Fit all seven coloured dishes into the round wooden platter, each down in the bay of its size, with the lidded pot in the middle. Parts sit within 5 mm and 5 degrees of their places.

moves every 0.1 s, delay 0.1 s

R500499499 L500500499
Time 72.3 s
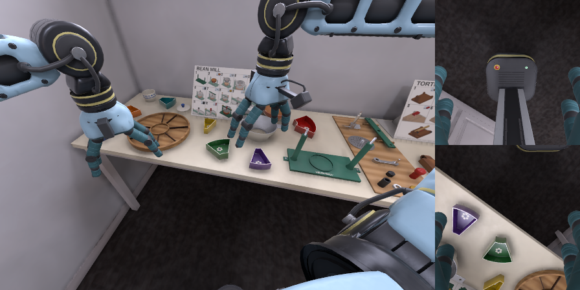C542 R527558328500600500410500456111t519434631i519566631m481566631r481434631e592505287 L449568316500600500590500544112t519566631i519434631m481434631r481566631e405525254 E474542

R500497499 L500497498
R500491498e499491501 L500491498e500492501
R500483498e499483501 L500483498e500483500
R500474498e499475500 L500475498e500476500
R500468498e498472500 L499468498e502473500
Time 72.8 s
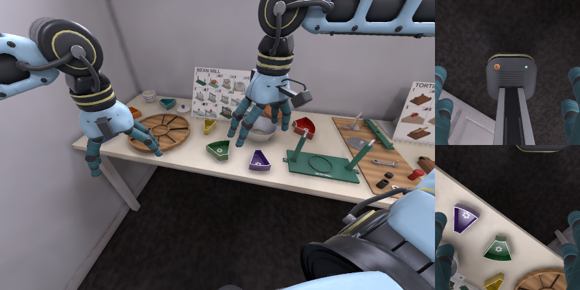C542 R527558328500600500410500456111t519434631i519566631m481566631r481434631e592505287 L449568316500600500590500544112t519566631i519434631m481434631r481566631e405525254 E474542

R499469499e498472500 L499468499e501473501
R499471499e498473501 L499470499e501473501
R499474499e499474501 L500474499e501475501
R500474498e499474501 L500475499e500475501
R500473498e499473501 L500474499e500474501
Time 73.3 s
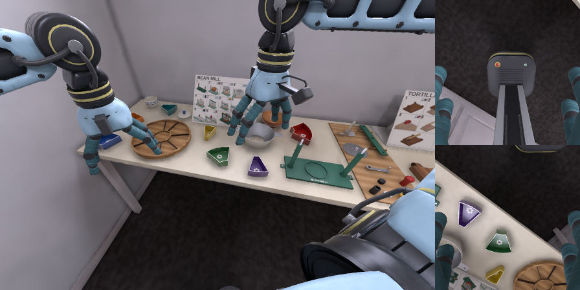C542 R527556328500600500410500456111t519434631i519566631m481566631r481434631e591505287 L449567316500600500590500544112t519566631i519434631m481434631r481566631e405524254 E474542

R500473498e499472501 L500473498e500473500
R500476498e499473502 L500476498e499474500
R500483498e500478502 L500483498e499480501
hold
hold
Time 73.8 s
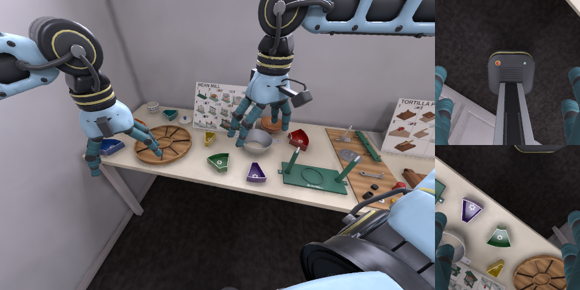C542 R527558328500600500410500456111t519434631i519566631m481566631r481434631e592505287 L449569316500600500590500544112t519566631i519434631m481434631r481566631e405525254 E474542

hold
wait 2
E501500
E514508
E541523
R499499499 E571539
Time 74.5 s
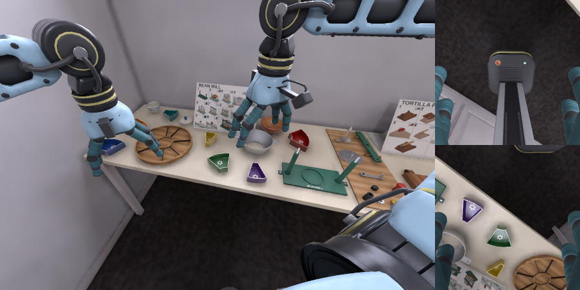C543 R530558327500600500409500459111t519434631i519566631m481566631r481434631e593505284 L452568318500600500591500541112t519566631i519434631m481434631r481566631e406525257 E475543

E589549
E586548
E562535
hold
L499499499
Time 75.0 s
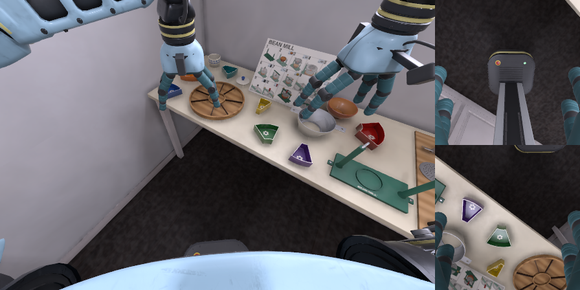C555 R564554312500600500400500496111t519434631i519566631m481566631r481434631e607501248 L488564332500600500600500504112t519566631i519434631m481434631r481566631e423521294 E497555

hold
hold
hold
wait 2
B502498498
B506494494
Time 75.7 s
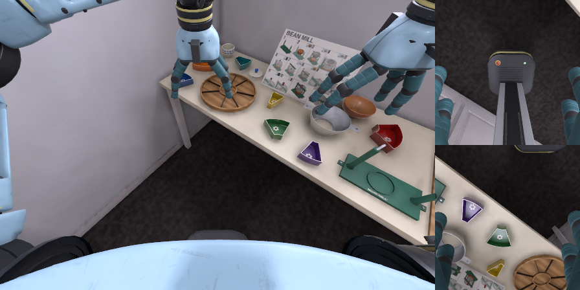C557 R568554309500600500400500501111t519434631i519566631m481566631r481434631e608501244 L493564333500600500600500499112t519566631i519434631m481434631r481566631e426520299 E500557

B511488488
B517482483
R504501501 B522477477
B527472472
B531467467
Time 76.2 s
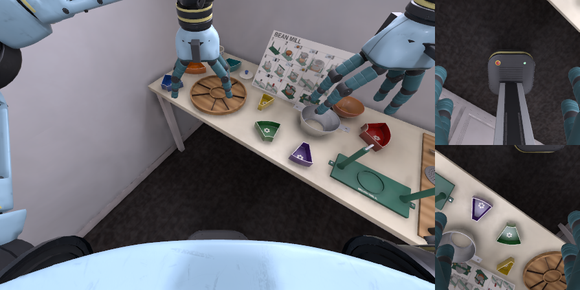C557 R568553310500600500400500501111t519434631i519566631m481566631r481434631e608500245 L493564334500600500600500499112t519566631i519434631m481434631r481566631e427521299 E500557

B535463463
B538459460
B541455457
B544452453
B546450451
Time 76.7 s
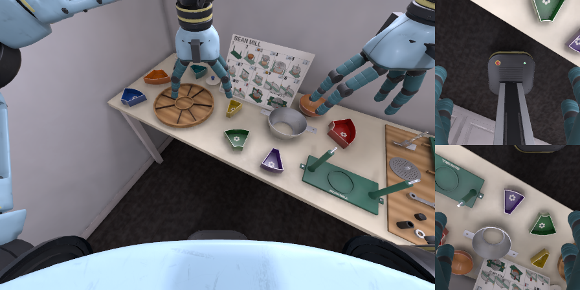C557 R568553310500600500400500501111t519434631i519566631m481566631r481434631e608501244 L493564334500600500600500499112t519566631i519434631m481434631r481566631e427520298 E500557

B547449450
B547448449
B548447449
B547448450
B546449451
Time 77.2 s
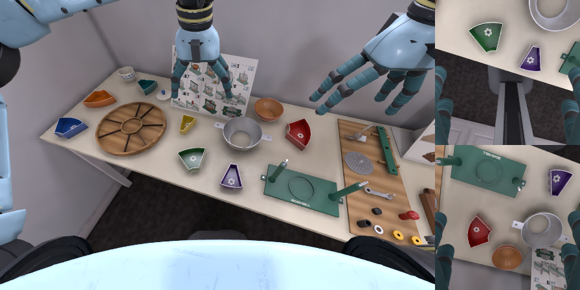C557 R568553309500600500400500501111t519434631i519566631m481566631r481434631e611501244 L493564333500600500600500499112t519566631i519434631m481434631r481566631e430520302 E500557

B545451452
B543454454
B540457458
B536460462
B533465465
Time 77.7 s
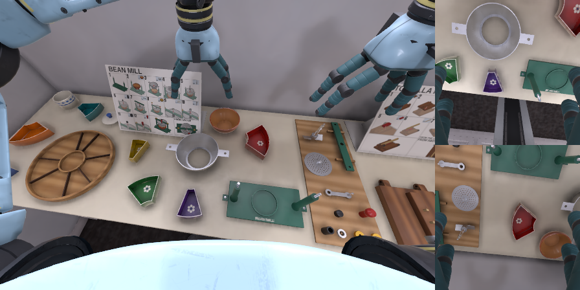C557 R568554309500600500400500501111t519434631i519566631m481566631r481434631e609501243 L493564333500600500600500499112t519566631i519434631m481434631r481566631e428520300 E500557

B529470469
B524474475
B519479480
B514485485
B509491491
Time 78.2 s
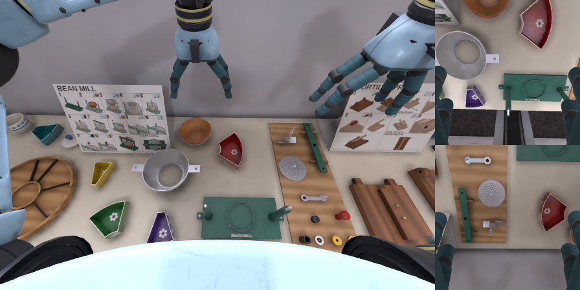C557 R567554309500600500400500501111t519434631i519566631m481566631r481434631e607500243 L493564333500600500600500499112t519566631i519434631m481434631r481566631e426520298 E500557

B504497496
hold
hold
hold
hold
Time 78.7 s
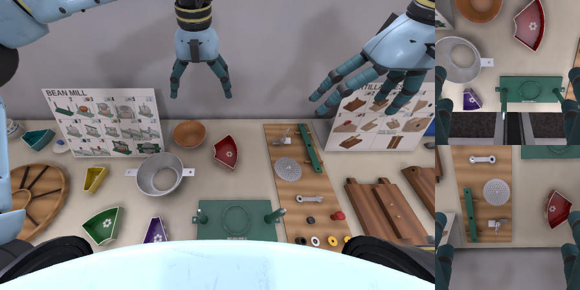C557 R568553309500600500400500501111t519434631i519566631m481566631r481434631e608501244 L493564333500600500600500499112t519566631i519434631m481434631r481566631e426520298 E500557

hold
hold
hold
hold
L499501499
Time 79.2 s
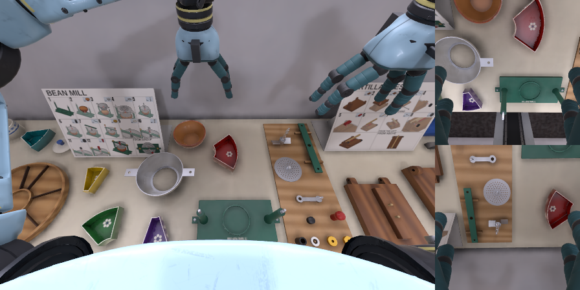C557 R568554309500600500400500501111t519434631i519566631m481566631r481434631e607501244 L493564333500600500600500499112t519566631i519434631m481434631r481566631e426520298 E500557

L503510504
L508525511501500501500e509520511
L514544517e515536518
L521563521501499501500e522552522
L527580520501498500500e526566521
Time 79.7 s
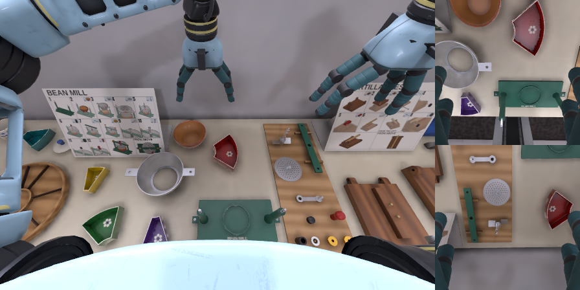C557 R568553309500600500400500501111t519434631i519566631m481566631r481434631e607501244 L495571337499600500600501499112t519566631i519434631m481434631r481566631e429526301 E500557

L530591514e528574516
L531595505502497499500e527577508
L530591497501497499500e526575499
L526580491501497498500e523567494
L520563488e518553491
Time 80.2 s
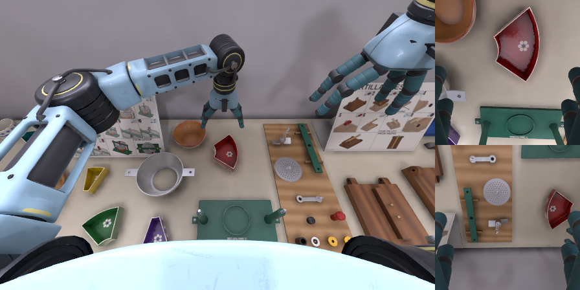C557 R568554309500600500400500501111t519434631i519566631m481566631r481434631e607501243 L508608342499600500600501502112t519566631i519434631m481434631r481566631e440555307 E500557

L513542489501498499500e513536492
L506522493
hold
hold
hold
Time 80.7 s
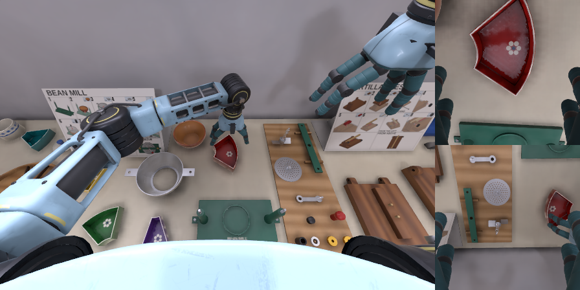C557 R568553309500600500400500501111t519434631i519566631m481566631r481434631e607501244 L514625339500600500600500505112t519566631i519434631m481434631r481566631e445570304 E500557

hold
hold
hold
L498499498
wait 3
L498507500
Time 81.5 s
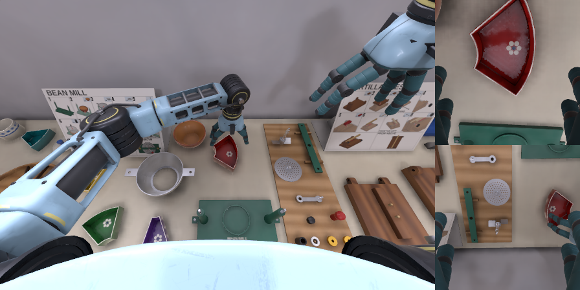C557 R568553309500600500400500501111t519434631i519566631m481566631r481434631e607501244 L513626339500600500600500505112t519566631i519434631m481434631r481566631e445570304 E500557

L498517501
L496534503
L495545505500500499500
L495543505
L496533504
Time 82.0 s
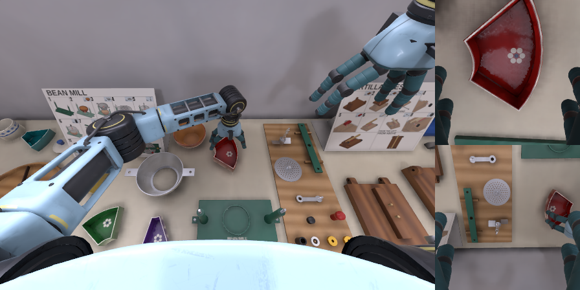C557 R568553309500600500400500501111t519434631i519566631m481566631r481434631e607501244 L512639341500600499600500505112t519566631i519434631m481434631r481566631e447575302 E500557

L497519502
hold
hold
hold
L499500499
hold
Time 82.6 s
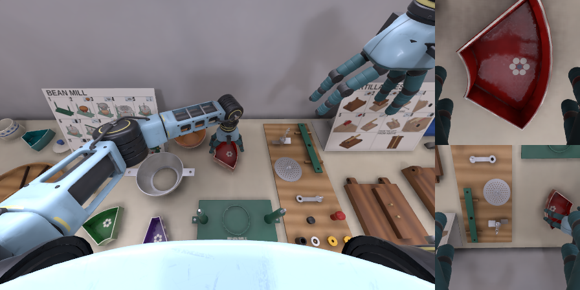C557 R568553309500600500400500501111t519434631i519566631m481566631r481434631e607501244 L512644341500600500600500505112t519566631i519434631m481434631r481566631e447577302 E500557

L499504500
L499511500
L499518500
L499522500
L499521500
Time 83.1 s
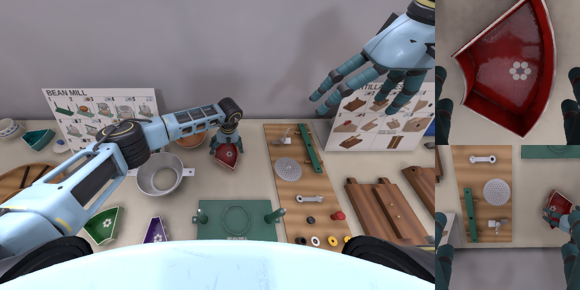C557 R568553309500600500400500501111t519434631i519566631m481566631r481434631e607501244 L512649342500600500600500505112t519566631i519434631m481434631r481566631e449579301 E500557

L499516499
L499509499501500500500
L499504499
hold
hold
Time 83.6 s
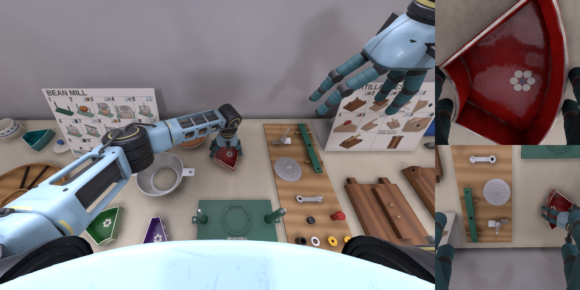C557 R568553309500600500400500501111t519434631i519566631m481566631r481434631e607501244 L512654342500600500600500505112t519566631i519434631m481434631r481566631e450580300 E500557

hold
L499500499t500488500i500512500m500512500r500488500
hold
Lt500490500i500511500m500511500r500489500
Lt500491504i500518505m500517505r500484505
Lt500476505i500540504m500540504r500462504
Lt500463502i500558497m500558497r500444497
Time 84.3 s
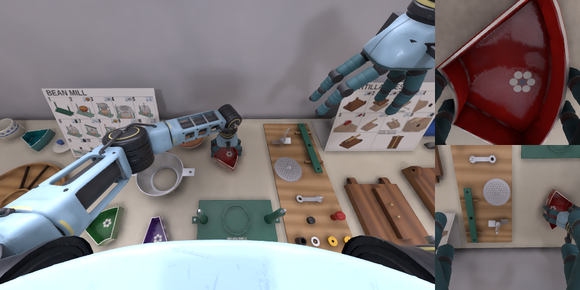C557 R568553309500600500400500501111t519434631i519566631m481566631r481434631e607501243 L512654342500600500600500505103t519559632i519440631m481441631r481559632e450580300 E500557

L496494498500497500500i500557496m500557496r500444496
L493486497500492500500r500444496
L486470495500484500500i500557496
L480455493500476500500
L472438491500468500500
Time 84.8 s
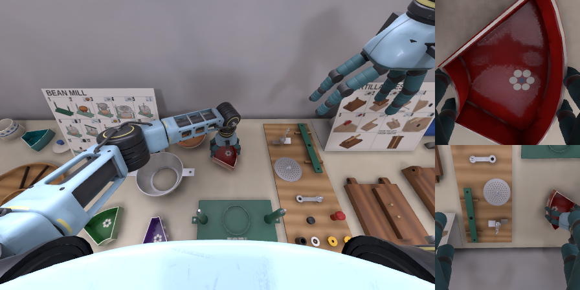C557 R568554309500600500400500501111t519434631i519566631m481566631r481434631e607501243 L510650341500600500599500513100t519557632i519441632m481442632r481557633e446579300 E500557

L467429489500462500500
L464431488499458500500
L464441488499456500500e464489497
L464458488499456500500
L464474488499457501500
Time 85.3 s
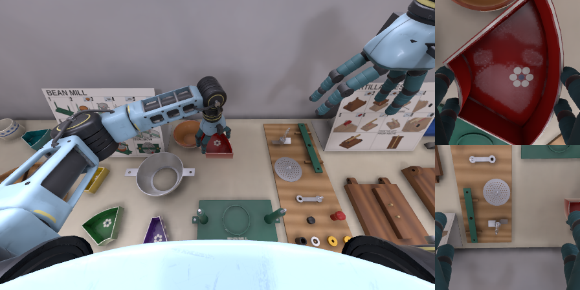C557 R568553309500600500400500501111t519434631i519566631m481566631r481434631e607501244 L496622337501600501573499568098t519557632i519443633m481442633r481557633e426572301 E500557

L467494489499461501500
L471509490499466500500
L478517493499474500500
L485518495499483500500
L492512497499491501500
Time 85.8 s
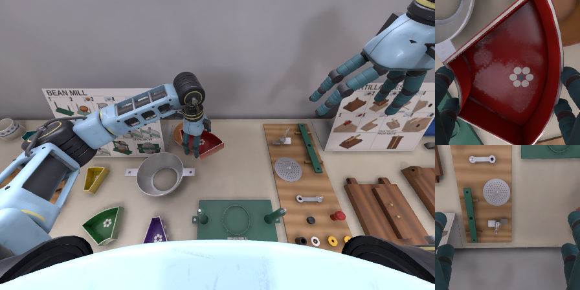C557 R568554309500600500400500501111t519434631i519566631m481566631r481434631e608501244 L484622333501600501530499595098t519557632i519443633m481442633r481557633e416576297 E500557

hold
hold
hold
hold
hold
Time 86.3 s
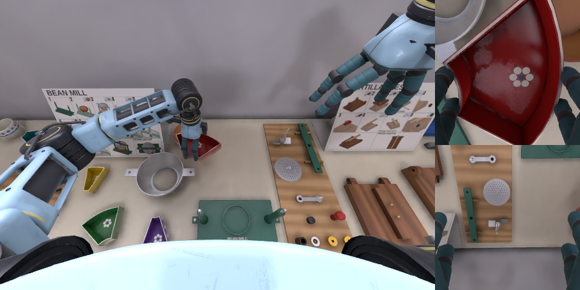C557 R568554309500600500400500501111t519434631i519566631m481566631r481434631e607501244 L482625333500600500525500597098t519557632i519443633m481442633r481557633e416576296 E500557

B499503500
B497509500
B496516500
B494522500
B492528500
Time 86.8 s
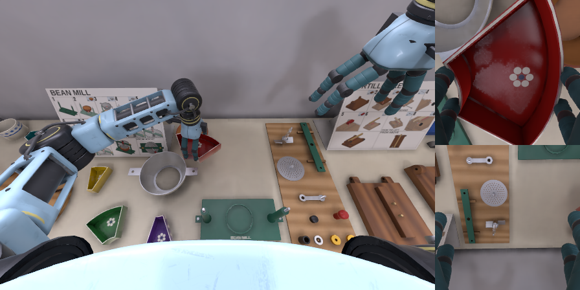C557 R567554309500600500400500501111t519434631i519566631m481566631r481434631e606500243 L482625333499600500525500597098t519557632i519443633m481442633r481557633e414576296 E500557

B490534500
B489539501
B487545501
B486550500
B485554500
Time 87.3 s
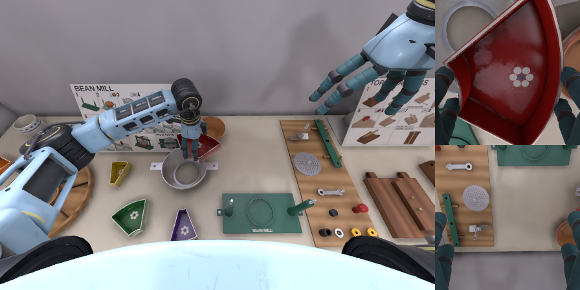C557 R567554309500600500400500501111t519434631i519566631m481566631r481434631e609500244 L482625333499600500525500597098t519557632i519443633m481442633r481557633e417576297 E500557

B484557501
B482561501
B482564500
B481567500
B481568501
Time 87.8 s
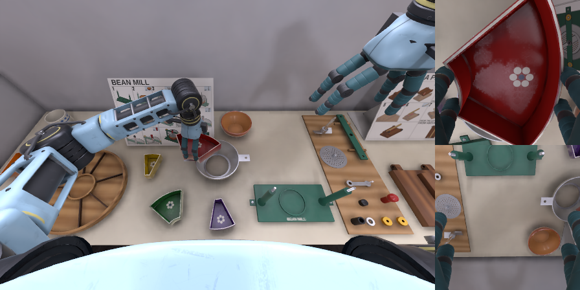C557 R568554309500600500400500501111t519434631i519566631m481566631r481434631e607501243 L482625333499600500525500597098t519557632i519443633m481442633r481557633e415576296 E500557

B480569501
B480570501
B480570500
B480569500
B481568501
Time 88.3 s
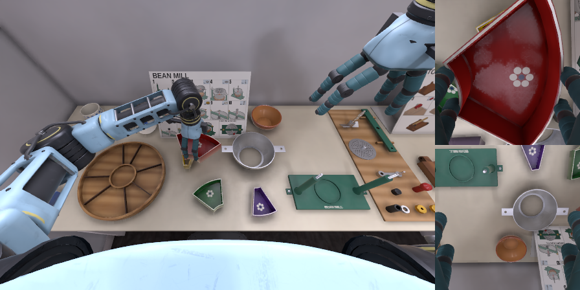C557 R568554309500600500400500501111t519434631i519566631m481566631r481434631e608501244 L482625333500600500525500597098t519557632i519443633m481442633r481557633e416576296 E500557

B481566501
B482563500
B483560500
B484557501
B485553501
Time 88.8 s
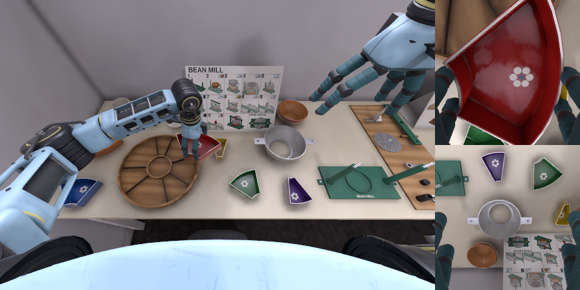C557 R568553309500600500400500501111t519434631i519566631m481566631r481434631e611501245 L483625333500600500525500597098t519557632i519443633m481442633r481557633e419576297 E500557

B486549500
B488544500
B489538500
B491532501
B492527501
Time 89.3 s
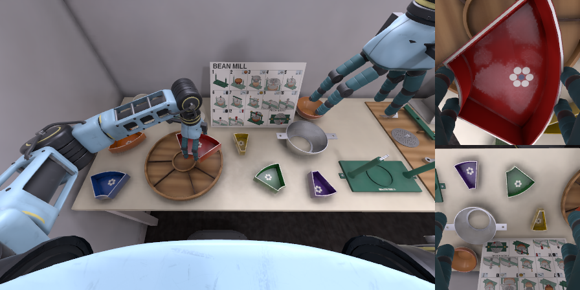C557 R568553309500600500400500501111t519434631i519566631m481566631r481434631e610501244 L483625333500600500525500597098t519557632i519443633m481442633r481557633e418576297 E500557

B494521500
B496514500
B498508500
hold
hold
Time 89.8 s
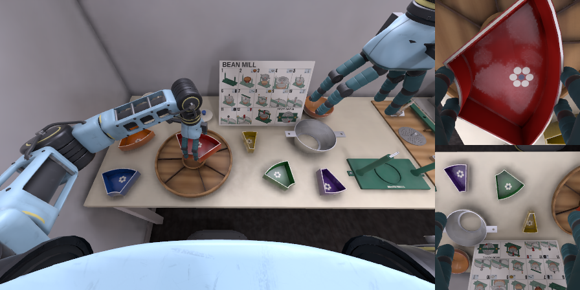C557 R568553309500600500400500501111t519434631i519566631m481566631r481434631e608501244 L483625333500600500525500597098t519557632i519443633m481442633r481557633e417576297 E500557

hold
hold
hold
hold
hold
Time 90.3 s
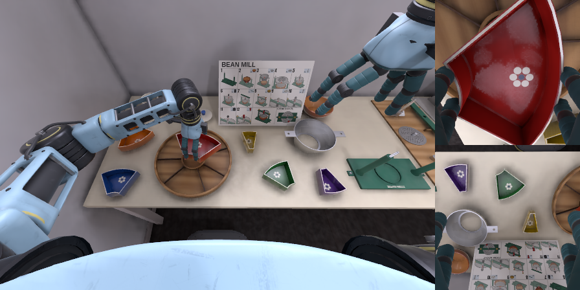C557 R568554309500600500400500501111t519434631i519566631m481566631r481434631e608501244 L482625333500600500525500597098t519557632i519443633m481442633r481557633e416576296 E500557

hold
L497501501500496500500
L492503503500491500500
L484508507500481500500
L477512511500472500500
L469517515501462500500
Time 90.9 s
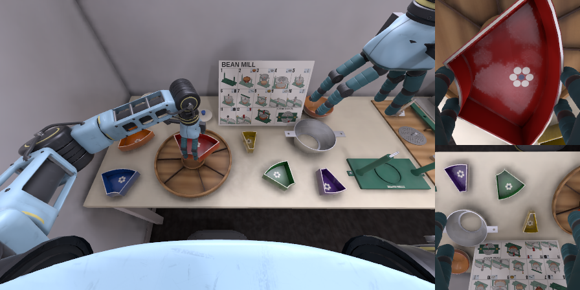C557 R568554309500600500400500501111t519434631i519566631m481566631r481434631e607501244 L480626334500600500515500599098t519557632i519443633m481442633r481557633e414577296 E500557

L464520519501455500500
L461523521501450500500
L460523521501450500500
L463521519501454500500
L468518516501460500500
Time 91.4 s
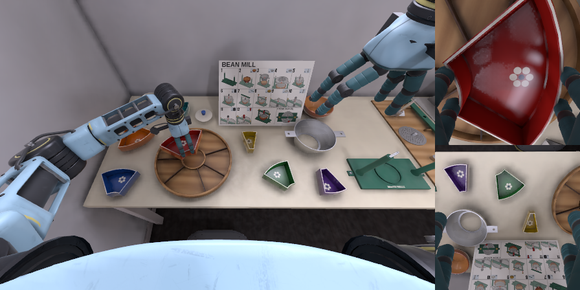C557 R568554309500600500400500501111t519434631i519566631m481566631r481434631e608501244 L466635343500600500452500588098t519557632i519443633m481442633r481557633e409580291 E500557

L477512511501470500500
L485508507501481500500t500464501i500555496r500446496
L492503503501490500500
hold
hold
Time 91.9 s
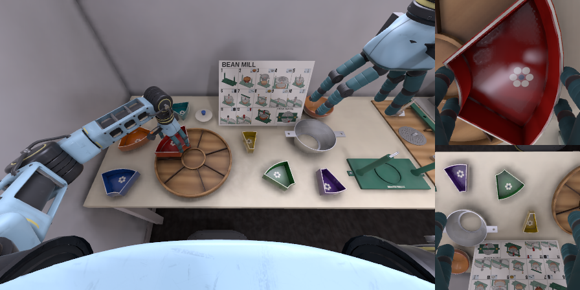C557 R568554309500600500400500501111t519434631i519566631m481566631r481434631e608501243 L456641348500600500420500560098t519557632i519442633m481442633r481557633e408582289 E500557

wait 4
L501498499
hold
hold
hold
L496503502
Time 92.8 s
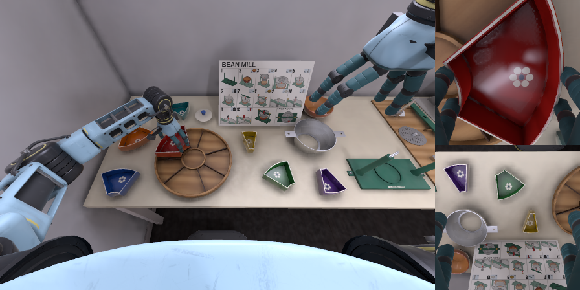C557 R568554309500600500400500501111t519434631i519566631m481566631r481434631e608501243 L456641348500600501419500559098t519557632i519442633m481442633r481557633e408582289 E500557

L493506505
L494507504499499499500
L497505502
L499507500500500500500
L500510499
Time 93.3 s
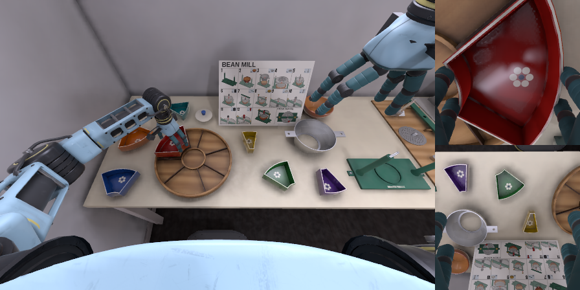C557 R568554309500600500400500501111t519434631i519566631m481566631r481434631e608501243 L455644350501600500419501559098t519557632i519442633m481442633r481557633e408582289 E500557

L500511498
L500509498
L500505499
hold
hold
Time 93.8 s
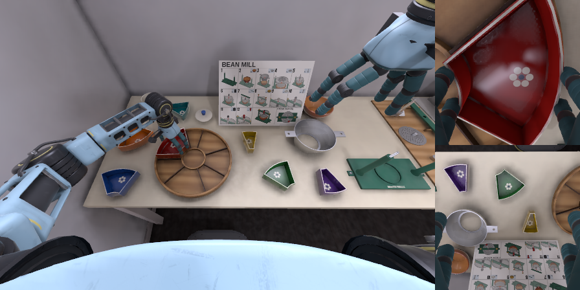C557 R568554309500600500400500501111t519434631i519566631m481566631r481434631e608501243 L455648350500600500419500559098t519557632i519442633m481442633r481557633e409584288 E500557

hold
L500499499
L500500499t500472502i500542500m500543500r500459500
L500499499t500491502i500514503m500514503r500486503
L500497499t500501500i500499500m500499500r500501500
L500491499t500503500i500497500m500497500r500503500
L499482499t500504500m500497500r500503500
L493469500500501499500
L485461503500503500500t500503500i500498500m500498500r500502500
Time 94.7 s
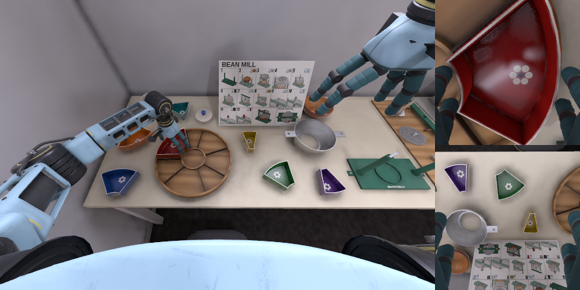C557 R568554309500600500400500501111t519434631i519566631m481566631r481434631e607501243 L455646350500600500419500559105t519560632i519439632m481439632r481560633e409583289 E500557

L470465507500506500500t500503499i500497499m500497499r500503499
L455475512500508500500t500503499i500497499r500503499
L441487516500511500500i500497499m500497499r500503499
L431494519499513500500
L425499521500514500500t500501500
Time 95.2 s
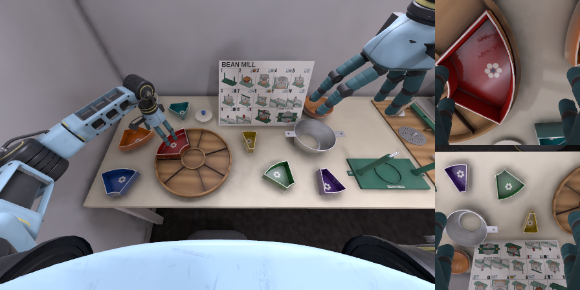C557 R568554309500600500400500501111t519434631i519566631m481566631r481434631e607501244 L438633355501600500426500568112t519565631i519436632m481435631r481564632e401576287 E500557

L424503521500514500500r500501500
L430513519501513501500
L439522516501512501500
L455526511501509501500i500499500
L470523507501506501500
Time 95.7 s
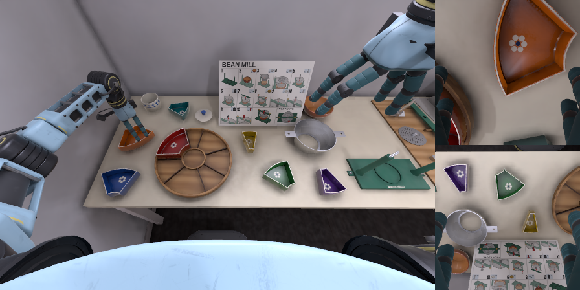C557 R568554309500600500400500501111t519434631i519566631m481566631r481434631e608501244 L409638364502600499441502581112t519566631i519435631m481434631r481566632e402573289 E500557

L484515503
hold
hold
L500500499
hold
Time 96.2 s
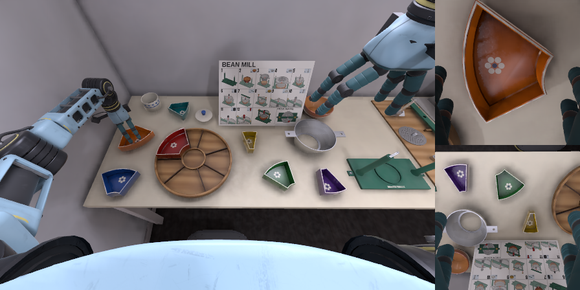C557 R568554309500600500400500501111t519434631i519566631m481566631r481434631e608501243 L403643366501600500444501583112t519566631i519434631m481434631r481566632e404574290 E500557

hold
L500507498500500501500
L500515496500501501500
L500521496
L500522497
L500517499
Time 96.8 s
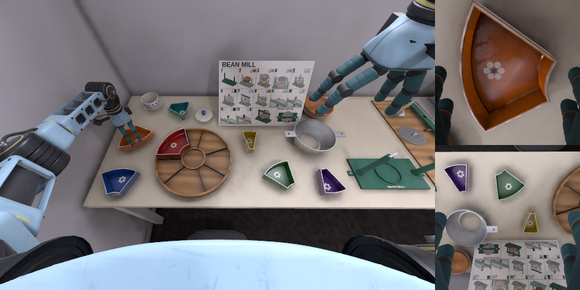C557 R568554309500600500400500501111t519434631i519566631m481566631r481434631e608501244 L402648365500600500445500583112t519566631i519434631m481434631r481566632e406576290 E500557

L500511499
L501506499
L500502498
hold
hold
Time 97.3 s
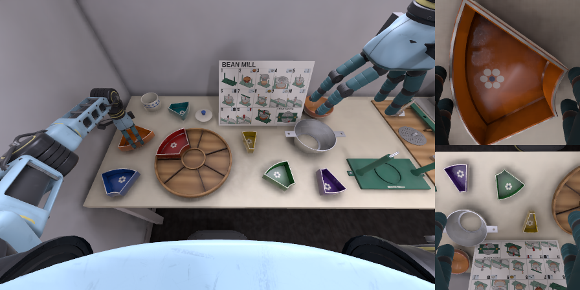C557 R568554309500600500400500501111t519434631i519566631m481566631r481434631e608501244 L402653365500600500445500583112t519566631i519434631m481434631r481566632e407577291 E500557

hold
L501500499t500488500i500512500m500512500r500489500
hold
Lt500490499i500510499m500511499r500490499
Lt500496502i500507503m500508503r500494502
Lt500482504i500530505m500531505r500472505
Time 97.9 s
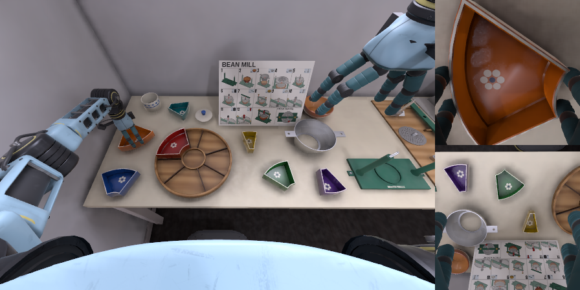C557 R568554309500600500400500501111t519434631i519566631m481566631r481434631e608501243 L402653365500600500445500583102t519558630i519440630m481440630r481559631e407577291 E500557

L500497498t500467503i500552500m500552500r500450500
L500492498t500462501i500557496m500558495r500444496
L501484498r500444495
L504468496500501500500t501463500
L509455492500503500500
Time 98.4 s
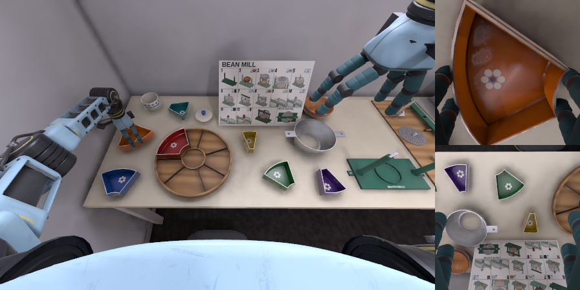C557 R568554309500600500400500501111t519434631i519566631m481566631r481434631e608501243 L403650365500600500445500583099t518557632i519442633m481442632r481557633e404576289 E500557

L519453483500506500500
L530460474500510500500
L542475464500514500500
L551487457499517500500
L557495452499519500500
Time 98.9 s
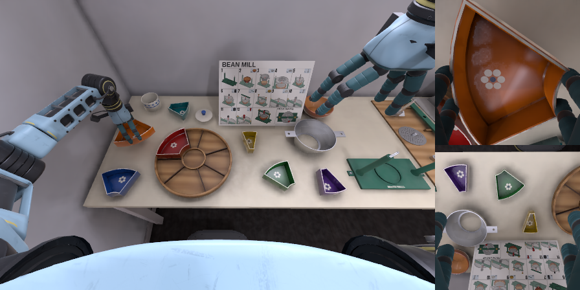C557 R568553309500600500400500501111t519434631i519566631m481566631r481434631e608501244 L414634356499600501456498590099t518557632i519442633m481442632r481557633e393572280 E500557

L560498450498519499500
L561499449499520499500
L561499449499520499500
L560500450499520499500
L560500450498520499500
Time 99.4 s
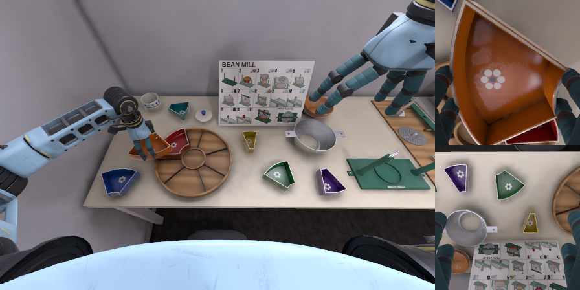C557 R568554309500600500400500501111t519434631i519566631m481566631r481434631e608501244 L436634337499600502480498598099t518557632i519442633m481442632r481557633e390574276 E500557

L561500450499520499500
L560501450499520499500
L555507455499518499500
L547514461499516500500
L535518470499511500500
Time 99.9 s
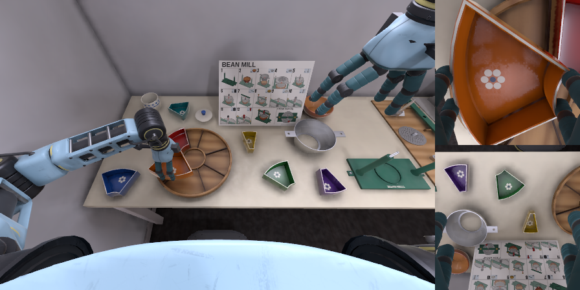C557 R568554309500600500400500501111t519434631i519566631m481566631r481434631e607501244 L463636315499600501511499599099t518557632i519442633m481442632r481557633e396581280 E500557

L524518479499508499500
L512512489
L505506494
hold
hold
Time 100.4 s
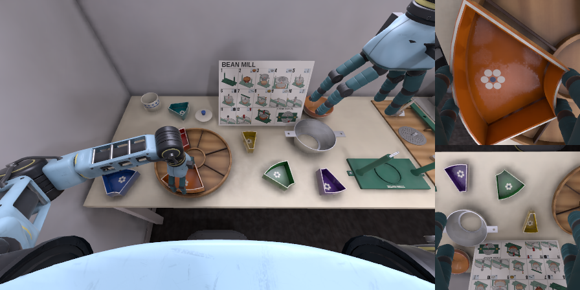C557 R568554309500600500400500501111t519434631i519566631m481566631r481434631e607501244 L471642308500600500520500598099t518557632i519442633m481442632r481557633e400584280 E500557

hold
L498502501500501500500
L497506502
L497507502
L498506501501501499500i499556495m499557494r499445495
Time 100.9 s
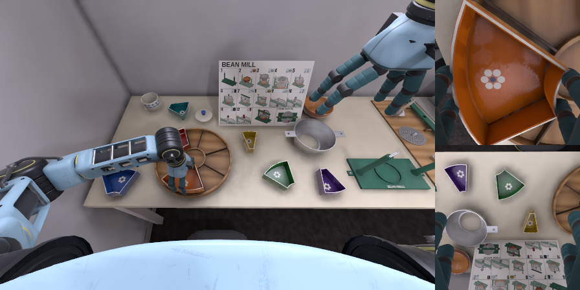C557 R568554309500600500400500501111t519434631i519566631m481566631r481434631e607501244 L470643308500600500521500598099t518557632i519442633m481442632r481557633e400585280 E500557

L499507500i499556495m499557494r499445495
L500511499i499556495m499556494r499445495
L500511499500500500500i499556495m499556494r499445495
L500510500i498556495m499556494r498445495
Li498556495m498556494r498445495
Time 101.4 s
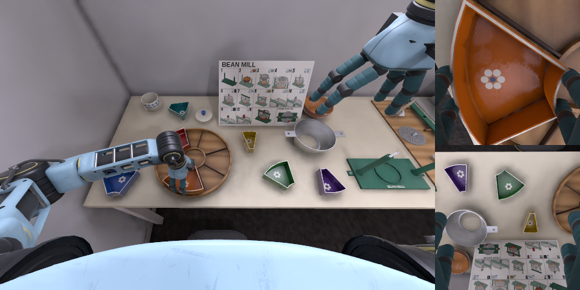C557 R568554309500600500400500501111t519434631i519566631m481566631r481434631e607501244 L470648309500600500522500598099t518557632i519442633m481442632r481557633e400586279 E500557

L500502499i498556495m498556494r498445495
Lt502463500i498556495m498556494r498445495
Li498556495m498556494r498445495
Li498556495m498556494r498445495
Li498556495m498556494r498445495
Lt501481502i499529502m499529502r499471502
Lt499500500i500501500m500501500r500499500
L500496499t500502500i500498500m500498500r500502500
L500490499t500504501i500497501m500496501r500503501
L499479499500497500500t501503501i500498501m500497501r500502501
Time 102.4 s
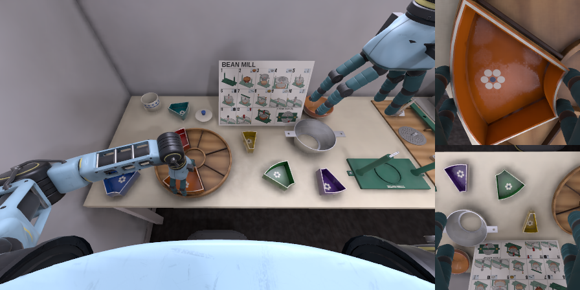C557 R568554309500600500400500501111t519434631i519566631m481566631r481434631e607501244 L470648309500600500522500598104t518560631i519439632m481439632r481560632e400586279 E500557

L499468499500492500500
L500465499500489500500t500503499i500498499m500498499r500502499
L500470499500487500500t500503499i500497499m500498499r500503499
L500480499500489500500t500503499m500498499r500504499
Li500497499r500503499
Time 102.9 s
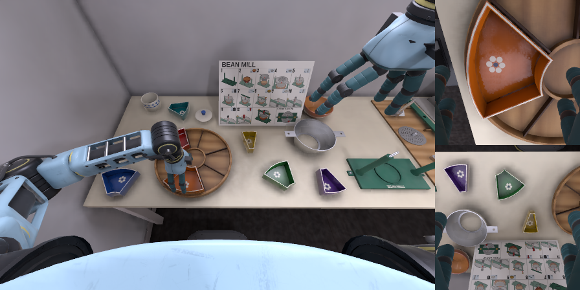C557 R568554310500600500400500501111t519434631i519566631m481566631r481434631e607501244 L470635309501600501507499600112t518565631i519436632m481436632r481564632e399583280 E500557

L500496499r500502499
Lm500499500
hold
hold
B502498500
B509492500
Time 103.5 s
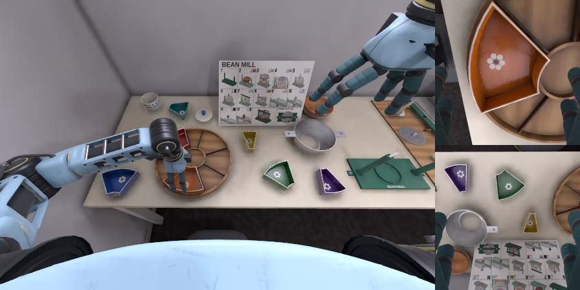C557 R568554310500600500400500501111t519434631i519566631m481566631r481434631e608501244 L470634309501600501505499600112t518565631i519434631m481434631r481566631e399583281 E500557

B519484500
B528476500
B536469500
B542464500
B546461500
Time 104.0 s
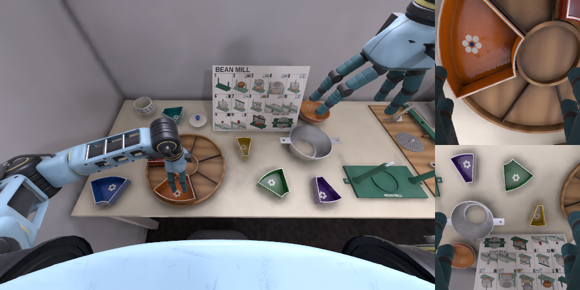C557 R568553310500600500400500501111t519434631i519566631m481566631r481434631e608501245 L471634310501600501505499600112t518565631i519434631m481434631r481566631e400583282 E500557

B548460500
B547460500
B545462500
B540466500
B533472500
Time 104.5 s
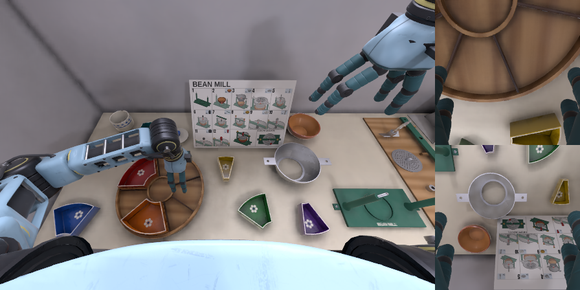C557 R568554309500600500400500501111t519434631i519566631m481566631r481434631e607501243 L470634309500600500505500600112t518565631i519434631m481434631r481566631e399583280 E500557

L498499497500499500500 B525479500
B515487500
hold
hold
hold
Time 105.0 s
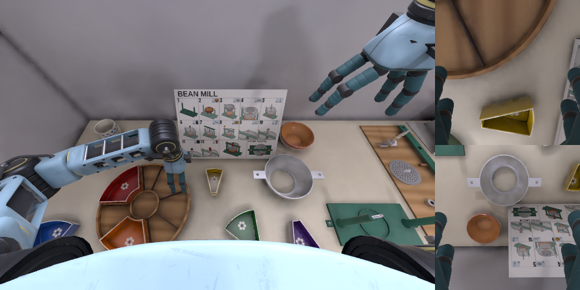C557 R567554309500600500400500501111t519434631i519566631m481566631r481434631e607500242 L470634308500600500504500600112t518566631i519434631m481434631r481566631e398583279 E500557

hold
hold
hold
hold
hold
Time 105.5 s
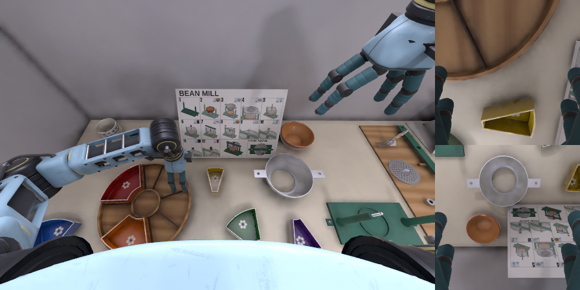C557 R568554310500600500400500501111t519434631i519566631m481566631r481434631e607501244 L470634309500600500504500600112t518566631i519434631m481434631r481566631e399583280 E500557

hold
hold
L500500500
hold
Li500501500m500501500r500499500
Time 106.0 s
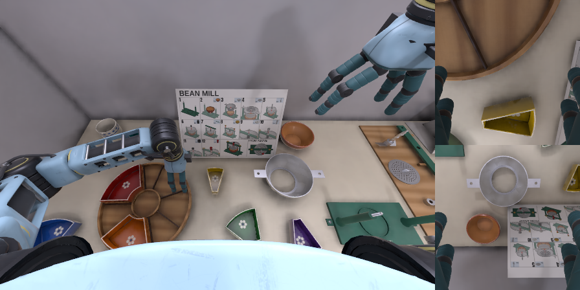C557 R568554310500600500400500501111t519434631i519566631m481566631r481434631e607501244 L470634309500600500504500600112t518566631i519434631m481434631r481566631e399583281 E500557

L504501500t500488500i500512500m500512500r500488500
L511502503
L526506509t500489499i500511499m500510499r500489499
L543511516500499500500t500490499i500510499m500509499r500490499
L557514521t500489500i500511500m500510500r500489500
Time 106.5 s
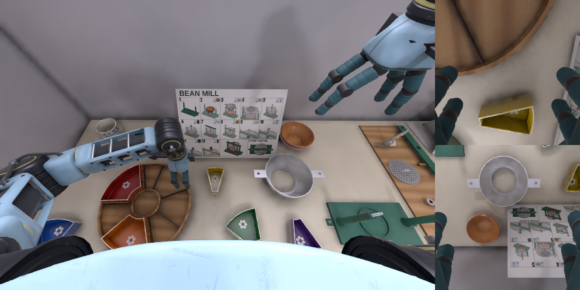C557 R568553310500600500400500501111t519434631i519566631m481566631r481434631e608501244 L476636311500600500504500600090t518553631i519447631m481446631r481553631e407586285 E500557

L564515523t500487500i500512500m500511500r500488500
L557513519501499500500t500487500i500512500m500511500r500488500
L542509514t500488500i500511500m500511500r500488500
L525505508t500488500i500512500m500511500r500488500
Lt500488500i500512500m500512500r500488500
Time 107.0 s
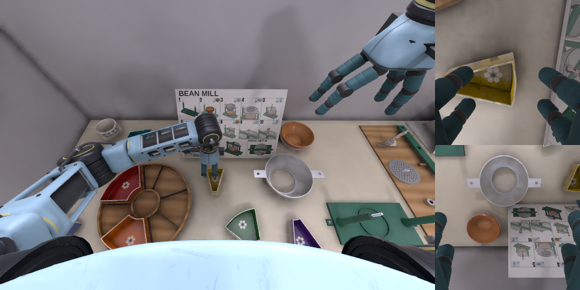C557 R568554309500600500400500501111t519434631i519566631m481566631r481434631e607501244 L498642319499600499503501600055t518534631i519463631m481461631r481537631e427589293 E500557

Lt500490500i500512500m500512500r500488500
Lt500495500i500507500m500512500r500493500
Lt500497500i500506500m500506500r500495500
Lt500499500i500502500r500499500
Lt500493498i500510497m500508497r500490497
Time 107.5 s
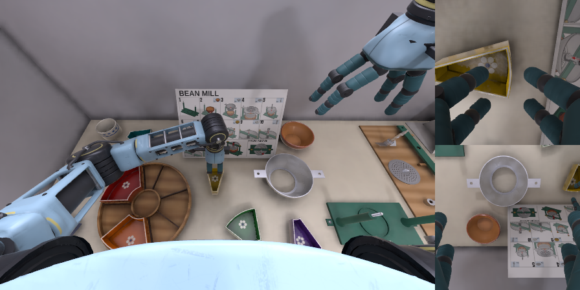C557 R568554309500600500400500501111t519434631i519566631m481566631r481434631e607501244 L500642320500600500503500600032t518523631i519475631m481475632r481525631e428589293 E500557

Lt500499499i500503499m500503499r500498499
Lt500494498i500510497m500511497r500490497
L499500500t500503501i500498501m500499501r500502501
hold
hold
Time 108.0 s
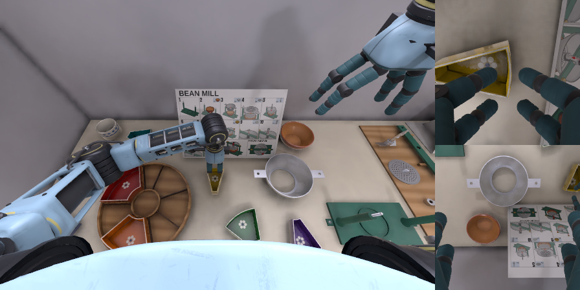C557 R568554309500600500400500501111t519434631i519566631m481566631r481434631e607501244 L500642320500600500503500600019t518518630i519483629m481483630r481517629e428589293 E500557

hold
L499501499
L498507500500499500500
L497515501
L497521501
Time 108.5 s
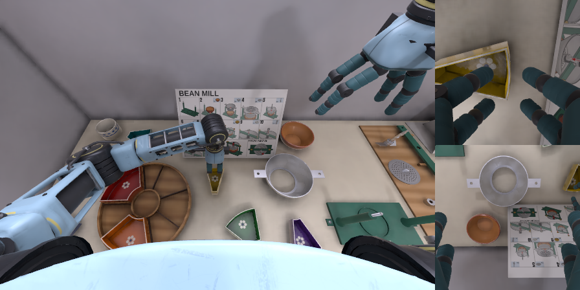C557 R568554309500600500400500501111t519434631i519566631m481566631r481434631e607501244 L500643320500600500502500600027t518522631i519479631m481479631r481521631e428589293 E500557

L498522500
L499518499500500499500
L499512499
hold
L499502499
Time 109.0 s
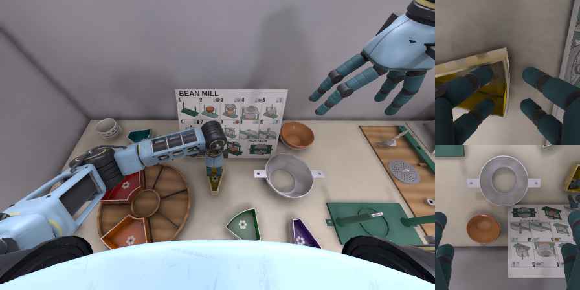C557 R568554309500600500400500501111t519434631i519566631m481566631r481434631e607501244 L499651321500600500502500600027t518522631i519479631m481479631r481521631e428592292 E500557

hold
hold
L499501499t500496500i500504500m500505500r500496500
hold
Lt500496500i500505500m500505500r500496500
Lt500496500i500505500m500505500r500496500
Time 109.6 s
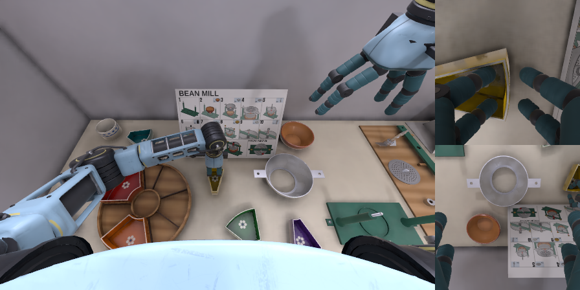C557 R568554309500600500400500501111t519434631i519566631m481566631r481434631e607501244 L499652321500600500502500600019t518518631i519482631m481483631r481518631e428592291 E500557

Lt500496500i500505500m500505500r500496500
Lt500496500i500505500m500505500r500496500
Lt500496500i500505500m500505500r500496500
Lt500496500i500505500m500505500r500496500
Lt500496500i500505500m500505500r500496500
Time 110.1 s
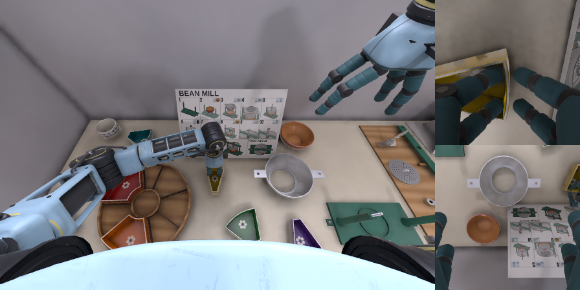C557 R568554309500600500400500501111t519434631i519566631m481566631r481434631e607501244 L499652321500600500502500600007t518512631i519489631m481490631r481513631e428592291 E500557

Lt500496500i500505500m500505500r500496500
Lt500496500i500505500m500505500r500496500
Lt500501500i500500499m500501500r500496500
Lt500494497i500510495m500510495r500491496
L500499499t500482491i500527484m500527483r500475485
L500492499t500473482i500539469m500539468r500462470
L499482499t500472481i500540466m500541464r500460467
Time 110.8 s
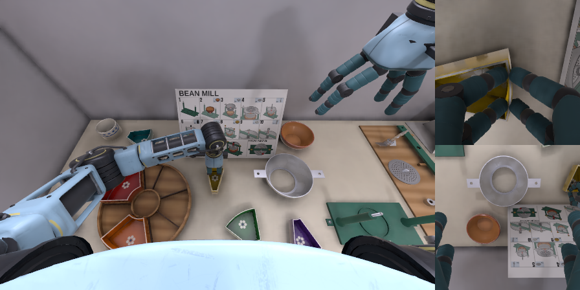C557 R568554309500600500400500501111t519434631i519566631m481566631r481434631e607501244 L499652321500600500502500600000t518508630i519493630m481494631r481508631e428592291 E500557

L495465499m500540465r500461467
L489450499
L475445501500499500500t500474482
L460450502r500462468
L442465504499498501500
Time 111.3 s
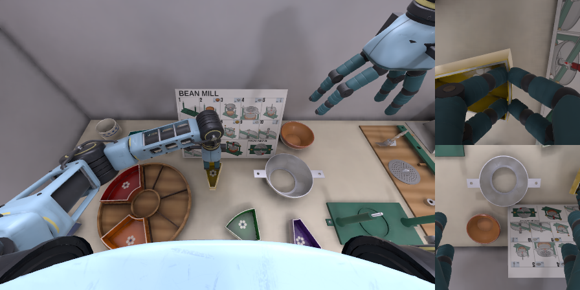C557 R568554309500600500400500501111t519434631i519566631m481566631r481434631e607501244 L494635321501600501501499600000t519507629i519494630m481494631r481507630e421586293 E500557

L429480504
L421491505498498501500
L419497504
L418499504499498500500
L419500504499498500500
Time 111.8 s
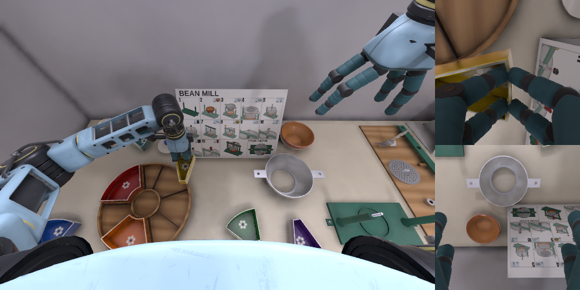C557 R568554309500600500400500501111t519434631i519566631m481566631r481434631e608501244 L465628323501600499499501600000t519507629i519494630m481494631r481507630e397579282 E500557

L425500504499498501500
L434502503499498501500
L451507502
L467511501
L483509501
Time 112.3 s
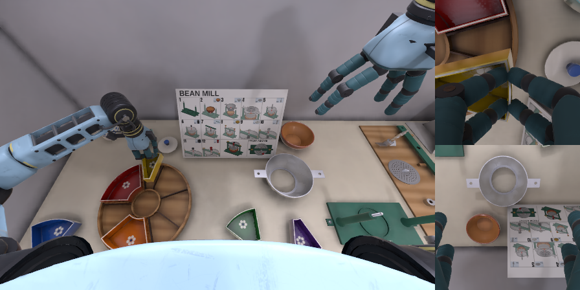C557 R568554310500600500400500501111t519434631i519566631m481566631r481434631e608501244 L438629326501600499496502600000t519507629i519494630m481494631r481507630e386572270 E500557

hold
L498501499
hold
hold
hold
hold
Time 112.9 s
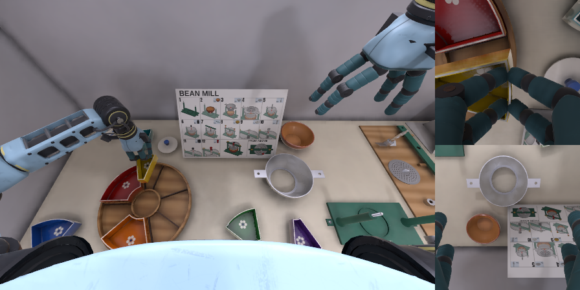C557 R568554309500600500400500501111t519434631i519566631m481566631r481434631e608501244 L433632326500600498496502600000t519507629i519494630m481494631r481507630e384571268 E500557

hold
L501499499
Lt500475484m500540464
L501499499
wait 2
L499504499496500500500
L498510499493500500500
L498517499
L499521499
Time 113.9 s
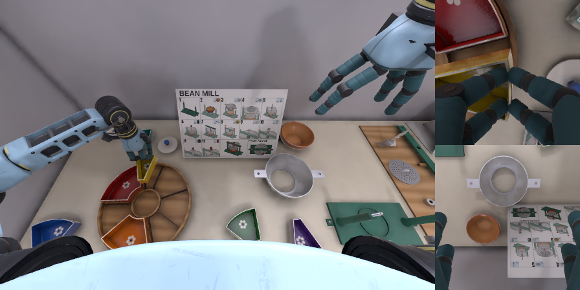C557 R568554310500600500400500501111t519434631i519566631m481566631r481434631e608501244 L433633326500600495496505600000t519507629i519494630m481494631r481507630e385572269 E500557

L500524498499500500500
L501524498
L500522497
L500518498
L500514499
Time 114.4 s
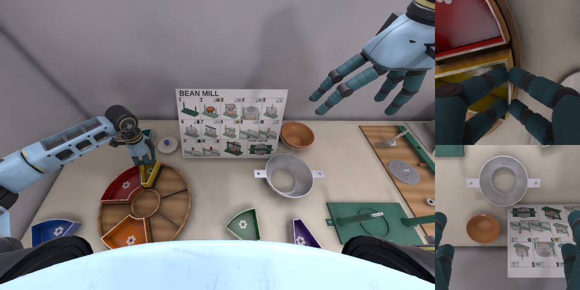C557 R568554309500600500400500501111t519434631i519566631m481566631r481434631e608501244 L433644325500600492496508600000t519507629i519494630m481494631r481507630e387576270 E500557

L501510499
hold
L500502498
hold
hold
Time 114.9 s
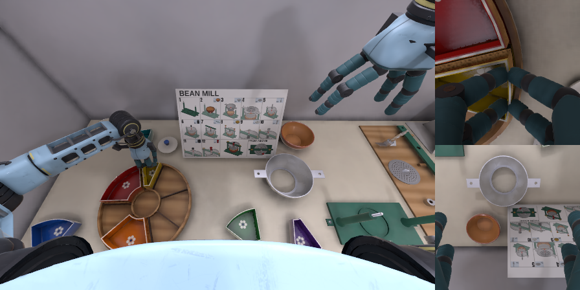C557 R568554309500600500400500501111t519434631i519566631m481566631r481434631e608501244 L433648325500600492496508600000t519507629i519494630m481494631r481507630e388577270 E500557

hold
Lt500480489i500533476m500533475r500469478
L500498500t500493497i500512494m500513493r500488494
Lt500501500i500499500m500499500r500501500
L500497499t500503500i500497500m500497500r500503500
L500491499t500505500i500495500m500495500r500505500
L500482500t500513500i500486499m500485499r500513500
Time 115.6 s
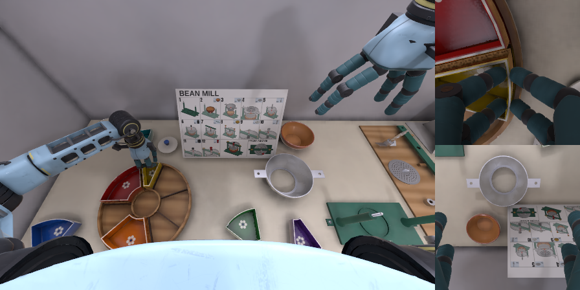C557 R568554309500600500400500501111t519434631i519566631m481566631r481434631e608501244 L433647325500600492496508600004t519510630i519490631m481491631r481511630e387577270 E500557

L499469503500495500500t500512501i500487500m500486500r500513500
L497461509501489500500t500508501i500491500m500490500r500508501
L493465519501478501500
L490475529502468501500m500499500
L486487539502458501500
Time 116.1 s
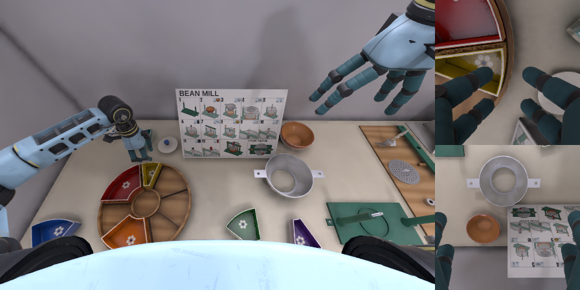C557 R568554310500600500400500501111t519434631i519566631m481566631r481434631e608501244 L431635330501600493480507598027t519522631i519479631m481478631r481522631e386574271 E500557

L484494545503451501500
L483499548503448502500
L483503548503447503500
L484512544503450503500
L486522539503456503500
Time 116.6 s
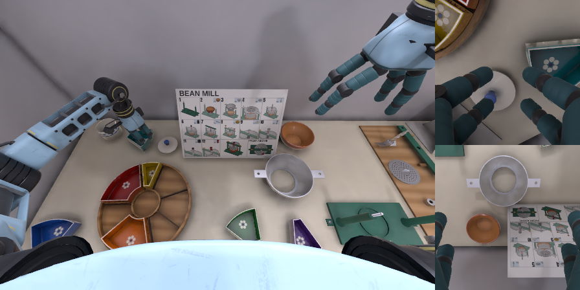C557 R568554309500600500400500501111t519434631i519566631m481566631r481434631e608501244 L425633350502600497420504559027t519522631i519478631m481478631r481522631e393576279 E500557

L490526529502467503500
L493524519502478502500
L496515510502488502500
hold
L500502500
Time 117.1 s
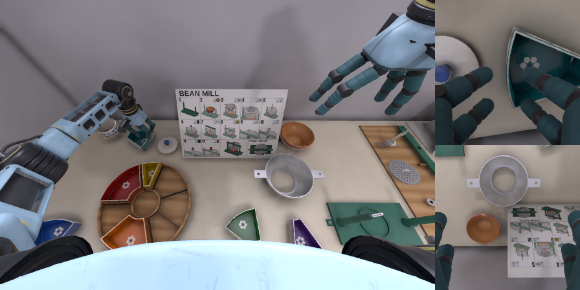C557 R568554309500600500400500501111t519434631i519566631m481566631r481434631e608501243 L421642360500600499403500524027t519522631i519478631m481478631r481522631e402579286 E500557

hold
hold
L500500499
L499501498
L499503496
L499508495500499499500
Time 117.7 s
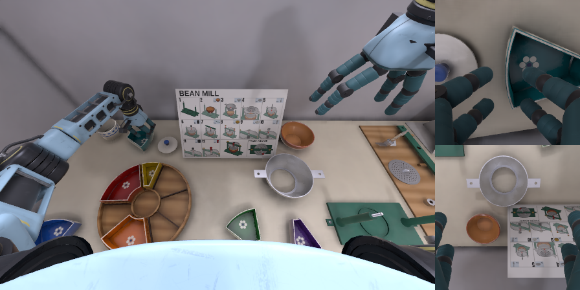C557 R568554309500600500400500501111t519434631i519566631m481566631r481434631e608501244 L421643360500600500403500523027t519522631i519478631m481478631r481522631e402579286 E500557

L500514496
L500518498
L500519499
L500517499
L500513498
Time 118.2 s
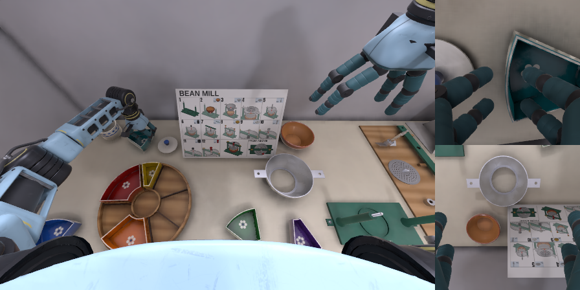C557 R568554309500600500400500501111t519434631i519566631m481566631r481434631e608501244 L421649359501600500403501522027t519522631i519478631m481478631r481522631e403581286 E500557

L500508498
hold
hold
hold
L500500499t500495500i500504500m500505500r500494500
hold
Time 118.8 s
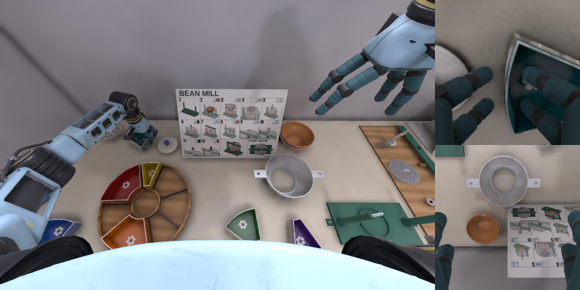C557 R568554309500600500400500501111t519434631i519566631m481566631r481434631e608501244 L421653359500600500402500522027t519522631i519479631m481478631r481522631e404582286 E500557

L500500499t500495500i500504500m500505500r500494500
L500500499t500495500i500504500m500505500r500494500
Lt500495500i500504500m500505500r500494500
Lt500495500i500504500m500505500r500494500
Lt500495500i500504500m500505500r500494500
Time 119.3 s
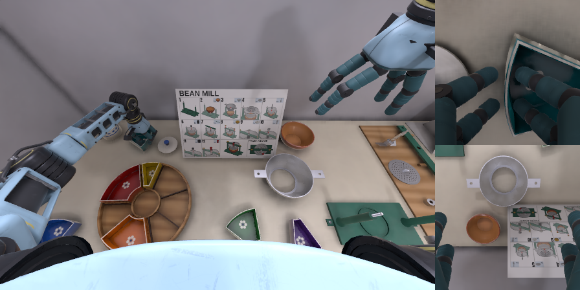C557 R568554309500600500400500501111t519434631i519566631m481566631r481434631e608501244 L421653359500600500402500522013t519513631i519485631m481486631r481513631e404582286 E500557

Lt500495500i500504500m500505500r500494500
Lt500495500i500504500m500505500r500494500
Lt499500500i500504500m500505500
Lt500501500i500504501m500500499r500499500
Li500502500m500500499r500500499
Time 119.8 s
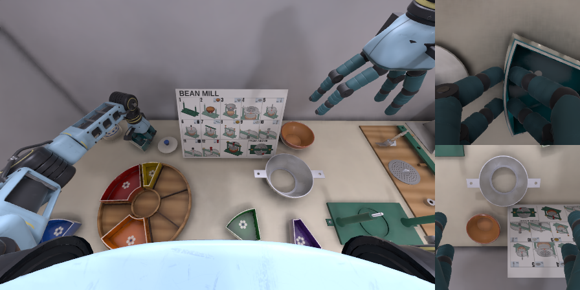C557 R568554309500600500400500501111t519434631i519566631m481566631r481434631e608501244 L421653359500600500402500522003t518509631i519490632m481490632r481508632e404582286 E500557

Lt500487494i500516492m500519491r500480489
Lt500476486i500531478m500534478r500465475
Lt500470479i500540466m500542465r500457462
L500498499t500472481r500458463
L500491499
L500481499
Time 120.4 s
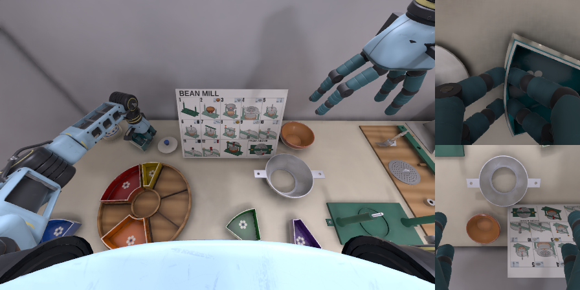C557 R568554309500600500400500501111t519434631i519566631m481566631r481434631e608501244 L421653359500600500403500522000t518506630i519492630m481492630r481505631e404582286 E500557

L501462499500503500500i500538468
L501447499500507500500
L501439499500516501500
L500441499500526501500
L500456499499538500500
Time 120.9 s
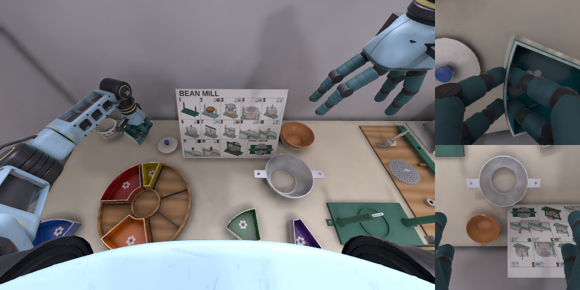C557 R568554309500600500400500501111t519434631i519566631m481566631r481434631e608501243 L421637359500600500404500530000t518506630i519492630m481492630r481505631e400577285 E500557

L500472499499547500500
L501488499499549500500
L500497498500546500500
L500505498500535500500
L500510498500524500500
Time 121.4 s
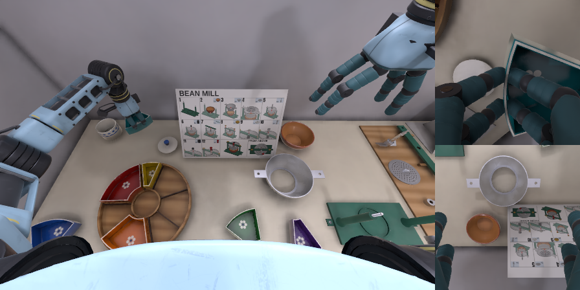C557 R568554309500600500400500501111t519434631i519566631m481566631r481434631e608501244 L421626359500600499441501580000t518506630i519492630m481492630r481505631e398572286 E500557

L500510499500513501500
hold
hold
L501499499501500500500
hold
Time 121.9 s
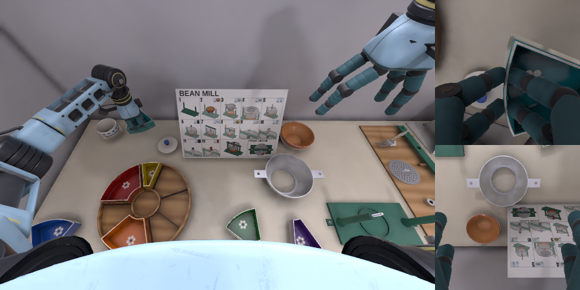C557 R568554309500600500400500501111t519434631i519566631m481566631r481434631e608501243 L421629359499600499460501592000t518506630i519492630m481492630r481505631e398573286 E500557

hold
B497501500
B489504500
Lt501474482m500541464r500458462 B477508500
B465512500
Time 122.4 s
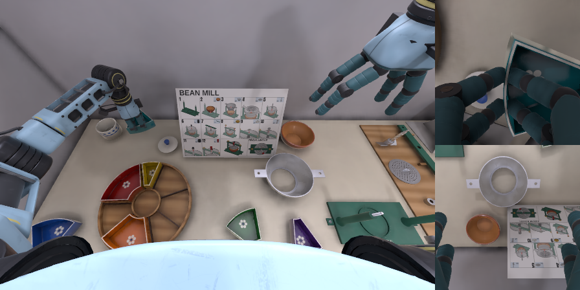C557 R568554309500600499400500501111t519434631i519566631m481566631r481434631e607501239 L421630358500600499460501592000t518506630i519492630m481492630r481505631e397572282 E500557

B455516499
L498497495 B447519499
B442520499
B441521500
B442521500
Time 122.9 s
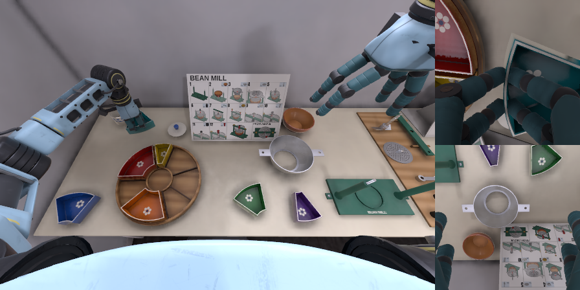C557 R568553309500600500400500501111t519434631i519566631m481566631r481434631e608501243 L421629359500600500460500591000t518506630i519492630m481493630r481505631e398573286 E500557

B445519499
B451517499
B460514500
B470510500
B482506500
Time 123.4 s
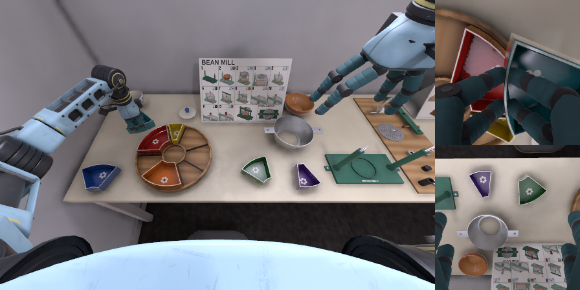C557 R568553310500600500400500501111t519434631i519566631m481566631r481434631e608501245 L421629360500600500460500591000t518506630i519492630m481493630r481505631e399573288 E500557

hold
hold
hold
hold
hold
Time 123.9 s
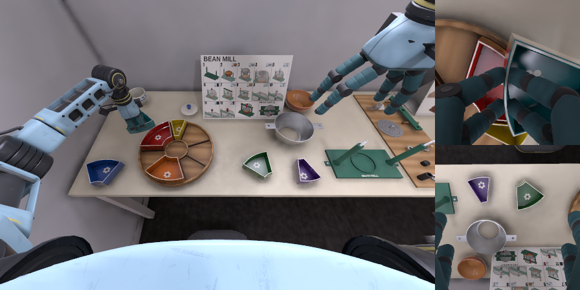C557 R568554310500600499400500501111t519434631i519566631m481566631r481434631e607500243 L421630359500600499460501591000t518506630i519492630m481493630r481505631e398573285 E500557

hold
hold
hold
L501493497500504500500
L500487492501510500500
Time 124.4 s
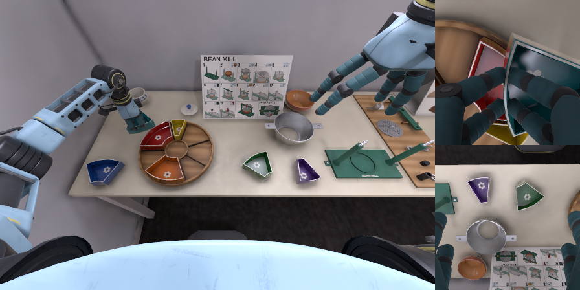C557 R568554309500600500400500501111t519434631i519566631m481566631r481434631e608501244 L421629359500600500460500592000t518506630i519492630m481493630r481505631e398573286 E500557

L500486485501521500500
L500490478501531500500t500474483i500538469
L499495472501541500500
L499498468501548500500
L499499466501552499500
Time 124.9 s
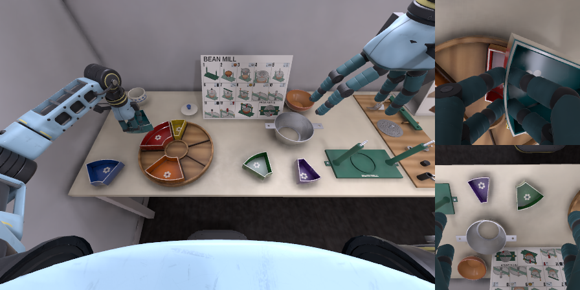C557 R568553309500600500400500501111t519434631i519566631m481566631r481434631e608501244 L421625353500600501492499600000t518506630i519492630m481493630r481505631e393571281 E500557

L500499465500554499500
L500501464500554499500
L500504465500553499500
L500514468500549499500
L500524472500543499500
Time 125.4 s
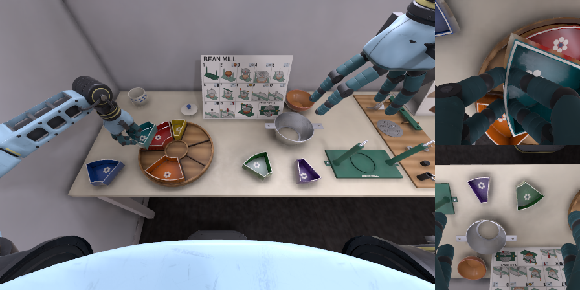C557 R568554309500600500400500501111t519434631i519566631m481566631r481434631e608501244 L420626339502600502565498576000t518506630i519492630m481493630r481505631e384567270 E500557

L500527478499533499500
L500524485499522499500
L500515491500512499500
hold
Lt501474484m499541463r499458461
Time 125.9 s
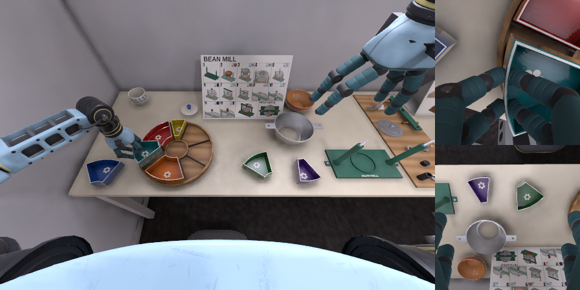C557 R568554310500600500400500501111t519434631i519566631m481566631r481434631e608501244 L420636330503600500592497539000t518506630i519492630m481493630r481505631e381568264 E500557

hold
hold
L499503501500500498500
L498508503
L499512503500500498500
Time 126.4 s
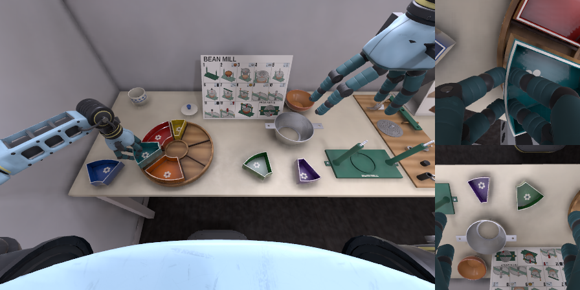C557 R568554309500600500400500501111t519434631i519566631m481566631r481434631e608501244 L420637330504600500592496538000t519506630i519492630m481493630r481505631e381568264 E500557

L500515501
L501516500
L501517499
L501516499
L502515499
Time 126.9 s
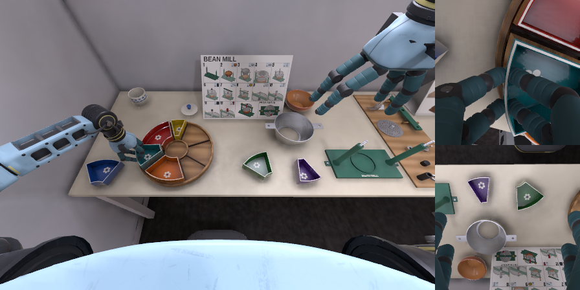C557 R568554309500600500400500501111t519434631i519566631m481566631r481434631e608501244 L420643331506600500592495538000t519506630i519492630m481493630r481505631e382570265 E500557

L501513499
L501510499
hold
hold
L500500499
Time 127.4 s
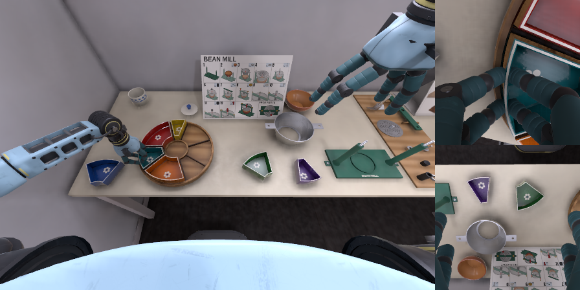C557 R568554309500600500400500501111t519434631i519566631m481566631r481434631e608501244 L420649331506600500592495538000t519506630i519492630m481493630r481505631e383572266 E500557

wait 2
Lt500480488i499530479m499534474r499465473
L500499499t500493497i500511495m500513494r500486493
Lt500501500i500499500m500499500r500501500
L500497499t500503500i500497500m500497500r500503500
L500492499t500505500i500495500m500495500r500505500
L500485499t500514500i500486500m500487500r500516499
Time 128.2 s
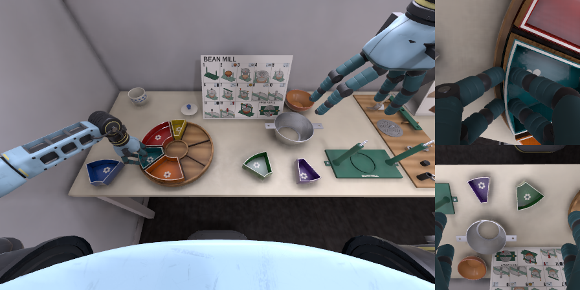C557 R568554310500600500400500501111t519434631i519566631m481566631r481434631e608501244 L420649331506600500592495538003t518509630i519489631m481490631r481509632e383572266 E500557

L500475499i500488500r500514499
L499469499500499500500t500509500i500493500m500492500r500510499
L494473497500494500500r500503500
L487483494500487500500
L476492491500476501500
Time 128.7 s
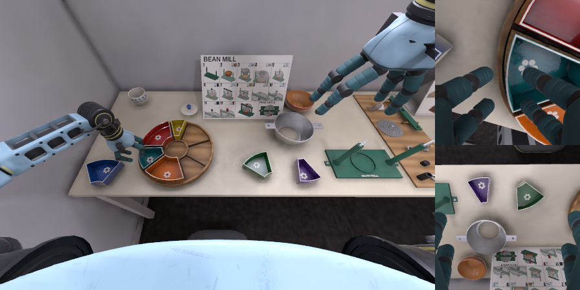C557 R568554310500600500400500501111t519434631i519566631m481566631r481434631e608501244 L419639331506600501591495542027t518522630i519479631m481478631r481522631e381569264 E500557

L465497488499467501500
L456499484499458502500
L450499482499453502500t500500501
L447499481498450502500
L447500482498450502500
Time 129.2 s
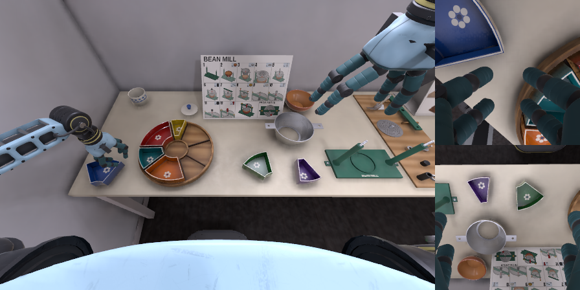C557 R568554310500600500400500501111t519434631i519566631m481566631r481434631e608501244 L400638325502600502549497587027t518522631i519479631m481478631r481522631e376560254 E500557

L452504484498454501500
L459508486498461501500
L470512489499471501500
L480514492499480501500
L489510495
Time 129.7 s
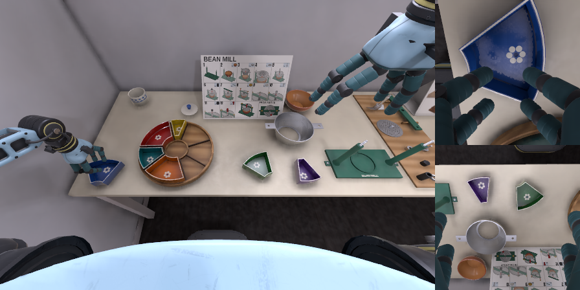C557 R568554310500600500400500501111t519434631i519566631m481566631r481434631e608501244 L383642320501600500496500600027t518522631i519479631m481478631r481522631e375557249 E500557

hold
hold
L501500499
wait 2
L500500499t500511500i500488501m500488501r500512500
L500501499t500523500i500476501m500476501r500524500
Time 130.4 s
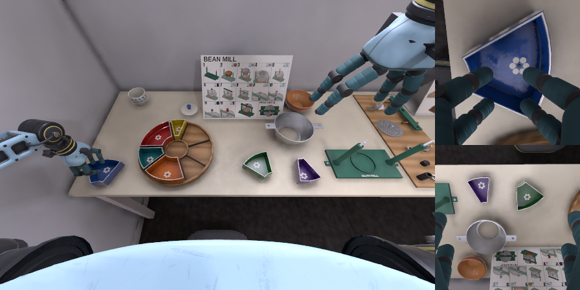C557 R568554310500600500400500501111t519434631i519566631m481566631r481434631e608501244 L382643319500600500493500600027t518522631i519479631m481478631r481522631e375557249 E500557

L499502499500499501500t500533500i500466500m500466500r500534500
L499504499t500531500i500465499m500465499r500535499
L500509499i500475499r500525499
L500514499t500512499
L501518499
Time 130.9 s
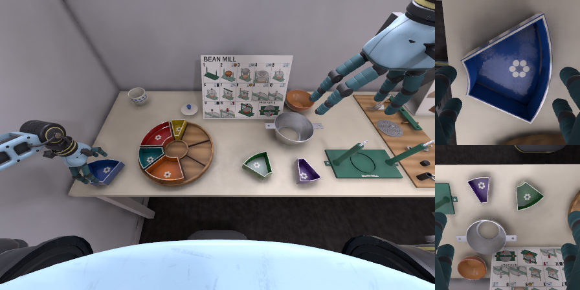C557 R568554310500600500400500501111t519434631i519566631m481566631r481434631e608501244 L381645319500600500492500600105t518561632i519440632m481439632r481560632e375558250 E500557

L500518499
L500515499
L500510499
hold
L501501499
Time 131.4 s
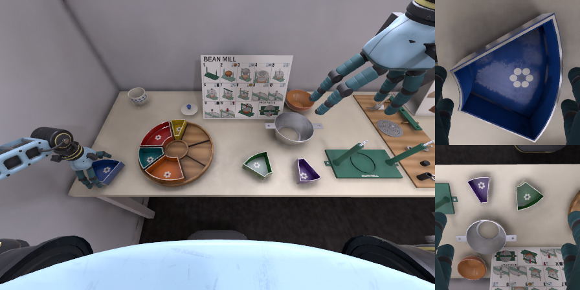C557 R568554310500600500400500501111t519434631i519566631m481566631r481434631e608501244 L381652319500600500492500600112t518566631i519434631m481434631r481566631e376562252 E500557

hold
hold
L501500499t500488500i500512500m500512500r500488500
L501501499
Lt500490500i500511500m500511500r500489500
Lt500496502i500511503m500511503r500490503
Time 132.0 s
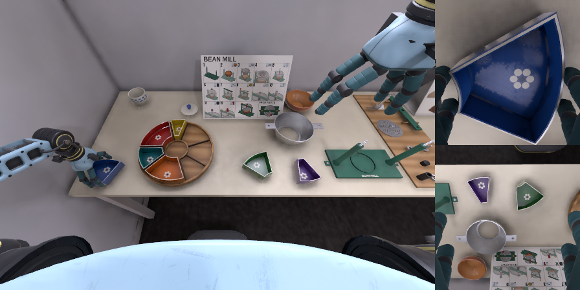C557 R568554310500600500400500501111t519434631i519566631m481566631r481434631e608501244 L381653319500600500492500600102t518558631i519440631m481441631r481559631e376562252 E500557

Lt500481504i500534504m500534504r500467504
L500498499t500466502i500555498m500555497r500446498
L500492499t500464501i500556496m500556495r500444496
L501483500m500555495
L504466501501501500500
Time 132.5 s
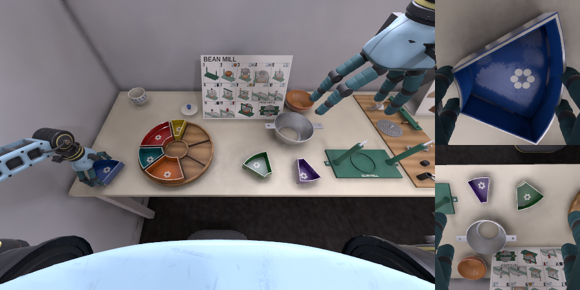C557 R568554310500600500400500501111t519434631i519566631m481566631r481434631e608501244 L381652319500600500492500600098t518557632i519443632m481444632r481557632e376561251 E500557

L510452504501503500500
L522449509500506500500
L535455516500509500500
L550470524500512500500
L560484531500515500500e511522535
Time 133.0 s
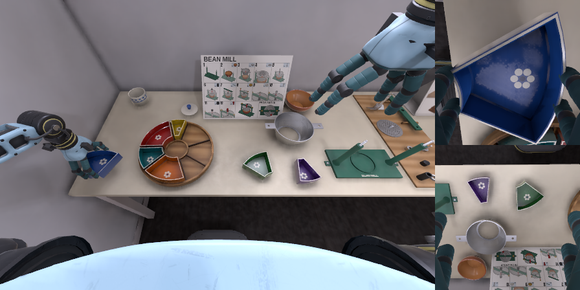C557 R568553310500600500400500501111t519434631i519566631m481566631r481434631e608501244 L387635322500600500498500600098t519557632i519443632m481444632r481557632e375557250 E500557

L567493534500516500500
L569496535500517500500
L570497534500517500500
L570498534500517500500
L570498534501517500500
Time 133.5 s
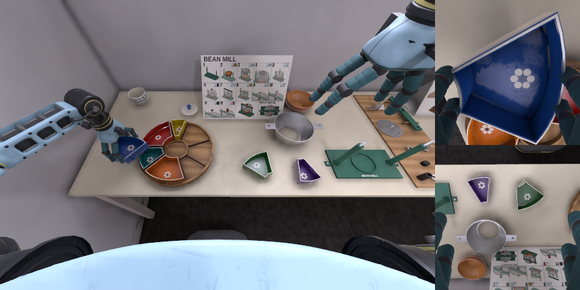C557 R568554309500600500400500501111t519434631i519566631m481566631r481434631e608501244 L418632337499600500524501597098t519557632i519443632m481444632r481557632e386570271 E500557

L570498534501517500500
L570499534501518500500
L570498534501518499500
L570498534501518499500
L569498533501517500500
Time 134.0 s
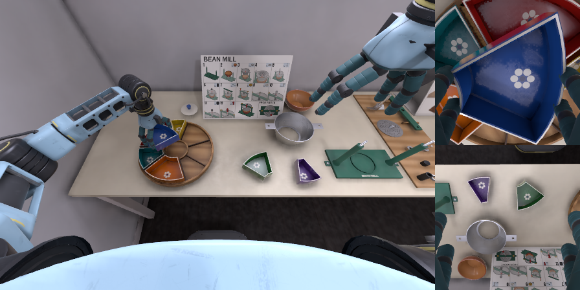C557 R568554309500600500400500501111t519434631i519566631m481566631r481434631e608501244 L445632351499600499546501589098t519557632i519443632m481444632r481557632e402575288 E500557

L563500530501515500500
L555502526502513500500
L540507520502510499500
L526510513502507499500
L513509506
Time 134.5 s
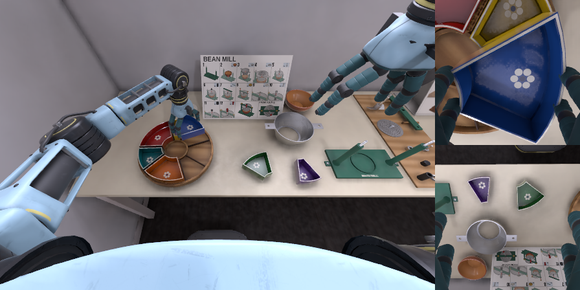C557 R568554309500600500400500501111t519434631i519566631m481566631r481434631e607501243 L471633364499600499565501576098t519557632i519443632m481444632r481557632e429574301 E500557

hold
hold
L499500499
hold
hold
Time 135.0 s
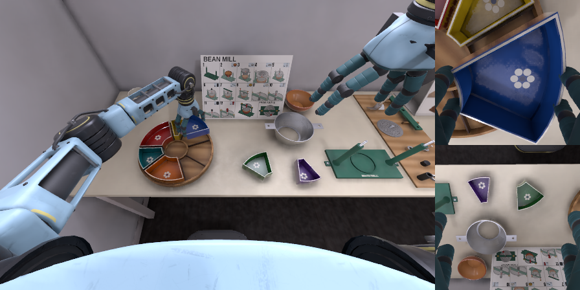C557 R568554309500600500400500501111t519434631i519566631m481566631r481434631e607501243 L474635365500600500566500575098t519557632i519443632m481444632r481557632e431574302 E500557

L497503500500500500500
L495507500
L495512500
L497516499
L498518499
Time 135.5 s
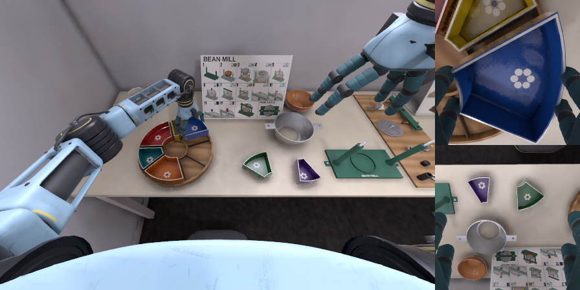C557 R568554309500600500400500501111t519434631i519566631m481566631r481434631e607501243 L473639366500600500566500575098t519557632i519443632m481444632r481557632e431575301 E500557

L498519498500500500500
L499518498
L499516498
L499513498
L499509498
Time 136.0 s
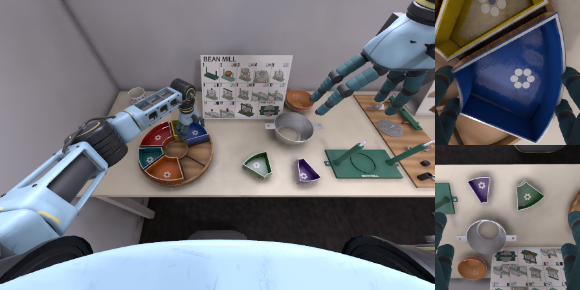C557 R568554309500600500400500501111t519434631i519566631m481566631r481434631e607501243 L472647365500600500566500575098t519557632i519443632m481444632r481557632e434578301 E500557

L499505498
hold
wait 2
Lt500473502i500542500m500541500r500458500
L499498499t500491502i500514503m500514503r500486503
L499491499t500501500i500499500m500499500r500501500
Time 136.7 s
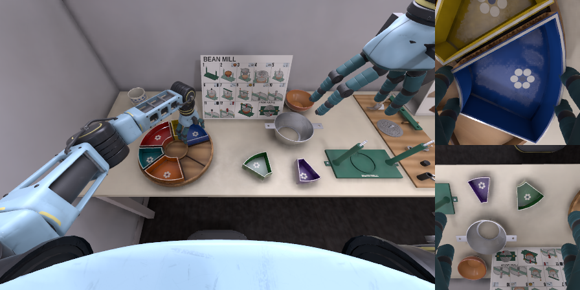C557 R568554309500600500400500501111t519434631i519566631m481566631r481434631e607501244 L472649365500600500566500575099t519557632i519442632m481443632r481558632e434579301 E500557

L500480498500499500500t500503500i500497500m500497500r500503500
R499499498 L505464495500495500500t500505500i500496500m500496500r500504500
L512453491500488500500
L525458482500475500500t500503500i500497500m500497500r500503500
L536470475500464500500t500503500i500498500m500497500r500503500
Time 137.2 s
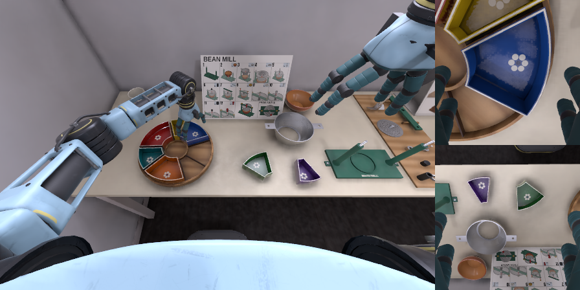C557 R568554309500600500400500501111t519434631i519566631m481566631r481434631e608501243 L475637364500600500560500580109t519563632i519437632m481438632r481562632e431576301 E500557

L543484470499456500500t500502499i500498499m500497499r500503499
L544495469499455500500t500502499i500498499
L536505474499463500500
L526512481499474500500
L514510489499486499500m500499500
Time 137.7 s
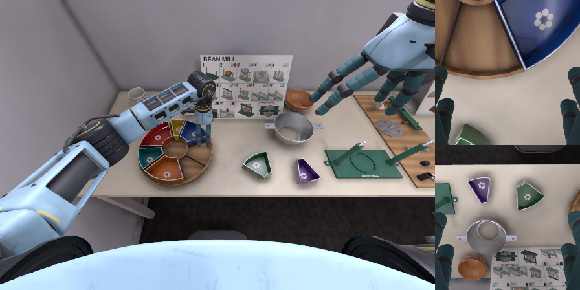C557 R568554309500600500400500501111t519434631i519566631m481566631r481434631e607501244 L491632353499600500505500600112t519566631i519435631m481435631r481565631e434577301 E500557

L505506494500494499500
hold
hold
L499499499500500500500
hold
B499497500
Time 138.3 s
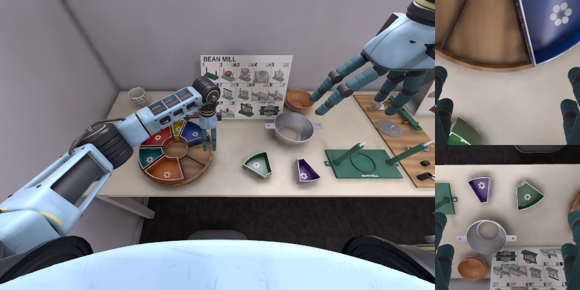C557 R568554309500600500400500501111t519434631i519566631m481566631r481434631e607501244 L494635351500600500497500600112t519566631i519434631m481434631r481566631e436579300 E500557

B497490500
B494479500
B491468500
B488459500
B486451500
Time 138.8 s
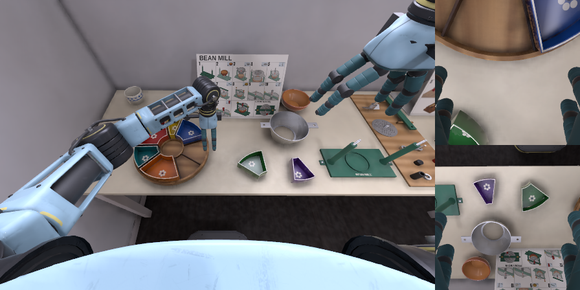C557 R568553309500600500400500501111t519434631i519566631m481566631r481434631e612501242 L495635350500600500497500600112t519566631i519434631m481434631r481566631e440579299 E500557

B485446500
B484444500
B484444499
B484446500
B486450500
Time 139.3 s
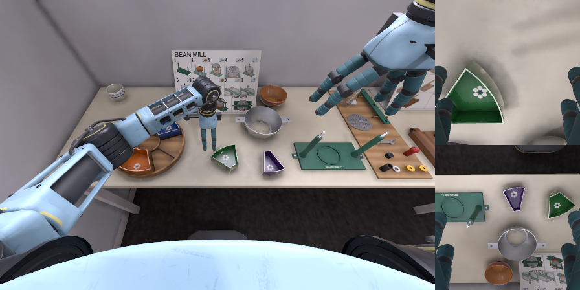C557 R568554309500600500400500501111t519434631i519566631m481566631r481434631e610501243 L494635351500600500497500600112t519566631i519434631m481434631r481566631e439579300 E500557

B488456500
B490465500
B492475500
B496486500
hold
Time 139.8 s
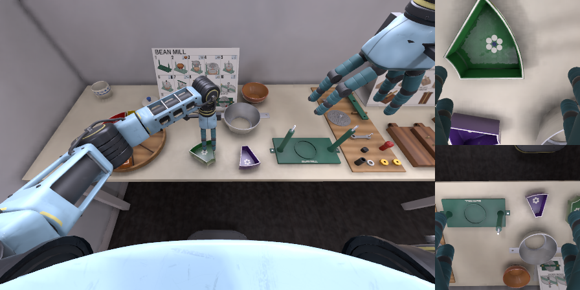C557 R567554309499600500400499501111t519434631i519566631m481566631r481434631e606500244 L493635351500600500497500600112t519566631i519434631m481434631r481566631e434579301 E500557

hold
hold
hold
hold
hold
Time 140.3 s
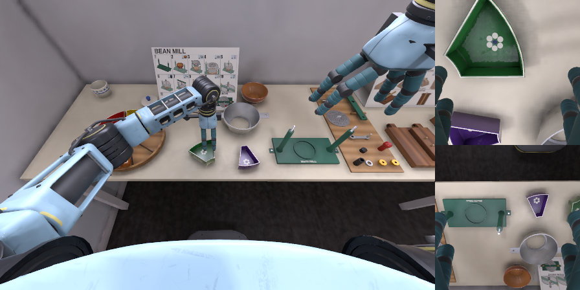C557 R568554309500600500400500501111t519434631i519566631m481566631r481434631e608501243 L494635351500600500497500600112t519566631i519434631m481434631r481566631e436579300 E500557

hold
hold
L503501496t500496500i500505500m500505500r500496500
L510501491500499500500t500488500i500512500m500512500r500488500
L523503483500498500500t500488500i500512500
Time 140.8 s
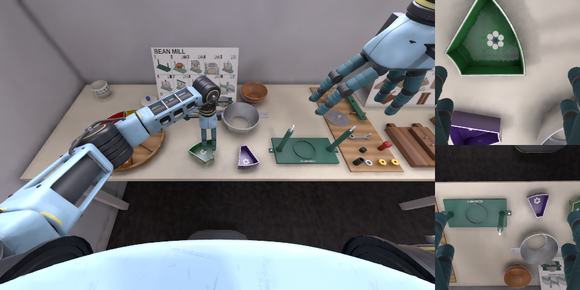C557 R568554309500600500400500501111t519434631i519566631m481566631r481434631e608501243 L495635350500600500496500600110t519563631i519437631m481436632r481563631e437580300 E500557

L534505476500497500500t500489500i500511500m500510500r500489500
L547508469500497500500t500489500i500511500m500510500r500490500
L555510463500496500500t500489500i500511500m500510500r500489500
L560511459500496499500t500489500i500511500m500510500r500490500
L561510458500495499500t500489500i500511500m500510500r500490500
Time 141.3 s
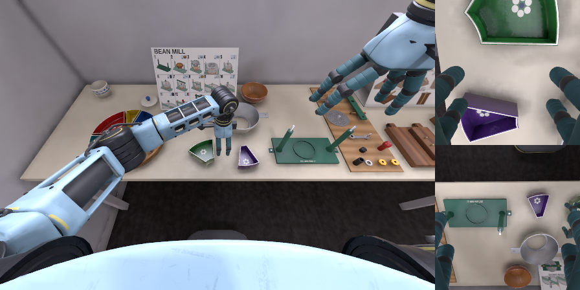C557 R568554309500600500400500501111t519434631i519566631m481566631r481434631e607501244 L510638340499600500493500600077t519546631i519453631m481451632r481548632e445582299 E500557

L556510461500496499500t500489500i500511500m500510500r500490500
L548508467500496499500t500488500i500511500m500510500r500489500
L535506476t500488500i500512500m500511500r500489500
L522503483t500489500i500512500m500511500r500488500
L511501490t500494499i500506499m500512499r500488499
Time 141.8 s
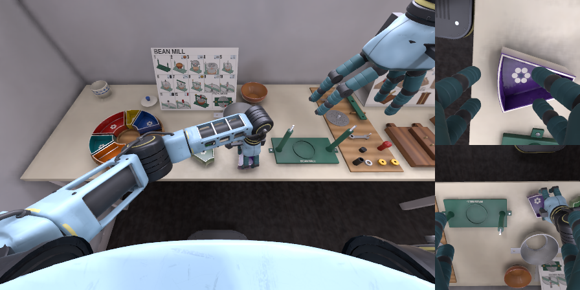C557 R567554309500600500400500501111t519434631i519566631m481566631r481434631e607500244 L532642325500600499486500599044t519528631i519468632m481465632r481533632e462584295 E500557

L504500495t500497499i500506499m500506499r500494499
Lt500499500i500504500m500506500r500495500
Lt500497500i500505499m500504499r500496499
Lt500491498i500513496m500513496r500486496
Lt500500501i500501500m500502500r500499500
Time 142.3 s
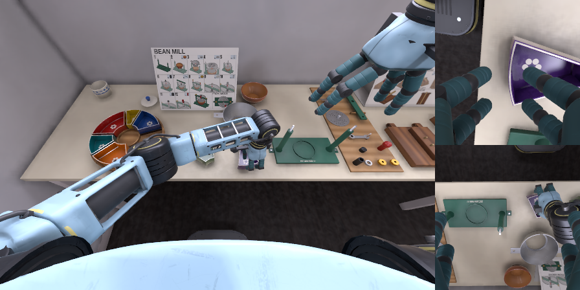C557 R567554309500600500400500501111t519434631i519566631m481566631r481434631e607500244 L535642323500600499486501599028t519521631i519478631m481477631r481522631e464584294 E500557

Lt500503501i500498501
Lt500505501
L498499499
hold
hold
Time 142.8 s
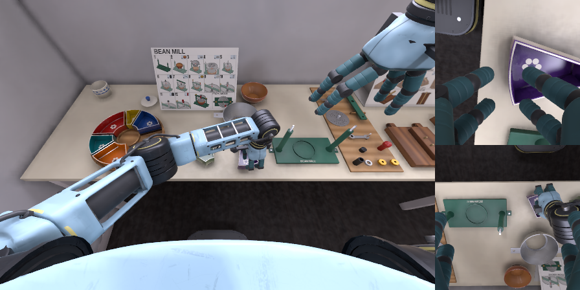C557 R567554309500600500400500501111t519434631i519566631m481566631r481434631e607501244 L535642323500600499486501599026t519522631i519479631m481479631r481521631e464584294 E500557

hold
L498507501501499500500
L499515502
L499522502
L499523501
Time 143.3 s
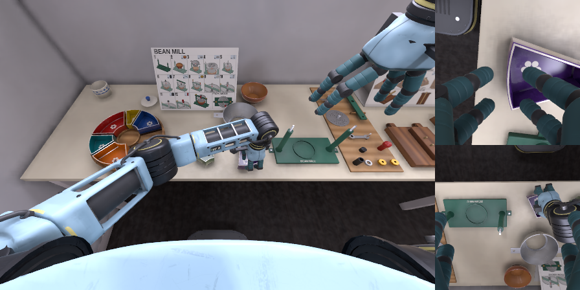C557 R567554309500600500400500501111t519434631i519566631m481566631r481434631e607501244 L535645324500600500485500599027t519522631i519479631m481479631r481521631e464584294 E500557

L498519500
L498513499
hold
L499502499
hold
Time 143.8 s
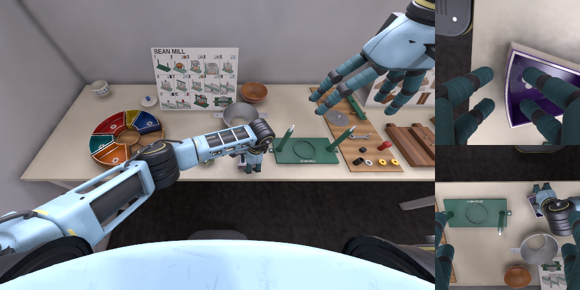C557 R567554309500600500400500501111t519434631i519566631m481566631r481434631e607500244 L535652324500600500485500599027t519522631i519479631m481479631r481521631e466586292 E500557

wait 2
Lt500495500i500505500m500505500r500495500
L499500499
Lt500495500i500505500m500505500r500495500
Lt500495500i500505500m500505500r500495500
Lt500495500i500505500m500505500r500495500
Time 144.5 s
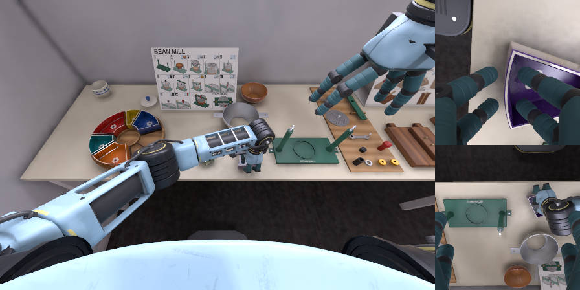C557 R567554309500600500400500501111t519434631i519566631m481566631r481434631e607501244 L535652324500600500485500599017t519517631i519484631m481484631r481516631e466586292 E500557

Lt500495500i500505500m500505500r500495500
Lt500495500i500505500m500505500r500495500
Lt500495500i500505500m500505500r500495500
Lt500495500i500505500m500505500r500495500
Lt500500499i500505500m500505500r500495500
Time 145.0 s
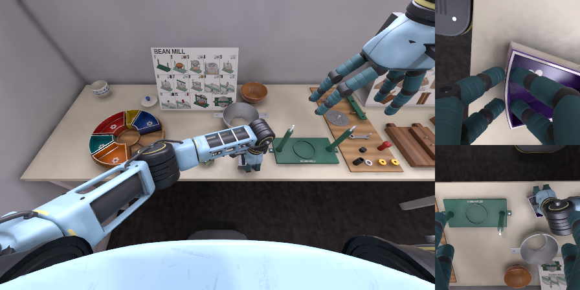C557 R567554309500600500400500501111t519434631i519566631m481566631r481434631e607501244 L535652324500600500485500599002t519509632i519491631m481491632r481509631e466586292 E500557

Lt500498499i500502499m500502499r500498499
L499500499t500487493i500518490m500519490r500482490
Lt500476486i500532477m500533476r500467476
L499498499t500470480i500540466m500541465r500459465
L499492499
L498482499t500472481
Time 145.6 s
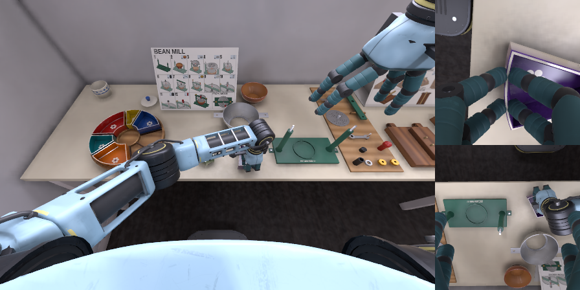C557 R567554309500600500400500501111t519434631i519566631m481566631r481434631e607500244 L535652324500600500485500599000t518507630i519493630m481493630r481506630e466586292 E500557

L496466499500499500500r500461467
L491451499500498501500e487491510
L478446500500497501500
L464450502501495501500
L447464503501493500500
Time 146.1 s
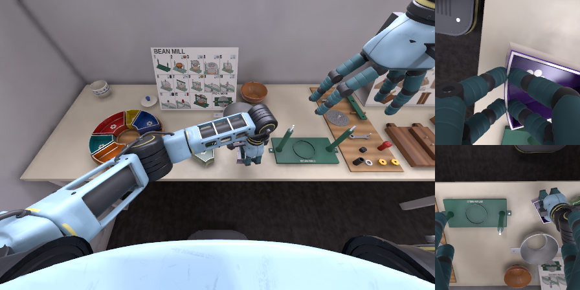C557 R567554309500600500400500501111t519434631i519566631m481566631r481434631e607500244 L531636324500600500483500599000t518507630i519493630m481493630r481506630e461584296 E500557

L434478504500491500500
L426490504500490501500
L423496504500490501500
L422498503500490501500
L421499504500489501500
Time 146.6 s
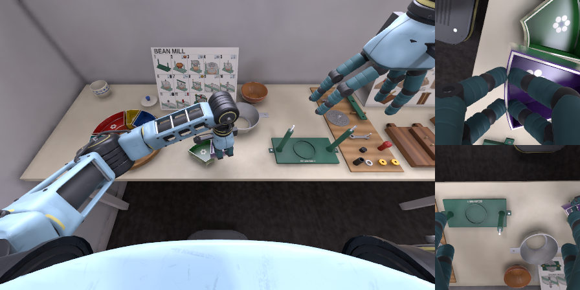C557 R568553309500600500400500501111t519434631i519566631m481566631r481434631e607501243 L503628326501600502470498595000t518507630i519493630m481493630r481506630e436585297 E500557

L421499504500489501500
L421500504500489501500t501473482r500461466e442497473
L421499504500490501500
L421499503500489502500
L421499503500489502500
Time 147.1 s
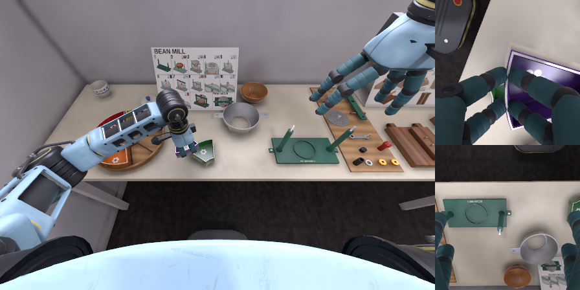C557 R568554309500600500400500501111t519434631i519566631m481566631r481434631e608501244 L470628329500600502455498590000t519507630i519493630m481493630r481506630e409585288 E500557

L422499504500489501500
L422499504500490501500
L424499504501490501500
L430500503501490501500
L439502503501491501500
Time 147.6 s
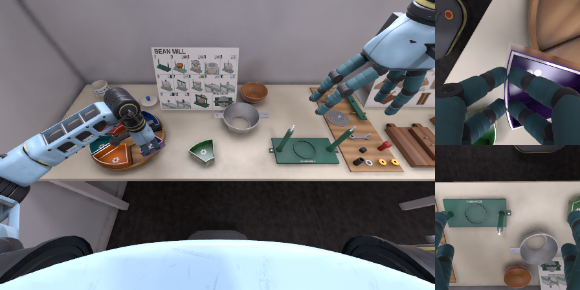C557 R568554309500600500400500501111t519434631i519566631m481566631r481434631e608501244 L434628332499600503441497581000t519507630i519493630m481493630r481506630e387575270 E500557

L455507502500494501500
L470510501500496501500
L484509500
hold
hold
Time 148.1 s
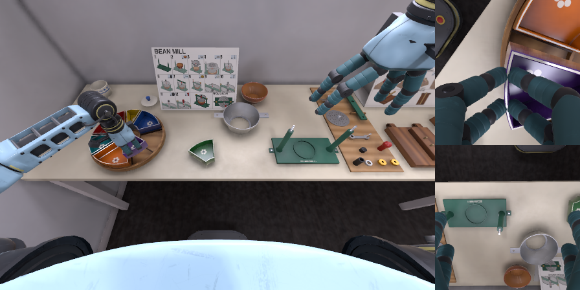C557 R568554309500600500400500501111t519434631i519566631m481566631r481434631e608501244 L421632333499600502436497577000t519507630i519493630m481493630r481506630e383572265 E500557

L501499499501500501500
hold
hold
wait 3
L502498498
hold
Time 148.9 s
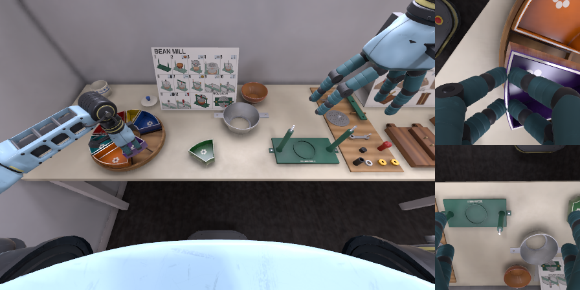C557 R568554309500600500400500501111t519434631i519566631m481566631r481434631e608501244 L421632333498600503436496577000t519507630i519493630m481493630r481506630e383572265 E500557

hold
hold
L499507500500501500500t500474483i500539466
L498516500499502500500
L498522500
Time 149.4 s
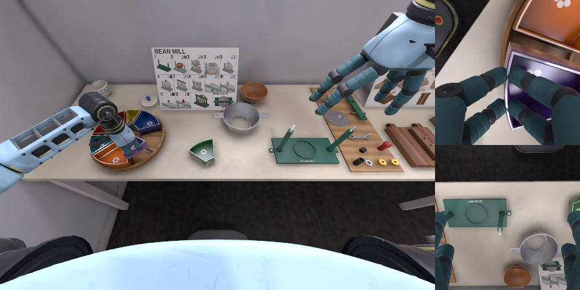C557 R568554309500600500400500501111t519434631i519566631m481566631r481434631e608501244 L421633333498600503436497577000t518507630i519494630m481493630r481506630e383573265 E500557

L498523500
L499523500
L500523500
L500521499
L499517499
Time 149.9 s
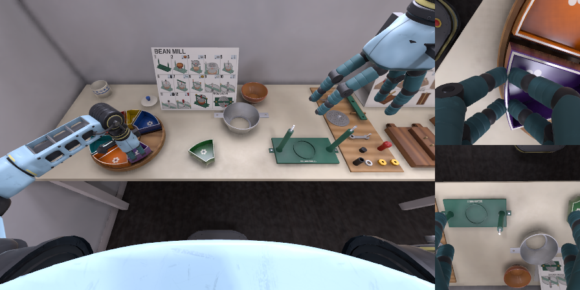C557 R568554309500600500400500501111t519434631i519566631m481566631r481434631e608501244 L421644333498600502437498578000t518507630i519494630m481493630r481506630e385576266 E500557

L500513499
L500510499
hold
L500502499
hold
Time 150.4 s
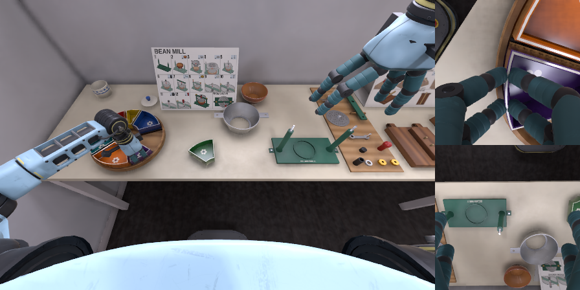C557 R568554309500600500400500501111t519434631i519566631m481566631r481434631e608501244 L420649333498600502437497578000t518507630i519494630m481493630r481506630e386578266 E500557

hold
Lt500480488i500532476m500532476r500468476
L500499499t500493497i500512494m500512494r500488494
Lt500501500i500499500m500499500r500501500
L500498499t500503500i500497500m500497500r500503500
L500492499t500505500i500495500m500495500r500505500
L502483499t500513500i500487500m500487500r500514500
L507469500
L516461501500501500500r500509500
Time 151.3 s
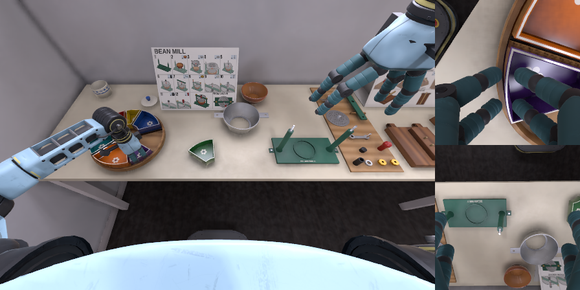C557 R568554309500600500400500501111t519434631i519566631m481566631r481434631e608501244 L421645333498600502437497578016t518517630i519485631m481484631r481516631e385577266 E500557

L531464504500502500500t500502500m500497500r500503500
L547475505499504500500
L562487508499505500500
L572494509499505499500
L577498509499505499500
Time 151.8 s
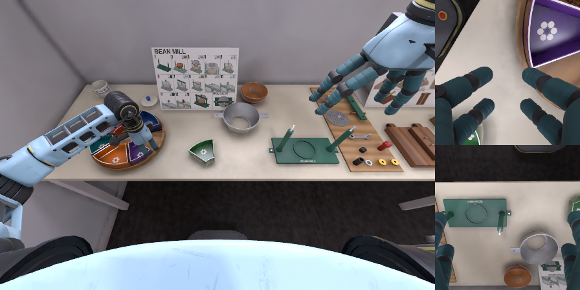C557 R568554309500600500400500501111t519434631i519566631m481566631r481434631e608501244 L441634336498600502442498581027t518521630i519478631m481479631r481521631e393580276 E500557

L579499508499506499500
L579500508500506499500
L578502509500506499500
L572511508500505499500
L563520507500505499500
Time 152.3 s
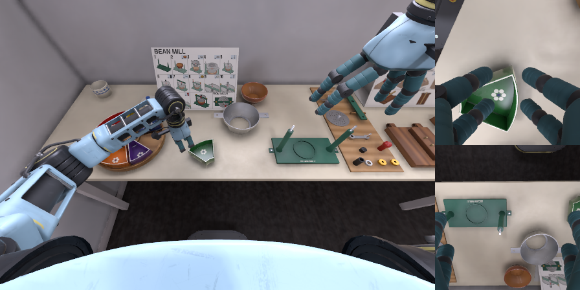C557 R568554309500600500400500501111t519434631i519566631m481566631r481434631e607501244 L471634339499600500448499585027t518521630i519478631m481479631r481521631e411585289 E500557

L547525505
L531522503501502499500
L516515501
hold
hold
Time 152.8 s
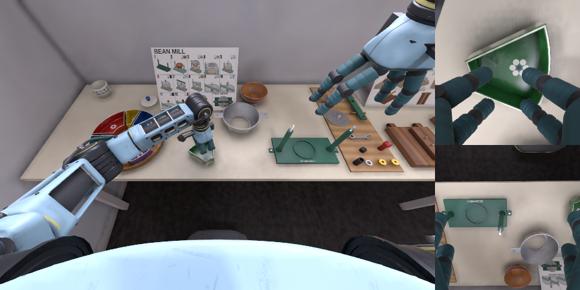C557 R568554309500600500400500501111t519434631i519566631m481566631r481434631e607501244 L488643341499600500451500587027t518521630i519478631m481479631r481521631e428588294 E500557

hold
hold
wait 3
L498500499
L497500499
hold
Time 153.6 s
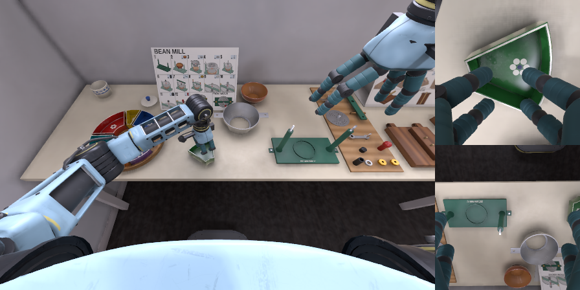C557 R568554309500600500400500501111t519434631i519566631m481566631r481434631e607501244 L488643341500600500451500587027t518521630i519478631m481479631r481521631e428588294 E500557

hold
hold
L499500499500501500500t500507500i500493500m500493500r500507500
L499502499t500519500i500481500m500481500r500519500
Lt500530500i500471500m500470500r500530500
L499504499t500536500i500464500m500463500r500537500
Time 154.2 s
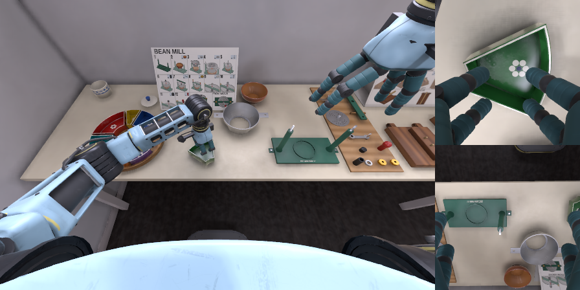C557 R568554309500600500400500501111t519434631i519566631m481566631r481434631e607501244 L488644341500600500452500588049t518533631i519468631m481468631r481532631e427589294 E500557

L499509499t500527500i500471500m500470500r500529500
L499514499r500518499
L500517499
L500517499m500498499
L499514499
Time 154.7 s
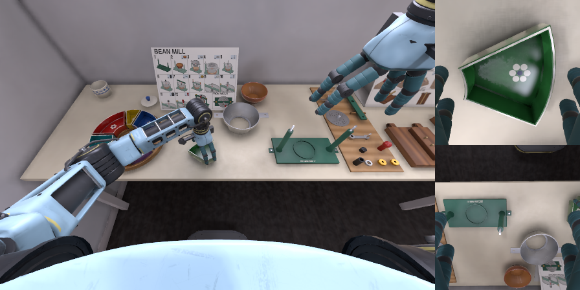C557 R568554309500600500400500501111t519434631i519566631m481566631r481434631e607501244 L488649341500600500452500588112t518566631i519434631m481434631r481565631e429590293 E500557

L499510499
hold
hold
hold
hold
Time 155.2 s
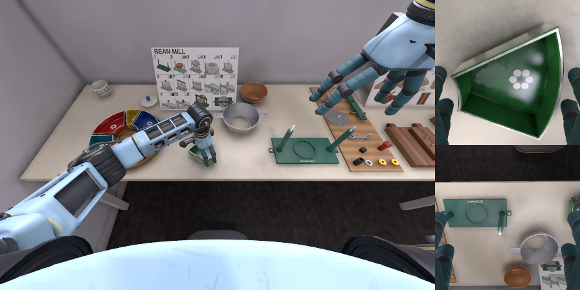C557 R568554309500600500400500501111t519434631i519566631m481566631r481434631e607501244 L488652341500600500452500588112t518566631i519434631m481434631r481566631e429591292 E500557

L499500499t500488500i500512500m500512500r500488500
L499501499
Lt500490500i500511500m500511500r500489500
Lt500495502i500512503m500511503r500490503
Lt500480504i500534504m500534504r500467504
L500498499t500466502i500555499m500554498r500447498
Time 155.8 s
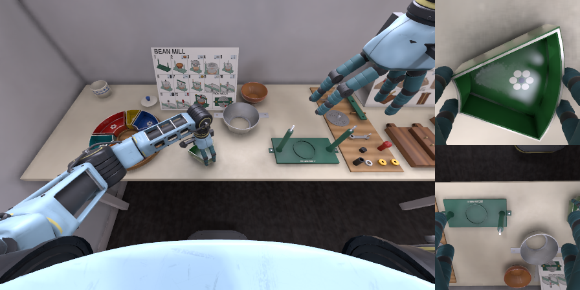C557 R568554309500600500400500501111t519434631i519566631m481566631r481434631e607501244 L488653341500600500452500588101t518558631i519441631m481442631r481558631e429591292 E500557

L499493499t500464501i500556497m500555496r500444496
L499483499500501500500i500556496r500444495
L496465500500504500500i500556495
L491451501500508500500t500465500
L481449504500517500500
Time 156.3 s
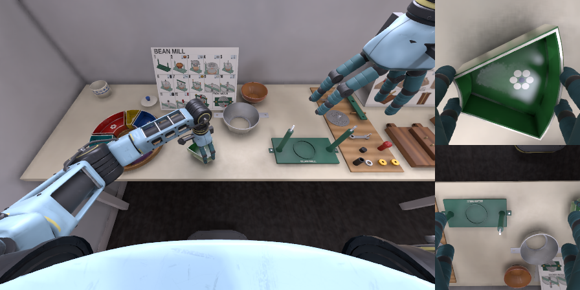C557 R568554309500600500400500501111t519434631i519566631m481566631r481434631e607501243 L487645341500600500454500589097t518556632i519442633m481444633r481557632e427589293 E500557

L470456507500527500500
L459472511500538500500
L451485513500547500500
L446494515500551500500
L444497514500553500500
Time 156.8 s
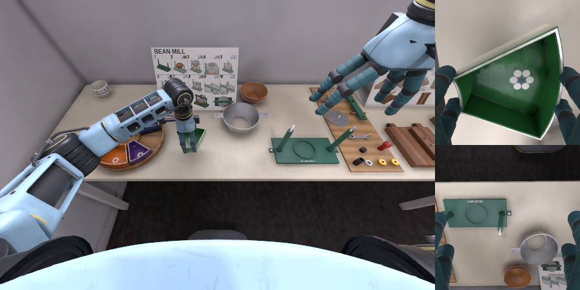C557 R568554309500600500400500501111t519434631i519566631m481566631r481434631e607501243 L472632346500600500502500600097t519556632i519442632m481444633r481557632e417581294 E500557

L443498514500553501500
L443499514500553501500
L444499515501553501500
L444499515500553500500
L444499515500553500500
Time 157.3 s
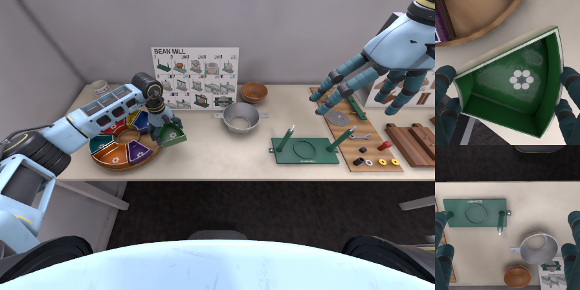C557 R568554309500600500400500501111t519434631i519566631m481566631r481434631e608501243 L448632353500600500573500569097t519556632i519442632m481444633r481557632e405575290 E500557

L445499514501552500500
L449500513501548500500
L456502511501543500500
L467506508501532501500
L478510505501522501500
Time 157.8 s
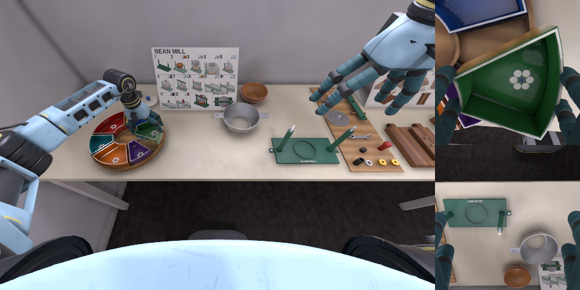C557 R568553309500600500400500501111t519434631i519566631m481566631r481434631e608501243 L427633359501600500600499504097t519556632i519442632m481444633r481557632e399570288 E500557

L488509502501512501500
hold
hold
L500499499500500500500
Li500537495m500558493r500443492
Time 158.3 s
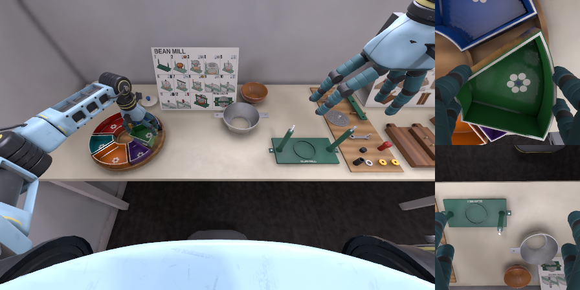C557 R568554309500600500400500501111t519434631i519566631m481566631r481434631e608501243 L422636360500600501599500489076t518549633i519457635m481443633r481555633e399571287 E500557

hold
Lm500556494
hold
hold
L502498499
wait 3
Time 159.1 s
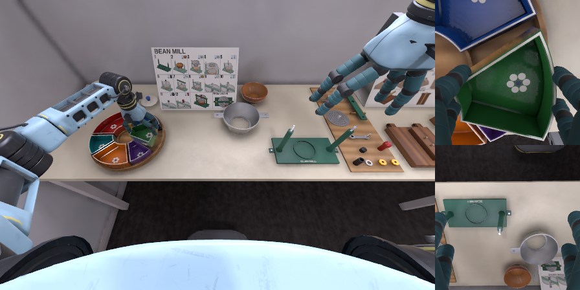C557 R568554309500600500400500501111t519434631i519566631m481566631r481434631e608501243 L423636360500600500599500489076t518549633i519457635m481443633r481555633e399571288 E500557

hold
L503502503500508500500
L505506506501515500500
L504511506501514500500
L502514503
L500516500
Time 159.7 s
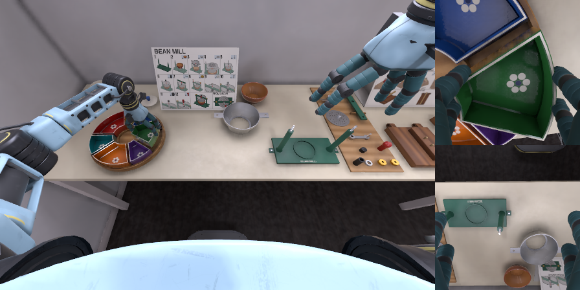C557 R568554309500600500400500501111t519434631i519566631m481566631r481434631e608501243 L424638362501600501597500477076t518549633i519457635m481443633r481555633e401571289 E500557

L499516499
L499516498
L500515498
L500513499
L500513499
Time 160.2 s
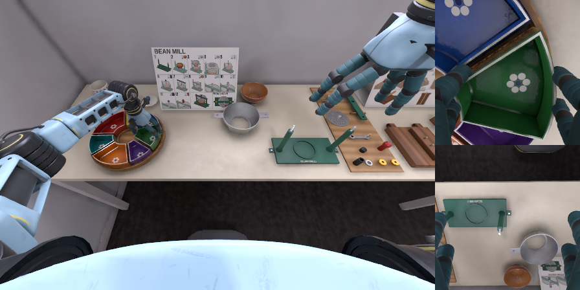C557 R568554309500600500400500501111t519434631i519566631m481566631r481434631e608501244 L424645363500600502597501475076t518548633i519456635m481443633r481554633e403574290 E500557

hold
Li500544492r500447494
hold
hold
hold
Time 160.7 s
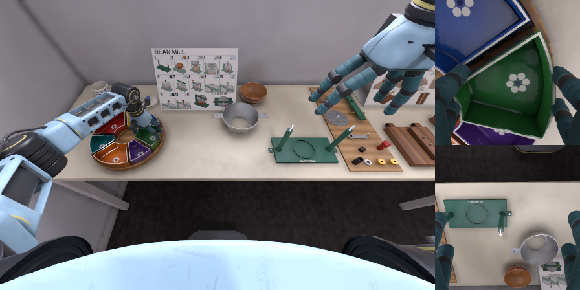C557 R568554310500600500400500501111t519434631i519566631m481566631r481434631e607501246 L423645364497600504597504476076t518548633i519456635m481443633r481554633e403574291 E500557

hold
L499501499496501495500
L498491500495501495500
L498482501494501494500
L499474500
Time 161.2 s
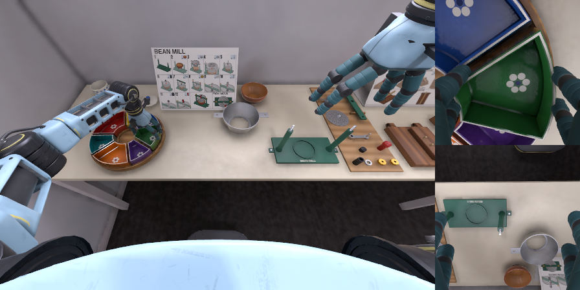C557 R568554310500600500400500501111t519434631i519566631m481566631r481434631e608500244 L423643363500600500597500475075t518548633i519457635m481443633r481554633e404573290 E500557

L501477498497500497500
L501486497499500498500
hold
hold
hold
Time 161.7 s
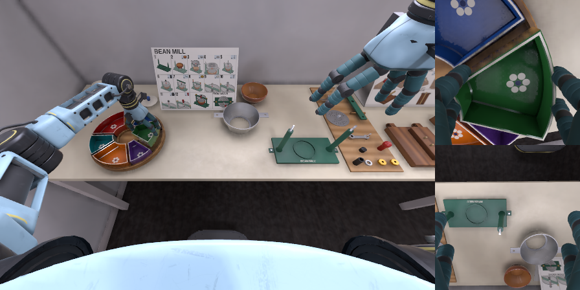C557 R568553309500600500400500501111t519434631i519566631m481566631r481434631e608501244 L423638363503600498597496475075t518548633i519457635m481443633r481554633e403571291 E500557

L500499499
hold
L501494498501500501500
L501491498501500502500
L502490499502499503500
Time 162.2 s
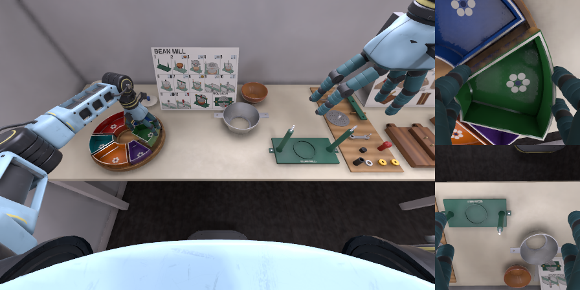C557 R568553309500600500400500501111t519434631i519566631m481566631r481434631e608501243 L424637363502600499597497475075t518548633i519457635m481443633r481554633e402571290 E500557

L502491499502499503500
hold
hold
L500498498
hold
hold
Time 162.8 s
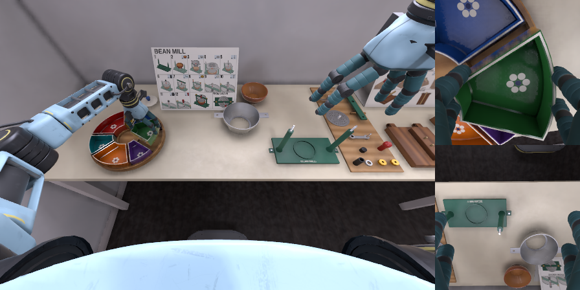C557 R568553309500600500400500501111t519434631i519566631m481566631r481434631e608501243 L424635363500600501597500475075t518548633i519457635m481443633r481554633e401570290 E500557

L500507498
L500516498
L499522498
L499523499501500500500
L499521499
L499518499
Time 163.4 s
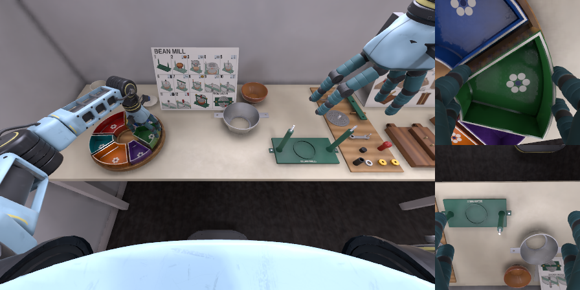C557 R568554309500600500400500501111t519434631i519566631m481566631r481434631e608501243 L424642363500600501597500475075t518548633i519457635m481443633r481554633e403573290 E500557

L500514498
L499512498
L499512498
hold
hold
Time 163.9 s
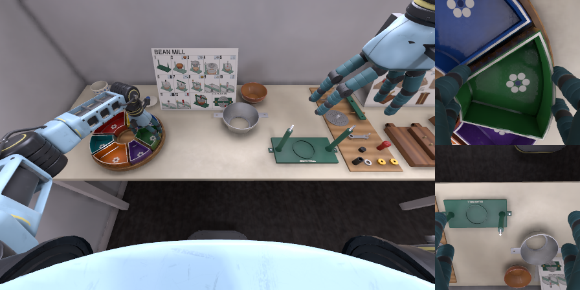C557 R568554310500600500400500501111t519434631i519566631m481566631r481434631e607501245 L423645364498600504597503476076t519548633i519456635m481443633r481554633e403574291 E500557

hold
L499499498
L499488498
L502480498
L508475498
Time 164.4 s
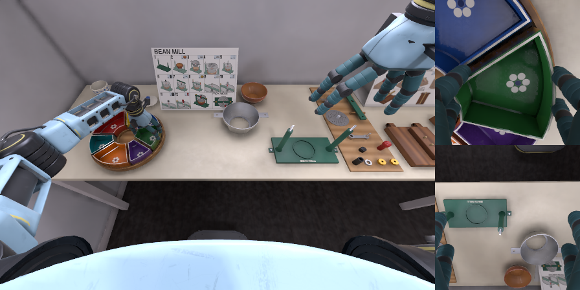C557 R568554310500600500400500501111t519434631i519566631m481566631r481434631e607500244 L424644363498600502597502475075t519548633i519457635m481443633r481554633e402573289 E500557

L522478495
L536485494
L549493494
L558500494
L562505494
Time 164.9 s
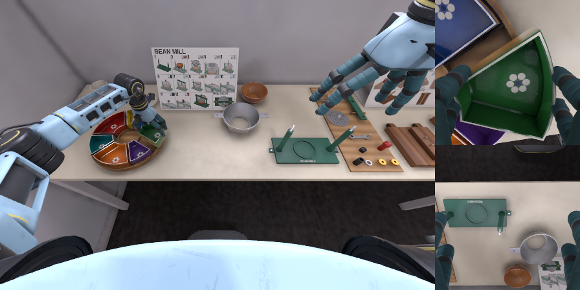C557 R568553309500600500400500501111t519434631i519566631m481566631r481434631e608501244 L436637362500600502597501476075t519548633i519457635m481443633r481554633e406573292 E500557

L562509493
L555515492
L546519493
L533522495
L522521497
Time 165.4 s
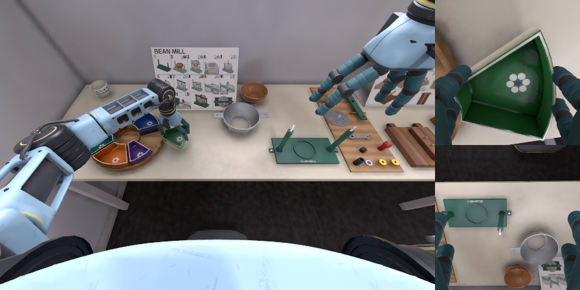C557 R568554309500600500400500501111t519434631i519566631m481566631r481434631e607501243 L458643359500600501597501476075t519548633i519457635m481443633r481554633e415576296 E500557

L511519498
L505516498
L501512498
L500507498
L499504499
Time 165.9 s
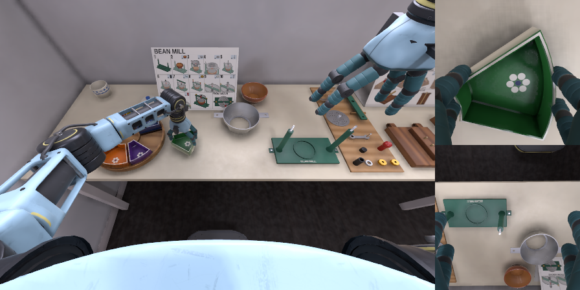C557 R568554309500600500400500501111t519434631i519566631m481566631r481434631e608501243 L464651358500600501597500475075t519548633i519457635m481443633r481554633e421579297 E500557

L499501499
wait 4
L499500499
L498500499
hold
hold
Lt500486500i500522499m500529502r500472501
L499498499t500499500i500501500m500501500r500501500
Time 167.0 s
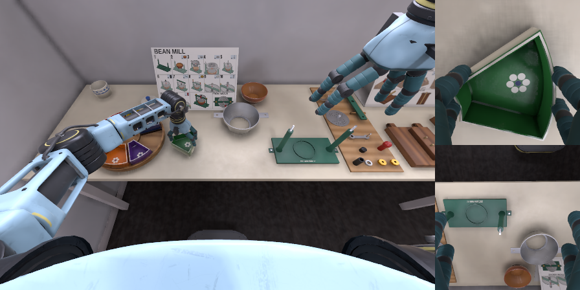C557 R568554309500600500400500501111t519434631i519566631m481566631r481434631e607501244 L464652359500600501597501475076t519548633i519456635m481443633r481555633e421580297 E500557

L499495499t500502500i500498500m500498500r500502500
L500490499t500504501i500496501m500496501r500504501
L500482499t500511500i500490500m500496500r500505500
L501475498t500514499i500484498m500496500r500506499
L507470496i500485497m500497499r500505498
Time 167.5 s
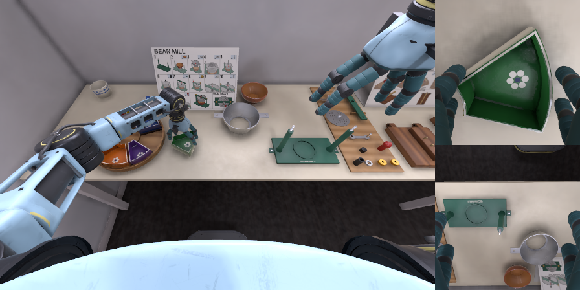C557 R568554309500600500400500501111t519434631i519566631m481566631r481434631e607501243 L464647358500600502597500475097t519560633i519446635m481437632r481561633e419578297 E500557

L514469494t500505498i500489497m500497499r500504498
L518475493t500502499r500503499
L519482494t500501499i500496498
L513490495
hold
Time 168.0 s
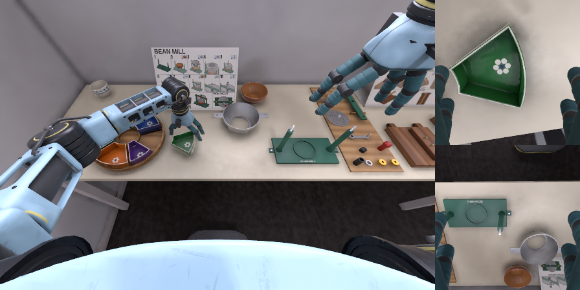C557 R568554309500600500400500501111t519434631i519566631m481566631r481434631e607501244 L470638356500600502597501476112t519566631i519435632m481435632r481566631e419575298 E500557

hold
hold
hold
L504505498500496500500t500488500i500512500m500511500r500488500
L508511496499492500500
L511515495499489500500t500490499i500511499m500510499r500490499
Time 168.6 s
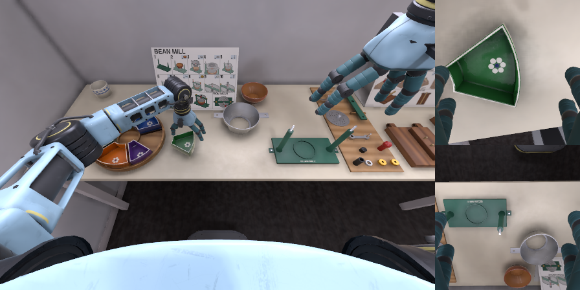C557 R568554309500600500400500501111t519434631i519566631m481566631r481434631e608501244 L472638356500600501597500478103t519559632i519440632m481439632r481560632e420575299 E500557

L511515495499489500500t500490499i500510499m500509499r500491499
L508510496t500489499i500511499m500510499r500490499
L504505498500496499500t500488500i500512500m500511500r500489500
Lt500487500i500512500m500511500r500488500
Lt500487500i500513500m500512500r500488500
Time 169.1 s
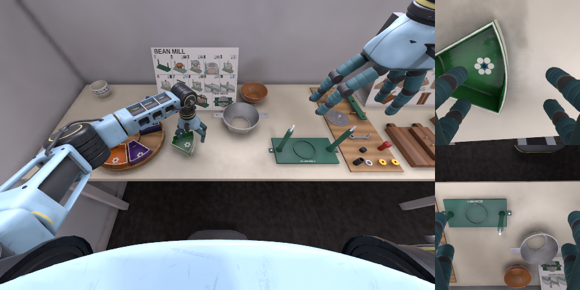C557 R568554309500600500400500501111t519434631i519566631m481566631r481434631e607501243 L475643355500600500599500489066t519540631i519458631m481456631r481543631e424578299 E500557

L499499499500500500500t500488500i500512500m500511500r500488500
Lt500488500i500512500m500512500r500488500
Lt500489500i500512500m500512500r500488500
L500500499t500495500i500510500m500512500r500488500
L499501499500499500500t500497500i500505500m500505500r500495500
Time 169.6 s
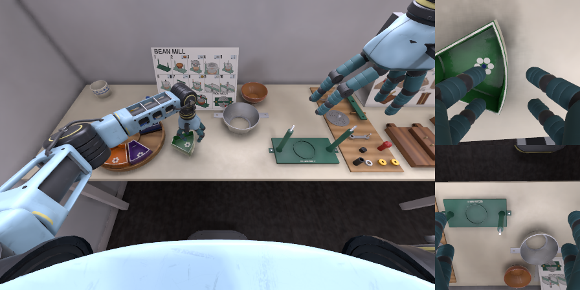C557 R568554309500600500400500501111t519434631i519566631m481566631r481434631e607501243 L475643355500600500599500489032t519523631i519475631m481473631r481526631e424578299 E500557

L499502499i500504500m500506500r500495500
L499502499t500495499i500506498m500506498r500494498
L499502499500499500500t500499500i500501500m500503500r500498500
L499504499m500501500
L499510499
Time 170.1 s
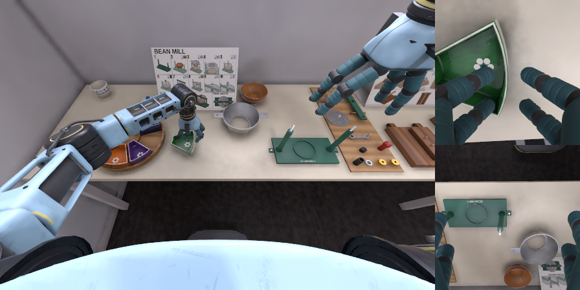C557 R568554309500600500400500501111t519434631i519566631m481566631r481434631e607501243 L475644355500600500600500491025t519521631i519479631m481479631r481521631e424578299 E500557

L499516499
L499519499
L499518499
L499514499
L499509499
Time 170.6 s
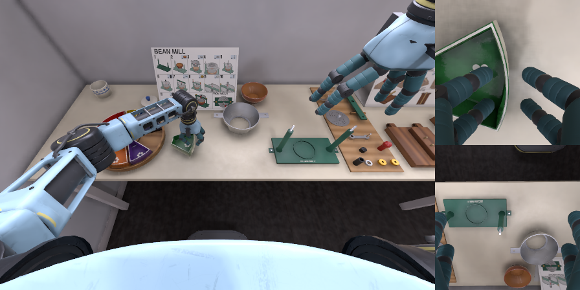C557 R568554309500600500400500501111t519434631i519566631m481566631r481434631e607501243 L475651355500600499600500491027t519521631i519478631m481478631r481522631e426580298 E500557

hold
hold
hold
L500500499t500497500i500503500m500504500r500496500
Lt500496500i500505500m500505500r500495500
L500501499t500496500m500505500r500495500
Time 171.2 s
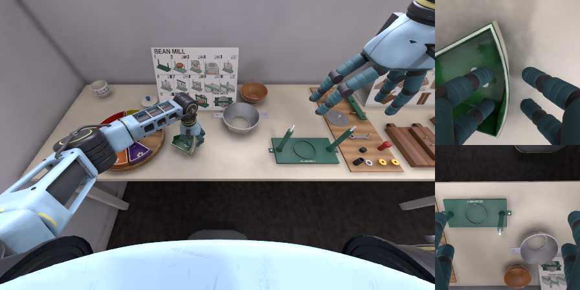C557 R568554309500600500400500501111t519434631i519566631m481566631r481434631e607501244 L475652355500600500600500491026t519521631i519479631m481479631r481521631e426581298 E500557

Lt500496500i500505500m500505500r500495500
Lt500496500i500505500m500505500r500495500
Lt500496500i500505500m500505500r500495500
Lt500496500i500505500m500505500r500495500
Lt500496500i500505500m500505500r500495500
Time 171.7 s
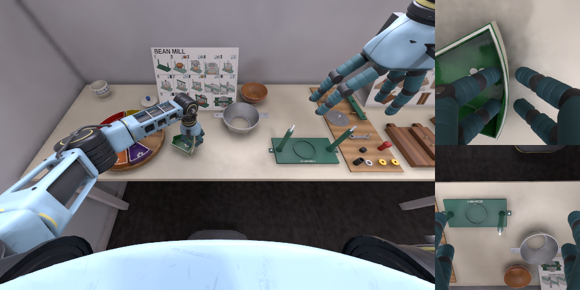C557 R568554309500600500400500501111t519434631i519566631m481566631r481434631e607501243 L475653355500600500600500491011t519514631i519487631m481487631r481513631e427581298 E500557

Lt500496500i500505500m500505500r500495500
Lt500496500i500505500m500501500r500495500
Lt500496500i500505500m500499500r500495500
Lt500495500i500500499r500499500
Lt500499500i500503499m500503499r500497499
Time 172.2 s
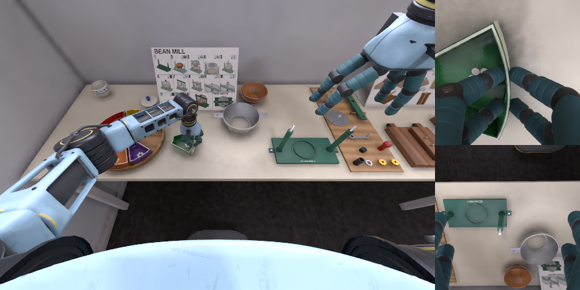C557 R568554309500600500400500501111t519434631i519566631m481566631r481434631e607501244 L475653355500600500600500491001t519508631i519490632m481489631r481508632e426581298 E500557

Lt500489494i500521489m500520490r500480489
Lt500479486i500536475m500535477r500466475
L499498499t500472480i500543464m500541466r500459464
L499491499t500473481m500540467
L499481499e496497500
L496464499t500474482
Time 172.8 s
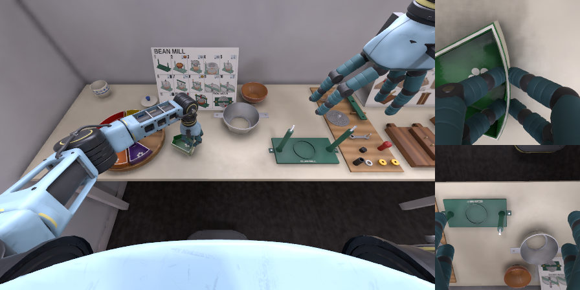C557 R568554309500600500400500501111t519434631i519566631m481566631r481434631e607501243 L475652355500600500600500491000t519506630i519493631m481493630r481506631e426580298 E500557

L489449499500500501500
L474444501
L458449502500500502500
L440465504500501503500
L428480505500501504500
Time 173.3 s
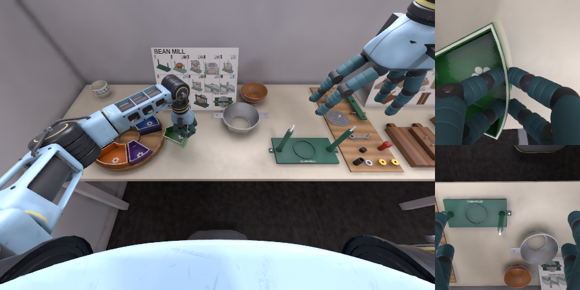C557 R568554309500600500400500501111t519434631i519566631m481566631r481434631e607501243 L466632356499600500600501491000t519505629i519493631m481493630r481506630e414573297 E500557

L426492506
L433499505500501503500
L449506503500501503500
L466511501
L482509500
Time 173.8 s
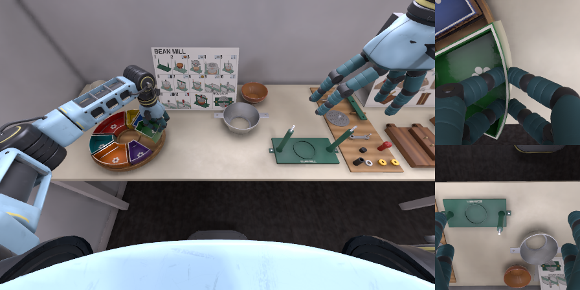C557 R568554309500600500400500501111t519434631i519566631m481566631r481434631e608501243 L439631359496600501599504489000t519505629i519493631m481493630r481506630e403571291 E500557

hold
L498500499
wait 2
L500499499500500501500
L500500499
L501508500500500504500
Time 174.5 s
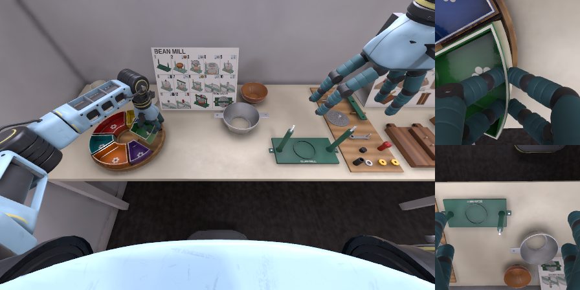C557 R568554309500600500400500501111t519434631i519566631m481566631r481434631e608501243 L435633359495600500599505489000t519505629i519493631m481493630r481506630e403571291 E500557

L501516500501500507500
L500521500
L499521499501500504500
L499521499
L499520499
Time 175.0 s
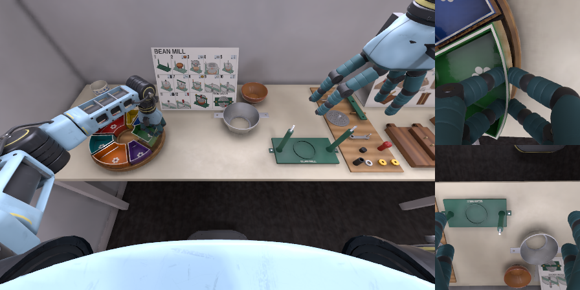C557 R568554309500600500400500501111t519434631i519566631m481566631r481434631e608501243 L435640359488599501599512489000t519505629i519493631m481493630r481506630e406574292 E500557

L499519499
L499517499
L500513498
L500509499
L500505499t500475483i500542463m500540466r500461466
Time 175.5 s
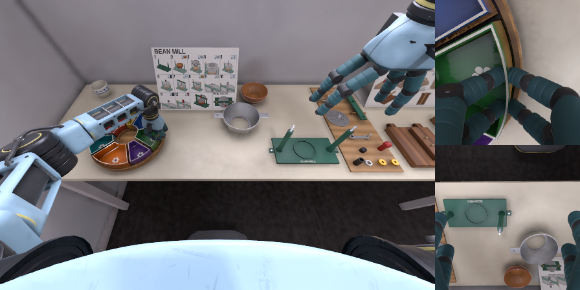C557 R568554309500600500400500501111t519434631i519566631m481566631r481434631e608501243 L435648359488599501599512489000t519505629i519493631m481492630r481506630e408576292 E500557

hold
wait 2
L500499499500500500500t500487493i500525485m500524486r500477486
Lt499500500i500499500m500501500r500501500
Lt500502500i500498500m500498500r500502500
L500498499t500504500i500496500m500496500r500504500
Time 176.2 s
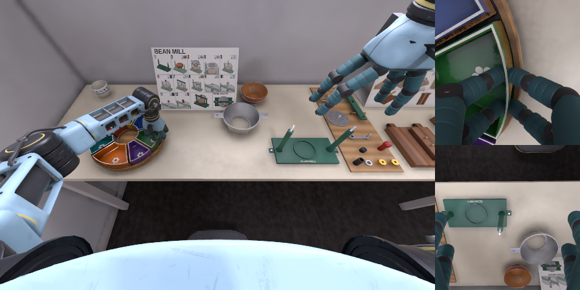C557 R568554309500600500400500501111t519434631i519566631m481566631r481434631e608501244 L435649359488599501599512489000t519507630i519491631m481491631r481507631e408576292 E500557

L499493499t500511500i500490499m500490499r500511500
L499485498t500515501i500486499m500487499r500515500
L499471496500499500500t500510501i500490500m500490500r500511500
L499460492500498500500i500495500m500495500
L498458484500495500500
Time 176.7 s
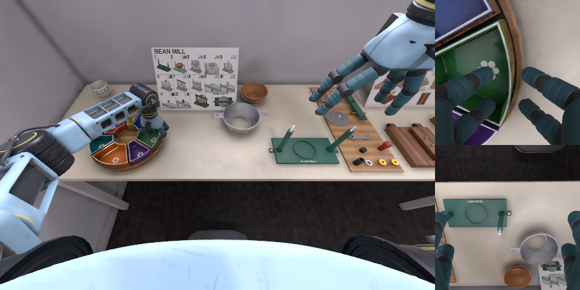C557 R568554309500600500400500501111t519434631i519566631m481566631r481434631e608501243 L434641358488599501599512490027t519521631i519478631m481478631r481521631e405573291 E500557

L496463476500492500500
L494477469499490500500
L494491466499489500500
L495504471499491500500
L497510479499494500500
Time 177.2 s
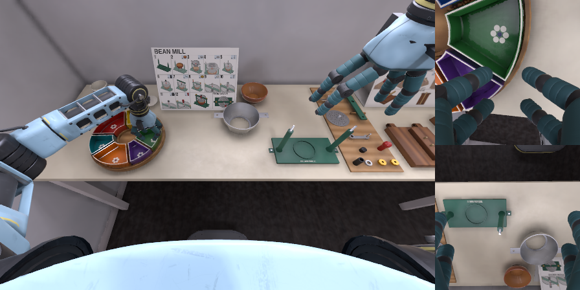C557 R568554309500600500400500501111t519434631i519566631m481566631r481434631e608501244 L433632348488599500599512502027t519521631i519478631m481478631r481522631e397570286 E500557

L499509488
L500505494499498500500
hold
hold
hold
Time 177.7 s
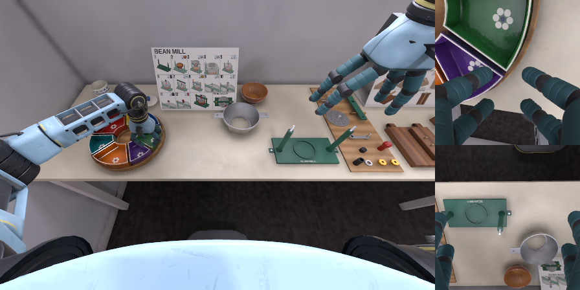C557 R568554309500600500400500501111t519434631i519566631m481566631r481434631e608501244 L432635344488599499599512506027t519521631i519478631m481478631r481522631e394571283 E500557

hold
B504503500
B510508500
B517513500
B524518500
B531524500
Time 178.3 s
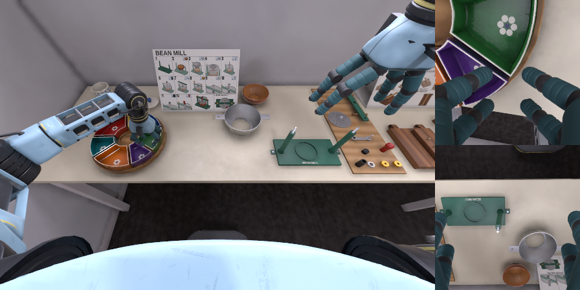C557 R568554310499600500400499501111t519434631i519566631m481566631r481434631e606501245 L432634345487599499599513506027t519521631i519478631m481478631r481522631e394571285 E500557

B537528500
L498500500 B542532500
B546535500
B550538500
B553540500
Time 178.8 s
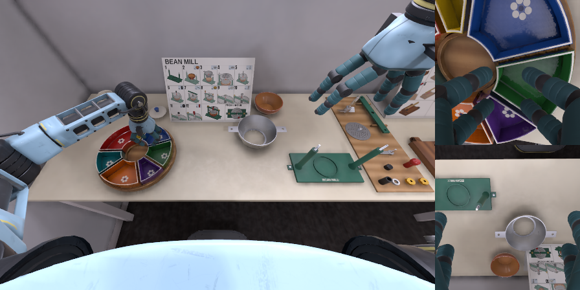C557 R568554310500600500400500501111t519434631i519566631m481566631r481434631e605501247 L432634345488599499599512506027t519521631i519478631m481478631r481522631e392571286 E500557

B554542500
B555542500
B555542500
B554541500
B552540500
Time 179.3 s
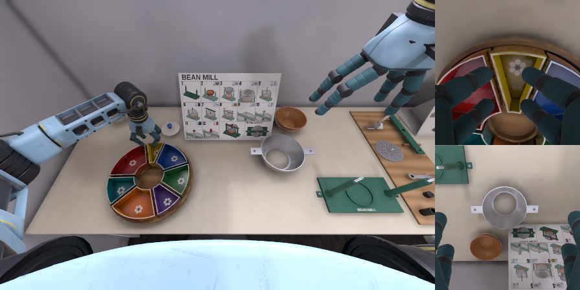C557 R568554309500600500400500501111t519434631i519566631m481566631r481434631e606501246 L432635344488599499599512506027t519521631i519478631m481478631r481522631e392571286 E500557

B549537500
B545534500
B540531500
B535527500
B529522500
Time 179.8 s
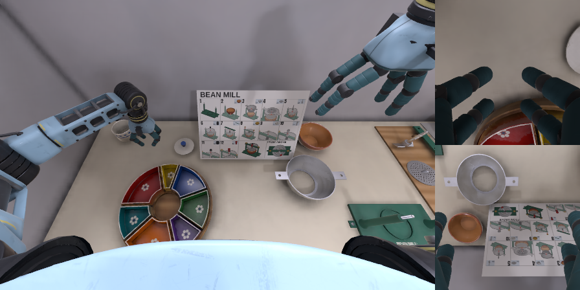C557 R568554309500600500400500501111t519434631i519566631m481566631r481434631e607501244 L432635344488599499599512506027t519521631i519478631m481478631r481522631e393571284 E500557

B522517500
B515512500
B508506500
hold
hold
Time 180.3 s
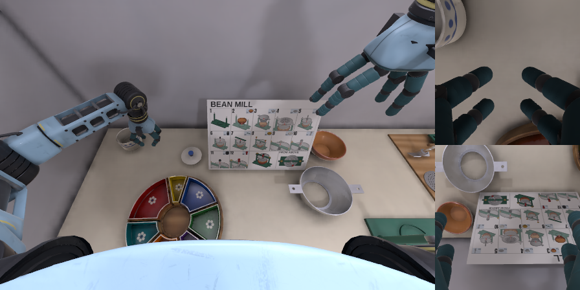C557 R568553309500600500400500501111t519434631i519566631m481566631r481434631e609501242 L432635344488599499599512506027t519521631i519478631m481478631r481522631e395571282 E500557

hold
hold
hold
hold
hold
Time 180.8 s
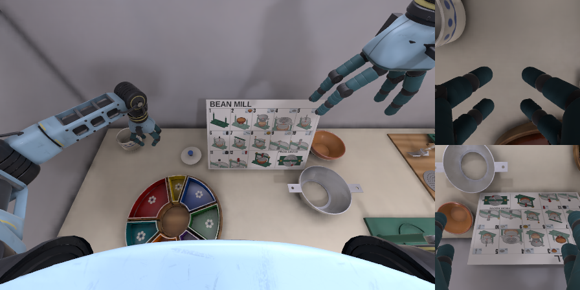C557 R568554309500600500400500501111t519434631i519566631m481566631r481434631e608501244 L432635344488599499599512506027t519521631i519478631m481478631r481522631e394571283 E500557

hold
L495499501500497499500t500507500i500494500m500494500r500507500
L488500505500493499500t500519500i500482500m500482500r500518500
L475501511501485497500t500529500i500471500m500471500r500529500
L462501516501478496500t500535500i500464500m500463500r500536500
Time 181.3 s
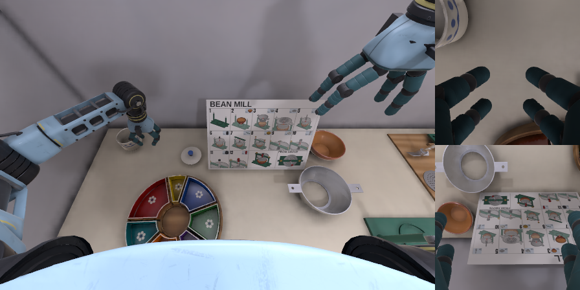C557 R568554309500600500400500501111t519434631i519566631m481566631r481434631e607501244 L430634345488599498599512509040t519528631i519473631m481473631r481527631e394571283 E500557

L448502522502470495500i500472500r500528500
L439502525503464495500t500514499i500483499
L440502525504464495500
L447501522504468496500
L461501516503477497500t500501500
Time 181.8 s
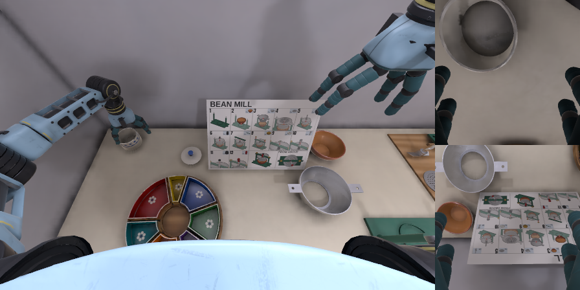C557 R568554309500600500400500501111t519434631i519566631m481566631r481434631e608501244 L410636355497600497586504550110t519563631i519437631m481437631r481563631e394570282 E500557

L474500511503484499500
L486499505
hold
hold
hold
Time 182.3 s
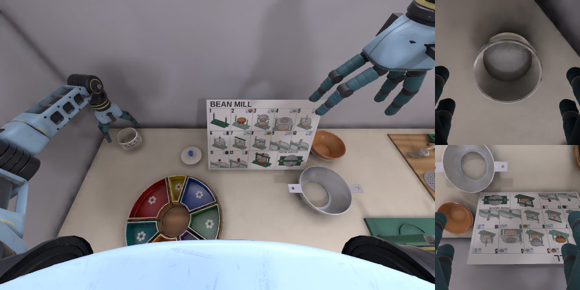C557 R568554309500600500400500501111t519434631i519566631m481566631r481434631e608501244 L399636360500600500572500569112t519564631i519436631m481436631r481564631e395570284 E500557

hold
hold
hold
L502499500
hold
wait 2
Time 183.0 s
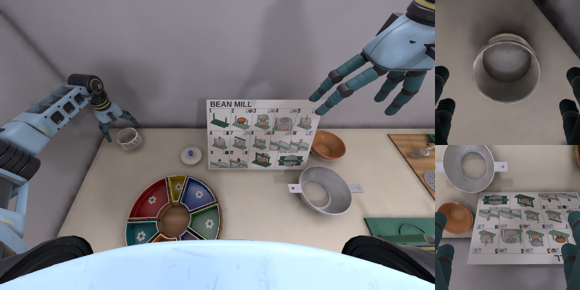C557 R568554309500600500400500501111t519434631i519566631m481566631r481434631e608501244 L399636360500600500572500569112t519564631i519436631m481436631r481564631e395570284 E500557

L500507498500499500500
L500515497
L501522497
L501523498
L501519499
L500513499
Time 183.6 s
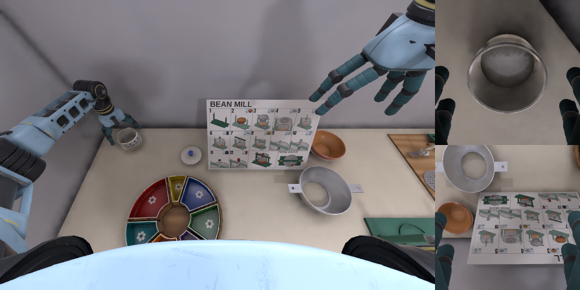C557 R568554309500600500400500501111t519434631i519566631m481566631r481434631e608501244 L399642360500600500572500570112t519564631i519436631m481436631r481564631e397572285 E500557

hold
hold
hold
hold
L500500499t500488500i500512500m500512500r500489500
L501501499
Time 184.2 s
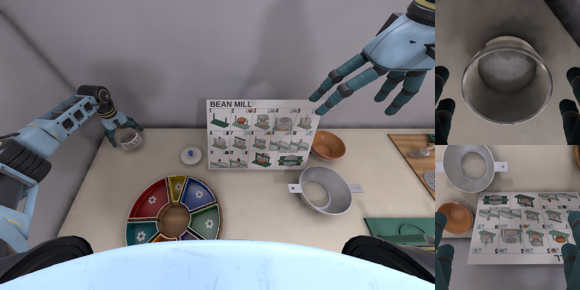C557 R568554309500600500400500501111t519434631i519566631m481566631r481434631e608501244 L399646360500600500572500570112t519564631i519436631m481436631r481564631e398573285 E500557

Lt500489500i500511500m500512500r500489500
Lt500489500i500510500m500511500r500490500
Lt500494500i500510500m500510500r500490500
L500499499t500496500i500504500m500499500r500491500
Lt500500499i500499500m500500499r500501500
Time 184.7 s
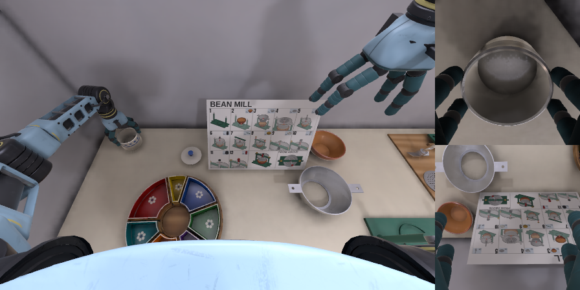C557 R568554309500600500400500501111t519434631i519566631m481566631r481434631e608501244 L399646360500600500572500570081t519548631i519451631m481451631r481548632e398574285 E500557

Lt500486500i500519500m500521500r500482500
Lt500473497i500542494m500543493r500462494
L500498499500499499500t500463493i500556484m500556484r500447485
L500494499500494499500
L501488499500488500500t499465494i500553485m500554485r500449486
L501477498500477500500t499467495i500551487m500551487r500452488
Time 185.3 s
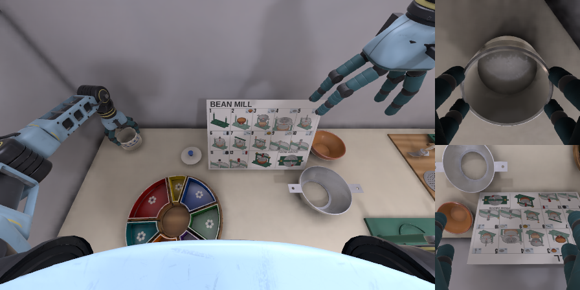C557 R568554309500600500400500501111t519434631i519566631m481566631r481434631e608501243 L399645360500600500568500574077t519545631i519453632m481453631r481546632e397573285 E500557

L501470498500469500500t499469495i500549488m500549488r500454489
L500470498500470500500t499469496i500548489m500548489r500455490
L500476499500477500500t499470496i500547489m500547489r500456490
L500486499500486500500i500546490m500546490r500457491
L500493499
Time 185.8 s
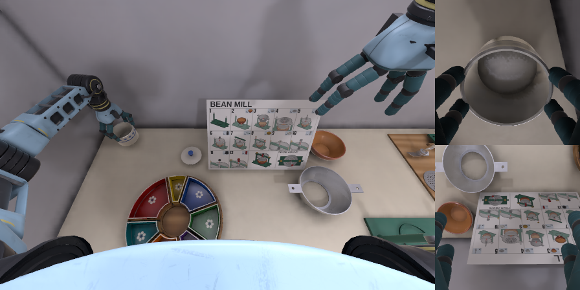C557 R568554309500600500400500501111t519434631i519566631m481566631r481434631e608501244 L399635360500600500538500593077t519545631i519452632m481453631r481546632e395570284 E500557

hold
Lt500471496r500458491
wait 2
B497497500
Lt499472497i500545491r500458492 B490490500
L502497498m500545491 B479480500
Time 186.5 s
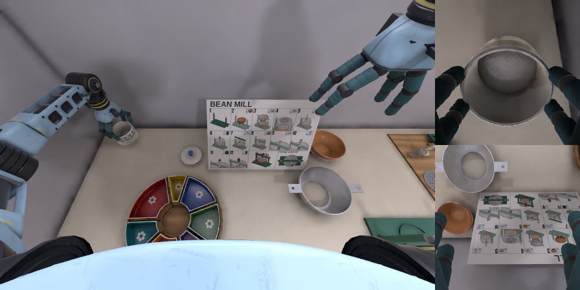C557 R568554309500600500400500501111t519434631i519566631m481566631r481434631e610501242 L399635359501600500534500594077t520545630i519452632m481453631r481546632e396570282 E500557

B470471500
Lm500546490 B463464500
B460460500
Lt499471496i501546490r501457491 B460461501
B464465501
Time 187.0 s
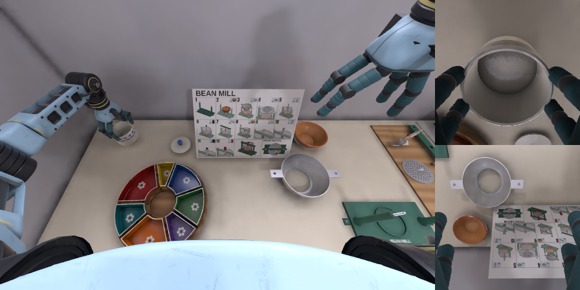C557 R568553309500600500400500501111t519434631i519566631m481566631r481434631e608501243 L399634360500600500535500594077t519546631i519452632m481453631r481546632e394570283 E500557

B471472500
B481481500
B491491500
hold
hold
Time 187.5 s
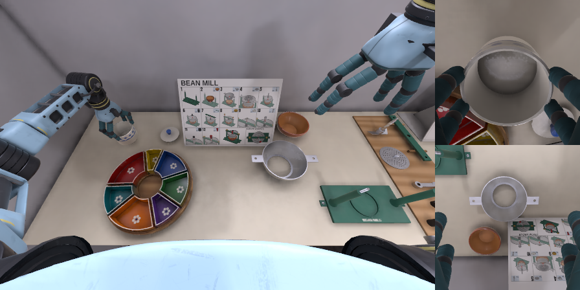C557 R567554310500600500400500501111t519434631i519566631m481566631r481434631e606501245 L398634361500600500535500594077t519546631i519452632m481453631r481546632e394570285 E500557

hold
Li501545491r501458492
hold
hold
hold
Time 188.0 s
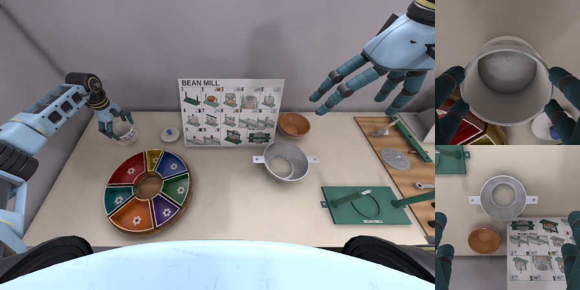C557 R568553309500600500400500501111t519434631i519566631m481566631r481434631e608501244 L399634360500600500535500594077t519546631i519452632m481453631r481546632e394570284 E500557

hold
hold
hold
hold
L505490493500501500500
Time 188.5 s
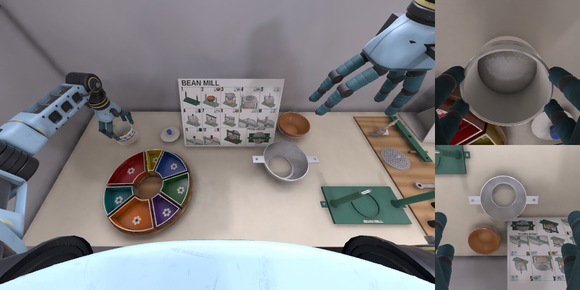C557 R568554309500600500400500501111t519434631i519566631m481566631r481434631e608501243 L399634360500600500535500594077t519546631i519452632m481453631r481546632e395570283 E500557

L509483486500503500500
L518476473500506500500
L525474460500509500500
L534480447500512500500
L540488438499514500500
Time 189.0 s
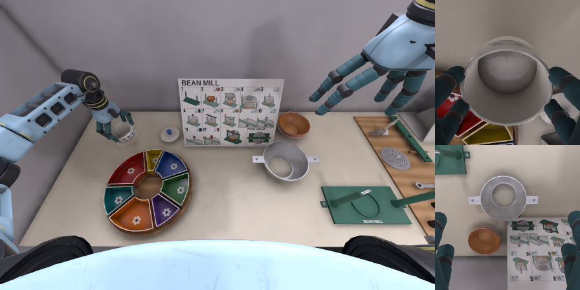C557 R568554309500600500400500501111t519434631i519566631m481566631r481434631e608501243 L405627350500600501542499591077t519546631i519452632m481453631r481546632e386567273 E500557

L544495433499515500500
L545498431498515499500
L545500431498515499500
L544500431498515499500
L541501436498514499500
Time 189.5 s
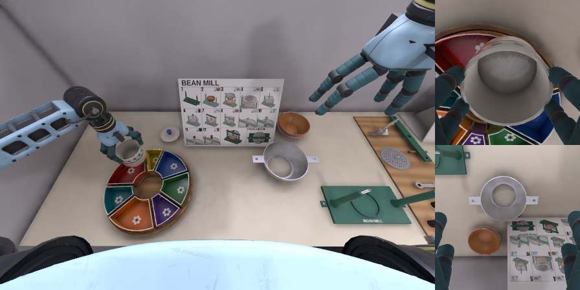C557 R568554309500600500400500501111t519434631i519566631m481566631r481434631e608501244 L423625323499600501560500580077t519546631i519452632m481453631r481546632e378562259 E500557

L536503444498512499500
L527507458498509499500
L519511471499507500500
L510510484t499471497i501545491m501546491r501458492
Li501545491m501546491r501458492
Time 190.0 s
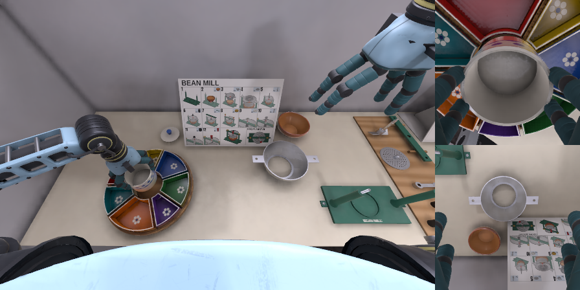C557 R568554310500600500400500501111t519434631i519566631m481566631r481434631e608501244 L435628304499600500571500570077t519546631i519452632m481453631r481546632e377561256 E500557

Li501545490m501546490r501458491
L501499498499500499500t499470496i501546490m501547490r501457491
Li501547489m501547489r501456490
Li501547489m501547489r501456490
Li501546489m501547489r501456490
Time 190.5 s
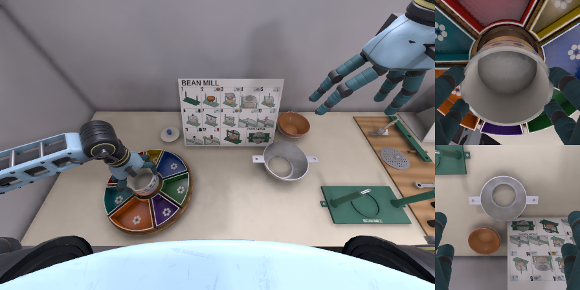C557 R568554310500600500400500501111t519434631i519566631m481566631r481434631e608501244 L436629302500600499572501569077t519546631i519453632m481453631r481546632e377562256 E500557

L500504499i501546490m501547490r501456491
L499513500i501546490m501547490r501457491
L499521500i501546490m501547490r501457491
L499524500i501546490m501547490r501457491
L500523499i501546490m501547490r501457491
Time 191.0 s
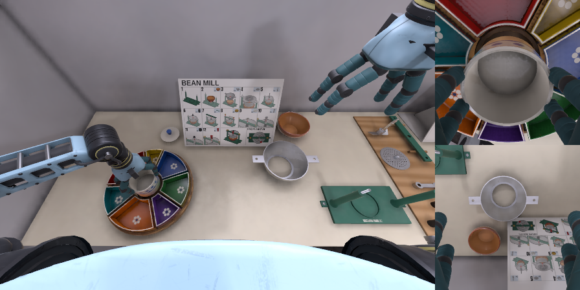C557 R568554310500600500400500501111t519434631i519566631m481566631r481434631e608501244 L436634303500600499572501569077t519546631i519453631m481453631r481546632e377563256 E500557

L500519499i501546490m501547490r501457491
L500514499i501546490m501547490r501457491
L500510499i501546490m501547490r501457491
L501506499i501546490m501547490r501457491
Li501546490m501547490r501457491
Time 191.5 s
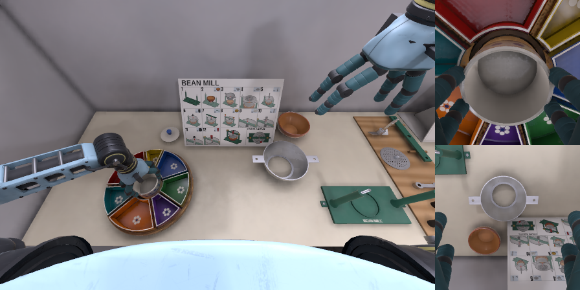C557 R568554310500600500400500501111t519434631i519566631m481566631r481434631e608501244 L436642303500600499572501569077t519546631i519453631m481453631r481546632e378566257 E500557

Li501546490m501547490r501457491
Li501546490m501547490r501457491
Li501546490m501547490r501457491
L500499499i501546490m501547490r501457491
L500500499t500477498i501535495m501536495r501467495
L500499499t500492500i500512500m500512500r500488500
L500497499t500501500i500499500m500499500r500501500
L500492499t500503500i500497500m500497500r500503500
L500484500t500505500i500496500m500496500r500505500
L502473506t499515500i500486500m500487500r500514500
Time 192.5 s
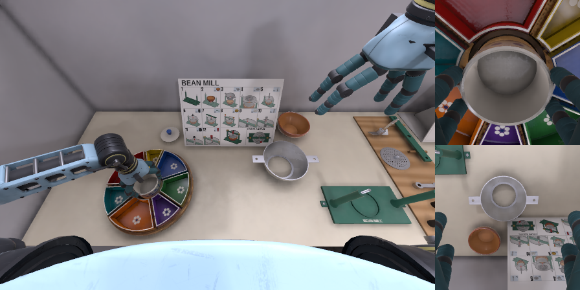C557 R568554310500600500400500501111t519434631i519566631m481566631r481434631e608501244 L436642303500600499572501569082t519548630i519450631m481450631r481548631e378566257 E500557

L503464513t499513500i500489500m500490500r500512500
L504465518t500508500i500494500r500508500
L504473519t500501501m500499500
L503484513
Lt500499500
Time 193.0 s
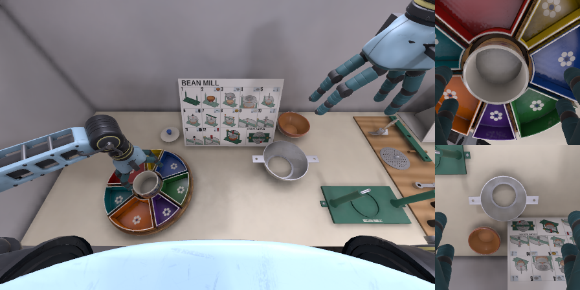C557 R568554310500600500400500501111t519434631i519566631m481566631r481434631e608501244 L437628309500600499572501569105t519561631i519440632m481440631r481560632e379565261 E500557

hold
hold
hold
Lr500500499
hold
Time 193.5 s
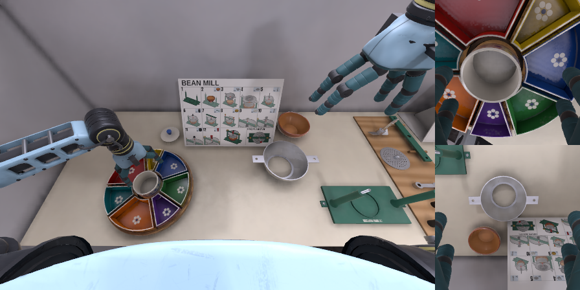C557 R568554310500600500400500501111t519434631i519566631m481566631r481434631e608501244 L437627310500600499572501569104t519560631i519440632m481440631r481560631e379565261 E500557

hold
L500500499
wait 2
L501494505500498500500t500488500i500511499m500512500r500487500
L502489512500495500500
L505488526501490500500t500488500i500510499m500511500r500487500e509504520
L507491539501485500500t500488500i500511500m500511500r500488500
L510495553501480500500t500488500i500513500m500511500r500487500
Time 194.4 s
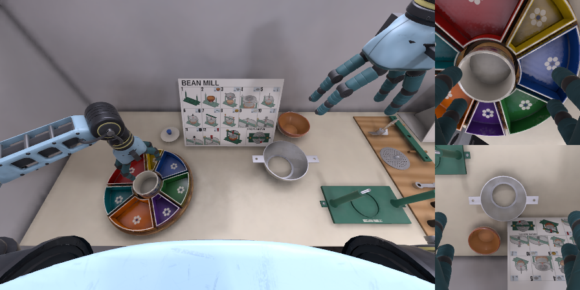C557 R568554310500600500400500501111t519434631i519566631m481566631r481434631e608501244 L438625314500600499569501573082t519549631i519450631m481450631r481549631e380566264 E500557

L512498563501476500500t500488500i500513500m500511500r500488500
L513501569501474500500t500488500i500512500m500511500r500488500
L514505572501473501500t500495500i500511500m500512500r500495500
L513515572501473501500t500495500i500505500m500505500r500495500
L514526571502473501500i500504500m500505500r500496500
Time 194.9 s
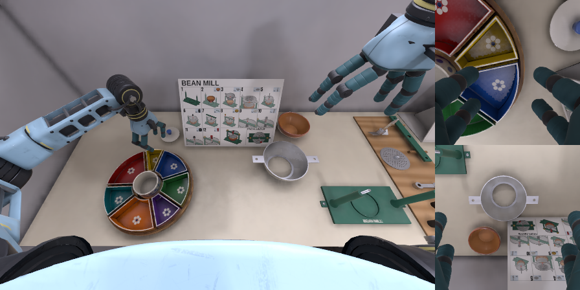C557 R568554309500600500400500501111t519434631i519566631m481566631r481434631e608501244 L443625344500600498536501593047t519532631i519468631m481467631r481533631e398573286 E500557

L512538564502475501500t500496499i500505499m500505499r500494499
L510544554503479501500t500490498i500515497m500515497r500485497
L507539539503484501500t500500501i500501500m500501500r500499500
L504528525503490501500t500502501
L502515513503494501500t500505501
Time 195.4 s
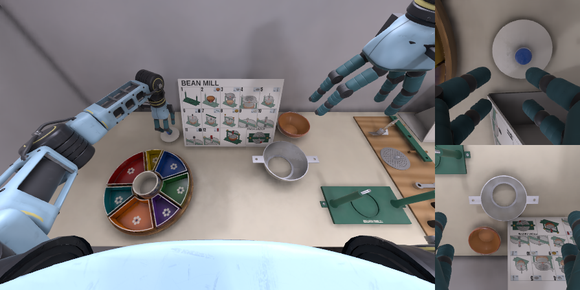C557 R568554309500600500400500501111t519434631i519566631m481566631r481434631e607501243 L448639366500600498507502600031t519524630i519477630m481477630r481523630e417576297 E500557

hold
L499502501m500499500
L499501500501500500500
hold
hold
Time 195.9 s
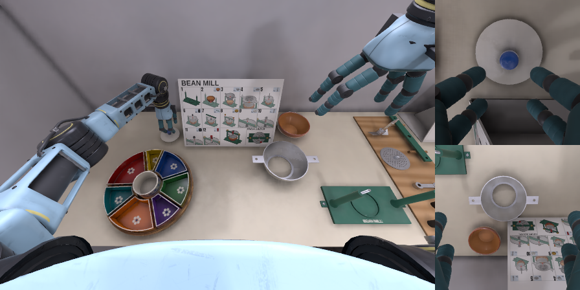C557 R568554309500600500400500501111t519434631i519566631m481566631r481434631e608501244 L448643370499600500502500600041t519529631i519472631m481471631r481528631e422576299 E500557

hold
L498506499
L497514500
L498521500
L499522499
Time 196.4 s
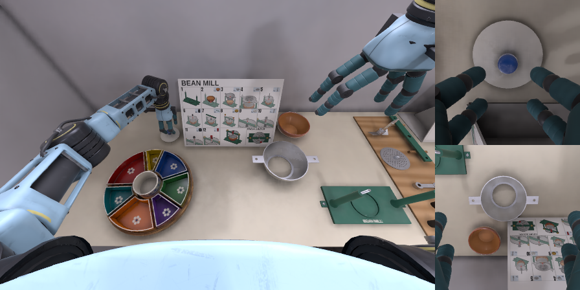C557 R568554309500600500400500501111t519434631i519566631m481566631r481434631e608501244 L448646371500600500502500600042t519529631i519471631m481471631r481529631e423577299 E500557

L500518499
L500512499
hold
hold
hold
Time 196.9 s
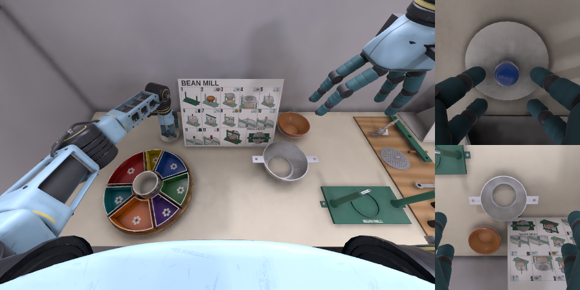C557 R568554309500600500400500501111t519434631i519566631m481566631r481434631e608501243 L448653371500600500502500600042t519529631i519471631m481471631r481529631e427579299 E500557

hold
hold
hold
L499499498
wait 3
Lt500488500i500512500m500512500r500488500
L500500498
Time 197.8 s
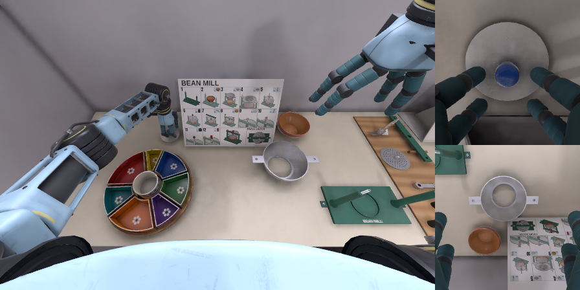C557 R568554309500600500400500501111t519434631i519566631m481566631r481434631e608501243 L448653371500600500502500600041t519529631i519472631m481471631r481528631e427579299 E500557

Lt500488500i500512500m500512500r500488500
Lt500495498i500507498m500507498r500493498
Lt500486494i500521491m500521491r500480491
Lt500477488i500534481m500533481r500468482
Lt500475487i500536478m500531480r500469481
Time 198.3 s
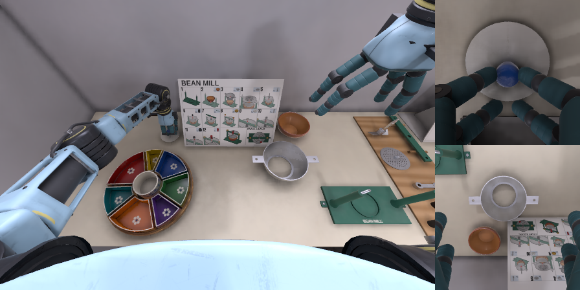C557 R568554309500600500400500501111t519434631i519566631m481566631r481434631e608501243 L448653371500600500502500600016t519516630i519484630m481495626r481506626e427579299 E500557

Lt500476488i500535479m500523485r500477486
Lt500477489i500534480m500521486r500479487
L499498499t500478490i500533481m500520487r500480488
L499491499t500479490i500532482m500519488r500481488
L499481498t500480491i500531483m500518489r500482489
L499462495i500530484m500518490r500483490
L499445489t500481492m500517490
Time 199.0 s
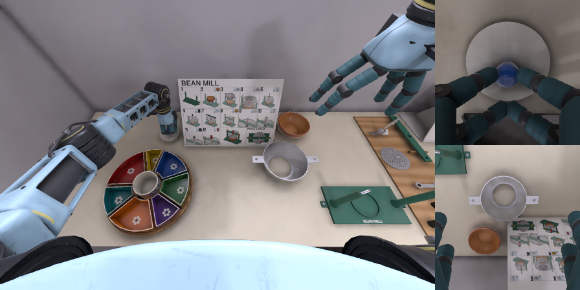C557 R568554309500600500400500501111t519434631i519566631m481566631r481434631e608501243 L447651371500600500502500600015t519515630i519484630m481495626r481505626e425578299 E500557

L497438475
L495442459i500529485m500517490r500484491
L493458440499501499500m500516491
L491474427
L491488418t500483493i500527486m500515492r500485492
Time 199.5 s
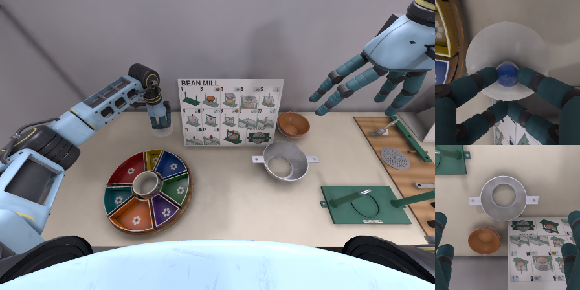C557 R568554309500600500400500501111t519434631i519566631m481566631r481434631e608501243 L446628359500600502502498600015t519515630i519484630m481495627r481505626e406574292 E500557

L491495415r500486492
L491499414i500526487m500514493r500487493
L491500416t500484493
L492501421
L493502430
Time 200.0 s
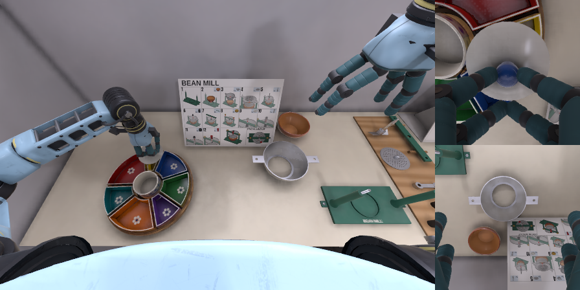C557 R568554309500600500400500501111t519434631i519566631m481566631r481434631e608501244 L442626321500600502503498600016t519516630i519484630m481495627r481505627e383569267 E500557

L495507446t500485494i500525488m500513493r500488494
L497511463
L499510479m500512493
hold
hold
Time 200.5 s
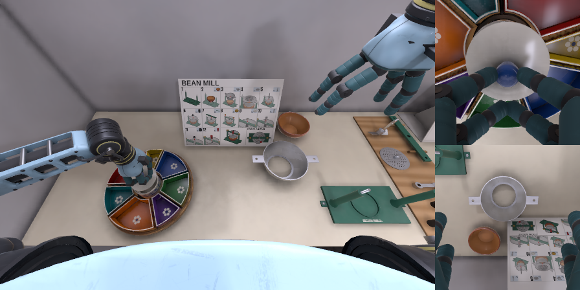C557 R568554310500600500400500501111t519434631i519566631m481566631r481434631e608501244 L440629303501600501502499600016t519516630i519484630m481495627r481506627e378565258 E500557

hold
hold
L500506498
L501513497
L501515497
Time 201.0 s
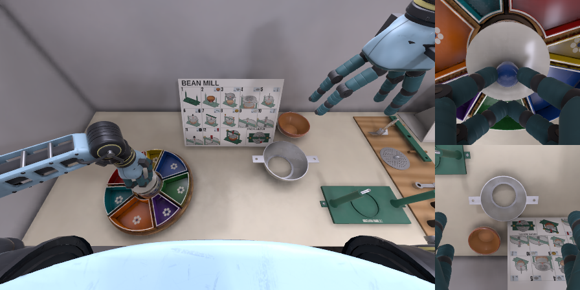C557 R568554310500600500400500501111t519434631i519566631m481566631r481434631e608501244 L440631302501600500503500600016t519516630i519484630m481495627r481506627e378566258 E500557

L501513498500500501500
L500509499
L500506499
L500503499
hold
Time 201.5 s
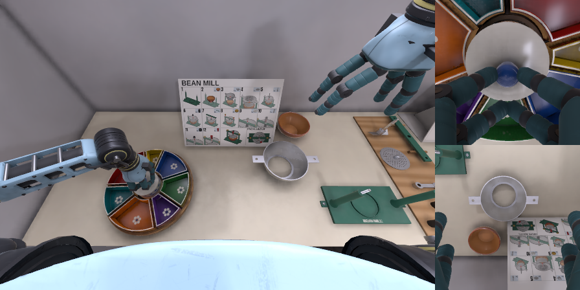C557 R568554310500600500400500501111t519434631i519566631m481566631r481434631e608501244 L440636302500600500503500600016t519516630i519484630m481495627r481506627e379567258 E500557

hold
Lt500489496i500519492m500509495r500491495
L500499499t500496499i500506498m500503499r500497499
L500493499t500501500i500499500m500499500r500501500
L500485499t500503500i500497500m500497500r500503500
L499469499t500505500i500495500m500495500r500505500
L495455499t500517500i500483500m500479502r500521502
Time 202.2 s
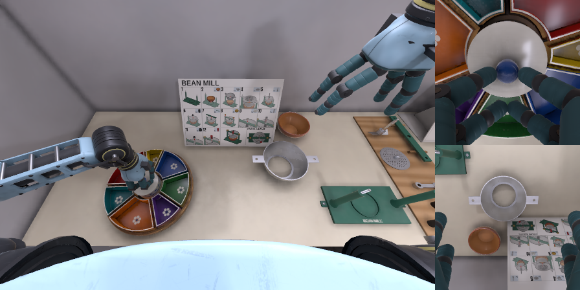C557 R568554310500600500400500501111t519434631i519566631m481566631r481434631e608501244 L440633302500600500503500600020t519518630i519482631m481492628r481508627e379567258 E500557

L484444499t500527501i500473501m500466504r500534504
L471442499t500535500i500465500m500457503r500543503
L454451499t500525500m500466501r500534501
L441464498
L437481498m500490499
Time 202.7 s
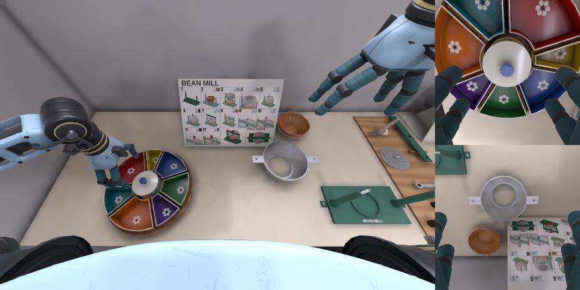C557 R568554310500600500400500501111t519434631i519566631m481566631r481434631e608501244 L426610302500600500503500600096t519557631i519445631m481446632r481554631e374550246 E500557

L442493498r500504500
L456504499t500501500e502484476
L470510499
L484509500
hold
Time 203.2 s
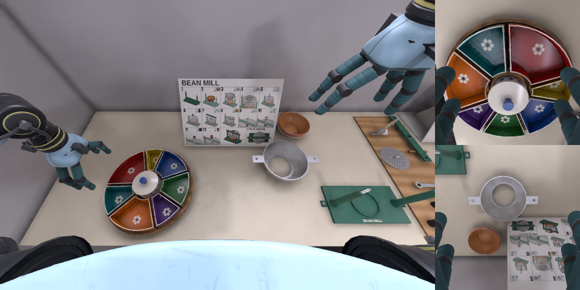C557 R568554310500600500400500501111t519434631i519566631m481566631r481434631e608501244 L408610302500600500503500600100t519558631i519442631m481442631r481558631e375542235 E500557

hold
hold
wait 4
L501500499
L502500499
hold
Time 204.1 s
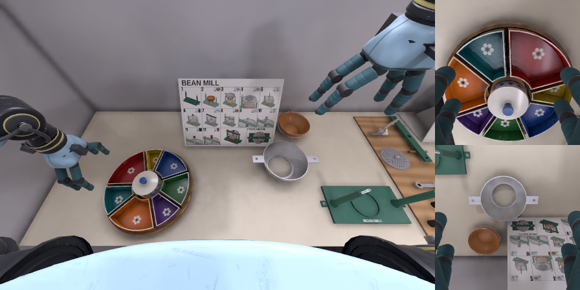C557 R568554310500600500400500501111t519434631i519566631m481566631r481434631e608501244 L407611303500600500503500600100t519558631i519442631m481442631r481558631e375542235 E500557

hold
hold
hold
hold
hold
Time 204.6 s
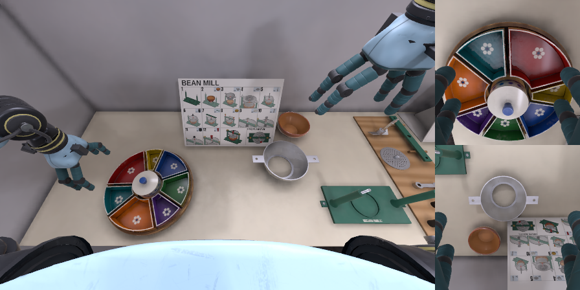C557 R568554310500600500400500501111t519434631i519566631m481566631r481434631e608501244 L408611303500600500503500600100t519558631i519442631m481442631r481558631e374542235 E500557

hold
hold
hold
hold
hold
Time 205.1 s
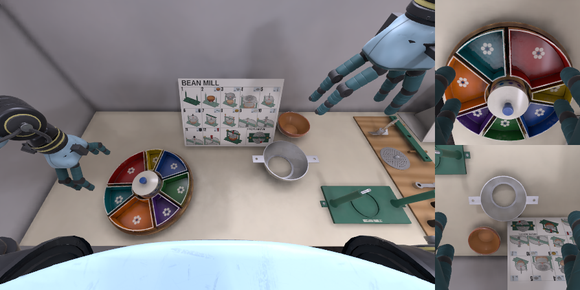C557 R568554310500600500400500501111t519434631i519566631m481566631r481434631e608501244 L408611303500600500503500600100t519558631i519442631m481442631r481558631e374542235 E500557

done
